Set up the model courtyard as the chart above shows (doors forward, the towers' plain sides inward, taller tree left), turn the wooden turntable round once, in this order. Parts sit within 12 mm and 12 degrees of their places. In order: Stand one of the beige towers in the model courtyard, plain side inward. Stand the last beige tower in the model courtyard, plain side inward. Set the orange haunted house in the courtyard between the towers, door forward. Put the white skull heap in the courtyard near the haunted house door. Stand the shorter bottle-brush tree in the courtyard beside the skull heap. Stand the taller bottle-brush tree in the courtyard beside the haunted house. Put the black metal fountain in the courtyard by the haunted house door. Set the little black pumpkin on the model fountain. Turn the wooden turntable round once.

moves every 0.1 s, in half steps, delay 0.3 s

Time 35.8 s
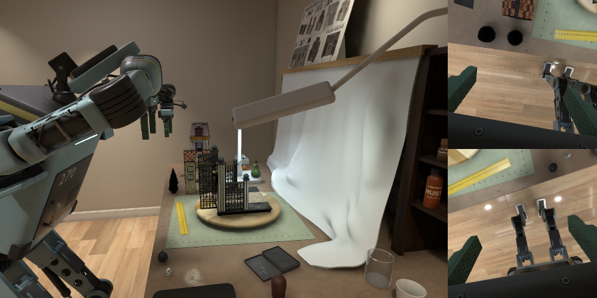C513 R435538475499600500506500400110e439505402 L429555585501600500505500400110e357514610

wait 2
L498504502
L498510502498498500500
L496516504496496500500e494516505
L494522505494496501500e492520505
L494528503494496501500
L496536498494496501500
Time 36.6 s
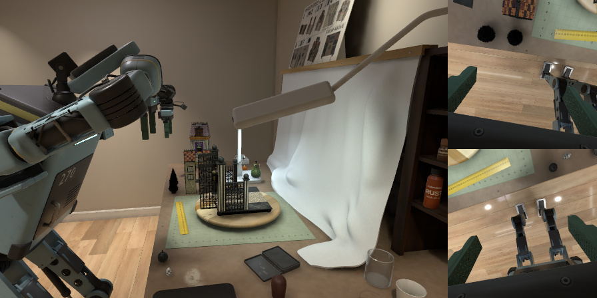C513 R435538475499600500506500400110e439505402 L429557586500600499507499400110e356516611

L498540496492498501500e499542508
L499546490490498501500e499550508
L502550484490500501500e505556508
L505552475490502503500e515558504
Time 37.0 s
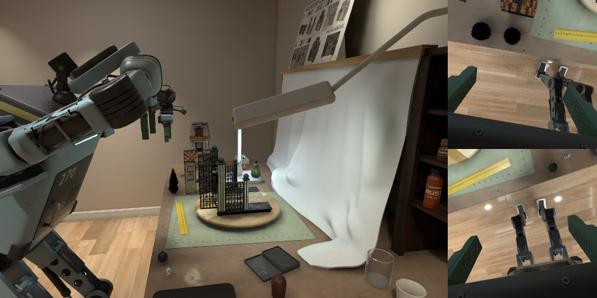C513 R435538475499600500506500400110e439505402 L428565586500600492509492401110e356524613

L510552467490504503500e521558504
L513556454490508503500e528562501
L520548445492510499500e536556496
L521546437494512501500e544554493
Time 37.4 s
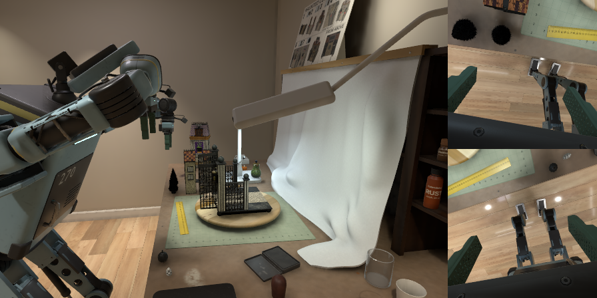C513 R435538475499600500506500400110e439505402 L429577580498599485508485401110e358537614

L523540431494516501500e553548488
L526536427496520500500e559540486
L526530425500520498500e564532481
L524524423502522498500e566524479
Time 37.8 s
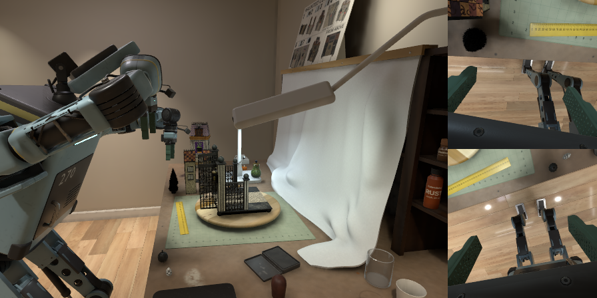C513 R435538475499600500506500400110e439505402 L433585568496598481499481402110e368548612

L520518425504522498500e566516477
L518514428506522495500e566508475
L517510434508522495500e563502473
L514506440510522495500e559496473
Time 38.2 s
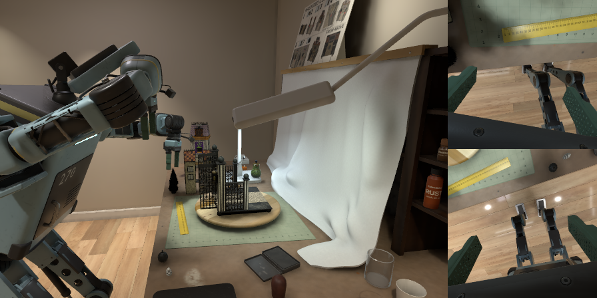C513 R435538475499600500506500400110e439505402 L439591550494598483481483403110e383554607

L512504446509520493500e554492474
L509502455509518493500e546488477
L508500461510516495500e544484477
L507500469510512495500e536484480
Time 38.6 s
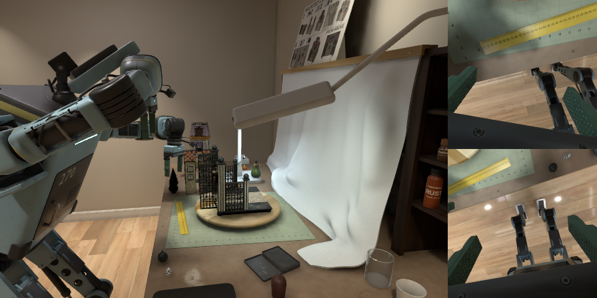C513 R435538475499600500506500400110e439505402 L442593538496599490467490406110e396553602

L504500477508510495500e528488481
L502500484506508497500e521490486
L503500488504506498500e515490490
hold
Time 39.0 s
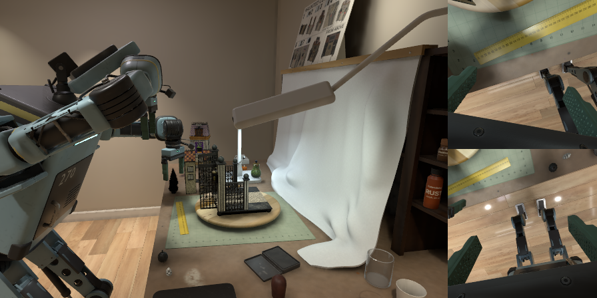C513 R435538475499600500506500400110e439505402 L443593531499600498458498409110e404550597

hold
hold
L483486506
L465472510
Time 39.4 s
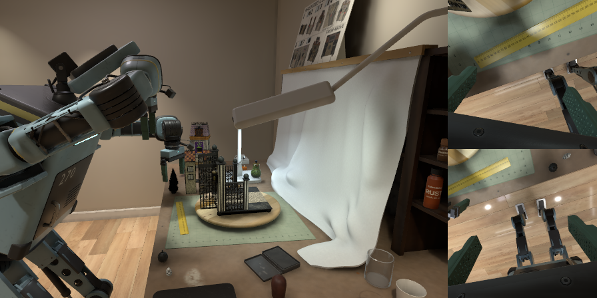C513 R435538475499600500506500400110e439505402 L444593530500600500455500411110e405549596

L453460515
L449456516
L455462515
L469472509502500502500
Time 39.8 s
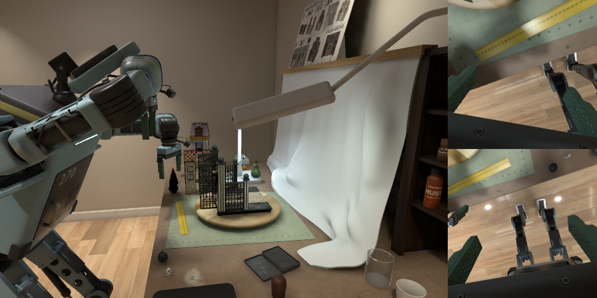C513 R435538475499600500506500400110e439505402 L437588532501600499455500411110e402547599

L483486506
L494496503
hold
hold
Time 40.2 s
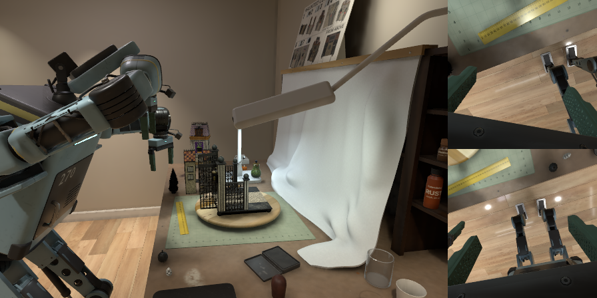C513 R435538475499600500506500400110e439505402 L430581534500600500455500411110e398544602

R500494500 L500494500
R498478500500500498500e503498506 L500478500500500498500e500498496
R496460500e501490510 L502460498e497492492
R496446500500500498500e495476511 L502446500500500498500e495480489
R498442500e491468509 L500442500500500498500e493472489
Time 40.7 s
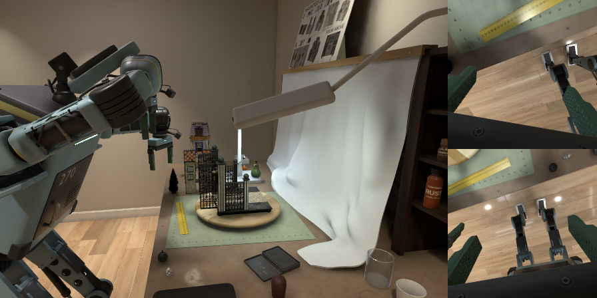C513 R435537475500600499506500400110e439505402 L430580534500600500455500411110e398543601

R500448500e489466505 L498448500e491468491
R500458500e486472503 L500458500e491470489
R502468500e486480503 L500468498e487476487
R504480500500500502500e484486502 L500480500500500502500e481478488
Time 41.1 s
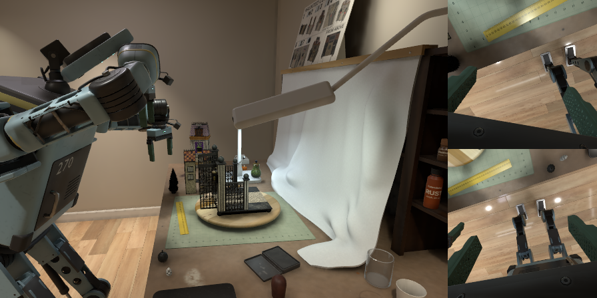C513 R434524475501600500506500400110e437498404 L430567534502600500455501411110e397538599

R506500499e494506503 L500500500500500504500e489498491
R504510500500500502500 L500510500
hold
hold
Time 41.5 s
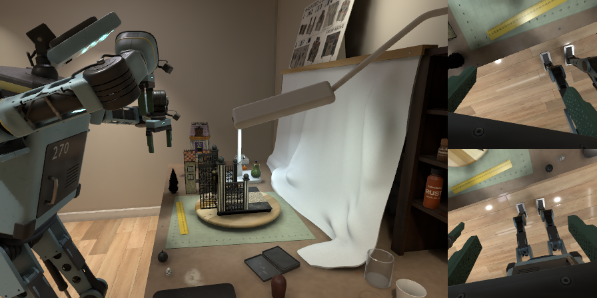C513 R434519475500600500506500400110e435495405 L430562534501600500455501411110e394533597

R498494500
hold
B502502503
B505506507
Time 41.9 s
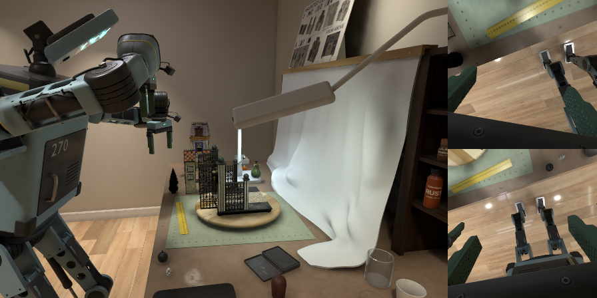C513 R435520475499600500506500400110e435496405 L430563534500600500455500411110e394535597

B509511512
B513516517
B517521522
B520525526
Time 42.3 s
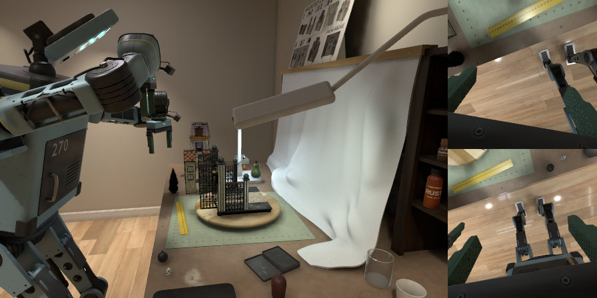C513 R435520477500600500507500400110e438496409 L430563536500600500457501410110e393535600

B523528530
B525531533
B527534536
B528536538
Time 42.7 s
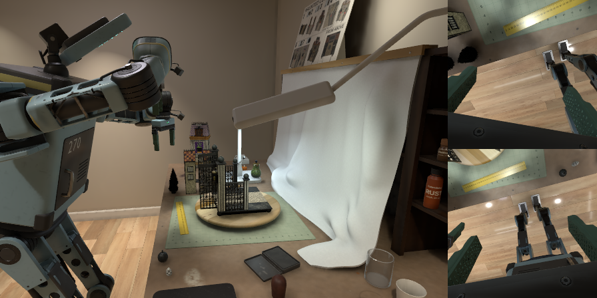C513 R443520496500600500516500401110e450496428 L433563555500600500464500407110e391535614

B529537540
B530538541
B531539542
B531539541
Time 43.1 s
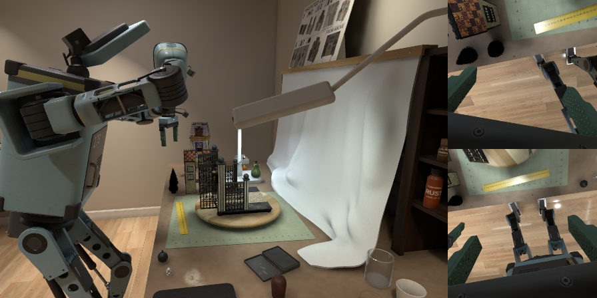C513 R449520520500600500525500403110e464496456 L433563577500600500473500404110e384535635

B530538540
B528537539
B527535537
B525532534
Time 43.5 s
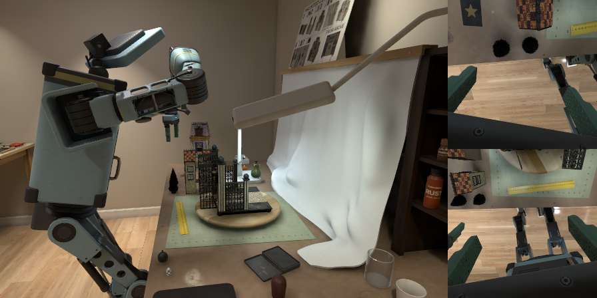C513 R453520551500600499537500407110e477496489 L431563606500600500485500401110e375535656

B524529531
B521525528
B517521523
B514517519
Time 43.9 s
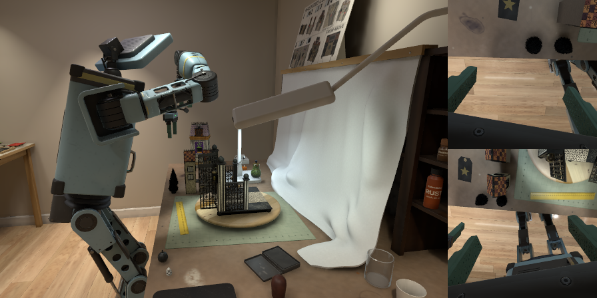C513 R453520581500600499548500412110e483496518 L424563632500600500497500400110e365535674

B511513514
B507509509
hold
hold
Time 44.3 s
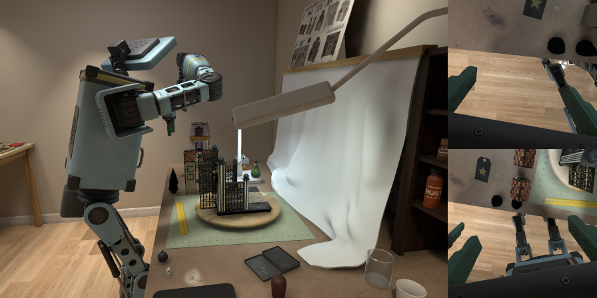C513 R452520594500600499553500415110e486496534 L421563644500600500503500400110e359535683

hold
hold
hold
hold
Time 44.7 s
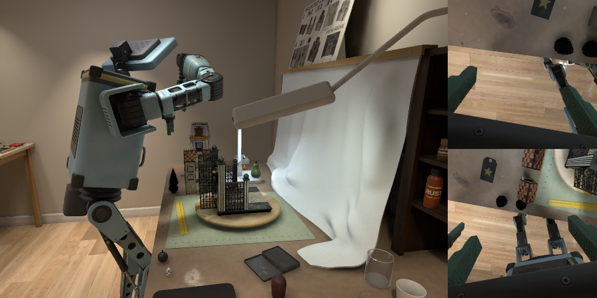C513 R452520596500600500554500416110e486496536 L420563646500600500504500400110e358535684

hold
hold
R500530496500506500495e506496485
R498564496500514500488e513490470
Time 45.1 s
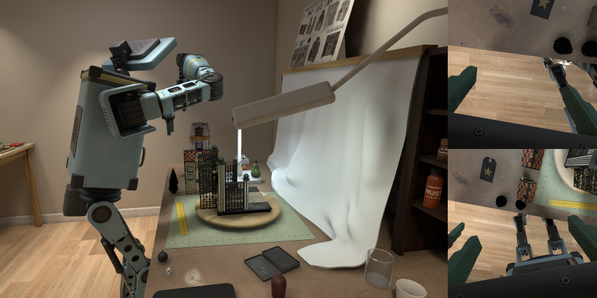C513 R452520597500600500553500416110e486496536 L420563646500600500504500400110e358535684

R497596492500522500500e516496466
R497616490502528500495e519524476
R497628488502530500500e520550484
R497634488500530500500e519566490
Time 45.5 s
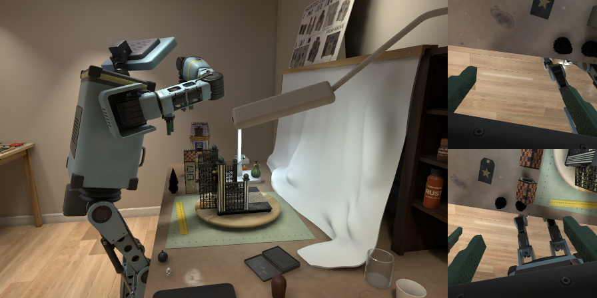C513 R452532596500600499545499411098e488495531 L420563646500600500504500400110e358535684

R497620490500528500500e511560495
R495610492500524500500e510556495
R497584494502516500500
R498560496502508500500
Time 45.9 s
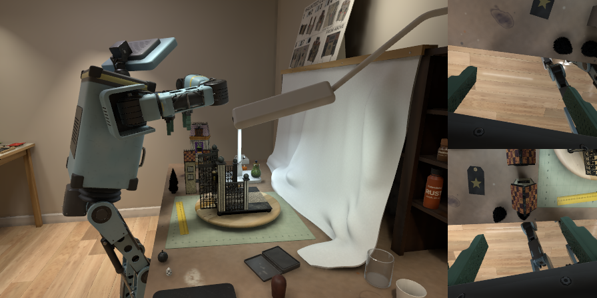C513 R451557593500600499527499404093e492507529 L420563646500600500504500400110e358535684

R500530498500504500500
R500510500
hold
hold
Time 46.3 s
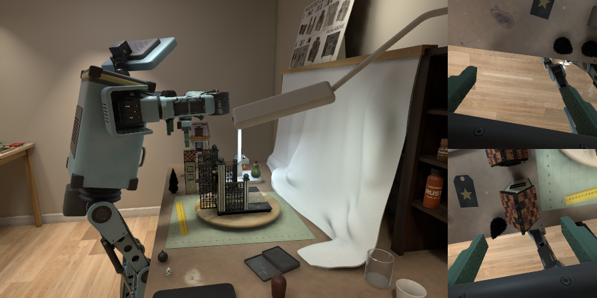C513 R450573592500600500516500401093e493515529 L420563646500600500504500400110e358535684

R510518503
R521538506502502500500
R519552504
R508558503500502500500
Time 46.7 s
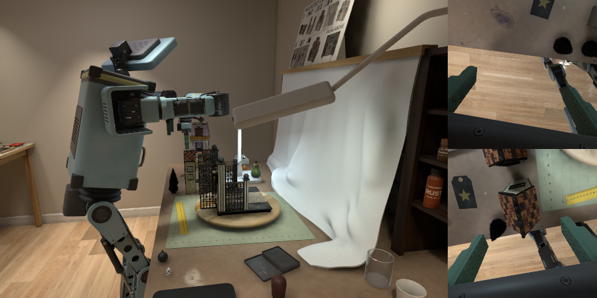C513 R451574592500600500516500401093e493516529 L420563646500600500504500400110e358535684

R502560502
R500554502
R500540500
R500530500e498510500
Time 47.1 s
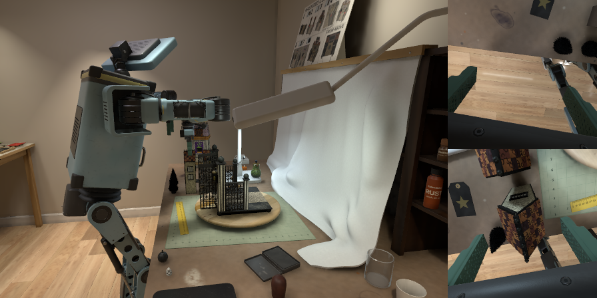C513 R454586593500600500514500401093e493523528 L420563646500600500504500400110e358535684

R500520500
R500514500
hold
hold
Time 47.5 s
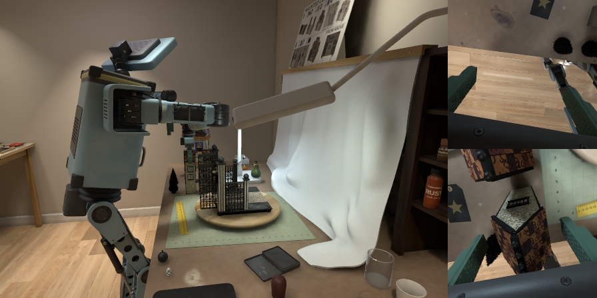C513 R454594593500600500515500401093e492526528 L420563646500600500504500400110e358534684

R500498500500500500462
hold
hold
hold
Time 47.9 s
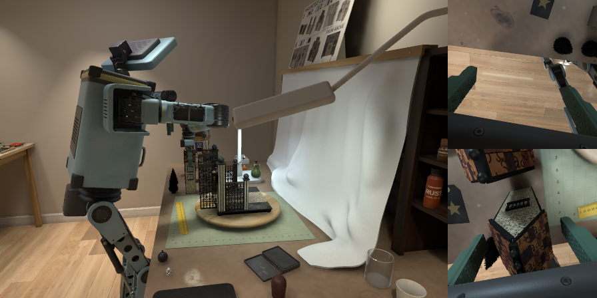C513 R454595593500600500515500401093e492527528 L420563646500600500504500400110e358535684

hold
hold
hold
hold
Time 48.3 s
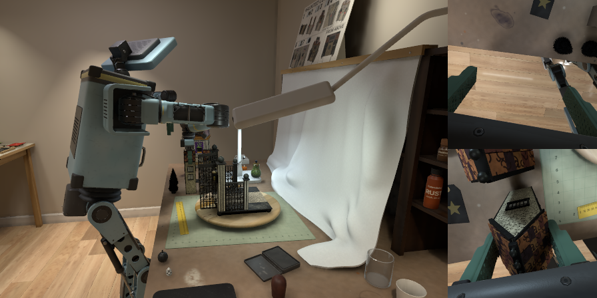C513 R453595593500600500515500401059e492527528 L420563646500600500504500400110e358535684

R500472498
R501440494
R506412483
R509400473e515440470
R511394469e512436466
R511394469e510440465
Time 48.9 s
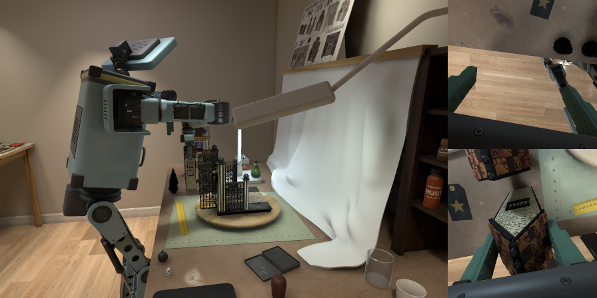C513 R454581590500600500515500401059e494521526 L420563646500600500504500400110e358535684

R511394469e506442465
R512394466e504444463
R518394466e502446460
R528398465e501452456
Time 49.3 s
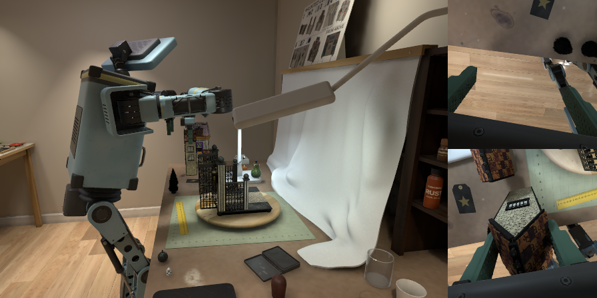C513 R457558584500600500515500401059e496508519 L420563646500600500504500400110e358535684

R539400466e499454454
R544402465
R551404466e491446451
R555410466e486440445
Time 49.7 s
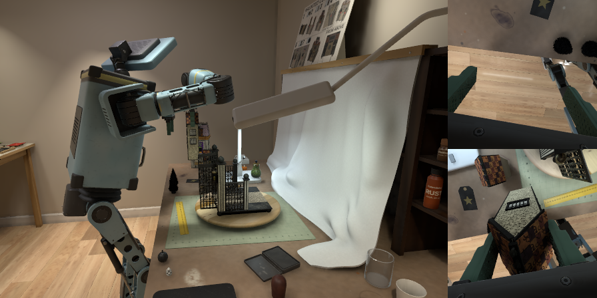C513 R464536576500600500515500401059e496497510 L420563646500600500504500400110e358535684

R559414465e478434448
R563414467e472432449
R567416467e473442457
R571418466e468442463 Le498496500
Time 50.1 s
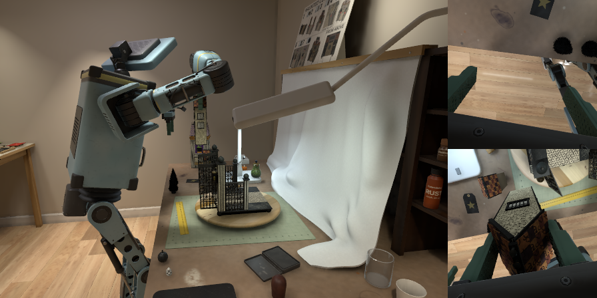C513 R476517569500600500515500401059e493485498 L420563646500600500504500400110e358535684

R573422468e469450473
R577422468e470456485
R575422468e475464497
R577428468e485478510
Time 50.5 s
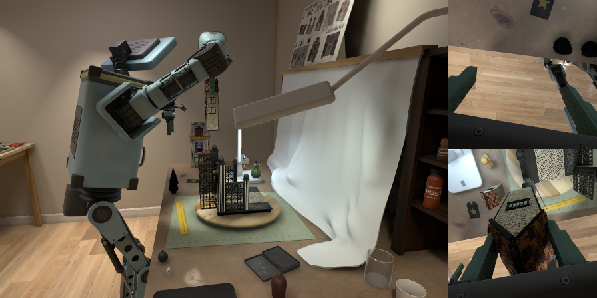C513 R489501562499600500515500401059e487472491 L420563646500600500504500400110e358534684

R581434465e482474516
R584446463e472464519
R588460454e474466517
R589484446e487484511
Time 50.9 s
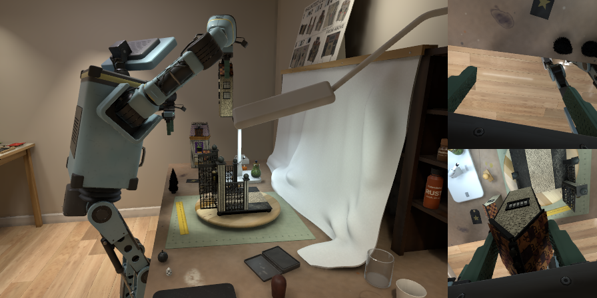C513 R506485555499600501515501401059e482466492 L420563646500600500504500400110e358534684

R582522441e507508489
R572554442e520528466
R558580445498500498500e524538447
R543592451e523544437
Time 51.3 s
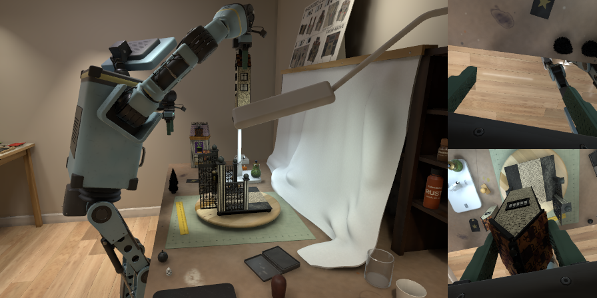C513 R524482544499600501515501401059e479462493 L420563646500600500504500400110e358534684

R527598457500500498500e519544434
R520602460e517548436
R514602462
R512604466
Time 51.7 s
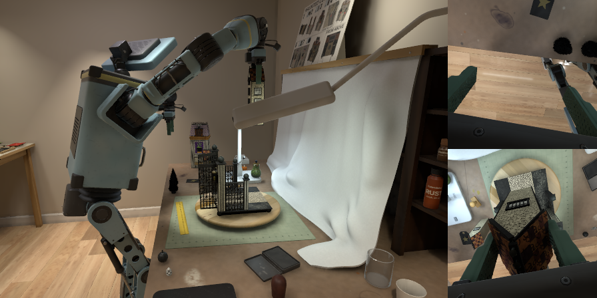C513 R534504532501600500515500401059e484471480 L420563646500600500504500400110e358534684

R509606469
R505606469
R503606470e499544456
R501610470e500542462
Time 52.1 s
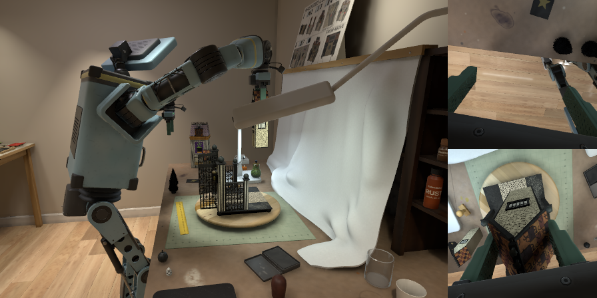C513 R536526525501600500515500401059e487483468 L420563646500600500504500400110e358534684

R499608472e498542466
R497608474e501550470
R497604474e501554472
R495596476
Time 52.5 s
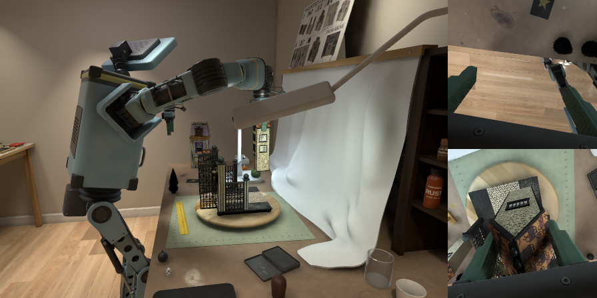C513 R536547519500600501515501401059e487492460 L420563646500600500504500400110e358534684

R496576482
R497554488500500498500
R499530494
hold
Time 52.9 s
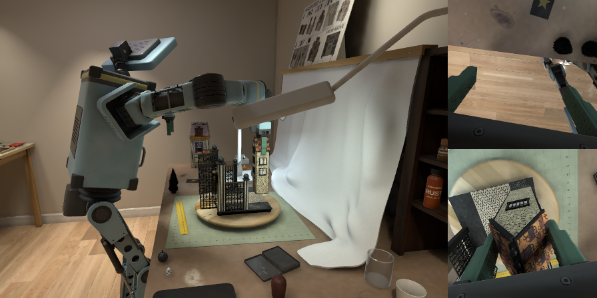C513 R535569514500600501514501401059e487502455 L420563646500600500504500400110e358534684

R500500500
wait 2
Re498486502
Re499476506
Re499474508
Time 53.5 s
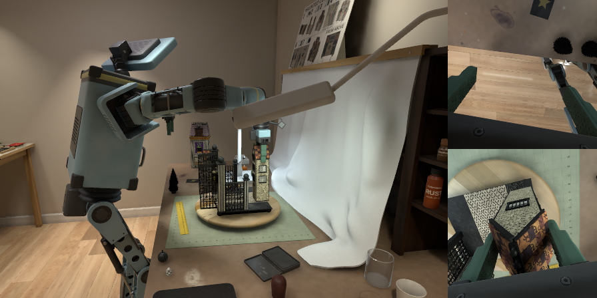C513 R535571513501600500514500401059e487503454 L420563646500600500504500400110e358534684

Re499472510
Re497474506
hold
Re498490502
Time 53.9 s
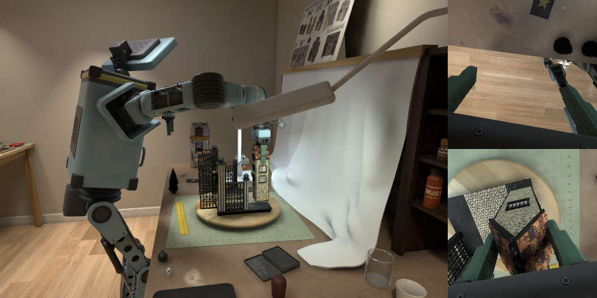C513 R535571514501600501514500401059e487498456 L420563646500600500504500400110e358534684

hold
hold
R500500500
hold
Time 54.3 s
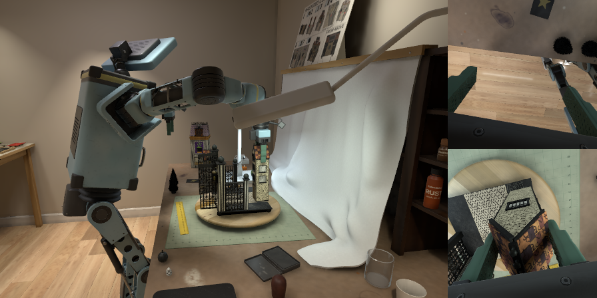C513 R535571514501600501514501401059e487495457 L420563646500600500504500400110e358534684

R498508500
R492528499500502500500e501522492
R490538497500504500500e503532490
R496536496e503532492
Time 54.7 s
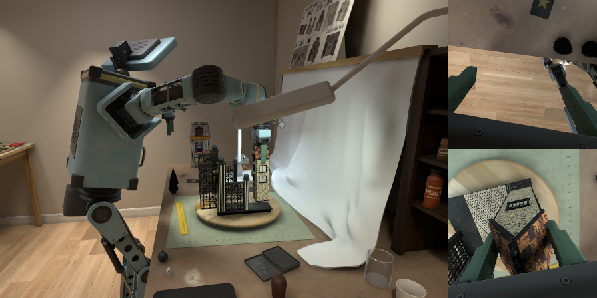C513 R535573514501600500514500401059e487496457 L420563646500600500504500400110e358534684

R500526500e504526496
R500518500e502520496
R500512500
hold
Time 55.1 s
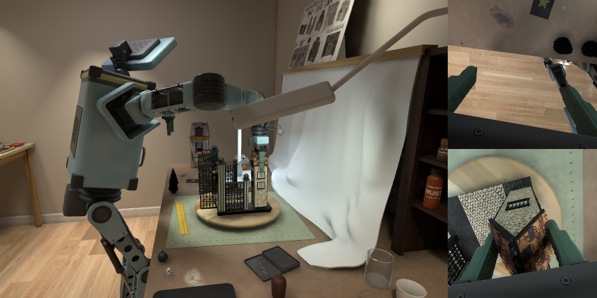C513 R534579513501600500513500401059e488502455 L420563646500600500504500400110e358534684

hold
hold
hold
R500500500
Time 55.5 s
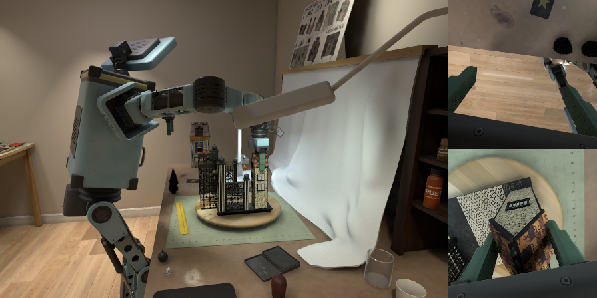C513 R534580513501600500513500401059e488503455 L420563646500600500504500400110e358534684

hold
hold
hold
R500500500500500500518
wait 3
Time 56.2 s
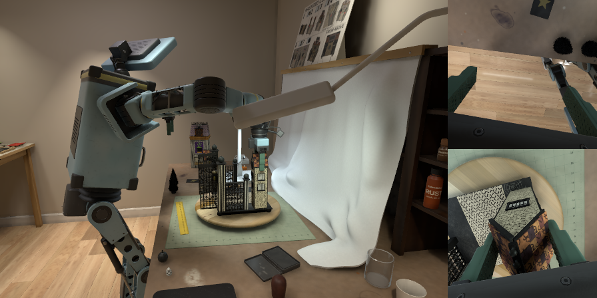C513 R534580513501600500513500401073e488503455 L420563646500600500504500400110e358534684

R500494500
R498476500e495504490
R496452500e493502487
R492432503e491488489
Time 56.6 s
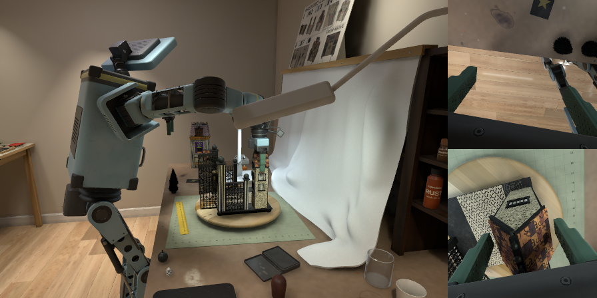C513 R534579513501600500513500401077e488503455 L420563646500600500504500400110e358534684

R485422510500496500500
R474420523500490500500
R458428541500482502504
R445446566500470502500
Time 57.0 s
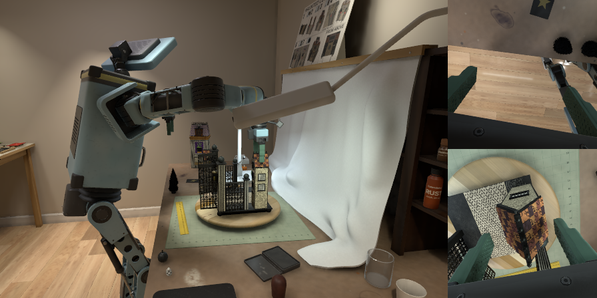C513 R532566514502600501514500401077e486501453 L420563646500600500504500400110e358534684

R433468586498458500508e515466543
R428486600498450500500
R427496606500446500504
R427508608500444502500e525478580
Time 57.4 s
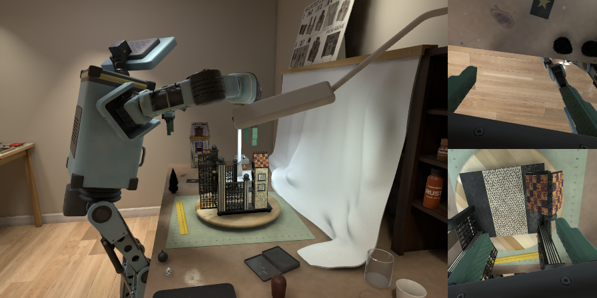C513 R521554527501600501535500406085e487496458 L420563646500600500504500400110e358534684

R427512608500442502500e524482590
R429518608500442500500e520486594
R429522608500442500503e517494603
R429526610500440500500e512498609
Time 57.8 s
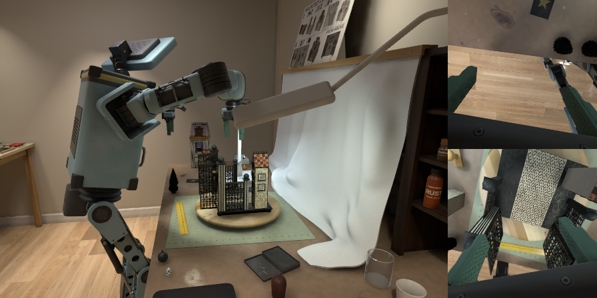C513 R505555550500600500570500428089e493491475 L420563646500600500504500400110e358534684

R431532608500440502500e506506612
R435536606500440500500
R439538603500440500500
R445538590500448500500
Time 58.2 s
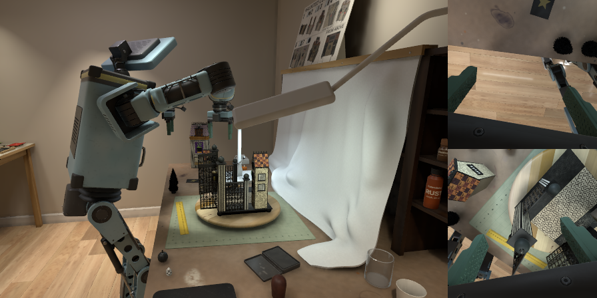C513 R489561576500600500596500471092e495490498 L420563646500600500504500400110e358534684

R454538575502458500500
R469536552502470500500e488518556
R481528530500482500500
R491514513500492500500
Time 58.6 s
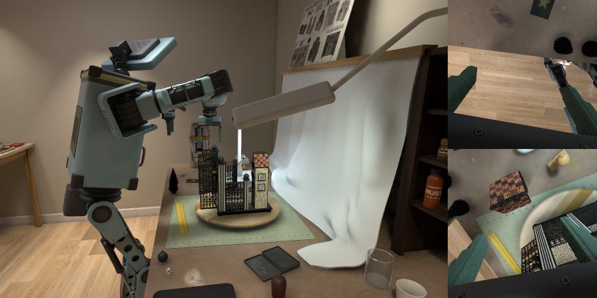C513 R479569593500600500600500504092e493496520 L420563646500600500504500400110e358534684

hold
hold
hold
hold
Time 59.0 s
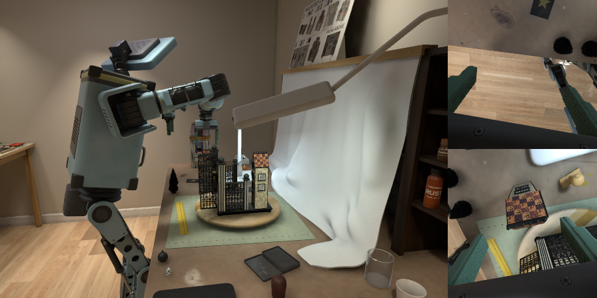C513 R476572597500600500599500513092e492498525 L420563646500600500504500400110e358534684

R508518499
R512536501
R510550501
R504554502
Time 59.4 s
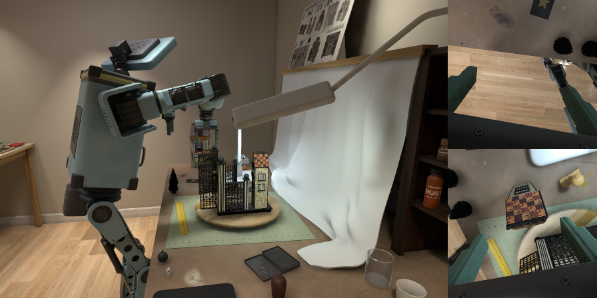C513 R477574597500600500599500512092e492499525 L420563646500600500504500400110e358534684

R502552500
R500542500
R500530500
R500524500e498506504
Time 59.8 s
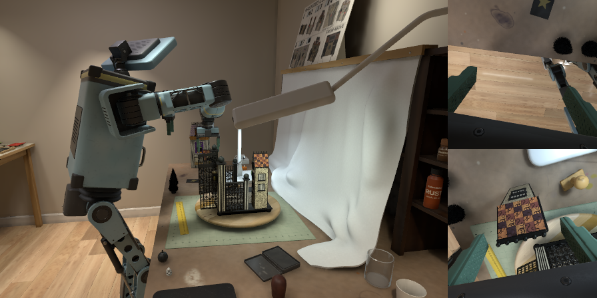C513 R478585597500600500599500512092e493505526 L420563646500600500504500400110e358534684

R500516500
R500510500
R500506500
hold
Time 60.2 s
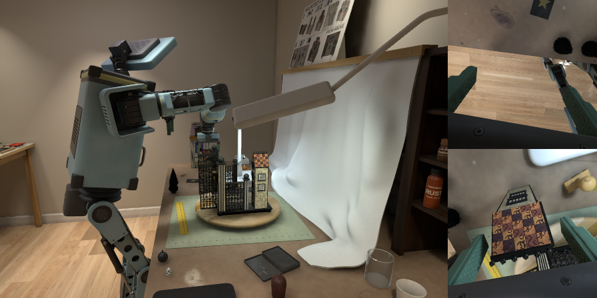C513 R478590597500600500599500512092e493508527 L420563646500600500504500400110e358534684

R500500500500500500465
hold
hold
hold
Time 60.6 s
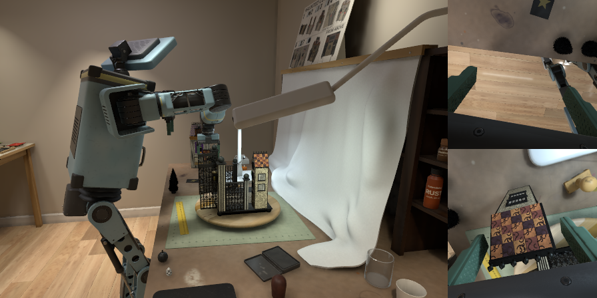C513 R478591597500600500599500512087e493508527 L420563646500600500504500400110e358534684

hold
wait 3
R502474500
R508446497
R527422491
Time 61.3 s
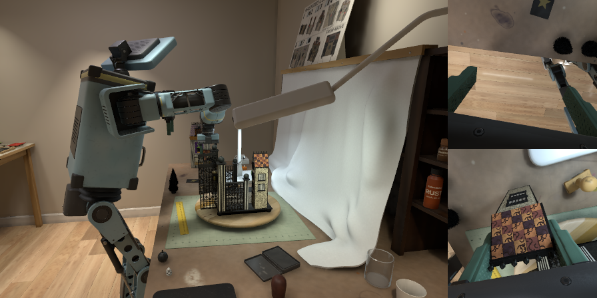C513 R478591597500600500599500512061e493508527 L420563646500600500504500400110e358534684

R547416485e504456467
R564416481
R574426476
R587442470
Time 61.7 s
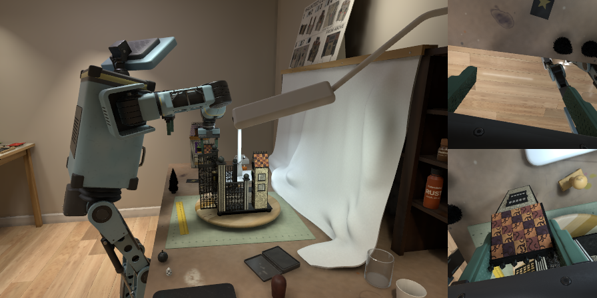C513 R482578596500600500599500512061e494501522 L420563646500600500504500400110e358534684

R597462465
R605484462500502498500e507502469
R606498460e507506473
R601506451e509514471
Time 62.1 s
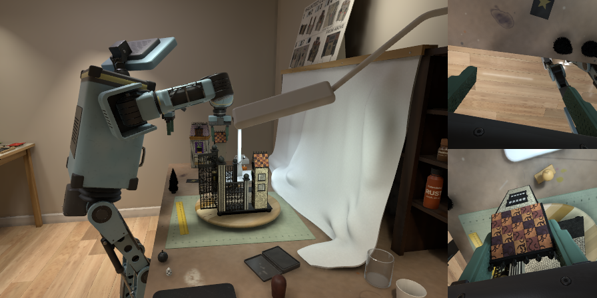C513 R502564589499600500599501512061e495497514 L420563646500600500504500400110e358534684

R592512440e510518463
R570510426502500498500e508510445
R541516417e507508431
R516510426e503502431
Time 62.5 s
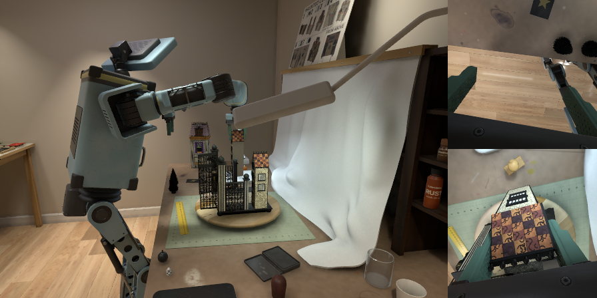C513 R521564581500600500599500512061e497500507 L420563646500600500504500400110e358534684

R498510444
R495504470
R497502490
hold
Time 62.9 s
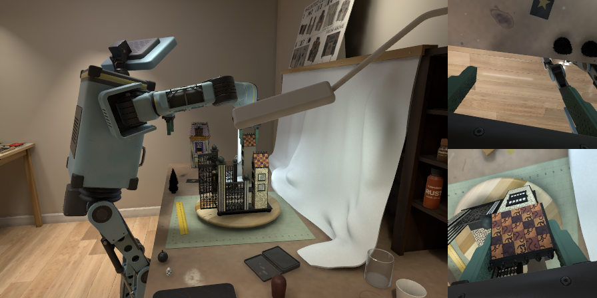C513 R529567565501600501599499512061e498501493 L420563646500600500504500400110e357534684

hold
R500518500
R502538498
R502542498502500500500
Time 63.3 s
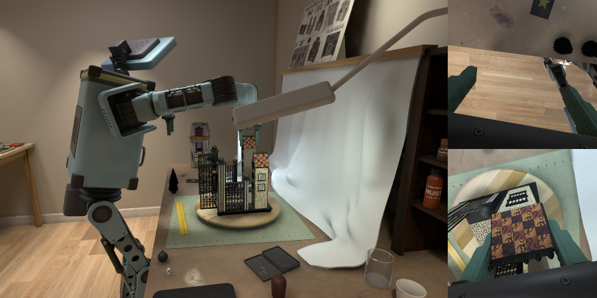C513 R528567562501600501599499512061e498501492 L420563646500600500504500400110e357534684

R502532500
R500522500
R498516500
hold
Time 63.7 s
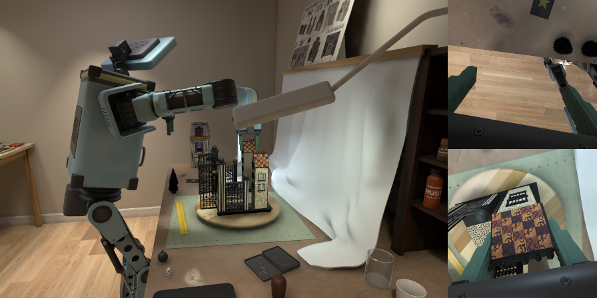C513 R528574562501600502599499512061e498505492 L420563646500600500504500400110e358534684

hold
hold
hold
R502500500
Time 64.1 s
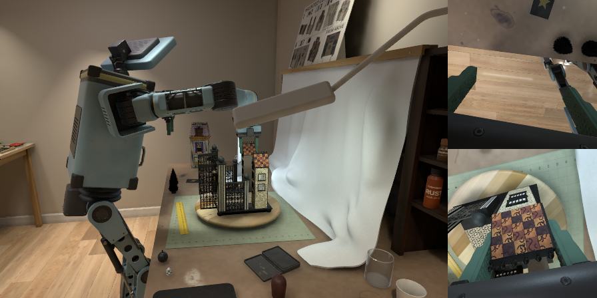C513 R528575562501600502599499512062e499505492 L420563646500600500504500400110e357534684

hold
hold
hold
hold
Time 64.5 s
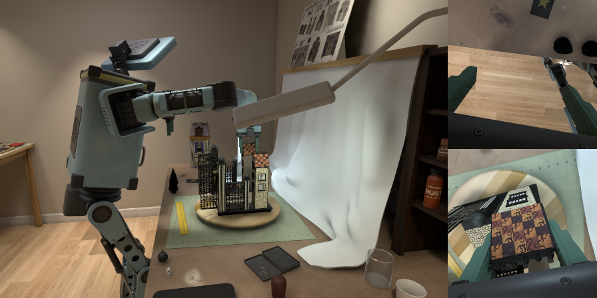C513 R528575562500600502599499512061e499506492 L420563646500600500504500400110e358534684

R500500500500500500518
hold
hold
hold
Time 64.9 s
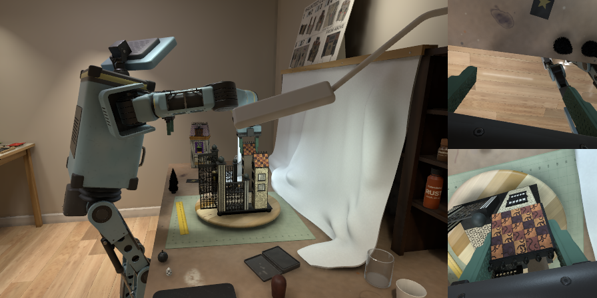C513 R528575562501600502599499512067e499505492 L420563646500600500504500400110e358534684

R498492498 L503498512e494488503
R498476496 L510492535500502500500e487470507
R500458496 L519484562500504500500e481452510
R500450496 L527480586500506500500e485456508
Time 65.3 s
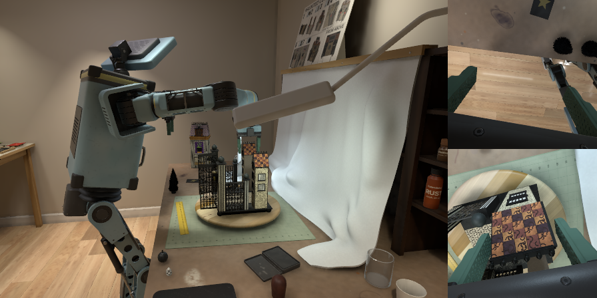C513 R528574562501600502599499512079e499505492 L420563648500600500504500400110e357533684

R502450484 L534474605500506500500e492468503
R504462463 L534474611500506500500
R499472450 L534474613500508500500
R484480449 L534474613502508500500e522472502
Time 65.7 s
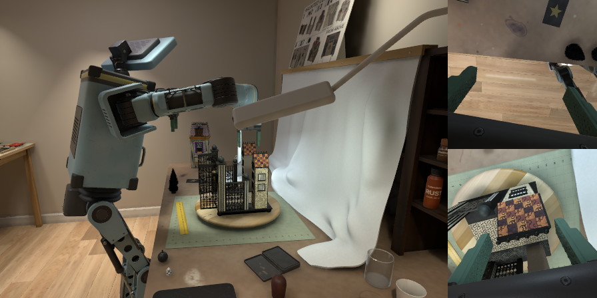C513 R528565560501600502599499512079e498501489 L425559664500600500500500400110e354525685

R457482458 L534472613502506500500e530468499
R425480472 L534472613502506500500e542474495
R400478487 L534474605502506500500
R383484497e489484473 L530482593502506500500
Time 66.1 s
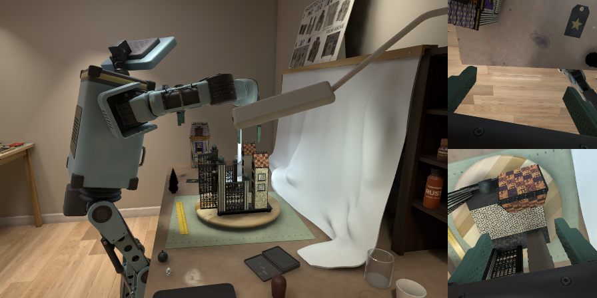C513 R524560550501600502599499512079e496499478 L433553689500600499495499400110e359520685

R378482503500500500500e490480485 L524492574502506500500
R376482505e493480495 L516510553
R382484509e497478508 L509514531
R392488510e498474520
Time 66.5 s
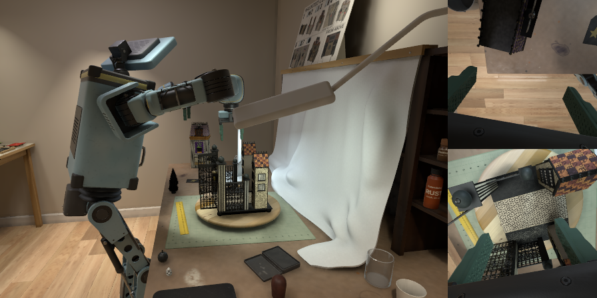C513 R497555549502600502599498512079e493496472 L439549710500600499490499400110e369516684

R413490511 L502502502
R435492509
R460498506
R482498504
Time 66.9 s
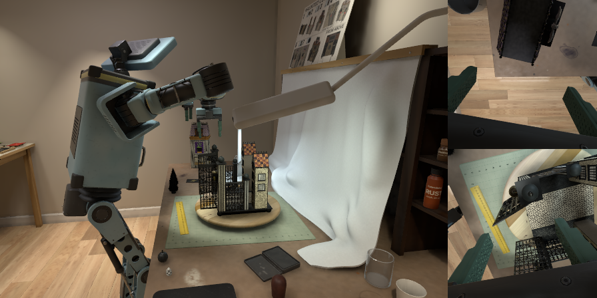C513 R478552550502600502599498512079e492490475 L440550713500600500490500400110e371516683

hold
hold
hold
R500500500 L524504499
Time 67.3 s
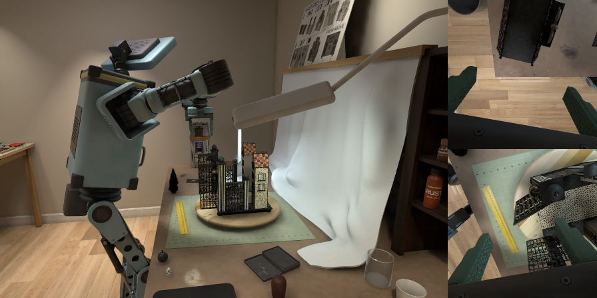C513 R473552551501600502599498512079e492489477 L440551712500600500490500400110e371516683

L548508497
L564510495
L566512495
L562518495
L550524497
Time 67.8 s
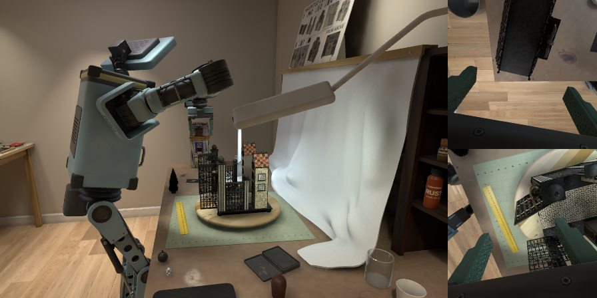C513 R473552551501600502599499512079e492489477 L448552712500600500490500400110e380515680

L530536499
L510546501502502500500
L500544502
L498534500
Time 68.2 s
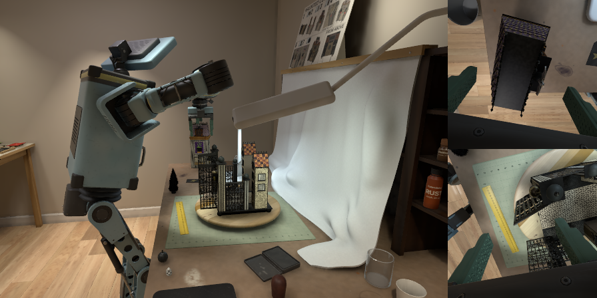C513 R473552551501600502599499512079e492489477 L459559711500600500490500401110e393516674

L500524500
L500516500
L500506500
hold
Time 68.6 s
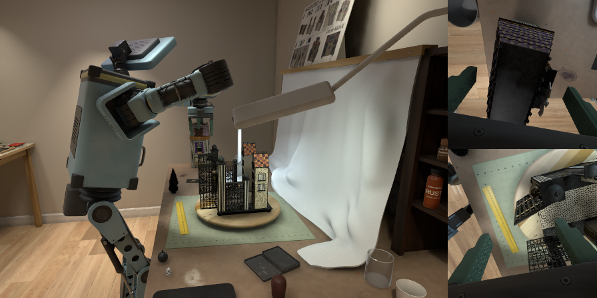C513 R473552551501600502599499512079e492489477 L459566711500600500489500401110e392520674

hold
L500502500500500500460
L500502500500500500460
L500500500500500500460
L500498500500500500471
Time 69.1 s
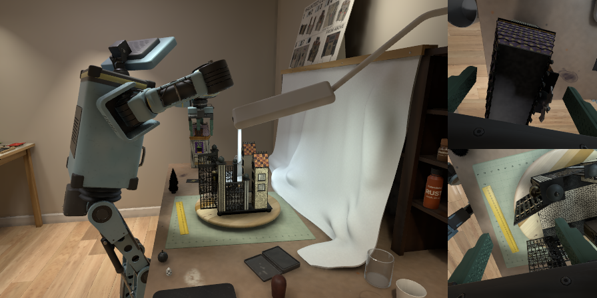C513 R473552551501600502599499512079e492489477 L459566711500600500489500401102e392520674

hold
L500500500
hold
L500500500500500500492
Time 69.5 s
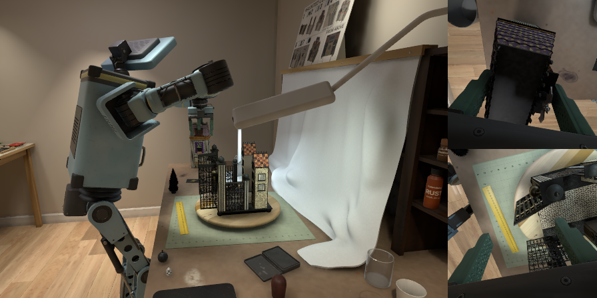C513 R473552551501600502599499512079e493489477 L459566711500600500489500401073e392520674

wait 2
L500482500
L498466498
L495450490500502500500
L488444483500504500500e477474511
L479436472500508498500
L472430465500512498500
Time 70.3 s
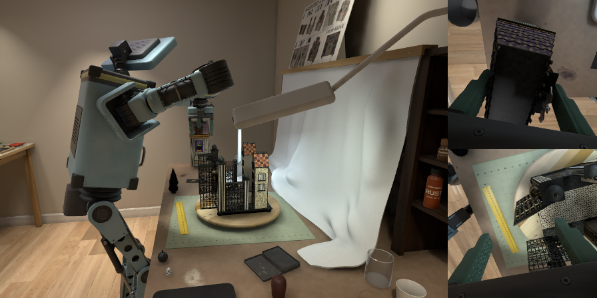C513 R473552551501600502599499512079e493489477 L458559710499600500488500401073e391518675

L469426457500514500500
L467418455500516500500e461466514
L467418453500516500500e457450513
L465418454500514500500e457436509
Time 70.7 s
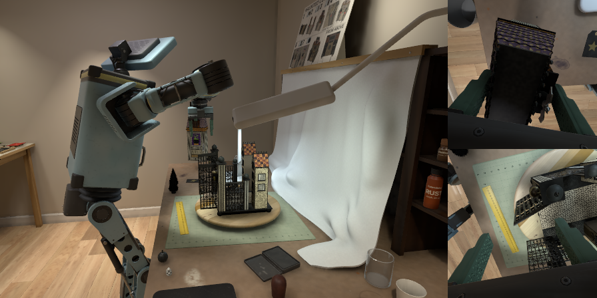C513 R473552551501600502599499512079e493489477 L453546704500600500481500402073e383513679

L463422454500514500500e458434505
L465414454500516500500e459428496
L465418452500516500500e463430492
L467418453500516500500e464432488
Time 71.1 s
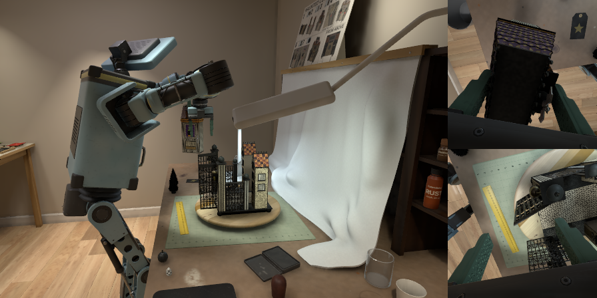C513 R473552551501600502599499512079e493489477 L445530694500600500470500405073e374501681

L465420454500514500500e464430484
L465420456500514500500e466432482
Re498496500 L465416456500514498500e465428474
L467420455500514500500e473438473
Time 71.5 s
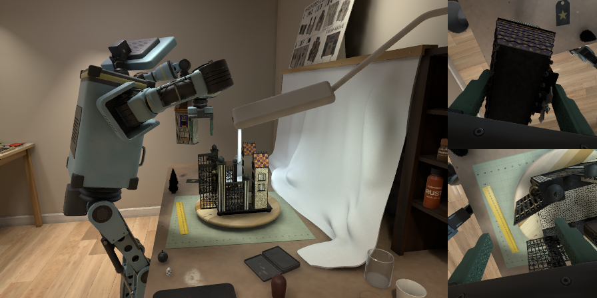C513 R473552551501600502599499512079e493489477 L436511682499600500458500409073e366487678

L469428457500514500500e480456478
L474432463502512500500e484468482
L476442468502510500500e490474485
L479454474500508500500e488476485
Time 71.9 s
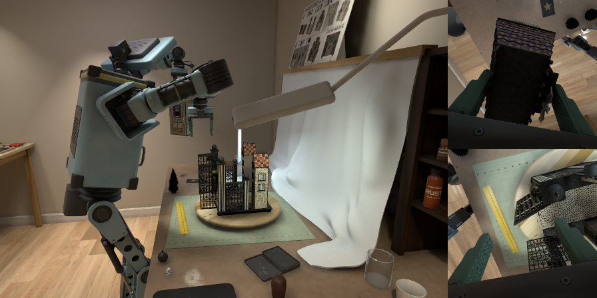C513 R473552551501600502599499512079e492489477 L429495673500600500449500414073e361474673

L484462480500508498500e488472483
L488472485500506500500e488476483
L495482490e493486489
Le497492494
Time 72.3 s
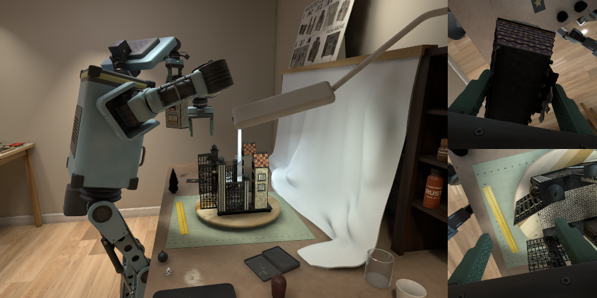C513 R473552551501600502599499512079e492489477 L426487668500600500444500417073e358468670

hold
hold
hold
B500498494
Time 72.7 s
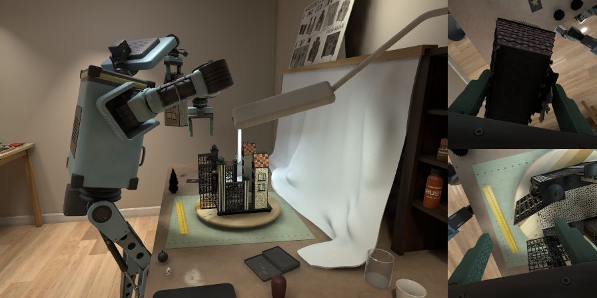C513 R473552551501600502599499512079e492489477 L425485667500600500443500418073e357466669

B500494485
B500489473
B499485462
B499481452
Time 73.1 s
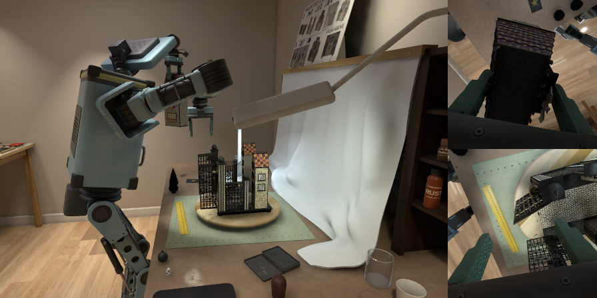C513 R473552549501600502600499510079e492489474 L427485665500600500441500419073e360466668

B499478445
B498475437
B498473430
B498471426
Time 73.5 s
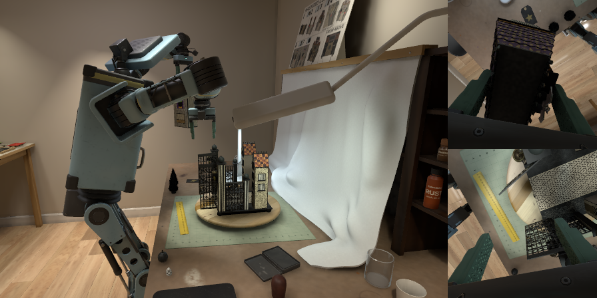C513 R477552525502600501600499494079e484489452 L450485647500600500429500429073e381466662

B498470422
L498496498 B497469421
B497469421
B497470422
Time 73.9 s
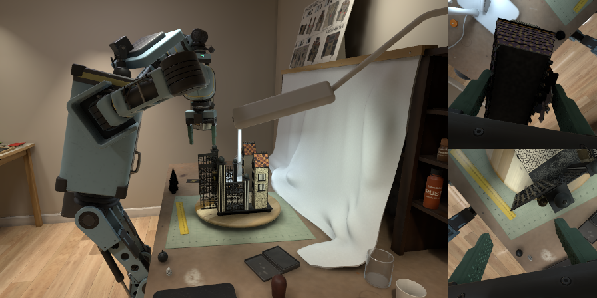C513 R475552491502600501596499471079e466489419 L477485616500600500415500447073e412466647

B498471426
B498473431
B498475437
B499479445
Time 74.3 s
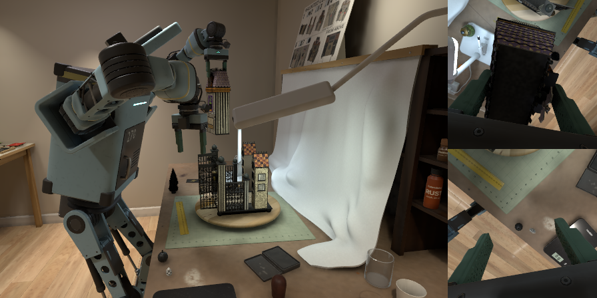C513 R466552458502600501587499450079e440489390 L496484580500600500405500468073e440466625

B499482454
B499486464
B500490475
B500494485
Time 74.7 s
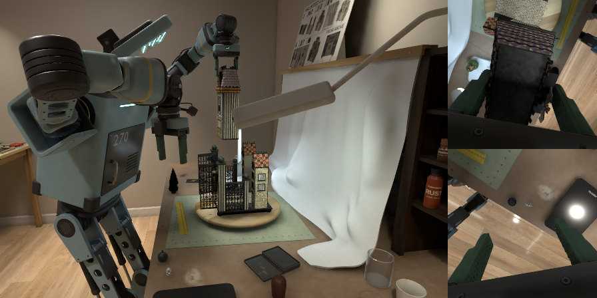C513 R456552439502600501579499438079e417489373 L503484555500600500402500482073e456466604

hold
hold
hold
hold
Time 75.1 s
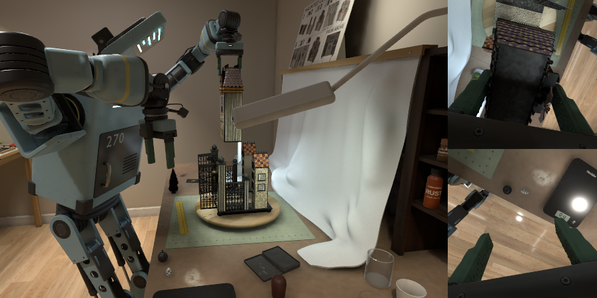C513 R452552433502600501575499434079e410489368 L505485546500600500401500487073e461466597

hold
R507496525510506499506 L518498498
R516490557522514500516 L536500498
R526486588536522498500 L549502489
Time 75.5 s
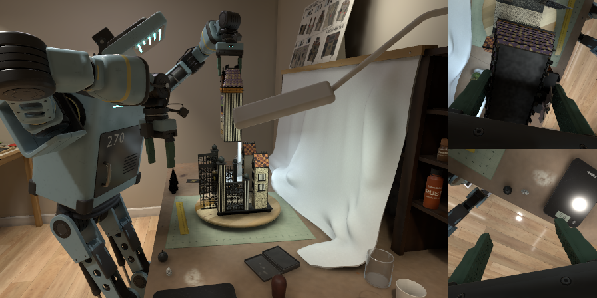C513 R452552434502600501575499434082e410489369 L505485546500600500401500487073e461466598

R532482607544526495508e530506517 L552502476
R535478617547528491500e532506519 L546504465
R537474621549530489505e534508520 L539510466
R539474622551532486500e537506526 L541526473
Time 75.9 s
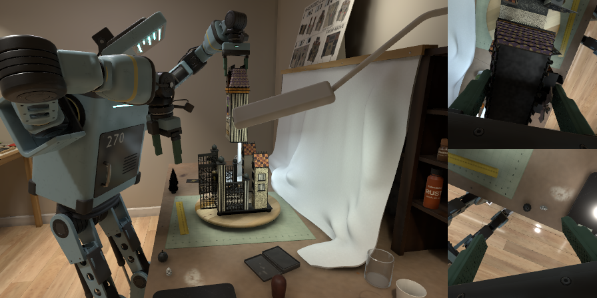C513 R457549450506597523565514425104e416490371 L514485544499600500401499487073e465466591

R541472620548530483500e537502528 L547538485
R538474611544528483500e538498532 L546544493
R532476595538524484500 L538540500
R524480572531518485500 L528532501
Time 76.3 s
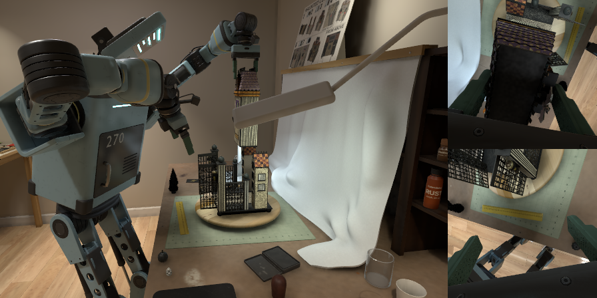C513 R465544476523583551550535421109e424491377 L524491538500600500401500487073e470468582

R516486553523512487500 L520524502
R507492527511506493500 L512512499
R503496508504502498500 L504500500
R500498500
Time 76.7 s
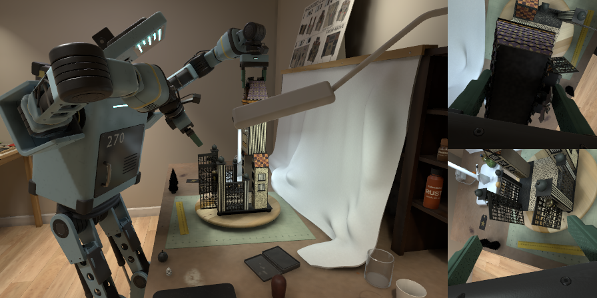C513 R471540493540566564542549424109e431492384 L531499538500600500401500487073e473472581

hold
hold
hold
hold
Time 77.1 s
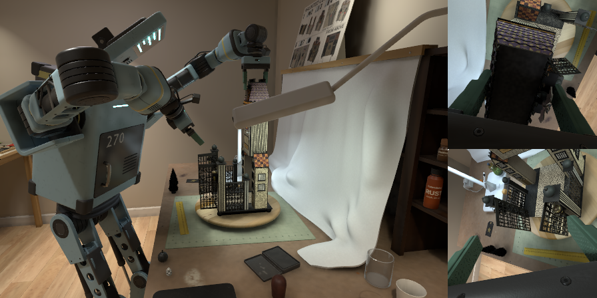C513 R472539493540565564542549424109e432492384 L531499538500600500401500487073e474472580

L498496500
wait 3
L498514500e497500508
L498530500500500498500e498506518
L498544502e501514524
Re498492502 L498550500500502500500e504520522
L498554500e504522522
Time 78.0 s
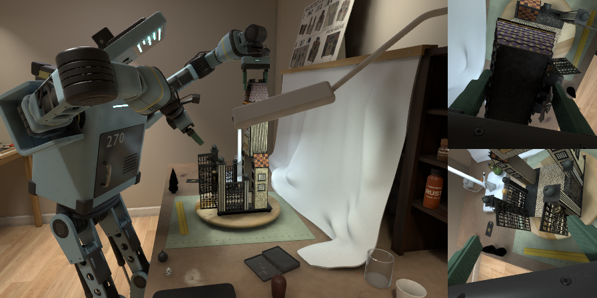C513 R472539493540565564542549424109e432492384 L531503538500600500401500487073e473473583

L498554500e504518518
L500558500
L500556498
L498554500
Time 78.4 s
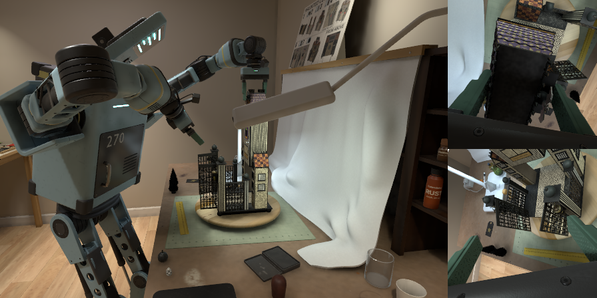C513 R472539493540565564542549424109e431491384 L531513538501600500401501488073e474477587

L498556500
L498554500e501516512
L498556500
L500554500
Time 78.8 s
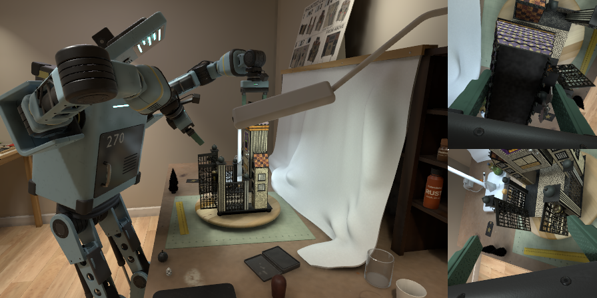C513 R472539493540565564542549424109e431491384 L531526538501600500401501488073e476483591

L500558500500502500500
L500552500
L498546500
L498536498
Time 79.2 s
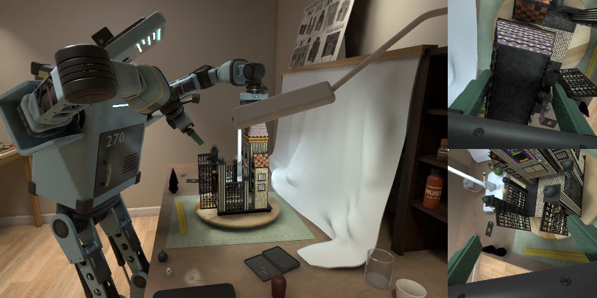C513 R472539493540565564542549424109e431491384 L531540538501600500401501488073e477488593

L498526500e502504500
L500516500
L500510500
L500504500
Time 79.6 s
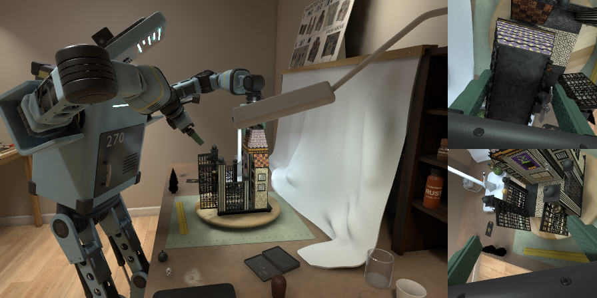C513 R472539493540565564542549424109e431491384 L531549538501600500401501488073e478491594

hold
hold
hold
L500498500500500500500
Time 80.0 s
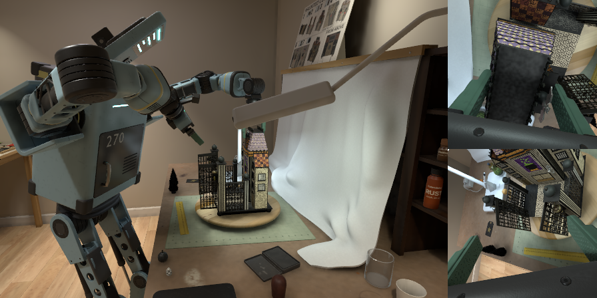C513 R471539493540565564542549424109e431491384 L531550538501600500401501488073e478491594

hold
hold
hold
hold
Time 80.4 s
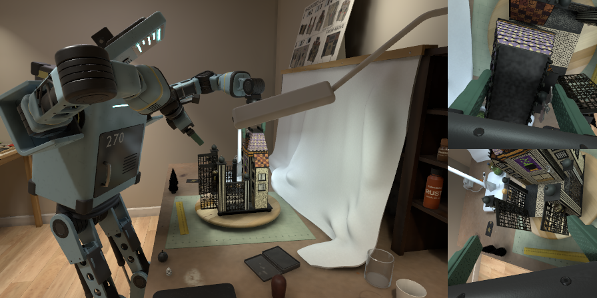C513 R472540493540565564542549424109e431491384 L531550538501600500401501488073e478491594

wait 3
L500498500500500500524
L500500500
hold
hold
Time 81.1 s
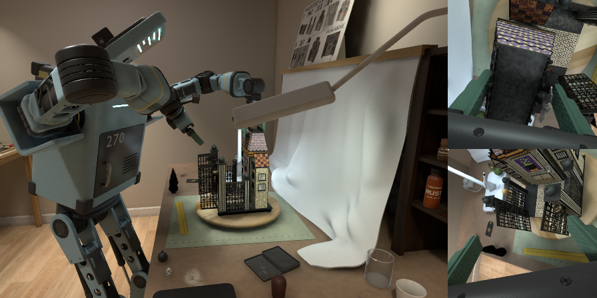C513 R472539493540565564542549424109e431491384 L531550538501600500401501488088e478491594

hold
L500486500
L500466502
L498446502
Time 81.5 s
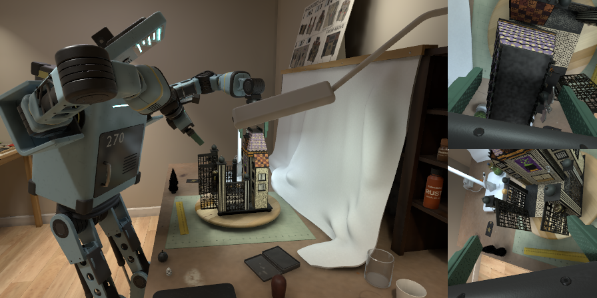C513 R472539493540565564542549424109e431491384 L531550538501600500401501488097e478491594

L494436503
L481440506
L461456510e477476525
L433474515e468480542
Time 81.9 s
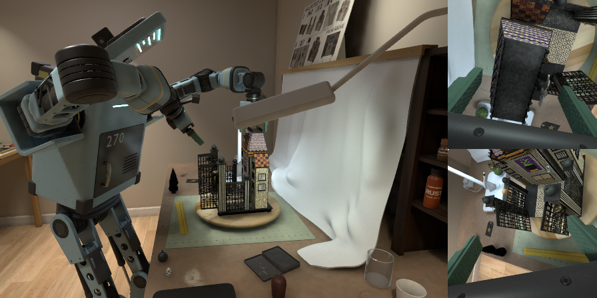C513 R472539493540565564542549424109e431491384 L530540538501600500401501488097e477488594

L407490514
L389508514
L383520513
L391528512e465516552
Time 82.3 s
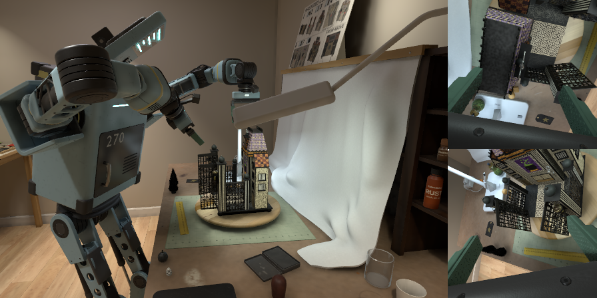C513 R472539493540565564542549424109e431491384 L517534541501600500401501488097e470484602

L404530508e472514541
L424528506e477510533
L442526504e486512522
L466514504e491508513
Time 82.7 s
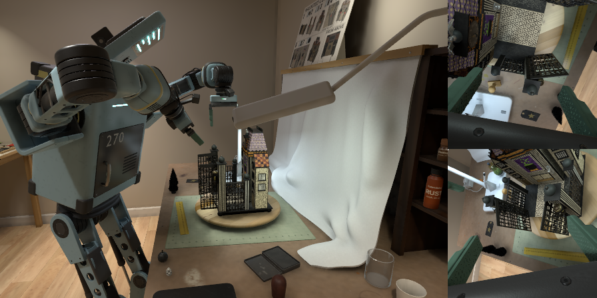C513 R472539493540565564542549424109e431491385 L494539543502600500401502488097e463488614

L486506502e498504504
Le500500500
hold
L500500500
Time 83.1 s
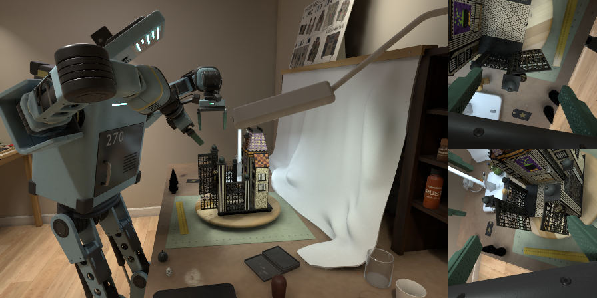C513 R472539493540565564542549424109e431491385 L486543544501600500401501488097e460489617

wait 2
B499502502
B496506504
B494510507
B492514510
B489518513
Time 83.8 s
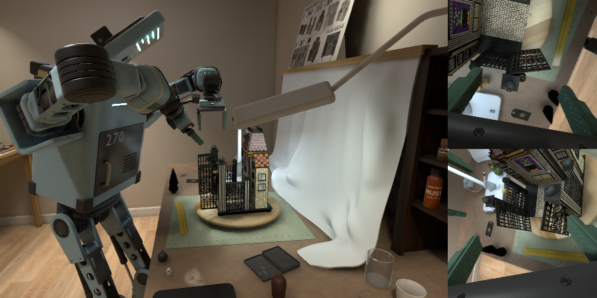C513 R472539494540565565543549424109e431491386 L485543545501600500401501488097e459489618

B487521515
B485524517
R498500502 B483526520
B481529522
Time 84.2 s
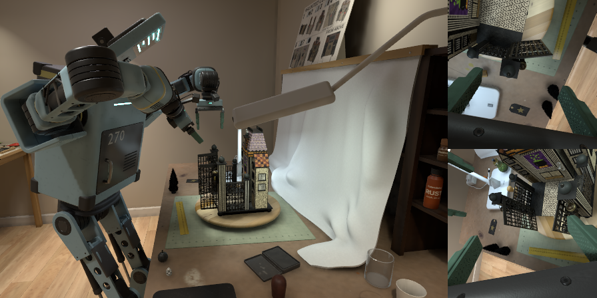C513 R469539506538565566545549426109e433491396 L481543557501600500401501484097e453489629

B479532524
B478534525
B477536526
B477537527
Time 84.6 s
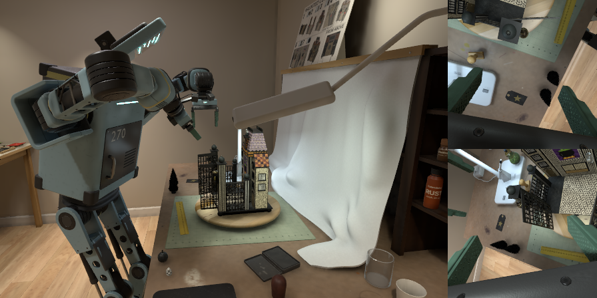C513 R465539523534565568549549428109e435491413 L474543574501600500402501479097e440489647

B476537528
B475538529
B476538528
B476538528
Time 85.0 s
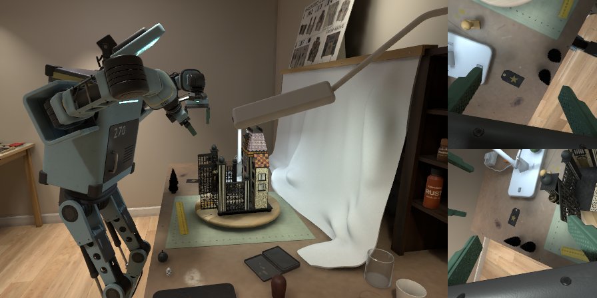C513 R457539547528565570555549432109e436491436 L462543599501600500404501471097e422489669

B476537528
B477536527
B477535526
B479533524
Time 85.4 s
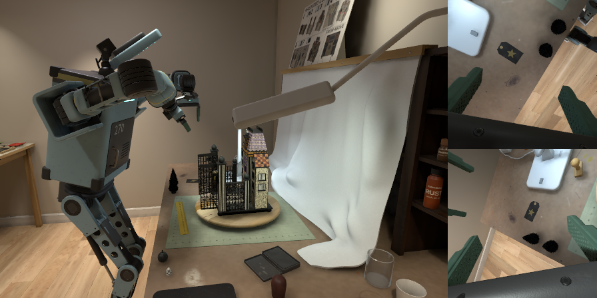C513 R447539572522565572561549437109e436491459 L447543625501600500407501463097e401489691

B480531523
B482528521
B484525519
B486522516
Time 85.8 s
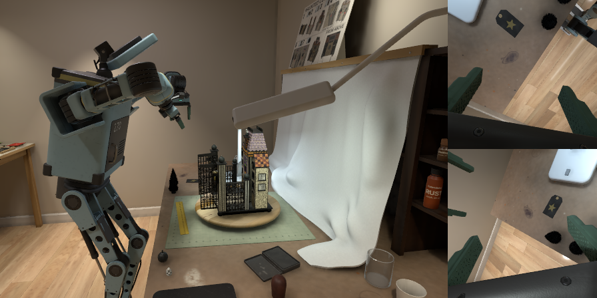C513 R435539594517565574565549442109e433491480 L432543646501600500410501456097e382489708

B488519514
B491516511
B493513509
B495508506
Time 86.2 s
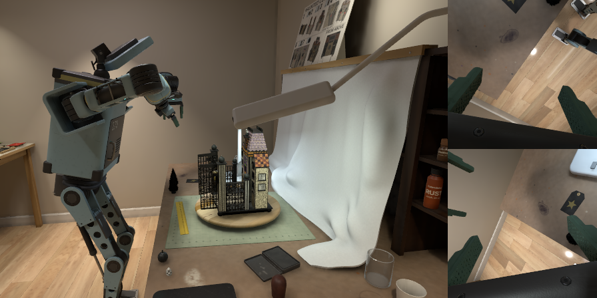C513 R426539610512565575569549446109e431491494 L419543662501600500413501451097e368489719

B497504503
hold
hold
hold
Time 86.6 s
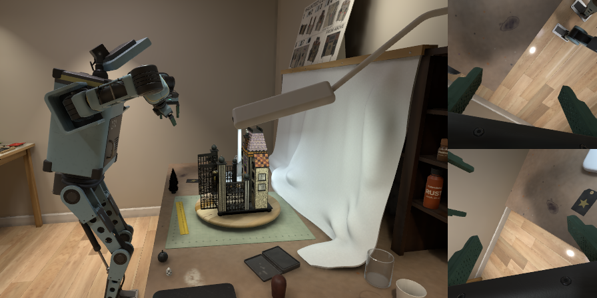C513 R422539615511565575570549447109e429491499 L415543667501600500414501449097e362489723

hold
hold
hold
hold
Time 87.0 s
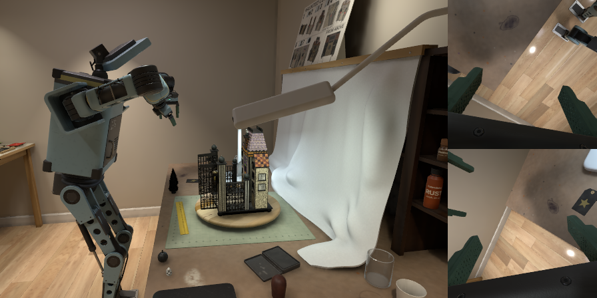C513 R423539614511565575570549447109e429491499 L415543667500600500414501449097e362489723

hold
R515498474498512498500
R532496444494526499490
R549496412492542499500
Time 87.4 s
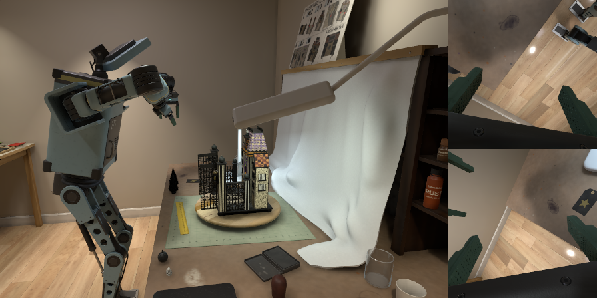C513 R423539614511565575569549447109e429491499 L415543667500600500414501449097e362489723

R561498391490552497483e462488430
R567502378488558497500e458490428
R567504374486560500492e457490434
R564510368486560503500e455496438
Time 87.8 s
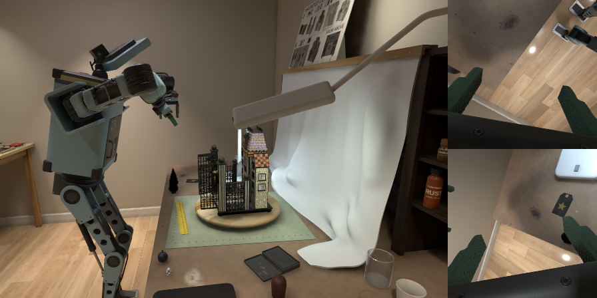C513 R434539594535570563549543424091e424490487 L415543667501600500414501449097e362489723

R560512369486560503492
R556520365486560503500
R552522366487560505493e465514452
R548530366489558507500e465518458
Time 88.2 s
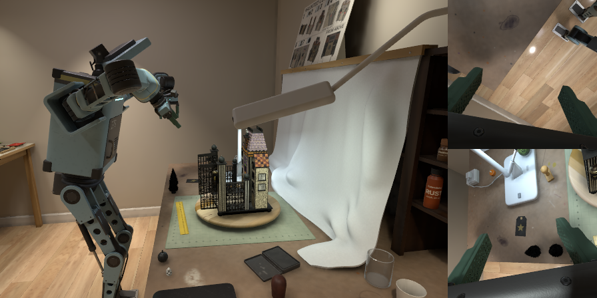C513 R445541570554575539516537408075e415490473 L415543667500600500414501449097e362489723

R544536364489558507493e468522461
R538542367489556509500e472528465
R534548368491556509494e475532471
R526556372493554509500e475532473
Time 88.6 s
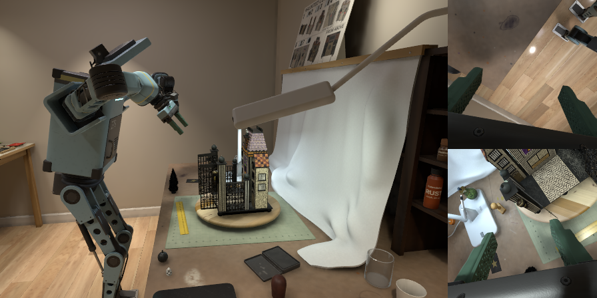C513 R457548538560580504469527409061e407494463 L415543667501600500414501449097e362489723

R521562375493552511494e475532473
R515568382495548511500e477534476
R510572388497546508495e478530478
R506572393497542508500e482526486
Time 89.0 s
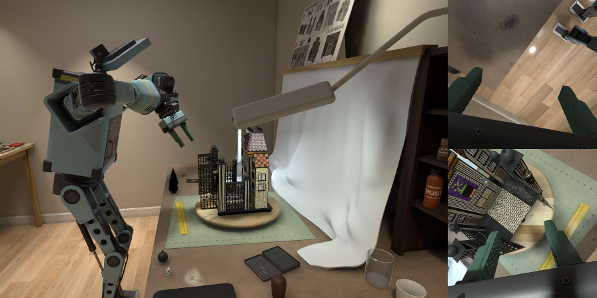C513 R461558514552583480438520424049e401501456 L415543667501600500414501449097e362489723

R505568397497538508495
R501574395499538508500
R499578394499538508496
R497578394501536508500
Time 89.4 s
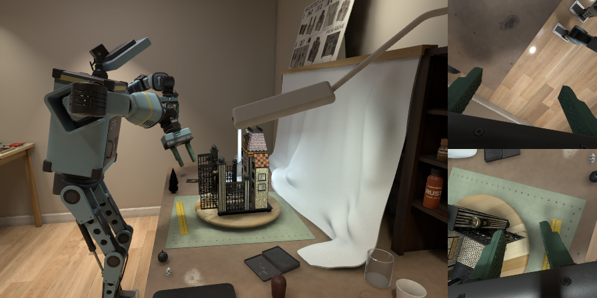C513 R463573491537586464416514447039e397507452 L415543667501600500414501449097e362489723

R493578394501532508500
R485580395501528506500
R479582396500522504500
R471582401500512502500
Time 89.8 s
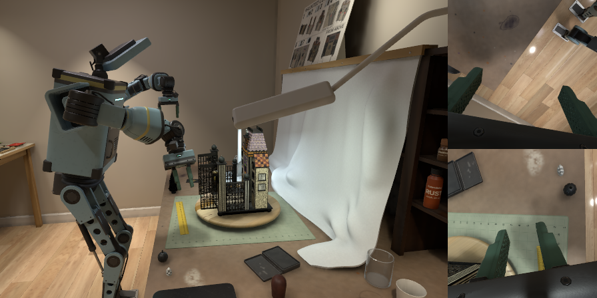C513 R462590468521588456405508471035e393513450 L415543667501600500414501449097e362489723

R464582407500506502497
R465574417
R470568429
R480556446e490520497
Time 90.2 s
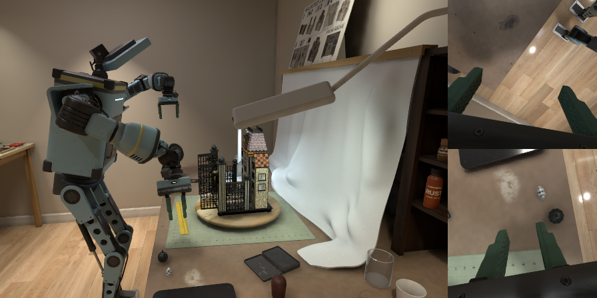C513 R456608446513588455402506483032e389518448 L415543667501600500414501449097e362489723

R488542463e494520499
R494522481
hold
hold
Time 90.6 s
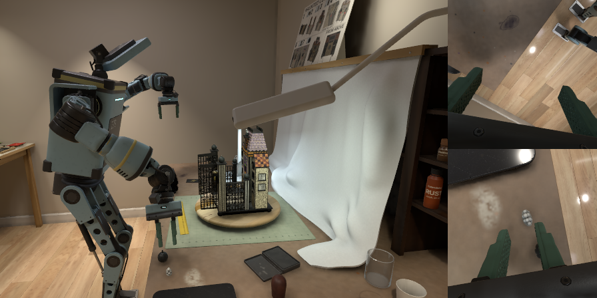C513 R451621433513588454402505483032e387523447 L415543667500600500414501449097e362489723

R500500502
hold
hold
R500520502500490500500
R502540500500482500500
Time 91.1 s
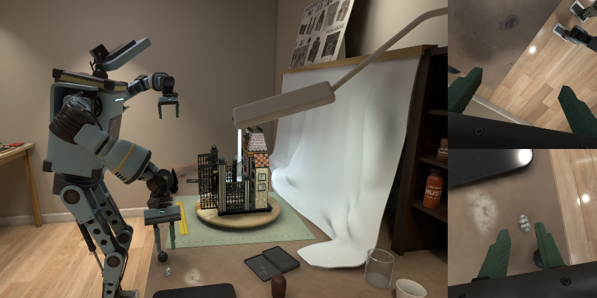C513 R451621433513588455402506483032e387523447 L415543667501600500414501449097e362489723

R505550491500484500500
R508548485500490498500
R508538485
R505528489
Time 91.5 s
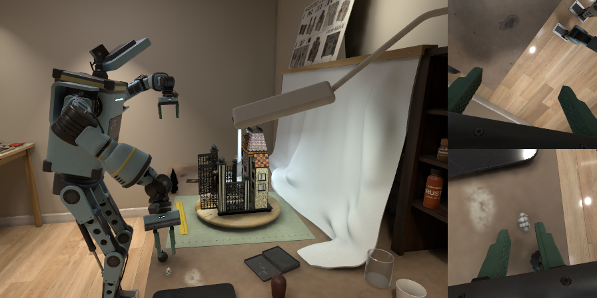C513 R452629432518588456404506473032e389525448 L415543667501600500414501449097e362489723

R503518492
R502512496
R502506498
hold
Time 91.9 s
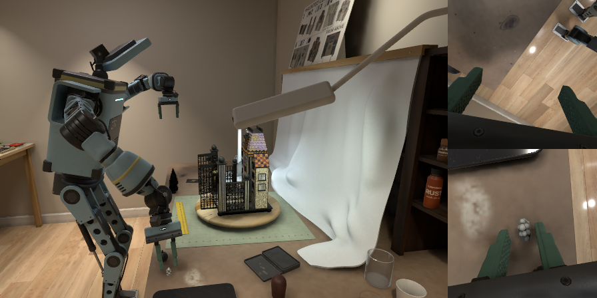C513 R453635430519588456404506472032e392529451 L415543667501600500414501449097e362489723

hold
R500502500
R500504500
hold
hold
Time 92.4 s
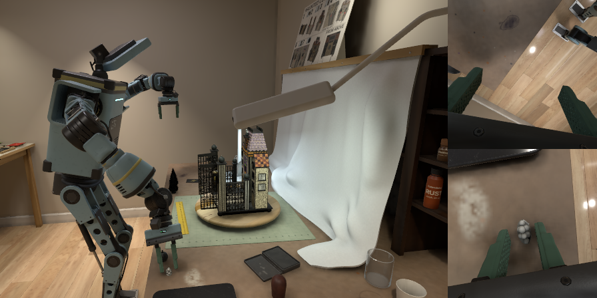C513 R453636429519588456404507472032e393529451 L415543667501600500414501449097e362489723

R500502500502500502478
hold
R500502500500500500500
hold
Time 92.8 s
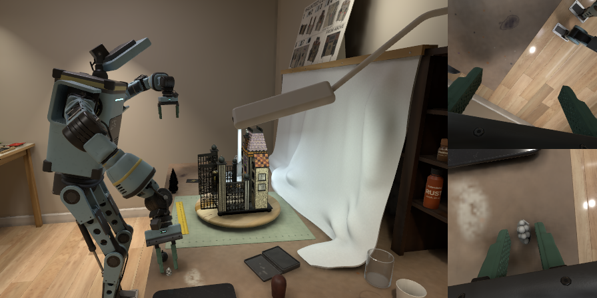C513 R453636429518588457404506472026e393529451 L415543667501600500414501449097e362489723

hold
hold
hold
hold
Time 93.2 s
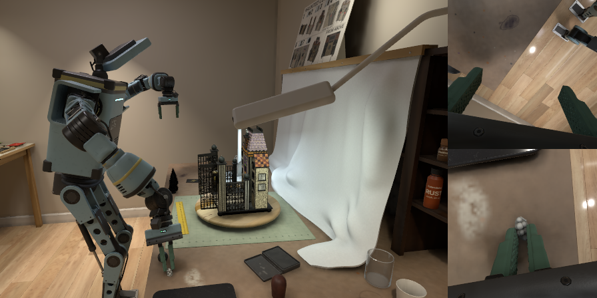C513 R453635430518588456404506472012e393529451 L415543667501600500414501449097e362489723

R500484498
R500464502
R508446521
R510444541
R509462531
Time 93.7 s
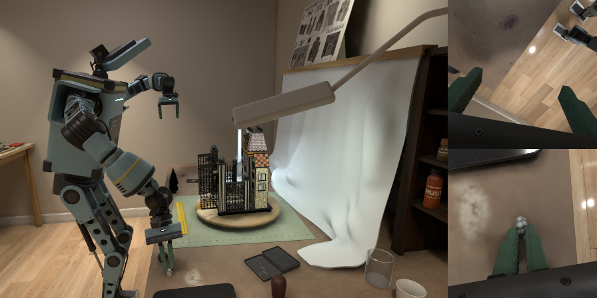C513 R453632430518588456404506472010e391527450 L415543667500600500414501449097e362490723

hold
hold
R491506487500492500516
R481512476500486500522
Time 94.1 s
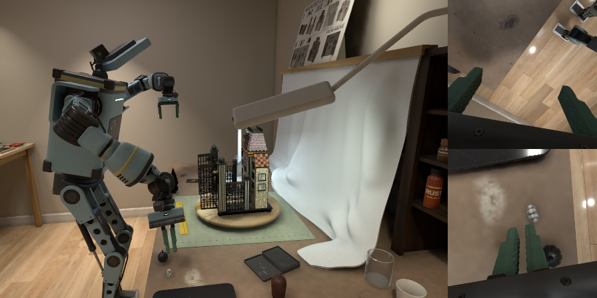C513 R455624435518588456404506472010e389525448 L415543667500600500414501449097e362489723

R483522472500482500500
R493530475500482500500
R504534481500486500500
R509534487500492500500
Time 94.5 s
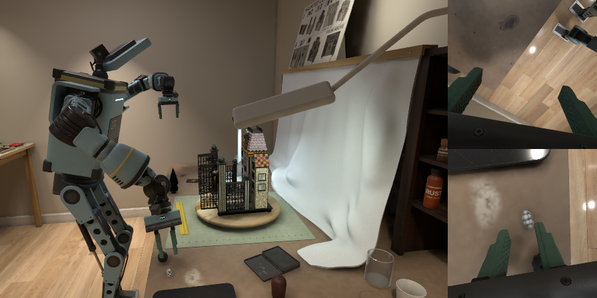C513 R452628431523588459408506462032e386525447 L415543667501600500414501449097e362489723

R509528489
R505520491
R503514494
R504510498
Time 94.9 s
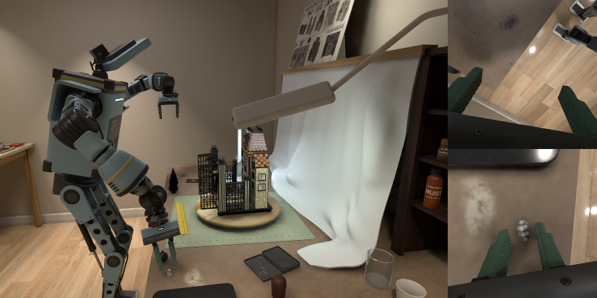C513 R453634428525588460410506458032e389528449 L415543667501600500414501449097e362489723

R502506498
hold
hold
R500502500500500500479
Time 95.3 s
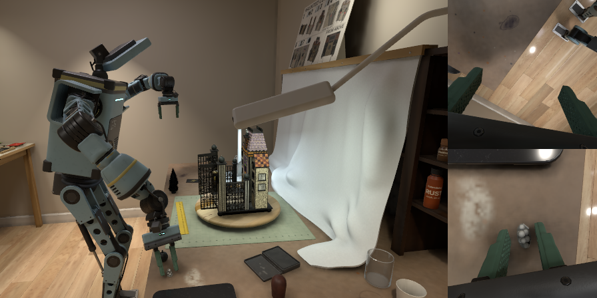C513 R454636427525588460410506458032e390529450 L415543667501600500414501449097e362489723

hold
hold
hold
R500500500
R500500500500500500494
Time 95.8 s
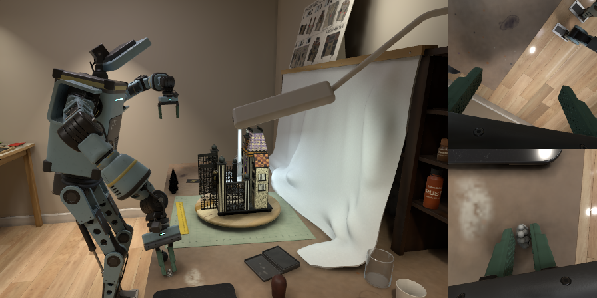C513 R454636427525588460410506458017e390529450 L415543667500600500414501449097e362489723

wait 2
R500480500
R504458504
R516444516
R530442535
R544436550
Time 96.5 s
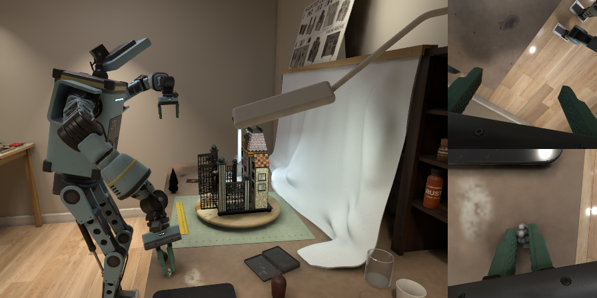C513 R454633427525588460410506458017e388527448 L415543667500600500414501449097e362489723

R550430557500502500500
R553426561e525480509
R553426561
R553426561500502498500
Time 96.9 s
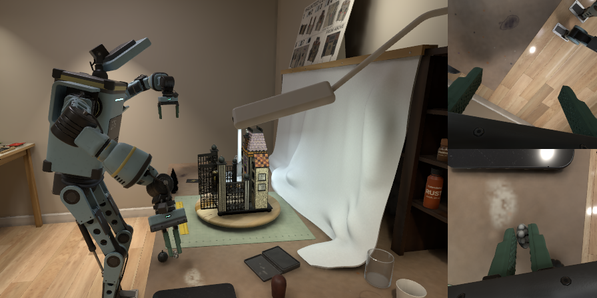C513 R463618437525588460409506458017e388524448 L415543667500600500414501449097e362489723

R551428561
R551430561
R553428563
R553428563500502500500
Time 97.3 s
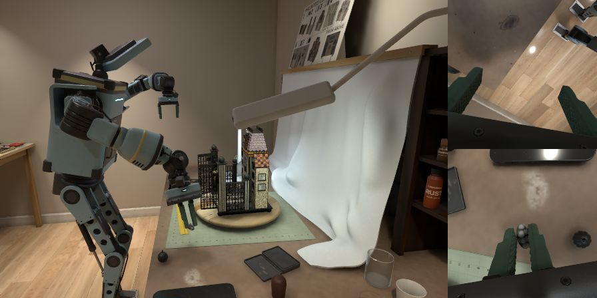C513 R472604448525588460409507459017e395520451 L415543667500600500414501449097e362489723

R551428565502502498500e548474533
R550430567502502498500
R548432567500504498500
R546434569500504498500
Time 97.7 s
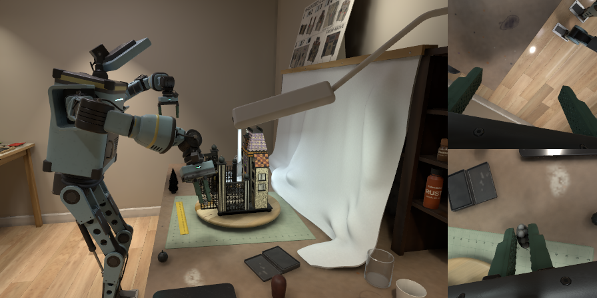C513 R484589462525588460409507460017e404516457 L415543667501600500414501449097e362489723

R546430571500504498500
R542434574502506498500
R539434578502506496500
R535440581502506496500e543470560
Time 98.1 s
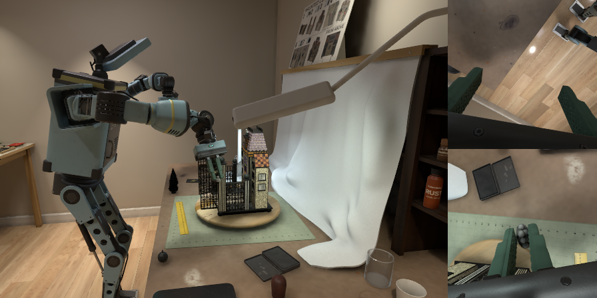C513 R494574477526588459408509462017e414511466 L415543667500600500414501449097e362489723

R531450581502508496500e539472562
R527476578501510494500e537488560
R520512570501510494500e534506555
R517550563502508496500e529522549
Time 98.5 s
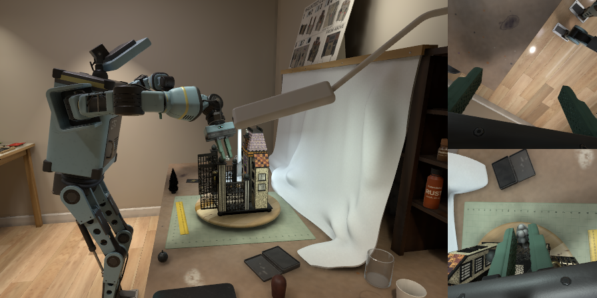C513 R503559496526588459406512467017e424505479 L415543667501600500414501449097e362489723

R514578555502508496500e525536546
R511596543501506494500e522546540
R508602535502506496500e516550536
R505608528502506498500e514554535
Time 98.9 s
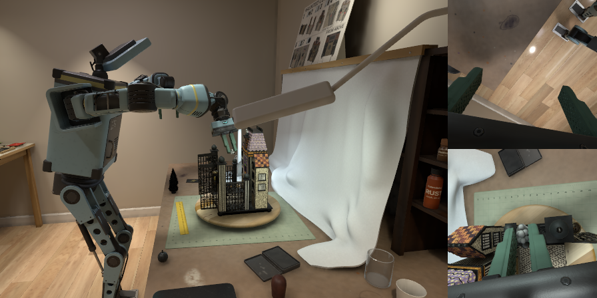C513 R507565508526587458405515473017e430509490 L415543667500600500414501449097e362489723

R504606522500504496500e510556533
R502602518500504496500e505554532
R502592514e503550532
R499576510502502498500e501542528
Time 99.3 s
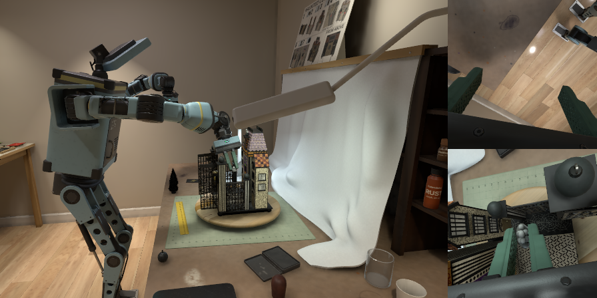C513 R508590516526586457404518478017e433521498 L415543667500600500414501449097e362490723

R499554506502502498500e500532520
R500526504
R498514502
hold
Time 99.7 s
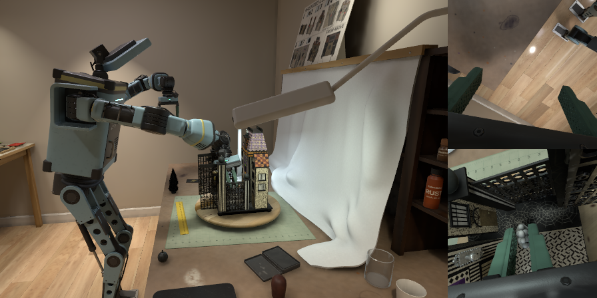C513 R509606518527586457404520481017e433530504 L415542667501600500414501449097e362489723

hold
R503516488500498496500
R508532479499494490500
R513542474499494490500
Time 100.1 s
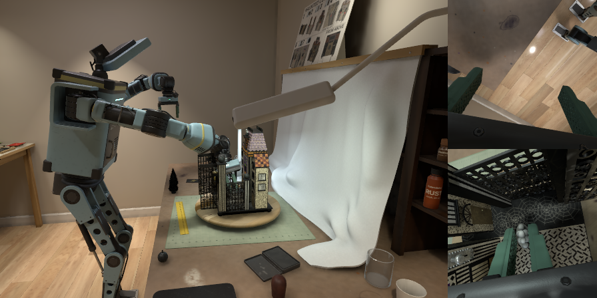C513 R508608518527586457404520481017e433531505 L415543667501600500414501449097e362489723

R520538480501494490500
R517532486
R511524491500496496500
R508516495
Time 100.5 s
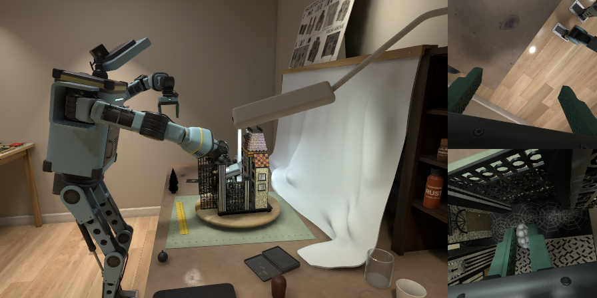C513 R510615514533584458406525478017e432535503 L415543667501600500414501449097e362489723

R504512498
R502508500
hold
hold
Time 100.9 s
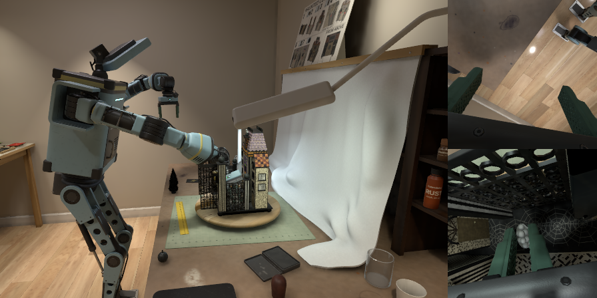C513 R513620512536583458407528475017e432538505 L415543667501600500414501449097e362489723

R500502500502500500500
R500500500502500500510
R500500500500500500508
hold
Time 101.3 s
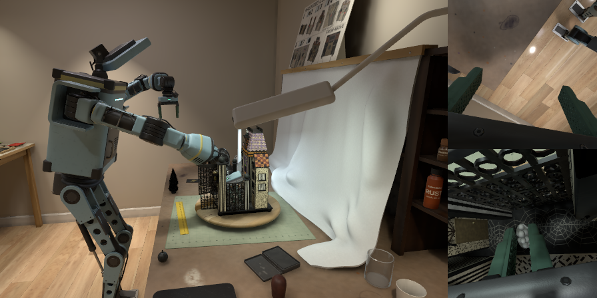C513 R513620512536583458407528475017e432539505 L415543667501600500414501449097e362489723

hold
R500500498
R494492505
R491480509
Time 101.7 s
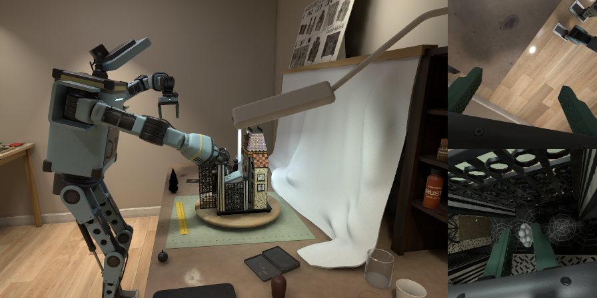C513 R513619512536583459407528475024e432538505 L415543667500600500414501449097e362489723

R487462513e504468479
R488444515
R491414513
R496390504
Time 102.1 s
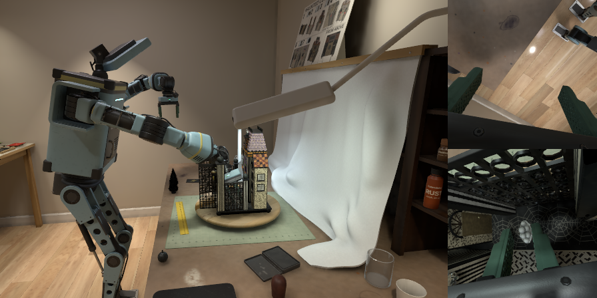C513 R511614515537583459407528475025e432535502 L415543667500600500414501449097e362489723

R498376500e499430468
R494374505500498500503e495428472
R476386519498490502500e491436469
R455402533496480504506e484444464
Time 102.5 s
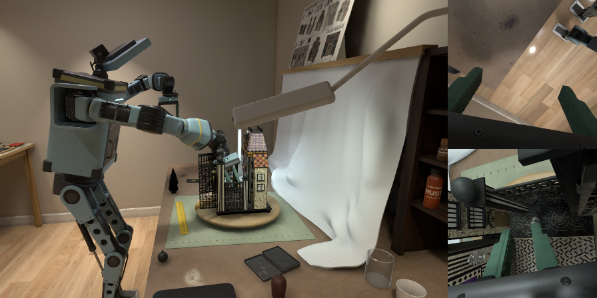C513 R510590516537583459407529475025e432522495 L415543667500600500414501449097e362489723

R427428548494470505500e482456460
R408442560492464505505e480462464
R395468570491460507500e483474474
R393482574490458505505e488480485
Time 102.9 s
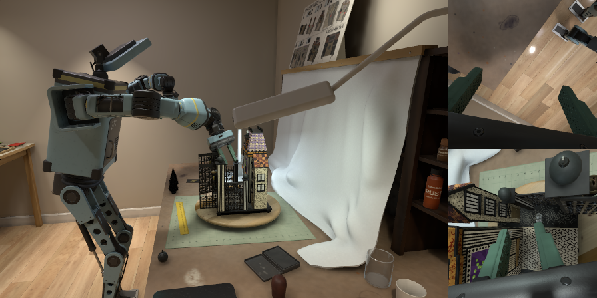C513 R501572523541583463411526462031e429510487 L415543667501600500414501449097e362490723

R393496574490456505500e496486496
R393504572490458505504e503490508
R393510574490458503500e510496521
R394514576490458503503e518498534
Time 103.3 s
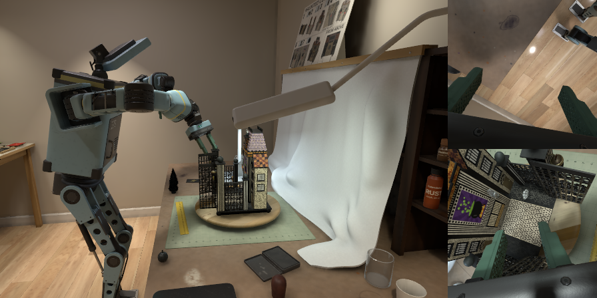C513 R478566537549582471427520435041e426505483 L415543667500600500414501449097e362489723

R392524578488456503500e524504550
R392532578490456501503e529510565
R396538578490458499500e533516579
R396554576490458501500e532532595
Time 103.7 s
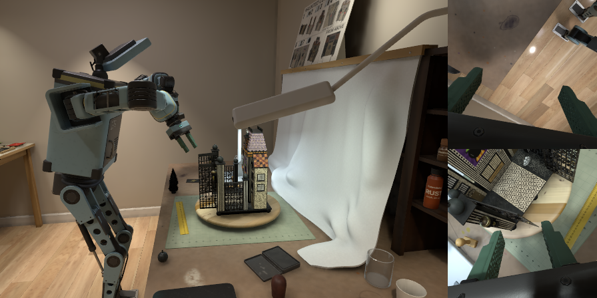C513 R455569553555581481451513414048e429505490 L415543667500600500414500449097e362490723

R406560575492460499500e528540606
R411574570492464499500e520556612
R417586567492466499500e510570614
R427588564494466497500e498572609
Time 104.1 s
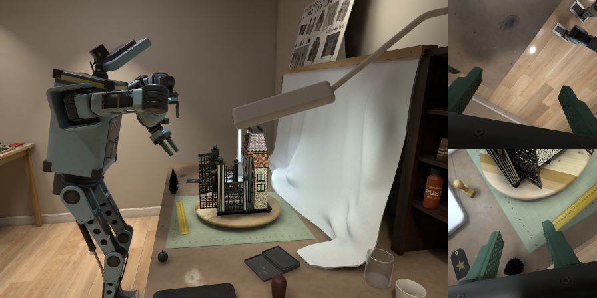C513 R434579569560580493480507402051e436510510 L415543667501600500414501449097e362489723

R438586557496470496500e490568594
R447578550496474498500e484562578
R466562538498482498500e484546552
R482550524498488498500e487532532
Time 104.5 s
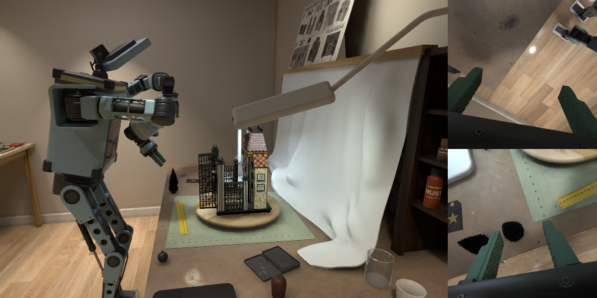C513 R416600584562578505506501400051e436525533 L415543667500600500414501449097e362490723

R495528513
hold
hold
hold
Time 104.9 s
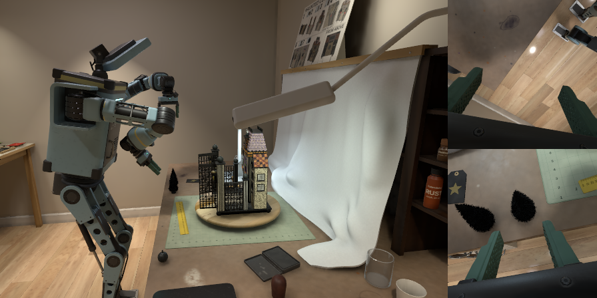C513 R413609589563578508514499401051e433533542 L415543667500600500414501449097e362489723

hold
R522496502
R545496503500498500500
R553508504e509478475
R549524505e504492481
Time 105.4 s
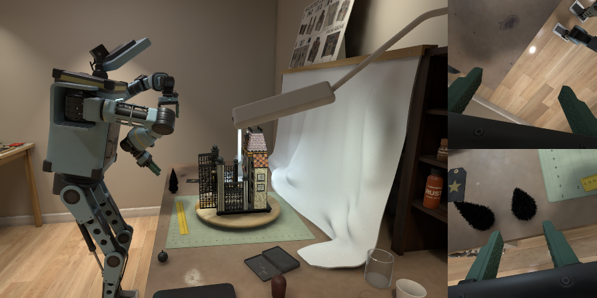C513 R414608589562578508514500401051e434532540 L415543667501600500414501449097e362489723

R545536505e502506484
R537540504e500524480
R526534503e498532480
R518524502e496526482
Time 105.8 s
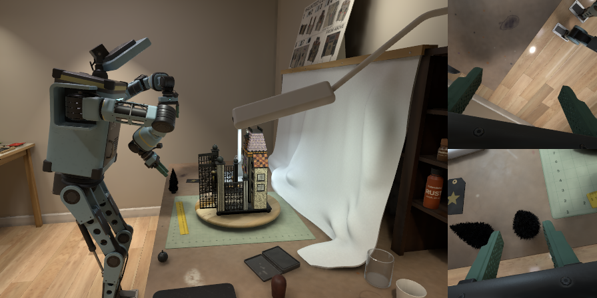C513 R426614590562578509515500401051e435530536 L415543667501600500414501449097e362489723

R514516502e497516488
R508512503e498508496
hold
hold
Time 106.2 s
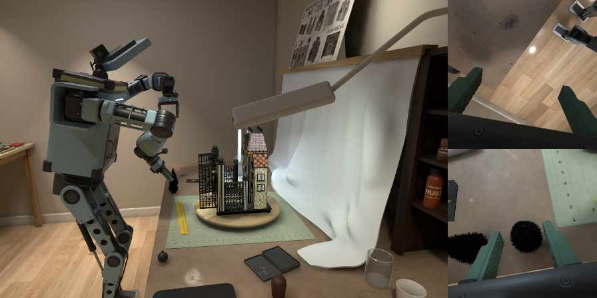C513 R430619591562578509515500401051e434536533 L415543667501600500414501449097e362489723

R500500500500500500465
hold
hold
hold
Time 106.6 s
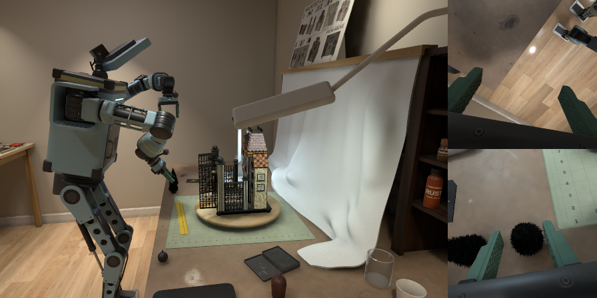C513 R430619591562578509515500401046e434536533 L415543667501600500414501449097e362489723

hold
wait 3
R500476496
R503454490
R508450467e512456464
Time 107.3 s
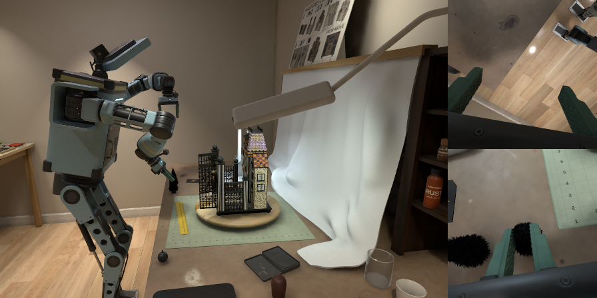C513 R430619591562578509515500401020e434536533 L415543667501600500414501449097e362489723

R514454444e512452444
R520452421e507446419
R522450409e498456390
R528446406500502500500e486460373
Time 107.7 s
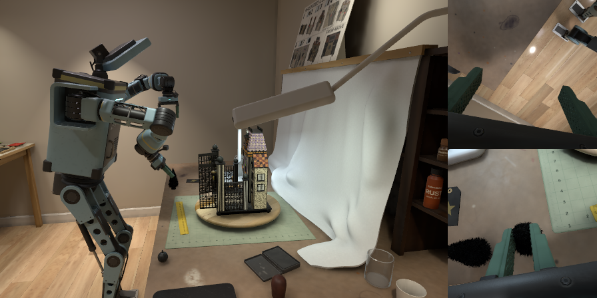C513 R431611586562578509515500401020e436528525 L415543667501600500414501449097e362489723

R534444410500504500500e472468368
R545440415500506500500e460464372
R552440420498506500500
R556438425498508498500
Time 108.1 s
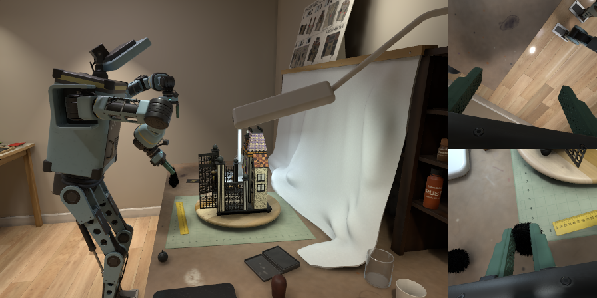C513 R436599567562578509514500401020e433519499 L415543667500600500414501449097e362489723

R563434429500510498500
R565436431500510500500e444450430
R567436434498512500500e449452441
R570436438498514500500e455462455
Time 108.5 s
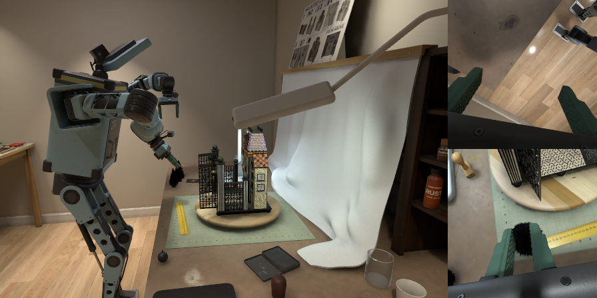C513 R447586550563578506509500400020e422509477 L415543667501600500414501449097e362490723

R572442442500514500500e462474466
R582450443500516500500e476480481
R588468444500520500500e494488497
R595488449500522498500e511496513
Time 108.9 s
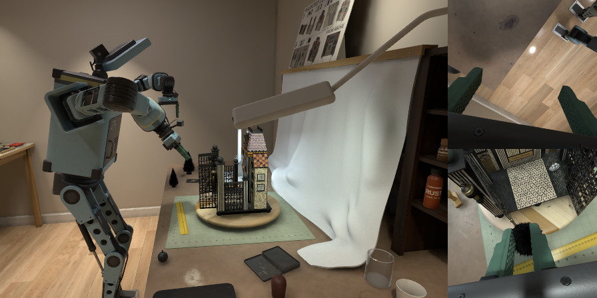C513 R462572537563578500500500400020e412500466 L415543667501600500414501449097e362489723

R600510457500524498500e527502527
R597536467500526500500e543510546
R592552476500528500500
R585566485500526498500
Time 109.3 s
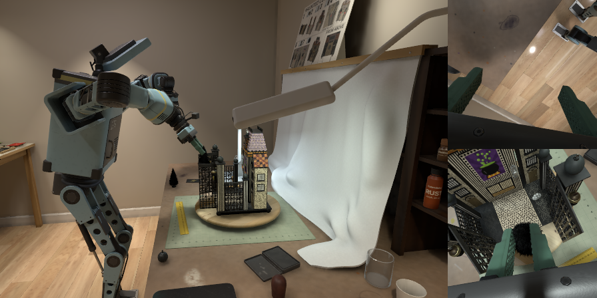C513 R484568524562578489483500401020e414499468 L415543667501600500414501449097e362490723

R580576491500524498500
R566574497500522500500
R554566500500518500500
R540556502500514500500e528536553
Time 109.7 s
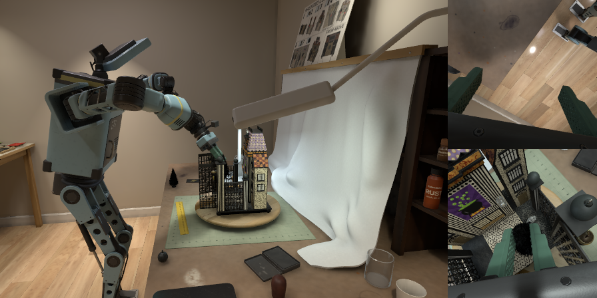C513 R501579520559578479466500406020e425506481 L415543667501600500414501449097e362489723

R528544503500510500500e519526542
R514524502
R502510500500502500500
R500500500
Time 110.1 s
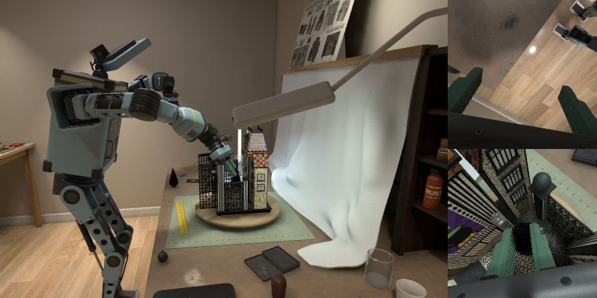C513 R513593520555578471454500411020e431514492 L415543667501600500414501449097e362489723

hold
R500504500
R505514493
R508524485
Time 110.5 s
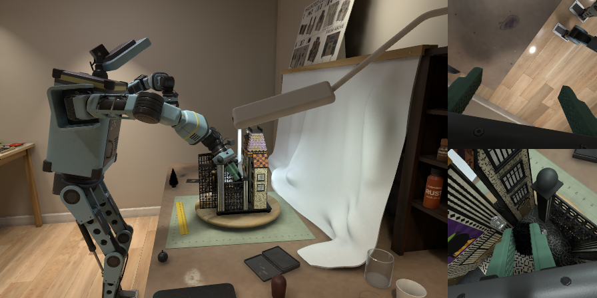C513 R514594520555578470453500412020e431515493 L415543667501600500414501449097e362489723

R514530482
R518530484500502498500
R519526488
R515522492
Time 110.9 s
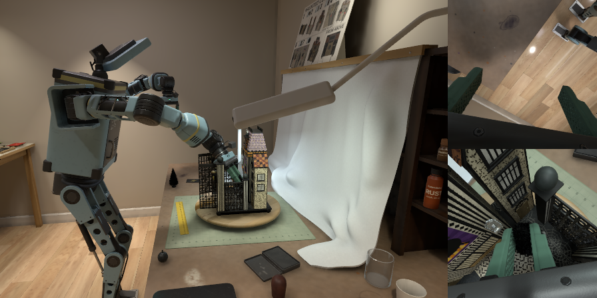C513 R515598517555578470453500412020e431518494 L415543667500600500414501449097e362489723

R510518497
R504514498
R502506498
hold
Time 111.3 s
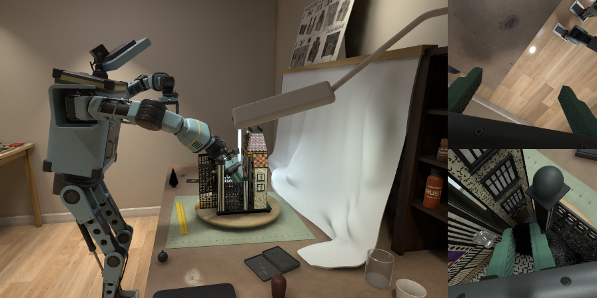C513 R519603515555578470452500412020e432522496 L415543667501600500414501449097e362489723

hold
R500504500
R500506500
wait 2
R500500500500500500500
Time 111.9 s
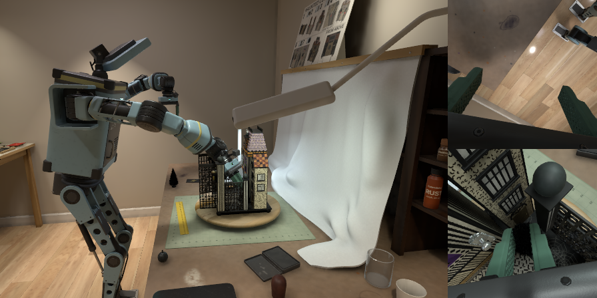C513 R519604515556577470452500412020e432523497 L415543667501600500414501449097e362489723

hold
hold
hold
R502500500500500500510
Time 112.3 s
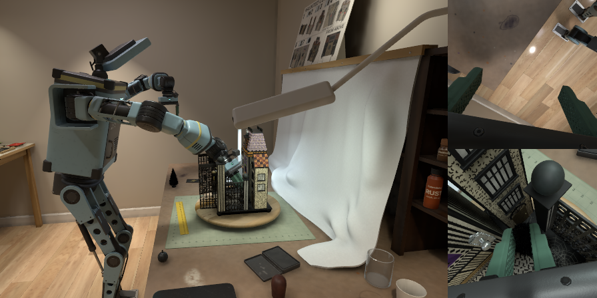C513 R519604515556577470452500412020e432523496 L415543667500600500414501449097e362489723

R502500500500500500506
R500502500
hold
hold
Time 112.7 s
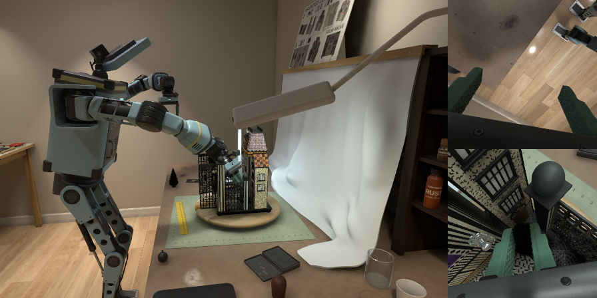C513 R519604515556577470452500412028e432523497 L415543667501600500414501449097e362489723

R492492503500500502500
R483482508
R479472510
R479470512
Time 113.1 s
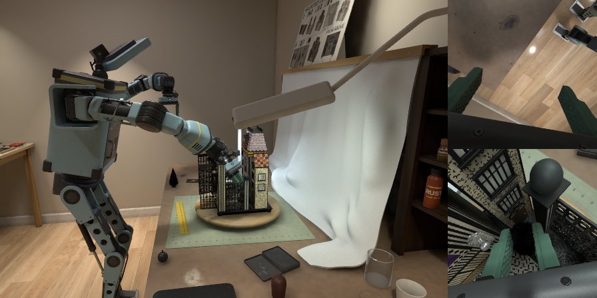C513 R518603516555578470452500412026e432523496 L415543667500600500414501449097e362489723

R485464512
R489464511
R491454511e497468494
R489442513500500500503
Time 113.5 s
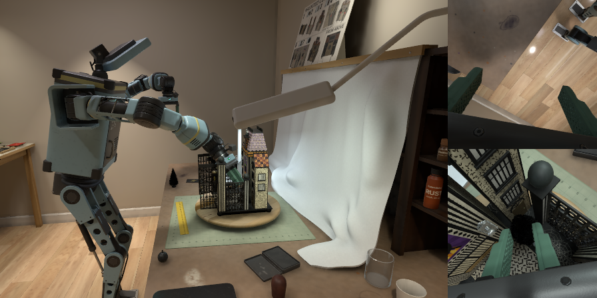C513 R514596518555578470452500412026e431518493 L415543667501600500414501449097e362489723

R482420522500496500500
R467408528500490502504
R447400534500480502500e473438459
R425408536500470502506e462438448
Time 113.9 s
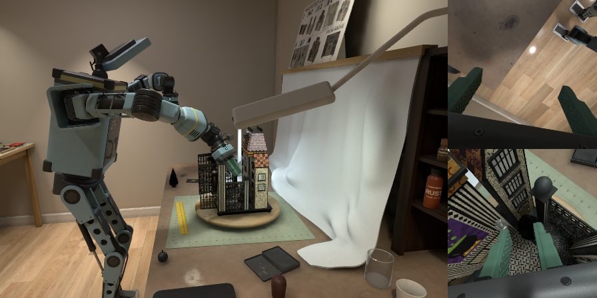C513 R511582522556578471454500411033e430510490 L415543667500600500414501449097e362489723

R407420536500464504500e453450439
R399426537500458504506e449462439
R394440542498454504500e447472439
R388450546499450506504e450478449
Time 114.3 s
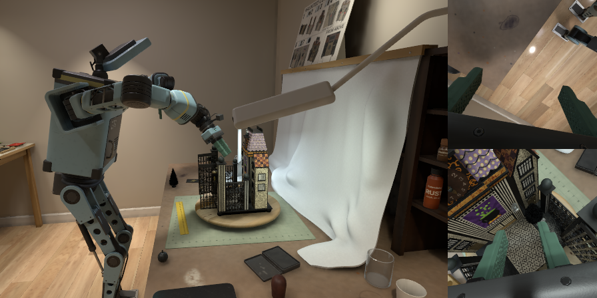C513 R497564529559579483472500404039e422498479 L415543667501600500414501449097e362489723

R385470557499446506500e459488460
R387492569499442506500e473498473
R390516580499438506500e489502487
R397536586499436506500
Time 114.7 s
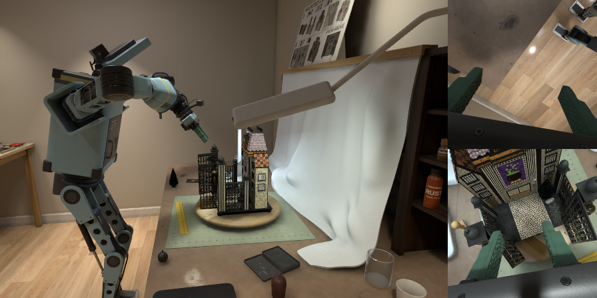C513 R470553541559581508514499401049e411493468 L415543667500600500414500449097e362489723

R407558587497438506500
R417570587497442506503
R421580589499444506500e550524549
R425582587498446504500e553528561
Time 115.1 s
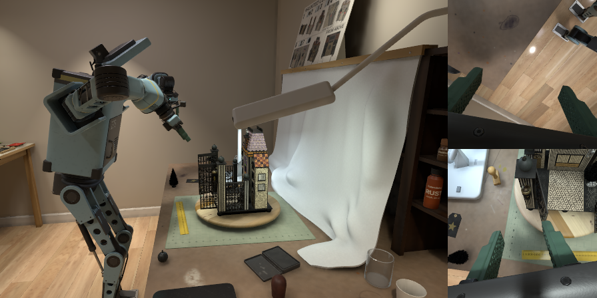C513 R449562559547583530556499417049e412495468 L415543667500600500414501449097e362489723

R429582584496450502500e558536570
R431584586496452502500e557546582
R435588586498460502500e554558589
R441582585500466502500e546562594
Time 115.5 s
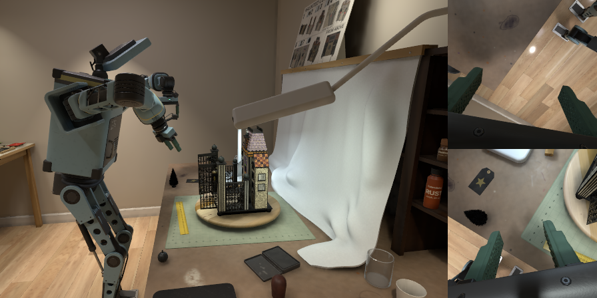C513 R433579577530585543583499445052e424501481 L415543667501600500414501449097e362489723

R452582578500480502500e536572591
R465576570500492500500
R482560554
R490550537
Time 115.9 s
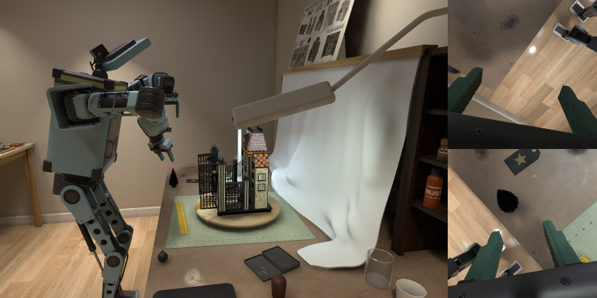C513 R421597594519586548593500463052e434515501 L415543667500600500414501449097e362490723

R498528520
hold
hold
hold
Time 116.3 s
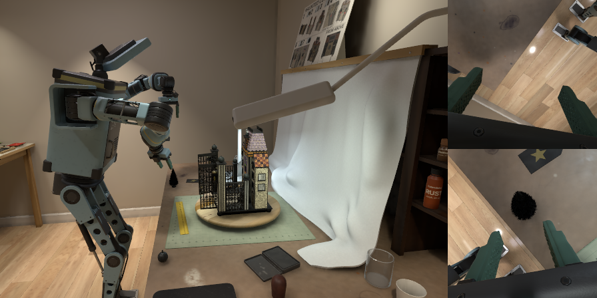C513 R419606601519586548593500463052e435526511 L415543667501600500414501449097e362489723

hold
R510500519
R520504536
R520518540
R518532536e502514538
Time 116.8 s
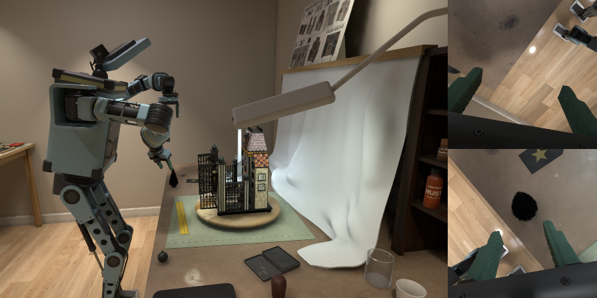C513 R421606604519586548593500463052e436526512 L415543667501600500414501449097e362489723

R513540531500500502500
R511540523
R506532517
R503522514
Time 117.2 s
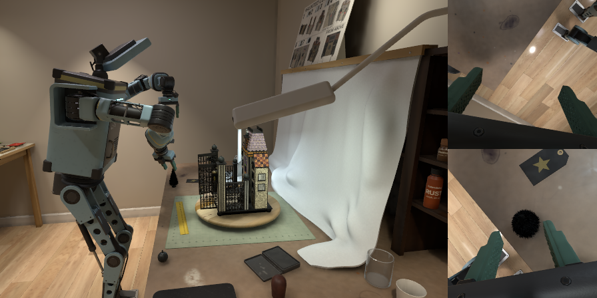C513 R424612611519586548593500463052e436529520 L415543667500600500414501449097e362489723

R503514510
R503510506
R502506502
hold
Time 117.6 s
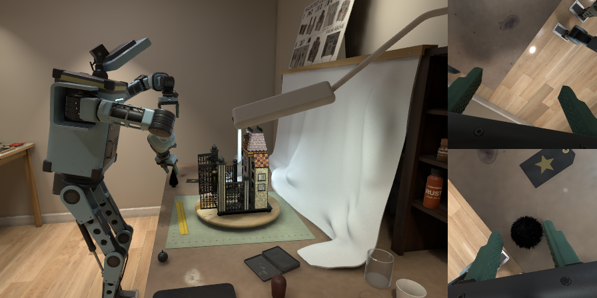C513 R425617614519586548593500463052e435533523 L415543667501600500414501449097e362489723

R500500500
R500500500500500500465
hold
hold
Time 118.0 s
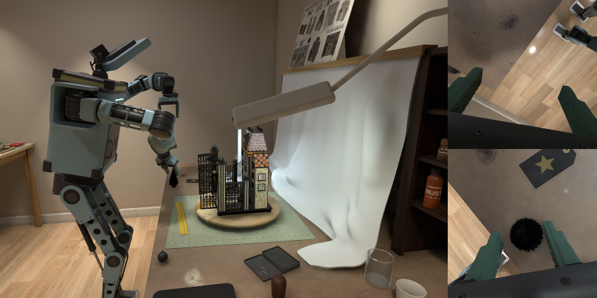C513 R426618614519586548593500463051e435534524 L415543667501600500414501449097e362489723

hold
hold
hold
R502474498
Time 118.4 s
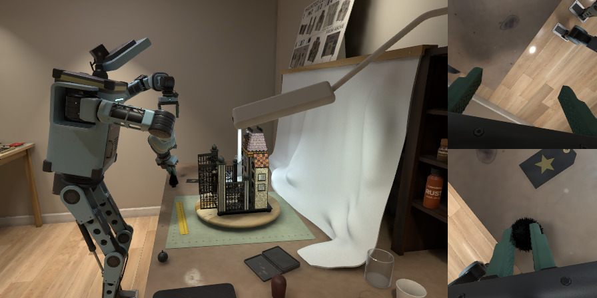C513 R426618614519586548593501463020e435534524 L415543667500600500414501449097e362489723

R505448493
R516432478e507436475
R526428461e505424457
R535422450e500418444
R538420444498500500500
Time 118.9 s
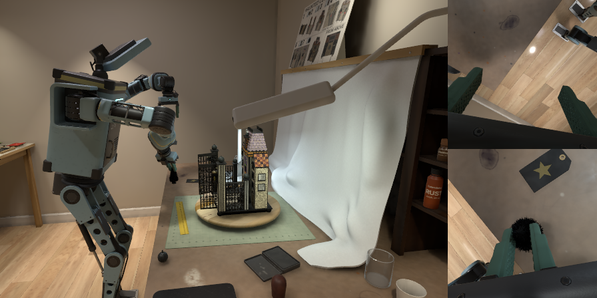C513 R428607611519586548593500463020e436526520 L415543667501600500414501449097e362489723

R538416444
R540416443
R542418441
R544422439500502500500e465424435
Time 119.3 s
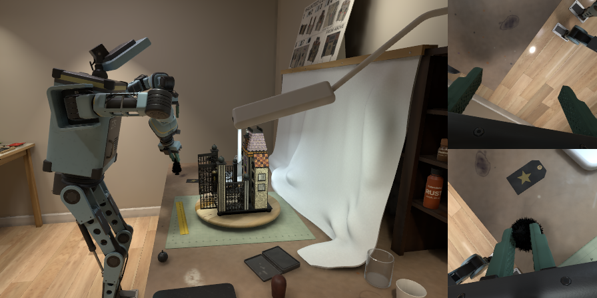C513 R436589599519586548593500463020e435508507 L415543667500600500414501449097e362489723

R547428437500504500500e461436438
R551430434500504500500
R553434430498506500500
R555436428498508500500
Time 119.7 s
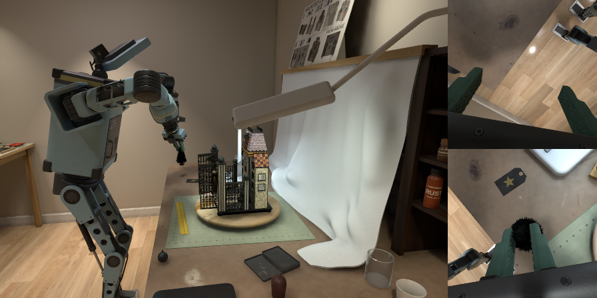C513 R445574588520586548592500461020e428493493 L415543667501600500414501449097e362489723

R557440427500508500500
R557444427500508500500
R558446425498508500500
R562448423498510500500e470500463
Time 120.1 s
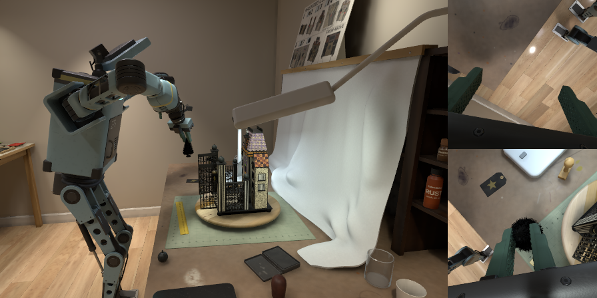C513 R458559570522586547590500456020e419489479 L415543667500600500414501449097e362489723

R566456422500510500500e475500471
R568466426500512500500
R579488431500514500500
R584514443500512500500
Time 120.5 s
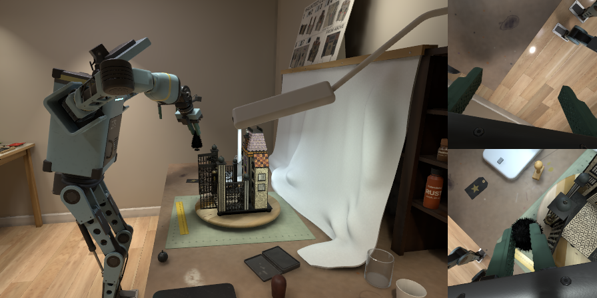C513 R471549554525586545587501450020e412489470 L415543667500600500414501449097e362489723

R584546461500512500500
R578566479498512498500e533522531
R568580497498510498500e541528540
R561588507500508498500e543538544
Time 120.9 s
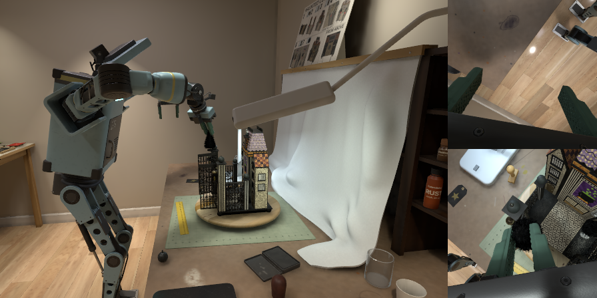C513 R487552544528586543582501443020e414494470 L415543667501600500414501449097e362490723

R554598516500506500500e543546548
R549598523500506500500e542550552
R541594526500506498500e535552548
R535586526e529550547
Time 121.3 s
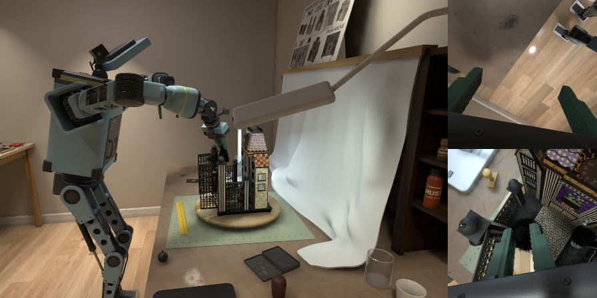C513 R501573545531586540578501438020e423502479 L415543667500600500414501449097e362489723

R527570523500504498500
R520552518
R509526509
R502510504
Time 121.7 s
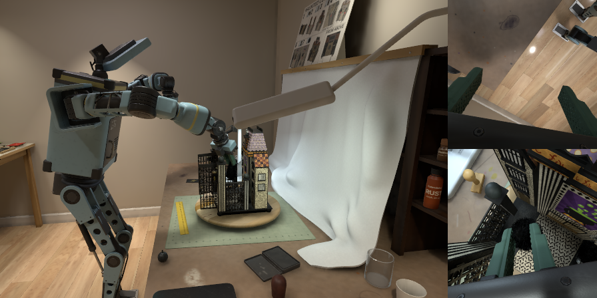C513 R508588549533586539577500436020e430512490 L415543667501600500414501449097e362489723

hold
hold
R503514508
R507528513502502500500
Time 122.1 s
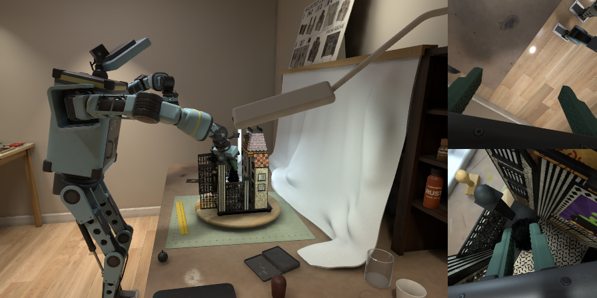C513 R509592550533586539576500435020e431515492 L415543667501600500414501449097e362489723

R512536517
R514532519
R512530515
R507526511
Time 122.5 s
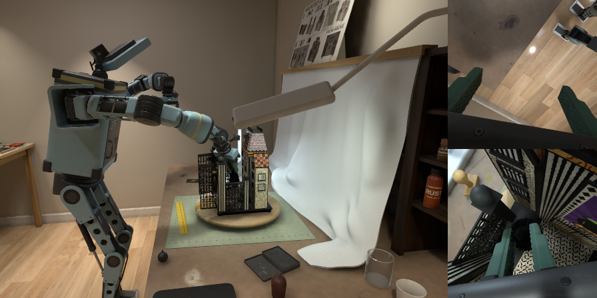C513 R511598553534586539576500435020e432519495 L415543667500600500414501449097e362489723

R505520506
R502514504
R502506502
hold
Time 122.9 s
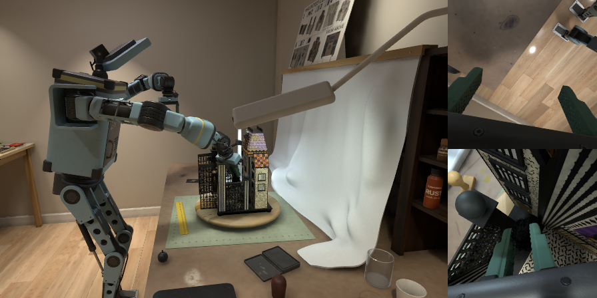C513 R513602555534586539576500435020e433524499 L415543667501600500414501449097e362489723

hold
R500506500500500502507
hold
hold
hold
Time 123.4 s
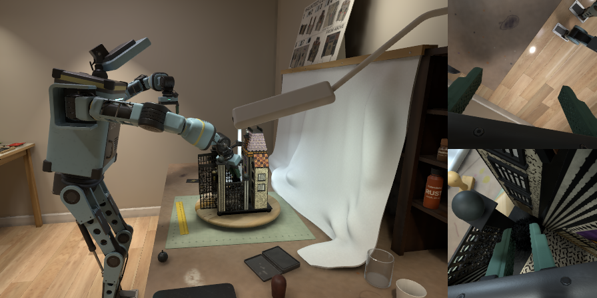C513 R513603555534585539576500435022e433525500 L415543667501600500414501449097e362489723

R498494498
R493484493e499478490
R490472485
R489460473500506500500
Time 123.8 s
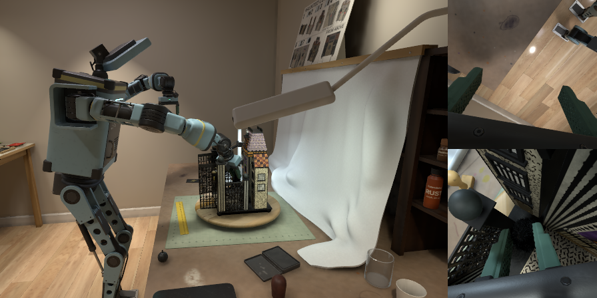C513 R513603555533586539576501435027e433525500 L415543667501600500414501449097e362489723

R490456459498512500500
R497444436498520500500
R501440413498530502500
R502432393500540502500
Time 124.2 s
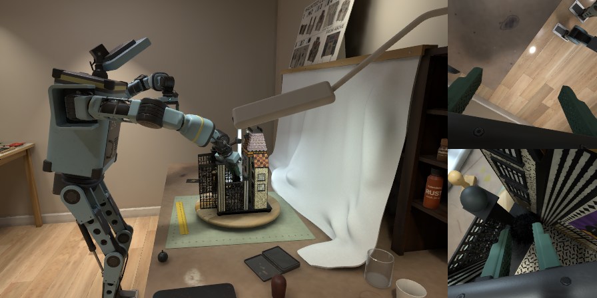C513 R511597551535586538574500432027e431516493 L415543667500600500414501449097e362489723

R503428383500546502500e461458436
R503432379498548504500e459472440
R501438375498550504507e460482444
R494450370498554504500
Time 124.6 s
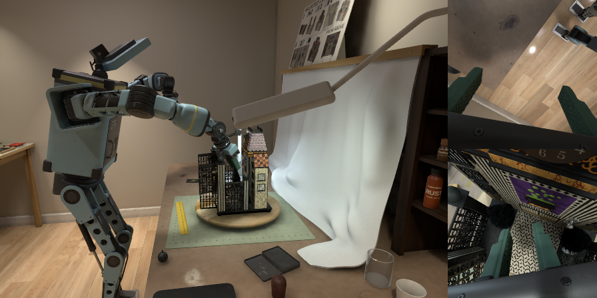C513 R511583531542586528555500416027e424506480 L415543667500600500414501449097e362489723

R489466362498558504516
R479492361500562504500
R471518362500564504514e463522458
R466540371500564504500
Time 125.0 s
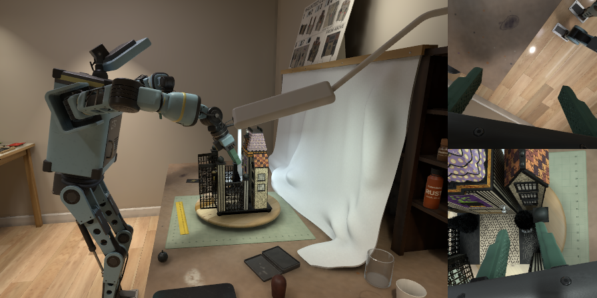C513 R510571504547588510519500402041e415502469 L415543667501600500414501449097e362489723

R462556375500562504509
R459566380500562504500
R459566386500562502503
R462564393502558502500
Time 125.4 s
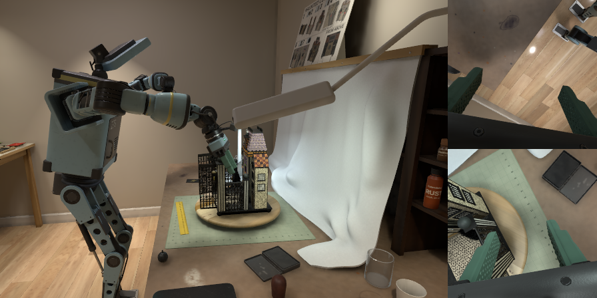C513 R503578472542590486467500406069e408507461 L415543667500600500414501449097e362489723

R466558409502550502500
R472546431502540502500
R481532454500528502500
R491516477500514502500
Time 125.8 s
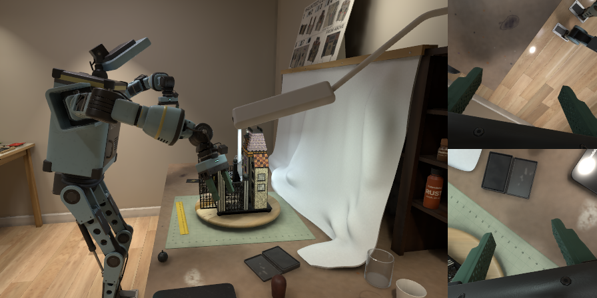C513 R494591449531590471431500428072e406513459 L415543667501600500414501449097e362489723

R497504494500504500500
R500500500
hold
hold
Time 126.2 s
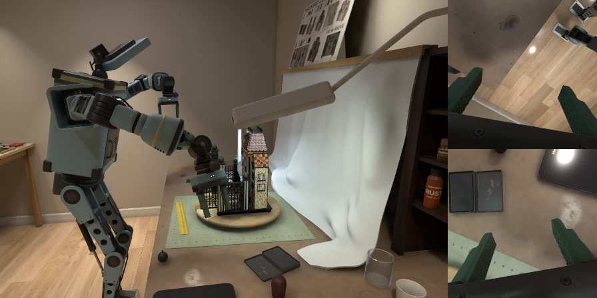C513 R492596442526591467422500438072e407515459 L415543667501600500414501449097e362489723

B500498500
B501494500
B503490500
B504486500
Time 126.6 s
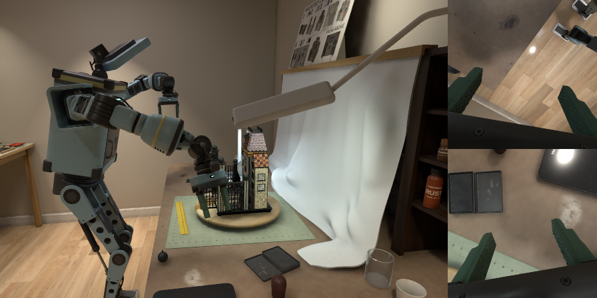C513 R492595442526591467422500438072e407515459 L415543667501600500414501449097e362489722

B504481500
B505478500
B505475500
B506471500
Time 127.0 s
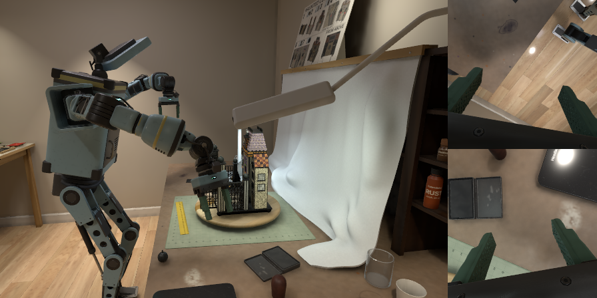C513 R495595436526591467422500438072e409515454 L418543660500600500414501449097e364489717

B507469500
B508467500
B508465499
B508463499
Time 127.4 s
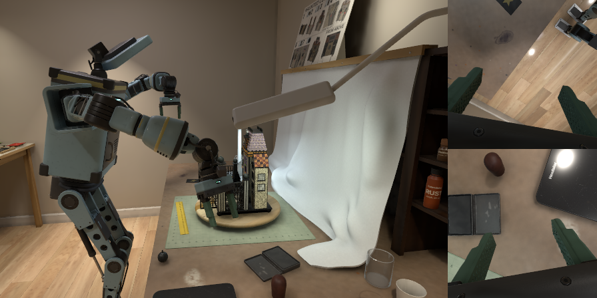C513 R498595425526591467422500438072e414515442 L421543650501600500414501449097e369489705

B508462500
B509461500
B509462500
B508462500
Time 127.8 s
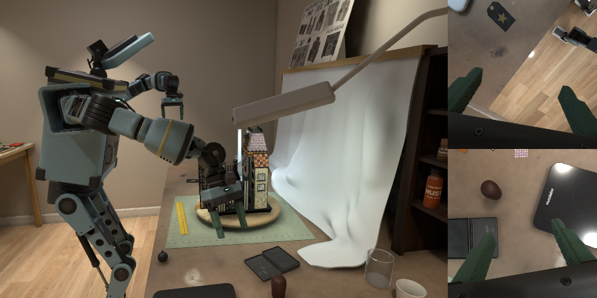C513 R504595410526591467422500438072e419515427 L427543634501600500414501449097e375489690

B508463500
B508464500
B508466500
B507468500
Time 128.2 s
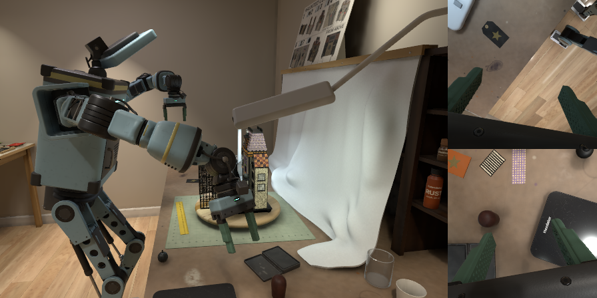C513 R511595392526591467422500438072e425515411 L434543616501600500414501449097e381489675

B507471500
B506474500
B505477499
B504480499
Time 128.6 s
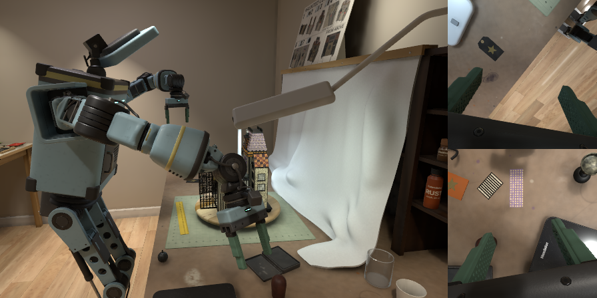C513 R516596379526591467422500438072e430515398 L439543603500600500414501449097e386489661

B503484500
B503488501
B502493500
B501497500
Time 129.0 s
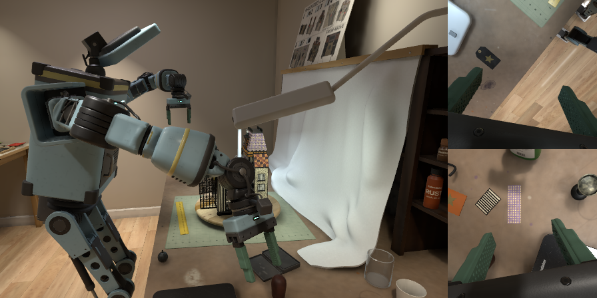C513 R518596371526591467422500438072e433515389 L442543595500600501414501449097e389489653

hold
hold
hold
hold
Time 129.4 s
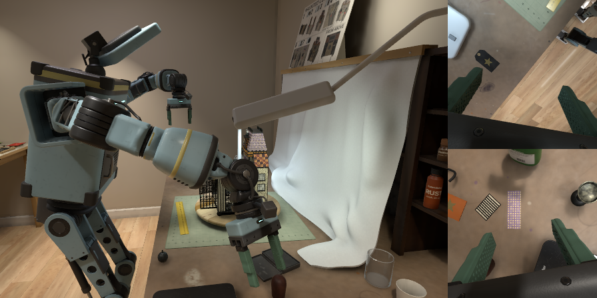C513 R519595370526591467422500438072e434515387 L442543595500600500414501449097e390489651

R486508483
R470516465
R452524445
R443530434
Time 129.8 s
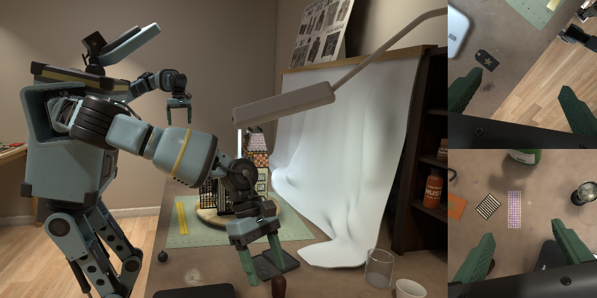C513 R518596369526591467422500438072e433516387 L443543595500600500414501449097e390489651

R436536427
R436536427
R442532432
R454530443
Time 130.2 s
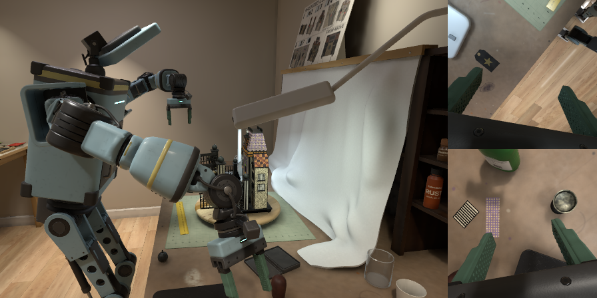C513 R506602356526591467422500438072e424518380 L442543595501600500414501449097e390489651

R473530459
R489530473
R499518488
R500506496
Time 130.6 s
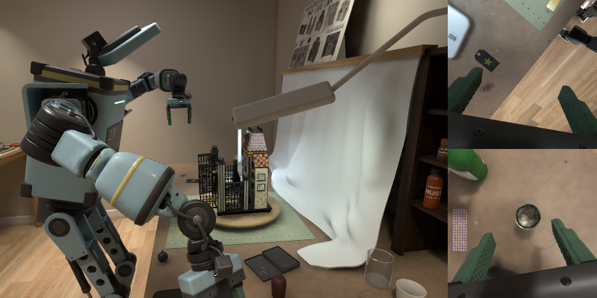C513 R496610343526591467422500438072e417520377 L442543595501600500414501449097e390489651

hold
R500500500
R502504500
R506520503
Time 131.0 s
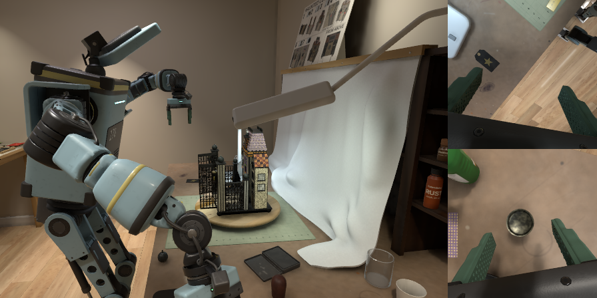C513 R496611342526591467422500438072e418522377 L442543595501600500414501449097e390489651

R511538505
R512548497
R513546489
R511538487
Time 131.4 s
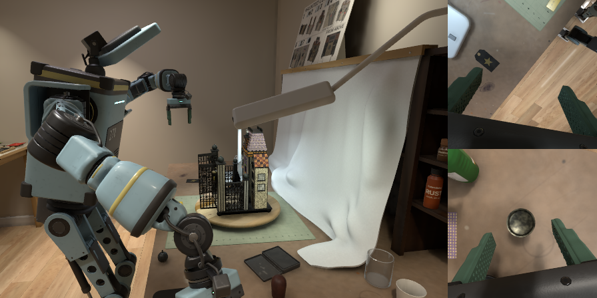C513 R497617342526591467422500438072e422524379 L442543595501600500414501449097e390489651

R507528491
R505518493
R504512496
R502506498
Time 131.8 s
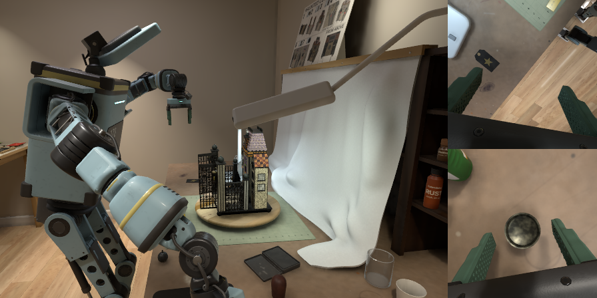C513 R500624339526591467422500438072e427530384 L442543595501600500414501449097e390489651

hold
hold
R500500500500502500469
hold
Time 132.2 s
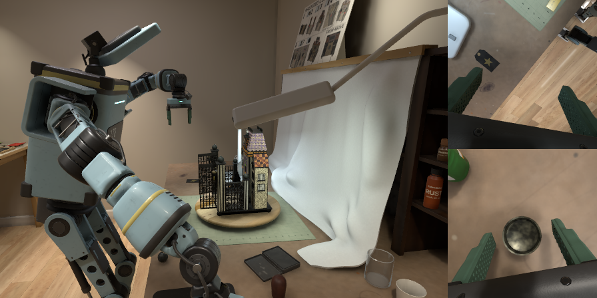C513 R500625339526591467422500438072e428532385 L442543595501600500414501449097e390489651

hold
hold
hold
hold
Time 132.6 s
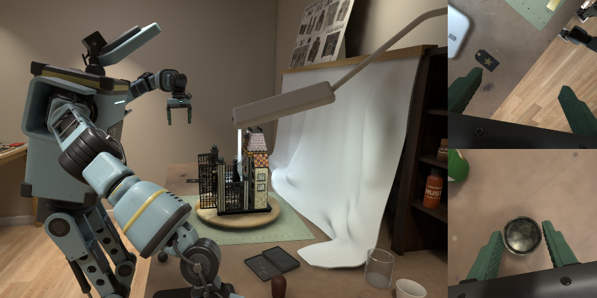C513 R500625339526591467421500439046e429532385 L442543595501600500414501449097e390489651

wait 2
R500480502500498500500
R501460508
R503456530500492500500
R504464558500482500500
R507468584500474500500
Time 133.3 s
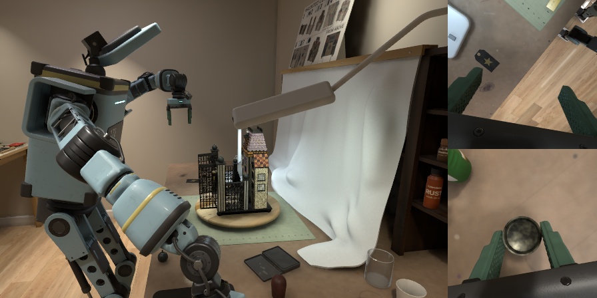C513 R500620340527591467422500437045e427529383 L442543595501600500414501449097e390489651

R507466602500470502500e472470481
R508464612500468500500e480472486
R508464612500468500500
R506466612500468500500
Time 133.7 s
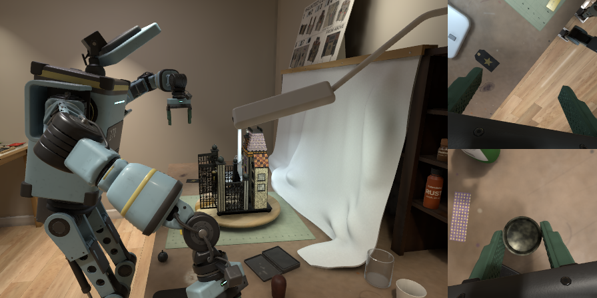C513 R501614357531591472434500425045e420522378 L442543595500600500414501449097e390489651

R506468612500468502500
R508466612502468502500
R508468612502470500500
R506468614500470500500e517488508
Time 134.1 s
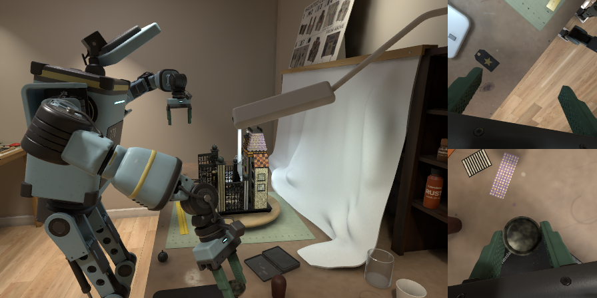C513 R503606381537591480453500411045e418519377 L442543595500600500414501449097e390489651

R506466612500470500500e526486513
R508464612500472500500e530486517
R508464612502472500500e534488520
R506464612502474502500e539486524
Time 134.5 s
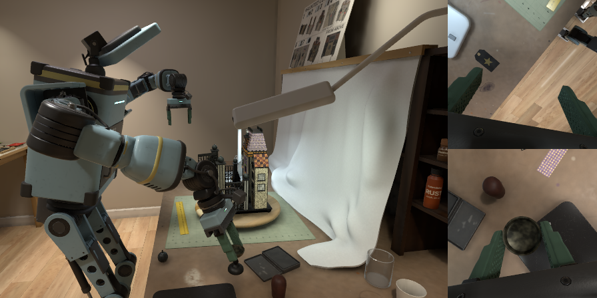C513 R504599405541591489474500403045e421516378 L442543595500600500414501449097e390489651

R506464612500478502500e543486529
R508462610500480500500e548484535
R508460610502480500500e548482539
R506462610500482500500e551482545
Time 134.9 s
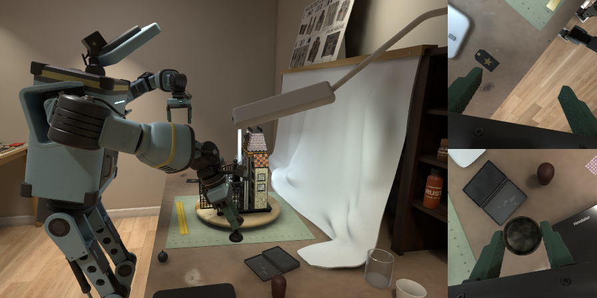C513 R506591429541591497493500400045e429513384 L442543595500600500414501449097e390489651

R508456610500486500500e552478551
R508460610500488500500e552478557
R510460608502490500500e551478561
R510456608502492500500e549478565
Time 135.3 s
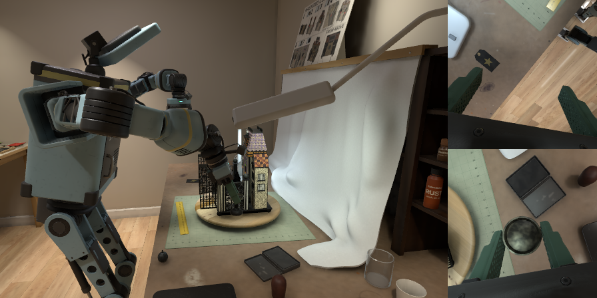C513 R507583452541591503506500400045e440509393 L442543595501600500414501449097e390489651

R509456604500494500500e546478569
R509454606500496500500e545476580
R509456606e539476582
R508462608e536480587
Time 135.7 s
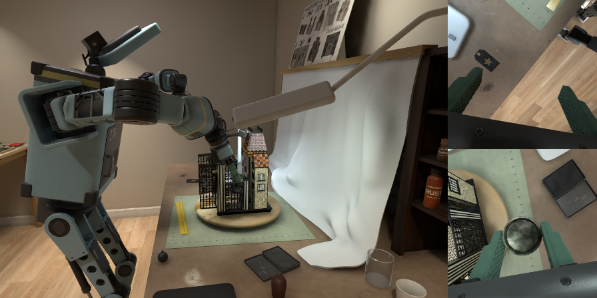C513 R509574475541591506512501401045e451504408 L442543595500600500414501449097e390489651

R506468608e532484591
R502486610e528494595
R500504611e525504598
R494528607502498500500e521518596
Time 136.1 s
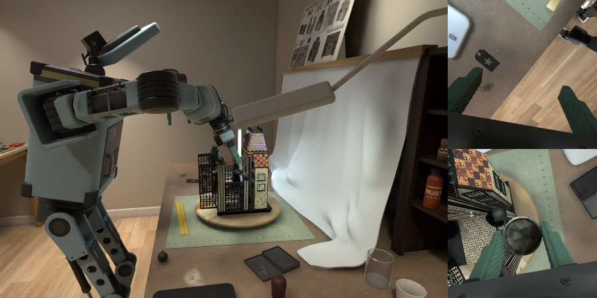C513 R511565498541591506513501401045e459500427 L442543595500600500414501449097e390489651

R488554596e516532589
R485574580e510542577
R481588562e505550564
R479598545e502556552
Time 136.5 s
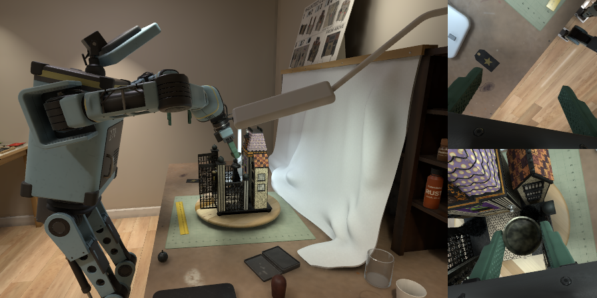C513 R510571521540591506514501401045e463503447 L442543595500600500414501449097e390489651

R481592532e500554540
R484578520e499546528
R487558511
R493528507
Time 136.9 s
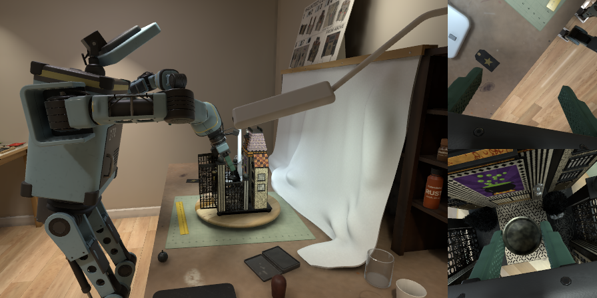C513 R506590532541591506514501401045e464515459 L442543595501600500414501449097e390489651

hold
hold
hold
hold
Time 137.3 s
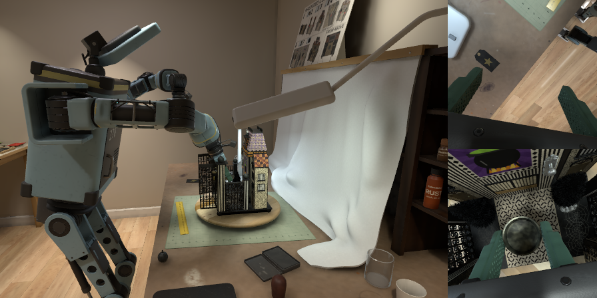C513 R504598534541591507514501401045e463519462 L442543595501600500414501449097e390489651

Re501480510
R500500500e498460520
Re497452526
Re495456529
Re493458529
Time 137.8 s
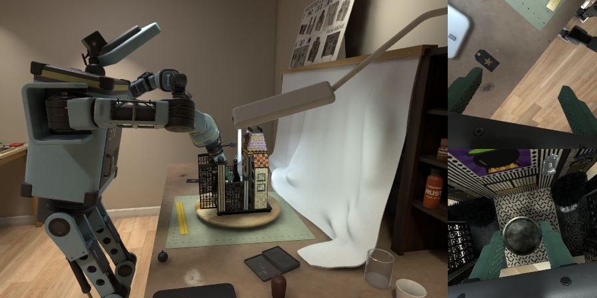C513 R504598533541591507514501401045e463515463 L442543595500600500414501449097e390489651

Re489456531
hold
hold
hold
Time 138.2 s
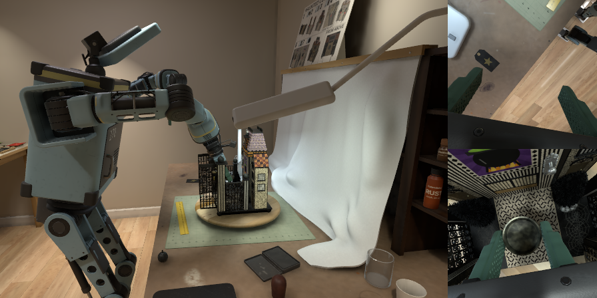C513 R505598533541591507514501401045e462506469 L442543595501600500414501449097e390489651

hold
hold
R506516497e513524491 Le504512504
R512532497500498498500e516546484
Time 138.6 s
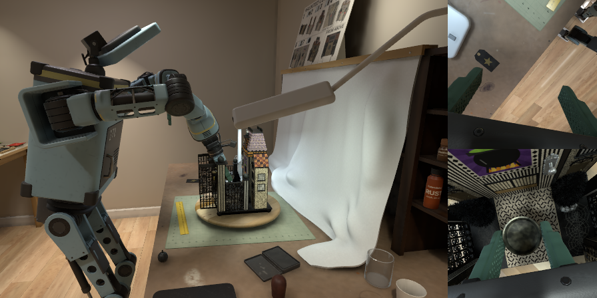C513 R504598533541591506513501401045e461505470 L442543595500600500414501449097e390489651

R514542497e513558487
R522522502e501544492
R512532499e500540500
R508526501
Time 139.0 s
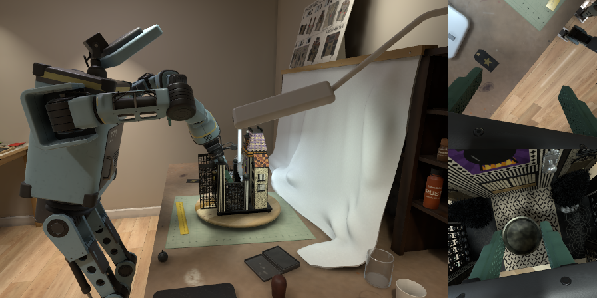C513 R506604533541591506514501401045e464513468 L442543595500600500414500449097e390491651

R504516502
R504510502
R500508500
hold
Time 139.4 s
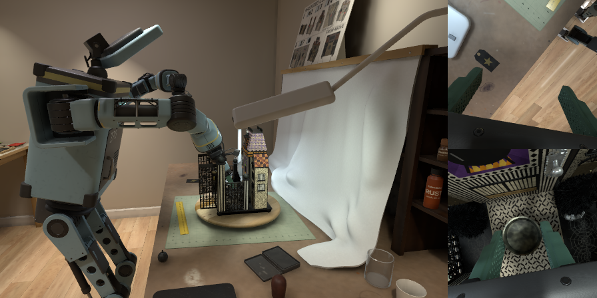C513 R509609533542591507514501401045e464519468 L442543595500600500414501449097e390491651

hold
hold
R500502500
R500504500
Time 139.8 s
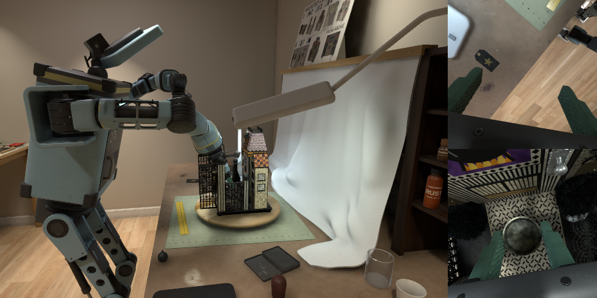C513 R509610533541591507514501401045e464520468 L442543595501600500414501449097e390491651

hold
hold
R500502500500500500513
hold
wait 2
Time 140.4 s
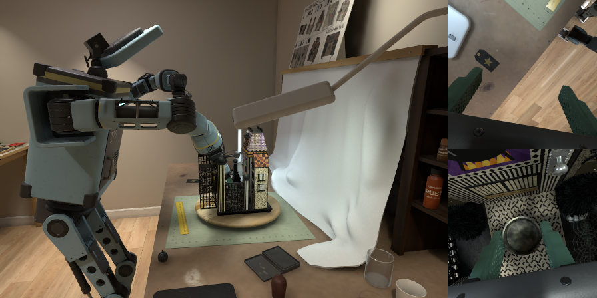C513 R509610533542591507514501401045e463520468 L442543595501600500414501449097e390491651

R496488498
R488468497
R469446493500502502500
R442430488500506502500e501436476
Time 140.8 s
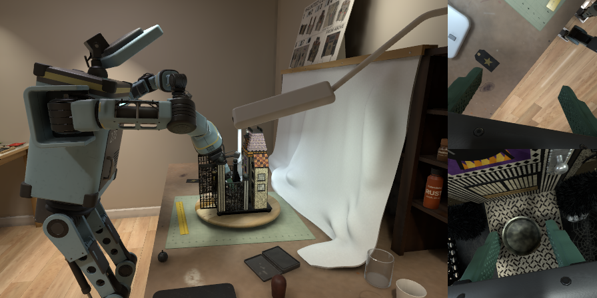C513 R508610533542591507514501401058e464519468 L442543595500600500414501449097e390491651

R424420484500510502500e497422474
R411416479498512502500e493422475
R403416474498516504500e489428475
R398416471499520506500e485428477
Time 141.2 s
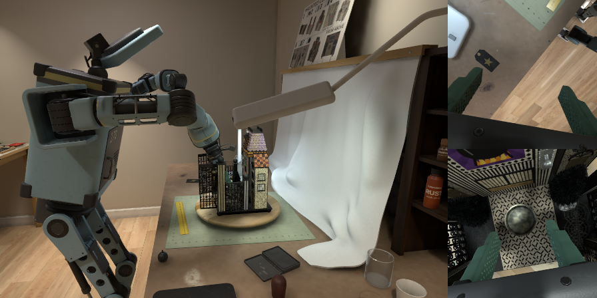C513 R498595531541591506511501401058e464506463 L442543595501600500414501449097e390491651

R399434459501526506500e485440475
R399460441501534508500e489458471
R409488423501544510500e494478466
R422526408501554512500e502504462
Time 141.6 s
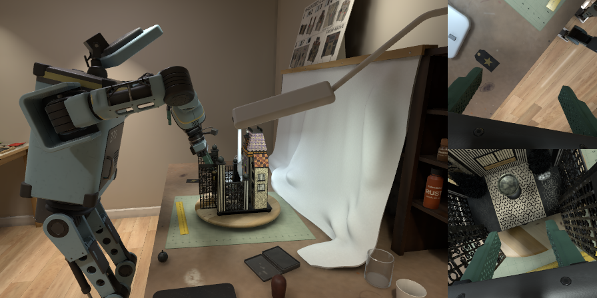C513 R479580526539592500499501400058e461492457 L442543595500600500414501449097e390491651

R437554400501558512500e509528453
R450568395503556512500e510540441
R456576390505548510500e508556423
R462572389505540508500e500588393
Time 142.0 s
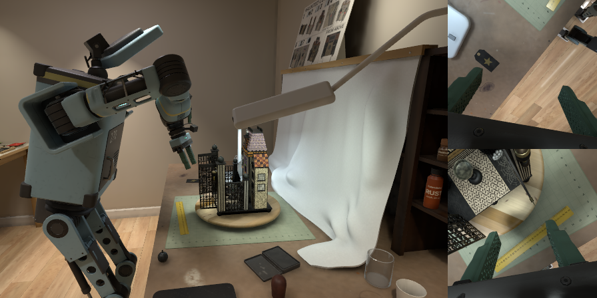C513 R461580509532594490465501406058e461491449 L442543595501600500414501449097e390491651

R468568389503534506500e486616367
R471568384503528506500e460628351
R475564384502520504500e431610351
R477562382502516502500e408584359
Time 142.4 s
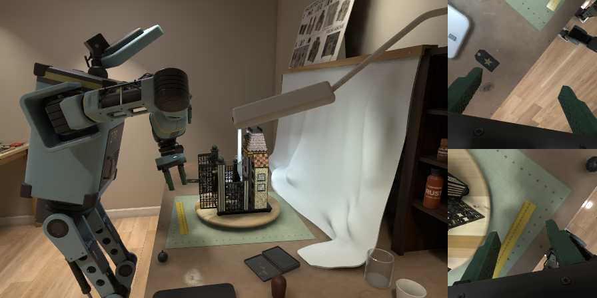C513 R452595485521596484436501423058e461509426 L442543595501600500414501449097e390491651

R482558387500512500500e405550382
R483558397500510500500e409534405
R489552419500508500500e424524432
R494544442500506502500
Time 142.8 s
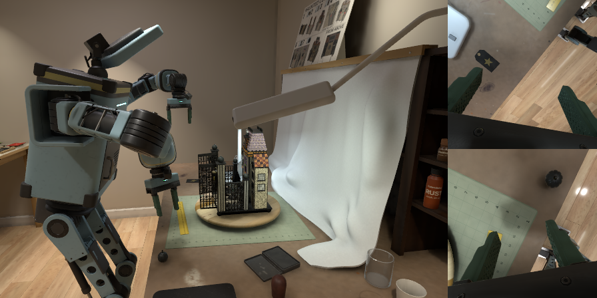C513 R446610458515597483425500434058e443528397 L442543594501600500414501449097e390491651

R499528468
R499514488
R500504498
hold
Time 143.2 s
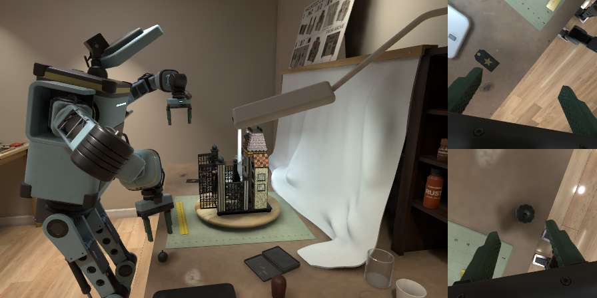C513 R444619445514597482422500438058e432531386 L442543595501600500414501449097e390491651

hold
R502520502
R504540504
R506550499500502500500
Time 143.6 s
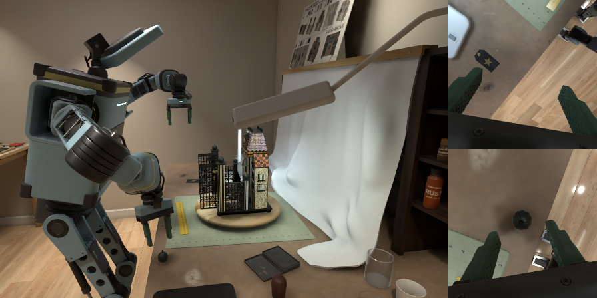C513 R444620444514597482422500438058e431531386 L442543595501600500414501449097e390491651

R506546495
R503538494e494522503
R504528496e490520499
R504518496e494512499
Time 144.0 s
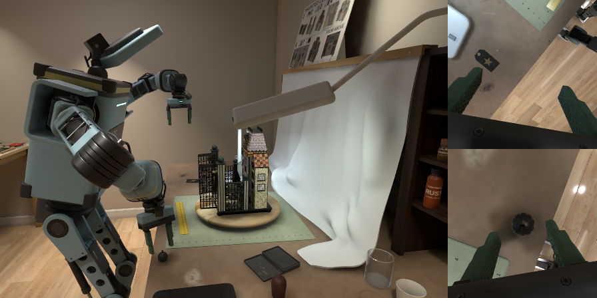C513 R445630444514597482421500438058e433536389 L442543595500600500414501449097e390491651

R502512498
R502506500
hold
hold
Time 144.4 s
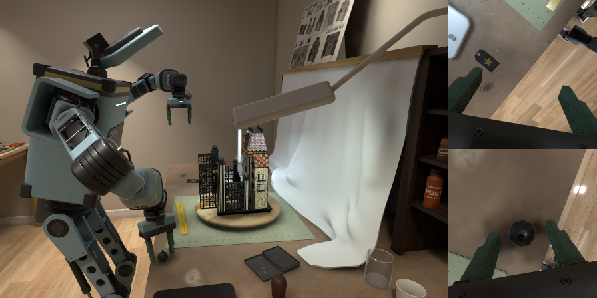C513 R446634443514597482421500438058e432539389 L442543595500600500414501449097e390491651

R500500500500500500471
hold
hold
hold
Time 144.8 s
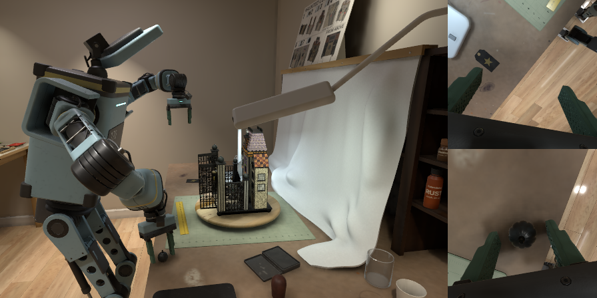C513 R446634443514597482421500438043e432539389 L442543595501600500414501449097e390491651

hold
hold
R502476502500498500500
R505450508500494500500
R513432523500486500500
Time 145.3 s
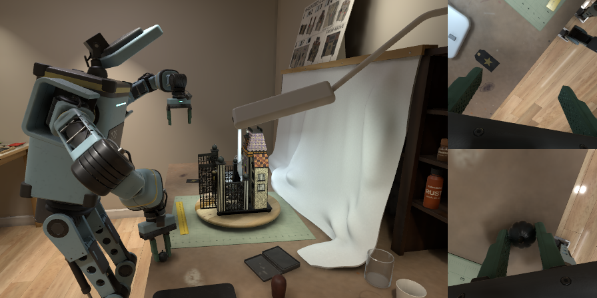C513 R446634443514597482421500438033e432539389 L442543595500600500414501449097e390491651

R522428540500474500500e521470508
R530420553500466500500e534466518
R532418557498464500500e537466524
R533416559498462500500e537464528
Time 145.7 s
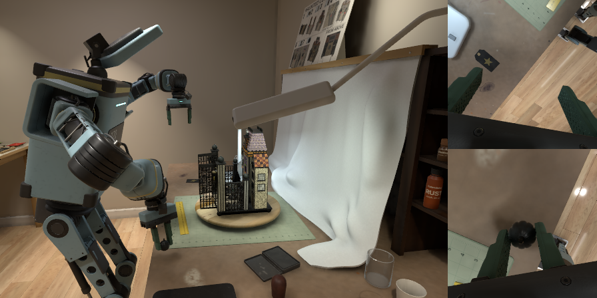C513 R448621448516597484429500430033e433534388 L442543595501600500414501449097e390491651

R535416561500464500500e537460530
R533420561500468500500e540462534
R531418565500472500500e541460540
R529420567500476500500e541458546
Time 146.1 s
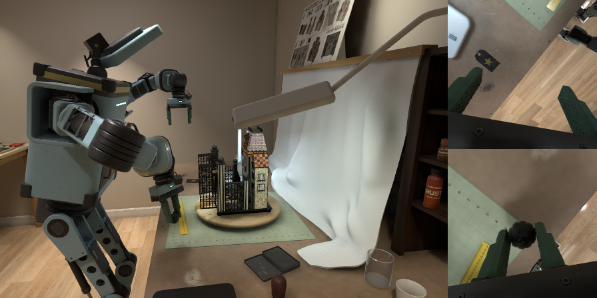C513 R456603461520597489451500413033e441526394 L442543595501600500414501449097e390490651

R530422569500482500500
R528426571500490500500
R526424574
R524428574500504500500
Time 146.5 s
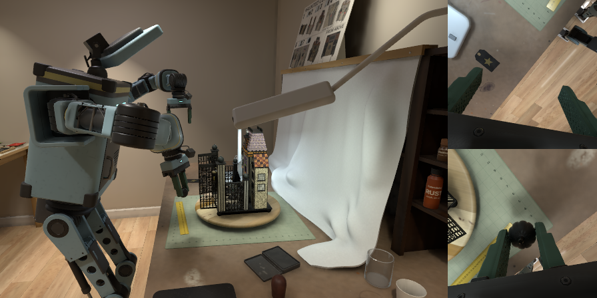C513 R463584477522597493468500405033e450517404 L442543595500600500414501449097e390491651

R523430578500510500500e535458579
R525436582500514500500e531460583
R529446583500516500500e525466586
R540468586500512500500
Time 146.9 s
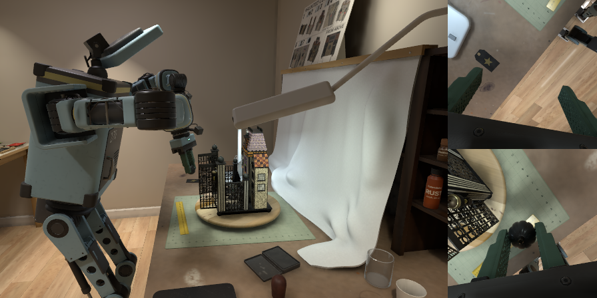C513 R469568493521597492464500407033e458509419 L442543595500600500414501449097e390491651

R552494587
R561522580502496500500
R566542569502490500500
R569558559502484498500
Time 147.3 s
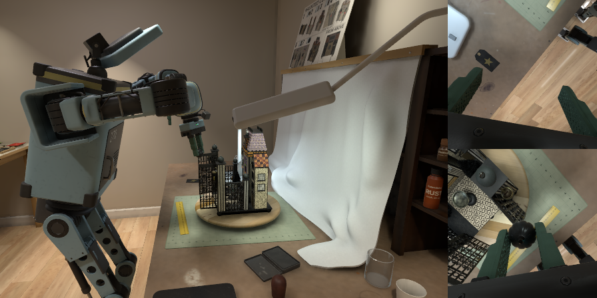C513 R476563509520597490458499409033e463505439 L442543595500600500414501449097e390490651

R568568553500480498500
R567574547500480498500e502538554
R565576541500478498500
R562576535500478498500
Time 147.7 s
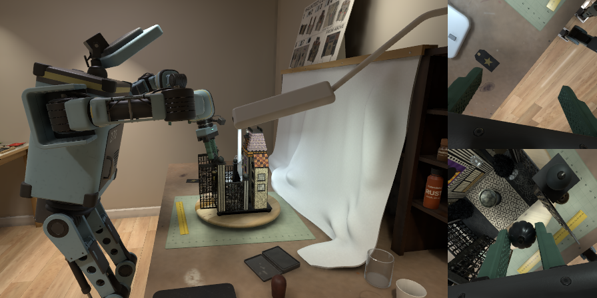C513 R492576524521598492469499405033e465512453 L442543595501600500414501449097e390490651

R556572530502478498500
R547560523502482498500
R534546514500486498500
R517526506
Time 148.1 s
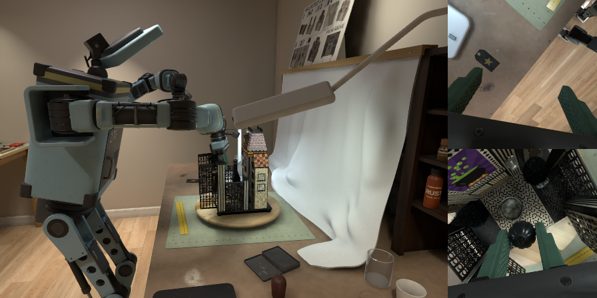C513 R503589532522597496482500402033e464521464 L442543595501600500414501449097e390491651

hold
hold
hold
R502518498500500502500
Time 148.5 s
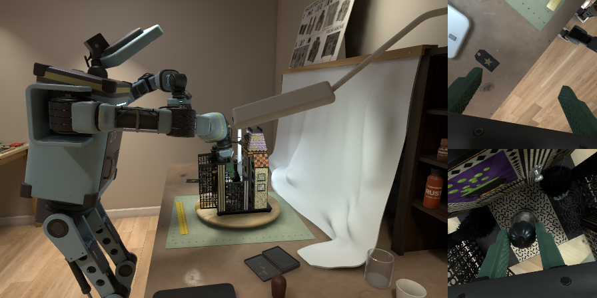C513 R508595534523597497488500401033e463525468 L442543595501600500414501449097e390491651

R502534498
R502538498
R502532500
R500528500
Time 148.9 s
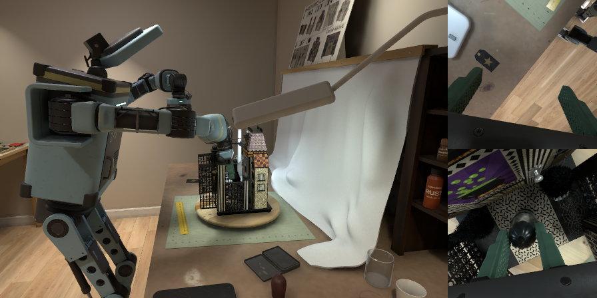C513 R508599533522598497488500401033e463528468 L442543595500600500414501449097e390491651

R500522500e499506506
R502516500
R502510500
hold
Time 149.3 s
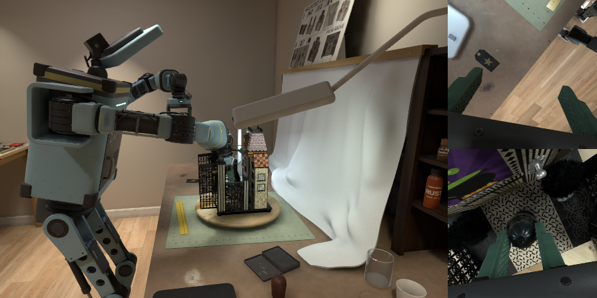C513 R508605533522597497488500401033e462531469 L442543595500600500414501449097e390491651

R498502500
hold
hold
hold
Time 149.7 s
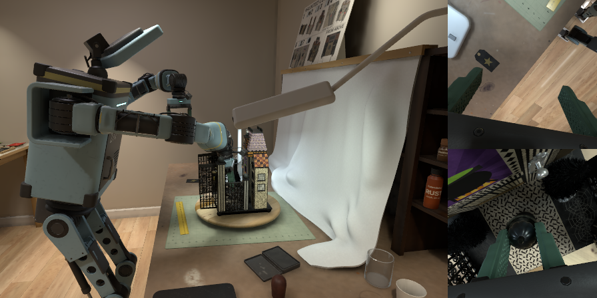C513 R508606533522597497488500401033e462531470 L442543595501600500414501449097e390491651

hold
R500500500500500500512
hold
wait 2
R498490500
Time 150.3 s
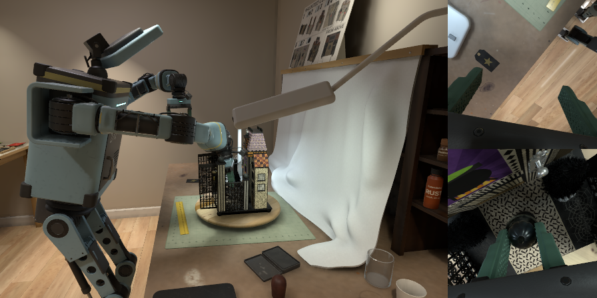C513 R508606534522597497488500401045e462531470 L442543595500600500414501449097e390491651

R494474501
R488458497500496500495
R477448490498490500500
R457444478494476499484
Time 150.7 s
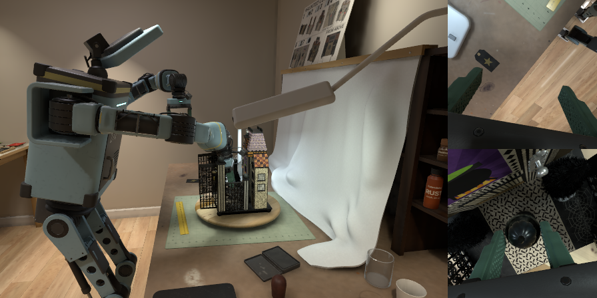C513 R508604533522597497488500401045e462530469 L442543595500600500414501449097e390491651

R434442465488460497500e511448438
R411454461486450498484e507448439
R390474470485446496500e503460451
R387502482485444494490
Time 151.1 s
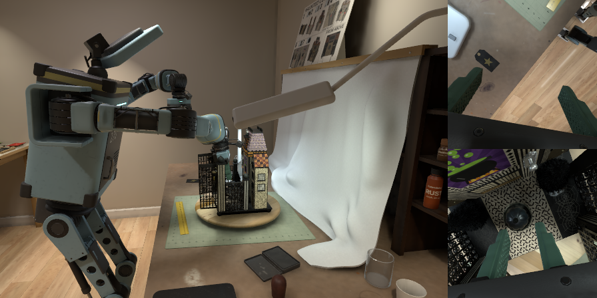C513 R499592529524597497505496400023e465522459 L442543595500600500414501449097e390491651

R403530492485446494500
R428562502487448493500
R453594509489448491500e499540526
R475608513491452491500e497548530
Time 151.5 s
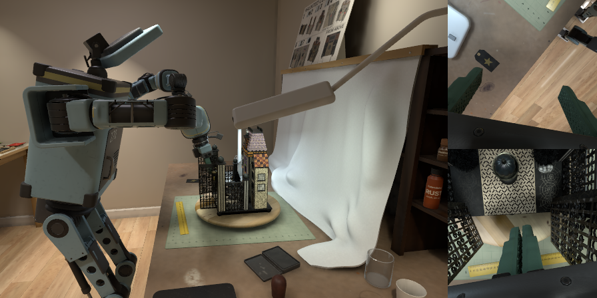C513 R477591524530595498543485411000e465517452 L442543595500600500414501449097e390491651

R487606513493460493500e493554529
R493590511495472494500e492550523
R497568506498484496500e492540515
R498546502e495528509
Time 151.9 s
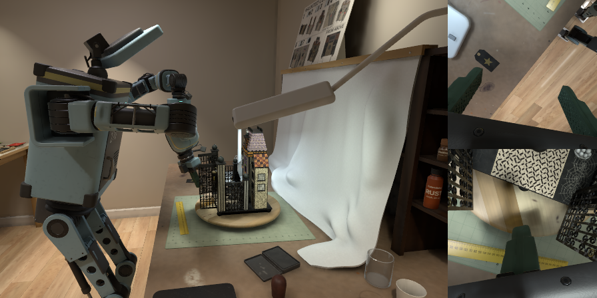C513 R470613527536593503570476433000e464527458 L442543595500600500414501449097e390491651

R500518500
R498504500500500500500
R500498500
hold
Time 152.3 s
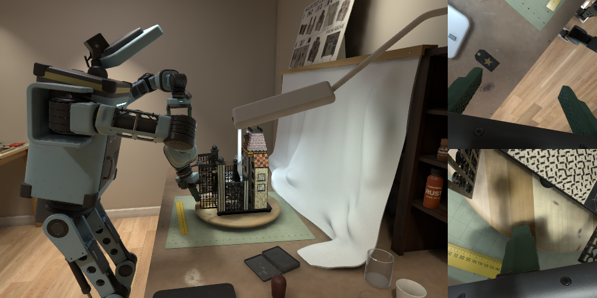C513 R469623527537593505574474438000e463533461 L442543595501600500414501449097e390491651

Re497516488
Re491544475
Re486562465
Re480570466
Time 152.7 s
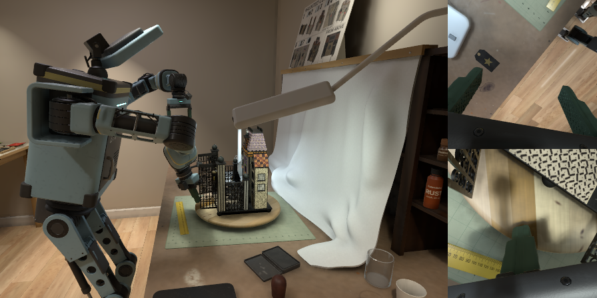C513 R469623527537593505574474438000e463534460 L442543595501600500414501449097e390491651

Re477568470
Re473568475
Re469568477
Re464566482
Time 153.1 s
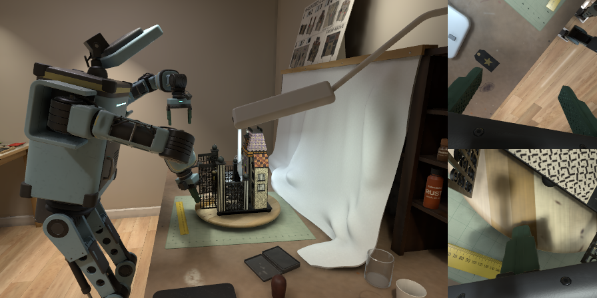C513 R469623528537593505574474439000e459548453 L442543595501600500414501449097e390491651

R500500498e460564486
Re459562490
Re455562495
Re454558501
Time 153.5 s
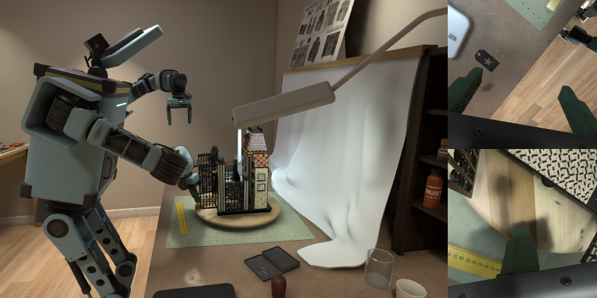C513 R469623528537593505575474439000e452562449 L442543595501600500414501449097e390491651

R500500500e454552503
R500502498500502500500e468534503
hold
hold
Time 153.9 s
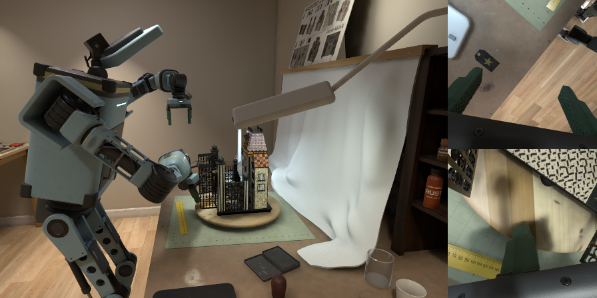C513 R469623527537593505575474439000e442575449 L442543595500600500414501449097e390491651

R500502502
R500510500
R500520498
R500522498
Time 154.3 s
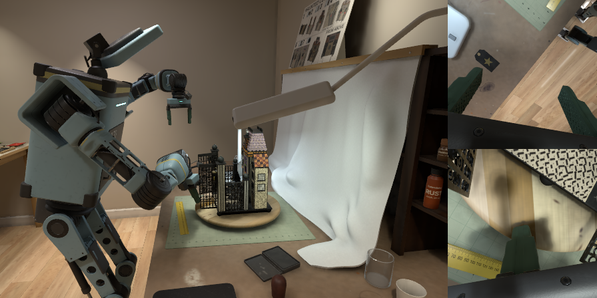C513 R469623527537593505574474438000e440576449 L442543595501600500414501449097e390491651

R500514500500498498500
R500506502
R500502500500500500500
hold
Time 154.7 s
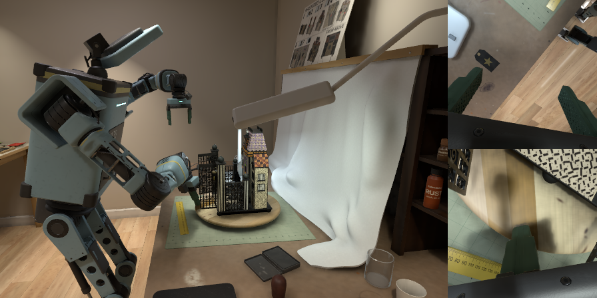C513 R469627527537593505574474438000e439577449 L442543595500600500414501449097e390491651

hold
R503504490500496500500
R505504475500488500500
R511504457502478502500
R518502444504470502500
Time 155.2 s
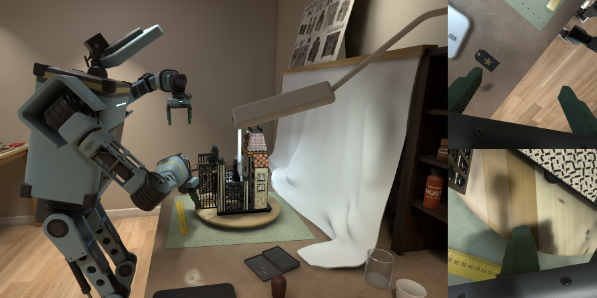C513 R469627527537593506575473439000e440577448 L442543595500600500414501449097e390491651

R523502437504466502500
R530500438502466502500
R536500440502466502500
R538502444502466502500
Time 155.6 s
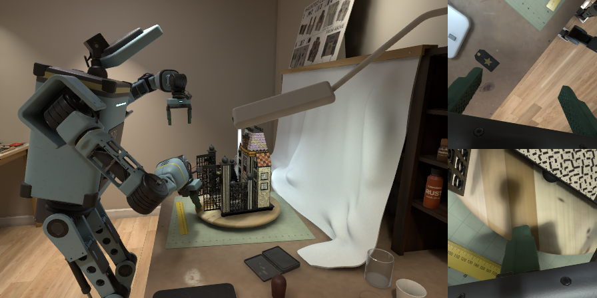C513 R472627516534593515586476455000e440574433 L442543595500600500414501449097e390491651

R543502447502466502500
R547504451502466502500
R551504454502466502500
R554504458502466504500
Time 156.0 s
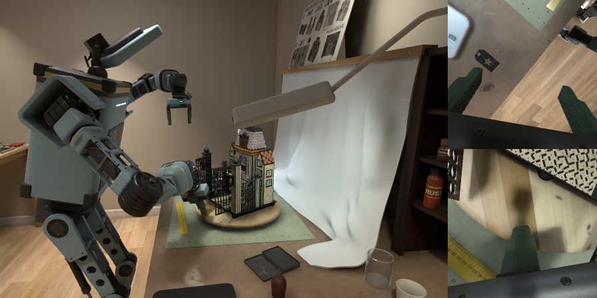C513 R478627506528593524594478475000e441566419 L442543595501600500414501449097e390491651

R556506464502466504500
R559506469502464504500
R562506475500464504500
R562508481500466504500
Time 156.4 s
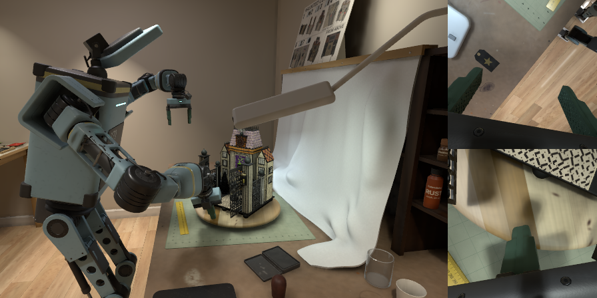C513 R491627495518593533598481502000e443559413 L442543595501600500414501449097e390491651

R565508487500466504500
R564508493501466506500
R560510499499468506500
R555510504498470504500
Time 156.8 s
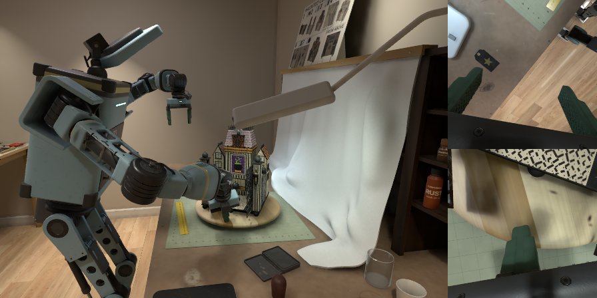C513 R505627490506593537595483527000e448556419 L442543595501600500414501449097e390491651

R545510507498474504500
R535510506500478504500
R521510506500486504500
hold
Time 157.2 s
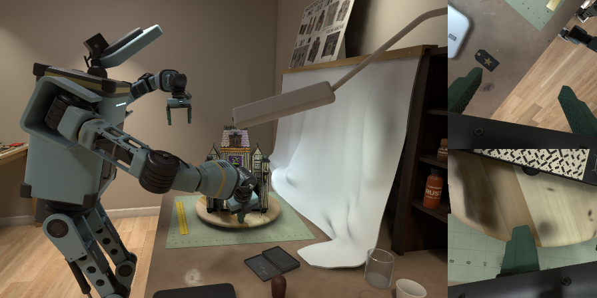C513 R516627489496593537588486545000e455554436 L442543595501600500414501449097e390491651

hold
hold
R496486498
R490474497498504500500
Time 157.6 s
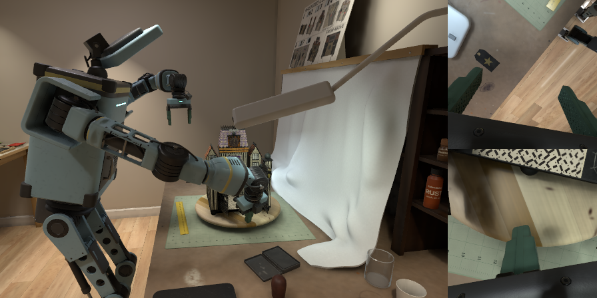C513 R521627490491592537584487553000e457552445 L442543595500600500414501449097e390491651

R480468486500514498500
R467476473500522496500
R458478464500528496500
R444482464500532496500
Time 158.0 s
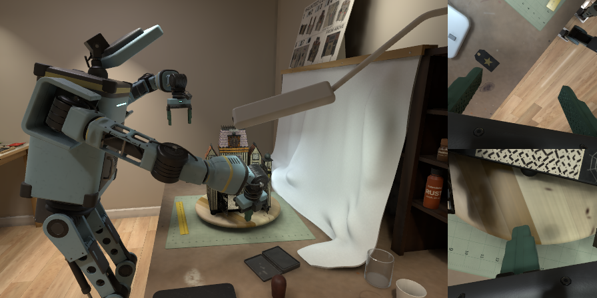C513 R519622489493593537586487549000e456552435 L443543595501600500414501449097e390491651

R432486463500534496500
R421490472500534496500e450490409
R405496494500536496500
R394502522500536498500
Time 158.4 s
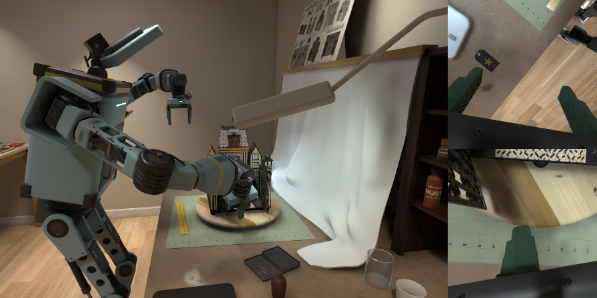C513 R507618481505593536595484528000e447552412 L442543595501600500414501449097e390491651

R389508550500536498500
R397508574500536496500
R409510590498540496500
R425512605498548496500
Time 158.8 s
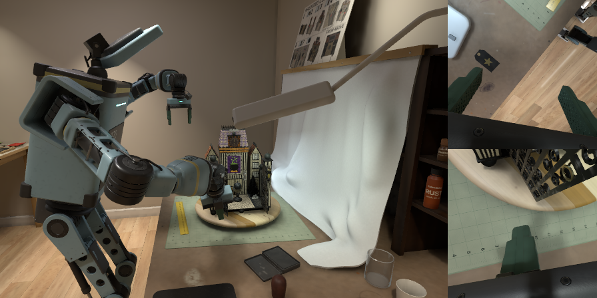C513 R485618484517593532598481502000e438553401 L442543595501600500414501449097e390491651

R448512616496554496500
R470512616496556496500
R490512608496554496500
R500514591496548498500e508532630
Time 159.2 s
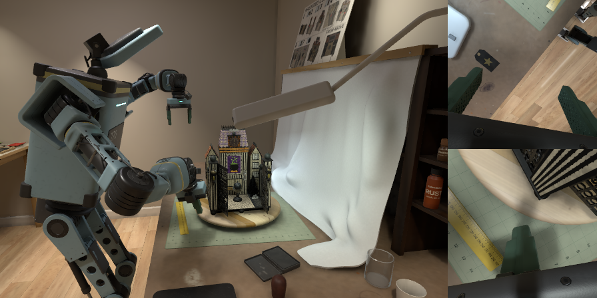C513 R470620502528593524594478475000e440567418 L442543595500600500414501449097e390491651

R503518566496534498500
R502522540496520498500
R502524516
R500520504500502500500
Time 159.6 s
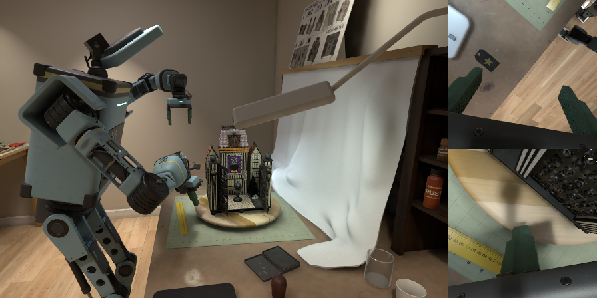C513 R468623524536593508578474443000e441575445 L442543595501600500414501449097e390491651

hold
R500508498
hold
hold
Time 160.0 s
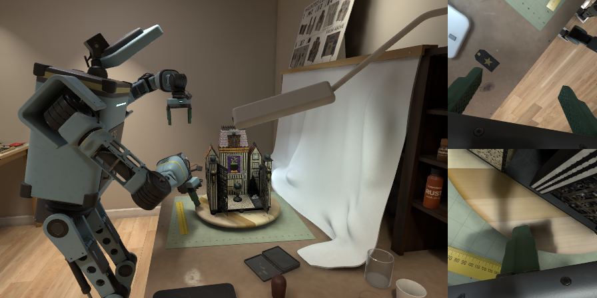C513 R468627527537593504574473439000e440577449 L442543595501600500414501449097e390491651

R501508492500496500500
R505506475502488502500
R510504459502480502500
R516502442502472502500
R523500437504466502500
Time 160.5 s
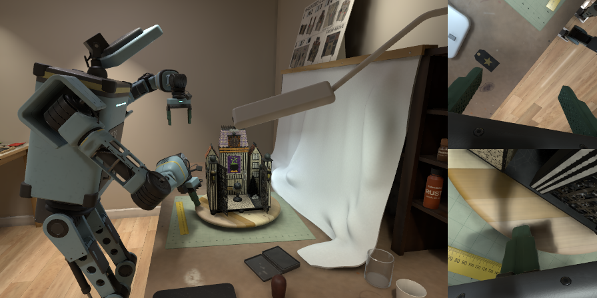C513 R468627527537593506576473440000e440576446 L442543595500600500414501449097e390491651

R529500434504464502500
R534500438504464502500
R538500442504464502500
R542500445502464502500
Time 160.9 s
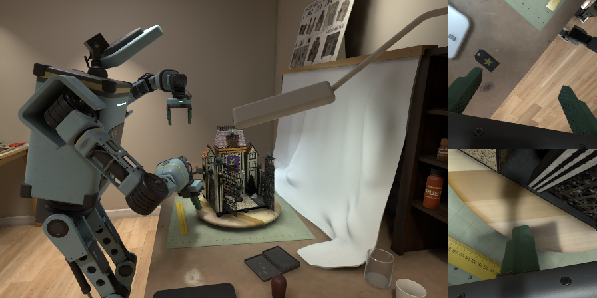C513 R473627513533593517588476460000e441572429 L442543595501600500414501449097e390491651

R547502449502464502500
R551502452502464504500
R554504458502466504500
R556506462502466504500
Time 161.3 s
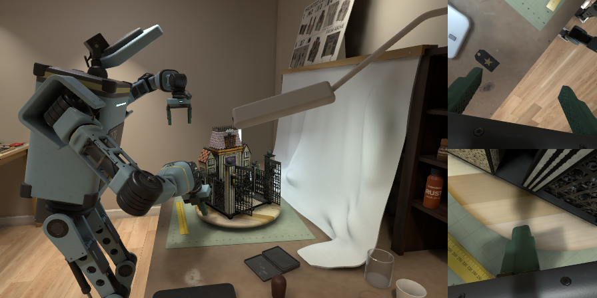C513 R480627503526593526596478481000e441563416 L442543595501600500414501449097e390491651

R559508469502464504500
R561508473500464504500
R562508481500464504500
R565508485501466506500
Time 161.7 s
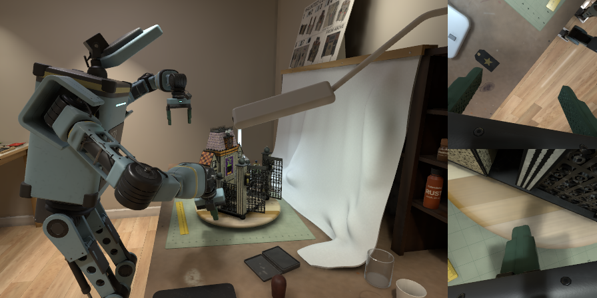C513 R494627493514593535598482509000e444557413 L442543595501600500414501449097e390491651

R566508493501466506500
R562510497498466504500
R557510504498466504500
R549510507498470504500
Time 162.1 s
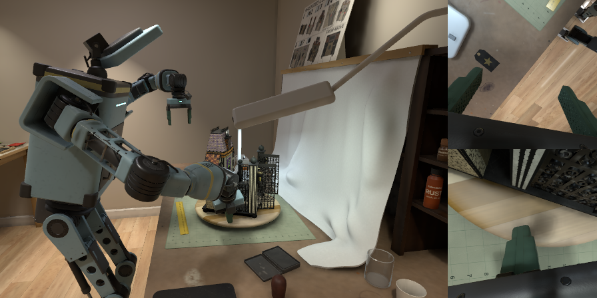C513 R506627489503593538594485530000e450555422 L442543595501600500414501449097e390491651

R537512508500478504500
R523510508500484504500
R509510505
hold
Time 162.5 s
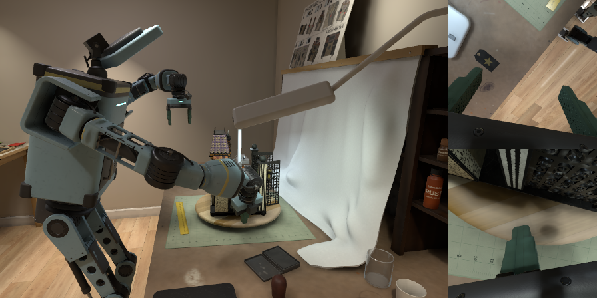C513 R519627489492593537585487551000e457552442 L442543595501600500414501449097e390491651

R496510502498500500500
hold
R500496500500500500500
R496486500500502500500
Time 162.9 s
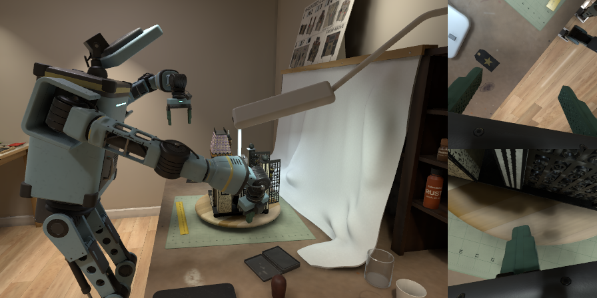C513 R522627490490592537583487555000e458551448 L442543595501600500414501449097e390491651

R486478502498506500500
R472480499498512498500
R461484496500518498500
R451486493502522498500
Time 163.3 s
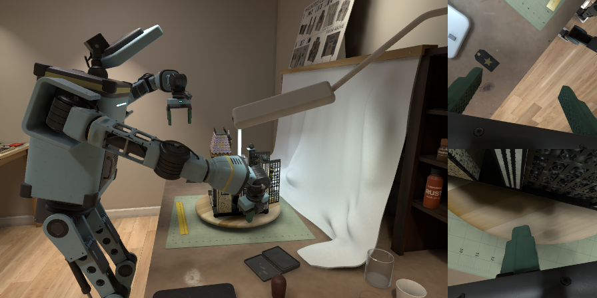C513 R521624490491593537584487553000e457551442 L443543595501600500414501449097e390491651

R445484492500526496500
R438482489500530496500
R431480491500534496500e465490419
R417482497500540496500
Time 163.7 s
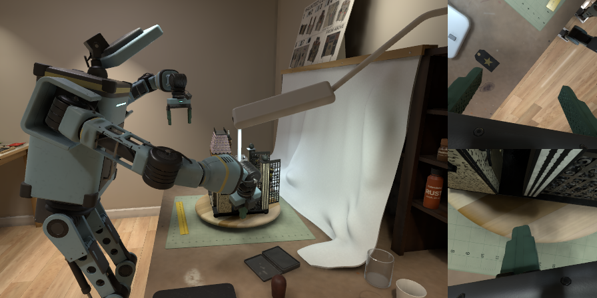C513 R511621488499593537591486539000e452553423 L442543595501600500414501449097e390491651

R408482504500544496500e451512439
R402492521500548496500e456530465
R406498540498552496500e473538495
R417510567498550496500
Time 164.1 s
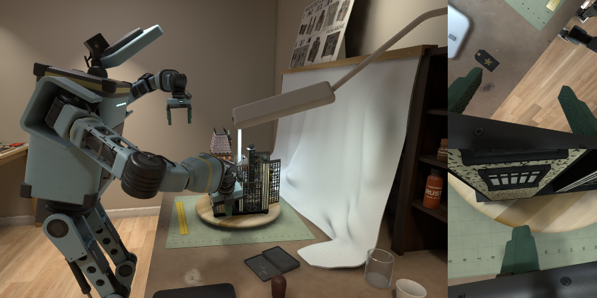C513 R494616487513593534598482512000e443552407 L442543595501600500414501449097e390491651

R431518590498548496500
R447524602496548496500
R459522605496550496500
R474518597496548496500
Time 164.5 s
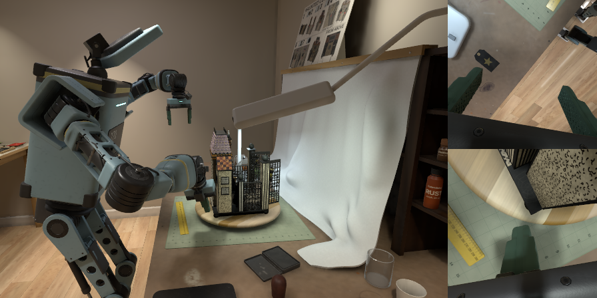C513 R476618500527593525595479477000e440563413 L442543595501600500414501449097e390491651

R483518586496542498500
R491518565496532498500
R493522545496522498500
R496524523
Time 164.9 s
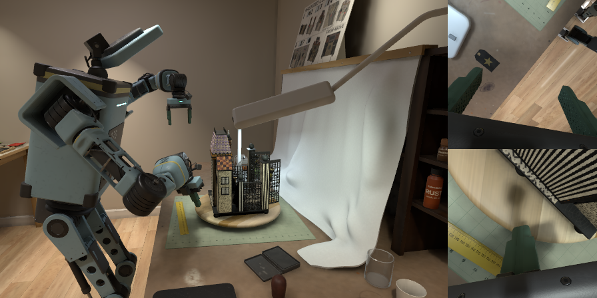C513 R470622518535593512583475450000e441575439 L442543595501600500414501449097e390491651

R499522506500504500500
R502514500
hold
hold
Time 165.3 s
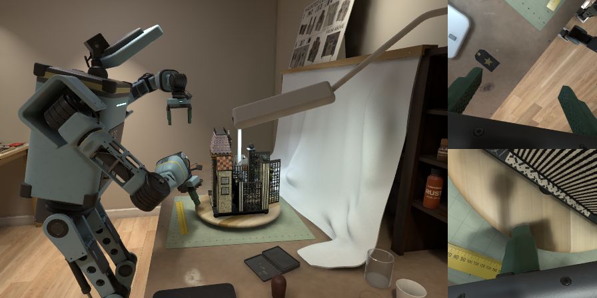C513 R468627527537593504575473440000e439578448 L442543595501600500414501449097e390491651

R502508496500498500500
R504506481500490500500
R508504463502482502500
R514504446502474502500
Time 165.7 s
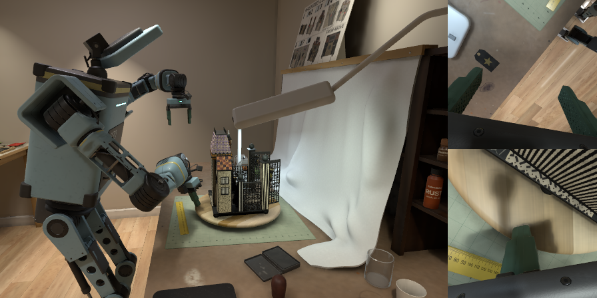C513 R468627527537593505575473439000e439578448 L442543595500600500414501449097e390491651

R521502437504468502500
R527500435504464502500
R533500436502462502500
R538500440502462502500
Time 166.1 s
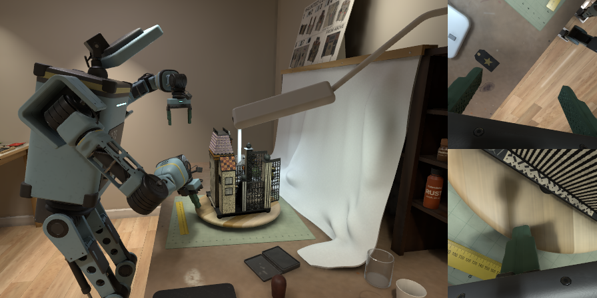C513 R471627517534593513585476453000e440575435 L442543595501600500414501449097e390491651

R542500441504464502500
R547500447504464504500
R551502450502464504500
R556504456502464504500
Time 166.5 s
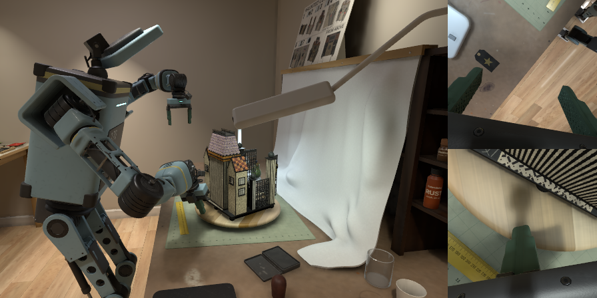C513 R479627504527593524595478477000e440567419 L442543595501600500414501449097e390491651

R558504460502464504500
R561506467502464504500
R563508471500464504500
R564508479500464504500
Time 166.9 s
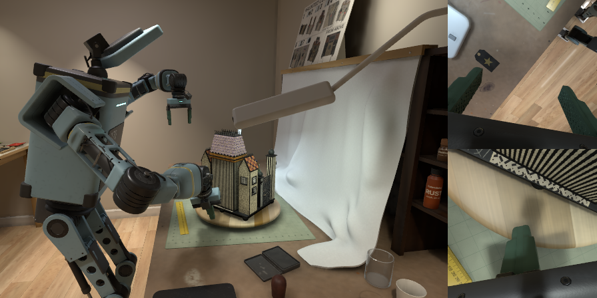C513 R490627495517593533598481503000e442560413 L442543595501600500414501449097e390491651

R567508485500464504500
R567508491498464504500
R566510497498464504500
R561510503499466506500
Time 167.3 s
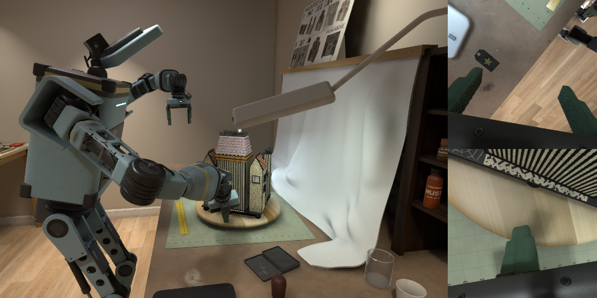C513 R505627489505593537595484528000e448556419 L442543595501600500414501449097e390491651

R555510508499470506500
R543510511500474504500
R527506523500478502500
R509510509498490502500
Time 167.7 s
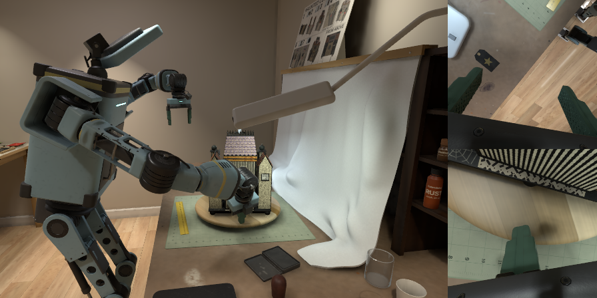C513 R517627489494593537587487548000e456553439 L442543595501600500414501449097e390491651

R498512502
hold
hold
R500492498498502500500
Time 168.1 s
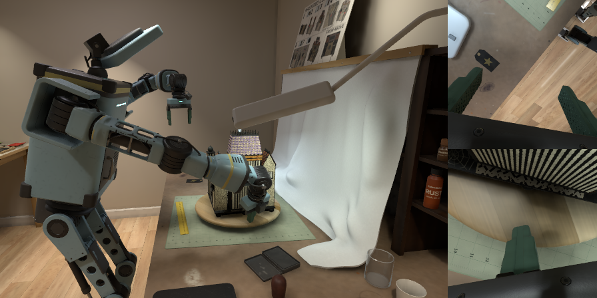C513 R523627491488592537581488557000e459549458 L442543595501600500414501449097e390491651

R493482495498504500500
R486478498498508500500
R472484499500514498500
R464488502500518498500
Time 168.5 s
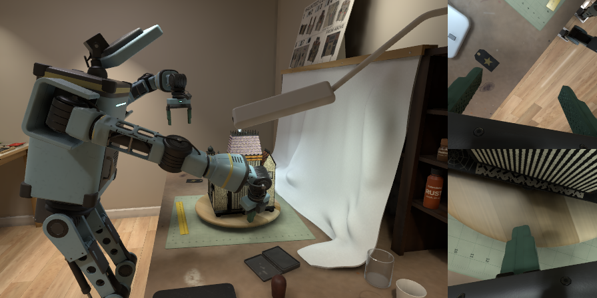C513 R523625490489593536582488556000e459550450 L443543595500600500414501449097e390491651

R462490500500518498500
R454488503500522498500
R442486500500530496500
R434484501500534496500e467498417
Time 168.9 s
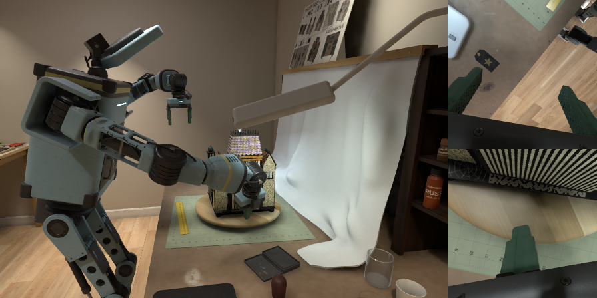C513 R516622490495593536588487546000e455553432 L442543595501600500414501449097e390491651

R426484502502536496500
R416486507500542496500e455516438
R405488510500548496500e443542454
R406492520497550494500e449548475
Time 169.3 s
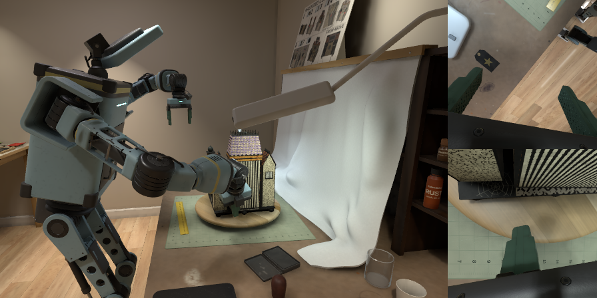C513 R504619490505593536595484527000e448553415 L442543595500600500414501449097e390491651

R409502530495550494500
R422510557495554494500
R439518583496556496500
R457520603496554496500
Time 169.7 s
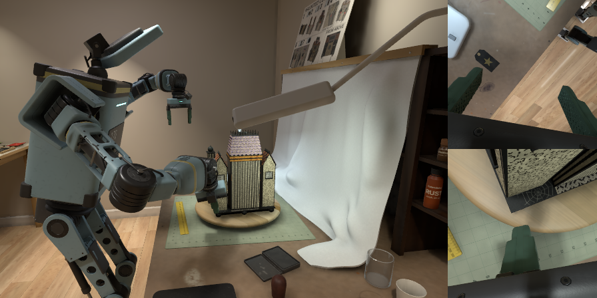C513 R482617494522593528597480490000e438562409 L442543595501600500414501449097e390491651

R470520610496554496500
R475522605494548497500e507538638
R482522592494540499500e505520624
R487520568496530498500e498514593
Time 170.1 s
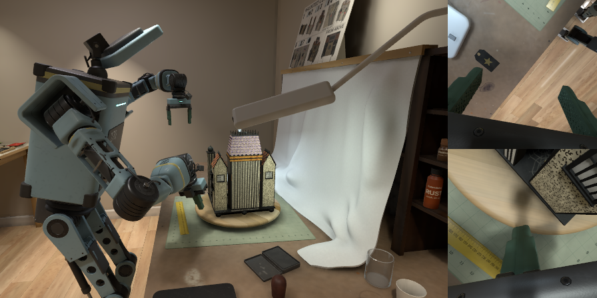C513 R472620511533593515587476457000e438575432 L442543595500600500414501449097e390491651

R489522545498522498500e491512563
R494524523
R499522508
R500518500
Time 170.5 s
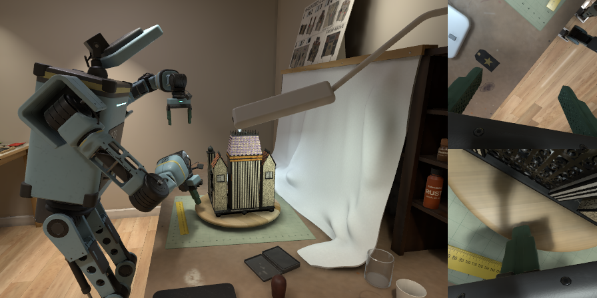C513 R469625528537593501572473436000e438579453 L442543595500600500414501449097e390491651

R500518496500500502500
hold
R499518494498500502500
hold
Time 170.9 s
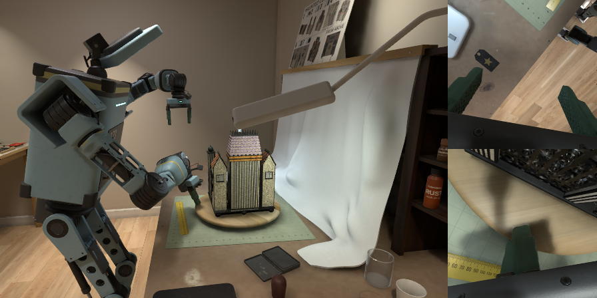C513 R468627531538593501570472434000e437579455 L442543595501600500414501449097e390491651

R501518492
R502512478500492502500
R504508459500482502500
R508504445502472502500
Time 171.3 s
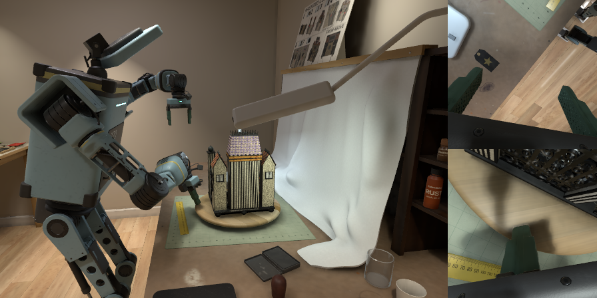C513 R468627531538593501569472434000e437580455 L442543595500600500414501449097e390491651

R513502434502466502500
R520500429504464502500
R525498431504464502500
R531498434504464502500
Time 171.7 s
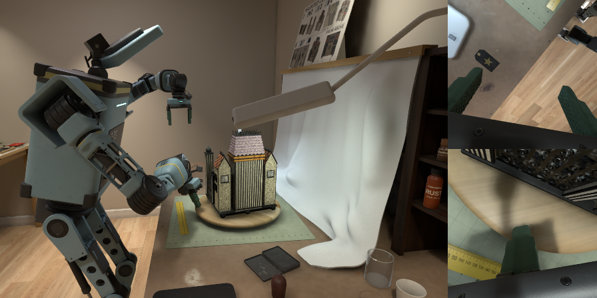C513 R470627521536593509581474447000e438578440 L442543595501600500414501449097e390491651

R536500440504462504500
R542504441502462504500
R546504445502464502500
R551504450502464504500
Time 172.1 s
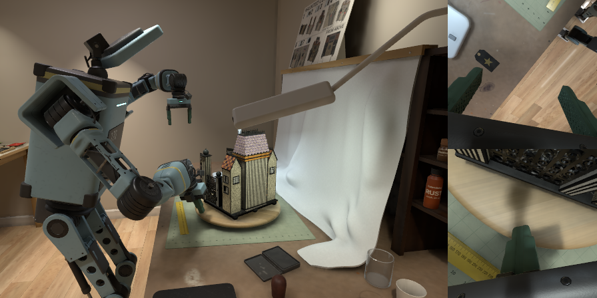C513 R476627507530593521593477470000e438571422 L442543595501600500414501449097e390491651

R553506454502464504500
R558508460502464504500
R558508463500464504500
R563508469500464504500
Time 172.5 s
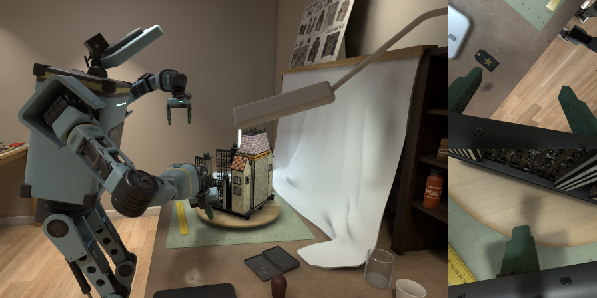C513 R487627496521593531598480495000e440563413 L442543595501600500414501449097e390491651

R564508475501464506500
R564510481499464506500
R565510489499466506500
R562512495499466506500
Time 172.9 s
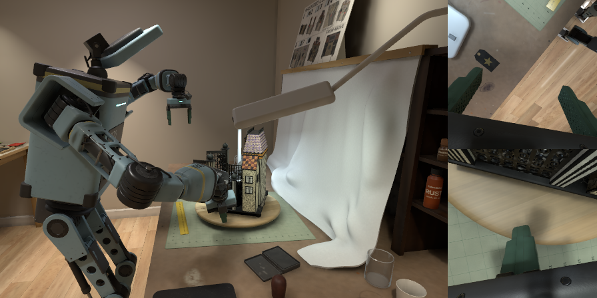C513 R503627489507593537596483524000e445558416 L442543595501600500414501449097e390491651

R557512502499468506500
R545512505498474504500
R533512506498480504500
R515512506
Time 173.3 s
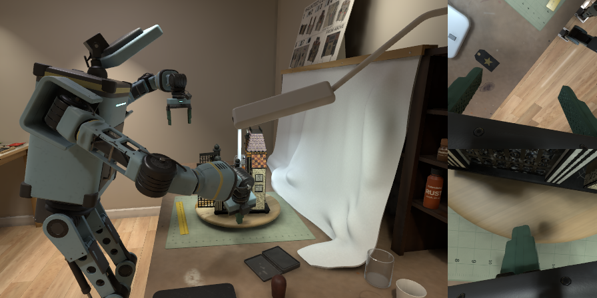C513 R515627488496592538589486544000e453556431 L442543595501600500414501449097e390491651

R502512504498496500500
hold
hold
R496490500
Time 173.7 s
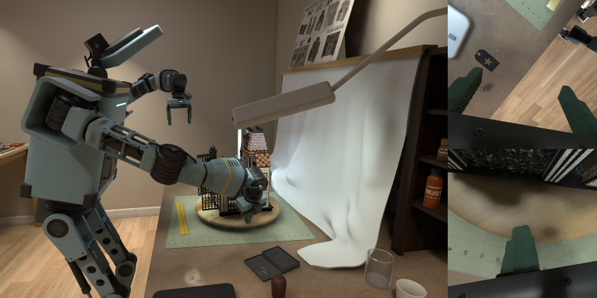C513 R520627489492592537585487552000e456553442 L442543595501600500414501449097e390491651

R492478499498500502510
R480466484500500500506
R464466466500500500539
R447464441
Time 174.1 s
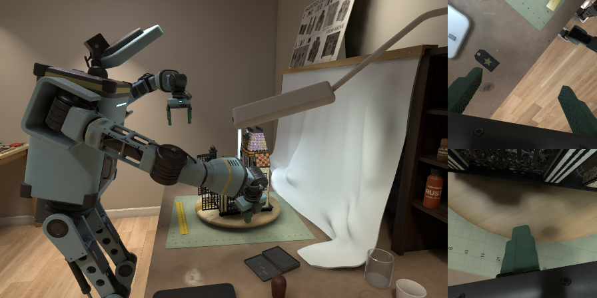C513 R520624488491593537585487552007e456553440 L443543595500600500414501449097e390491651

R438460430500500502540
R438460428500500502540
R443464440502500502528e458478412
R455472453
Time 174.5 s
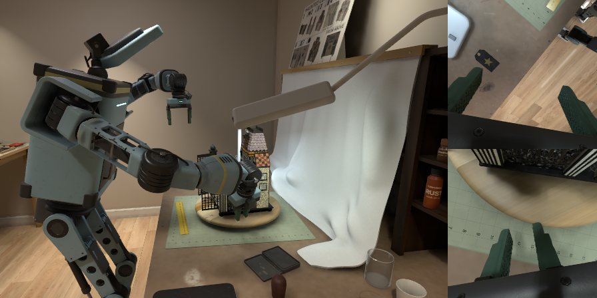C513 R510616477492593536585487552042e450552418 L442543595501600500414501449097e390491651

R468480465
R484492482
R495498494
hold
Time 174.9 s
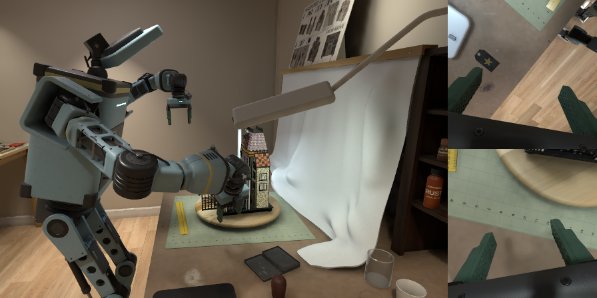C513 R500610467491592537585487551070e442548403 L442543595501600500414501449097e390491651

hold
hold
hold
hold
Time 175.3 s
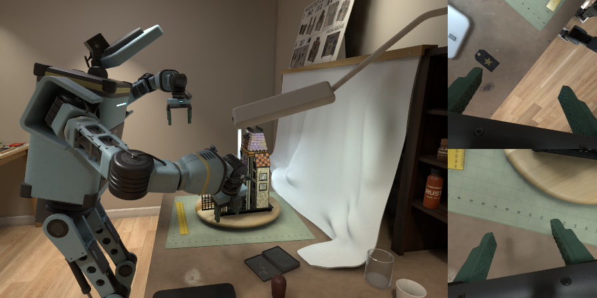C513 R499609466491592537585488552070e442548403 L442543595501600500414501449097e390491651

hold
hold
hold
hold
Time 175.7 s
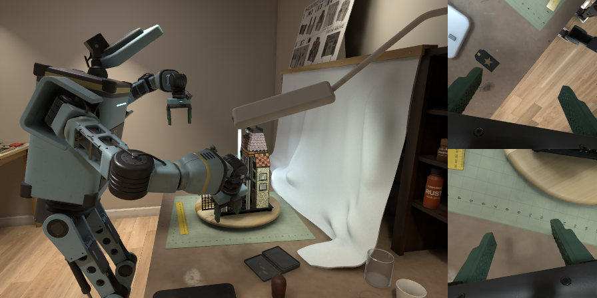C513 R499609466491592537585488552070e442548403 L442543595501600500414501449097e390491651

done
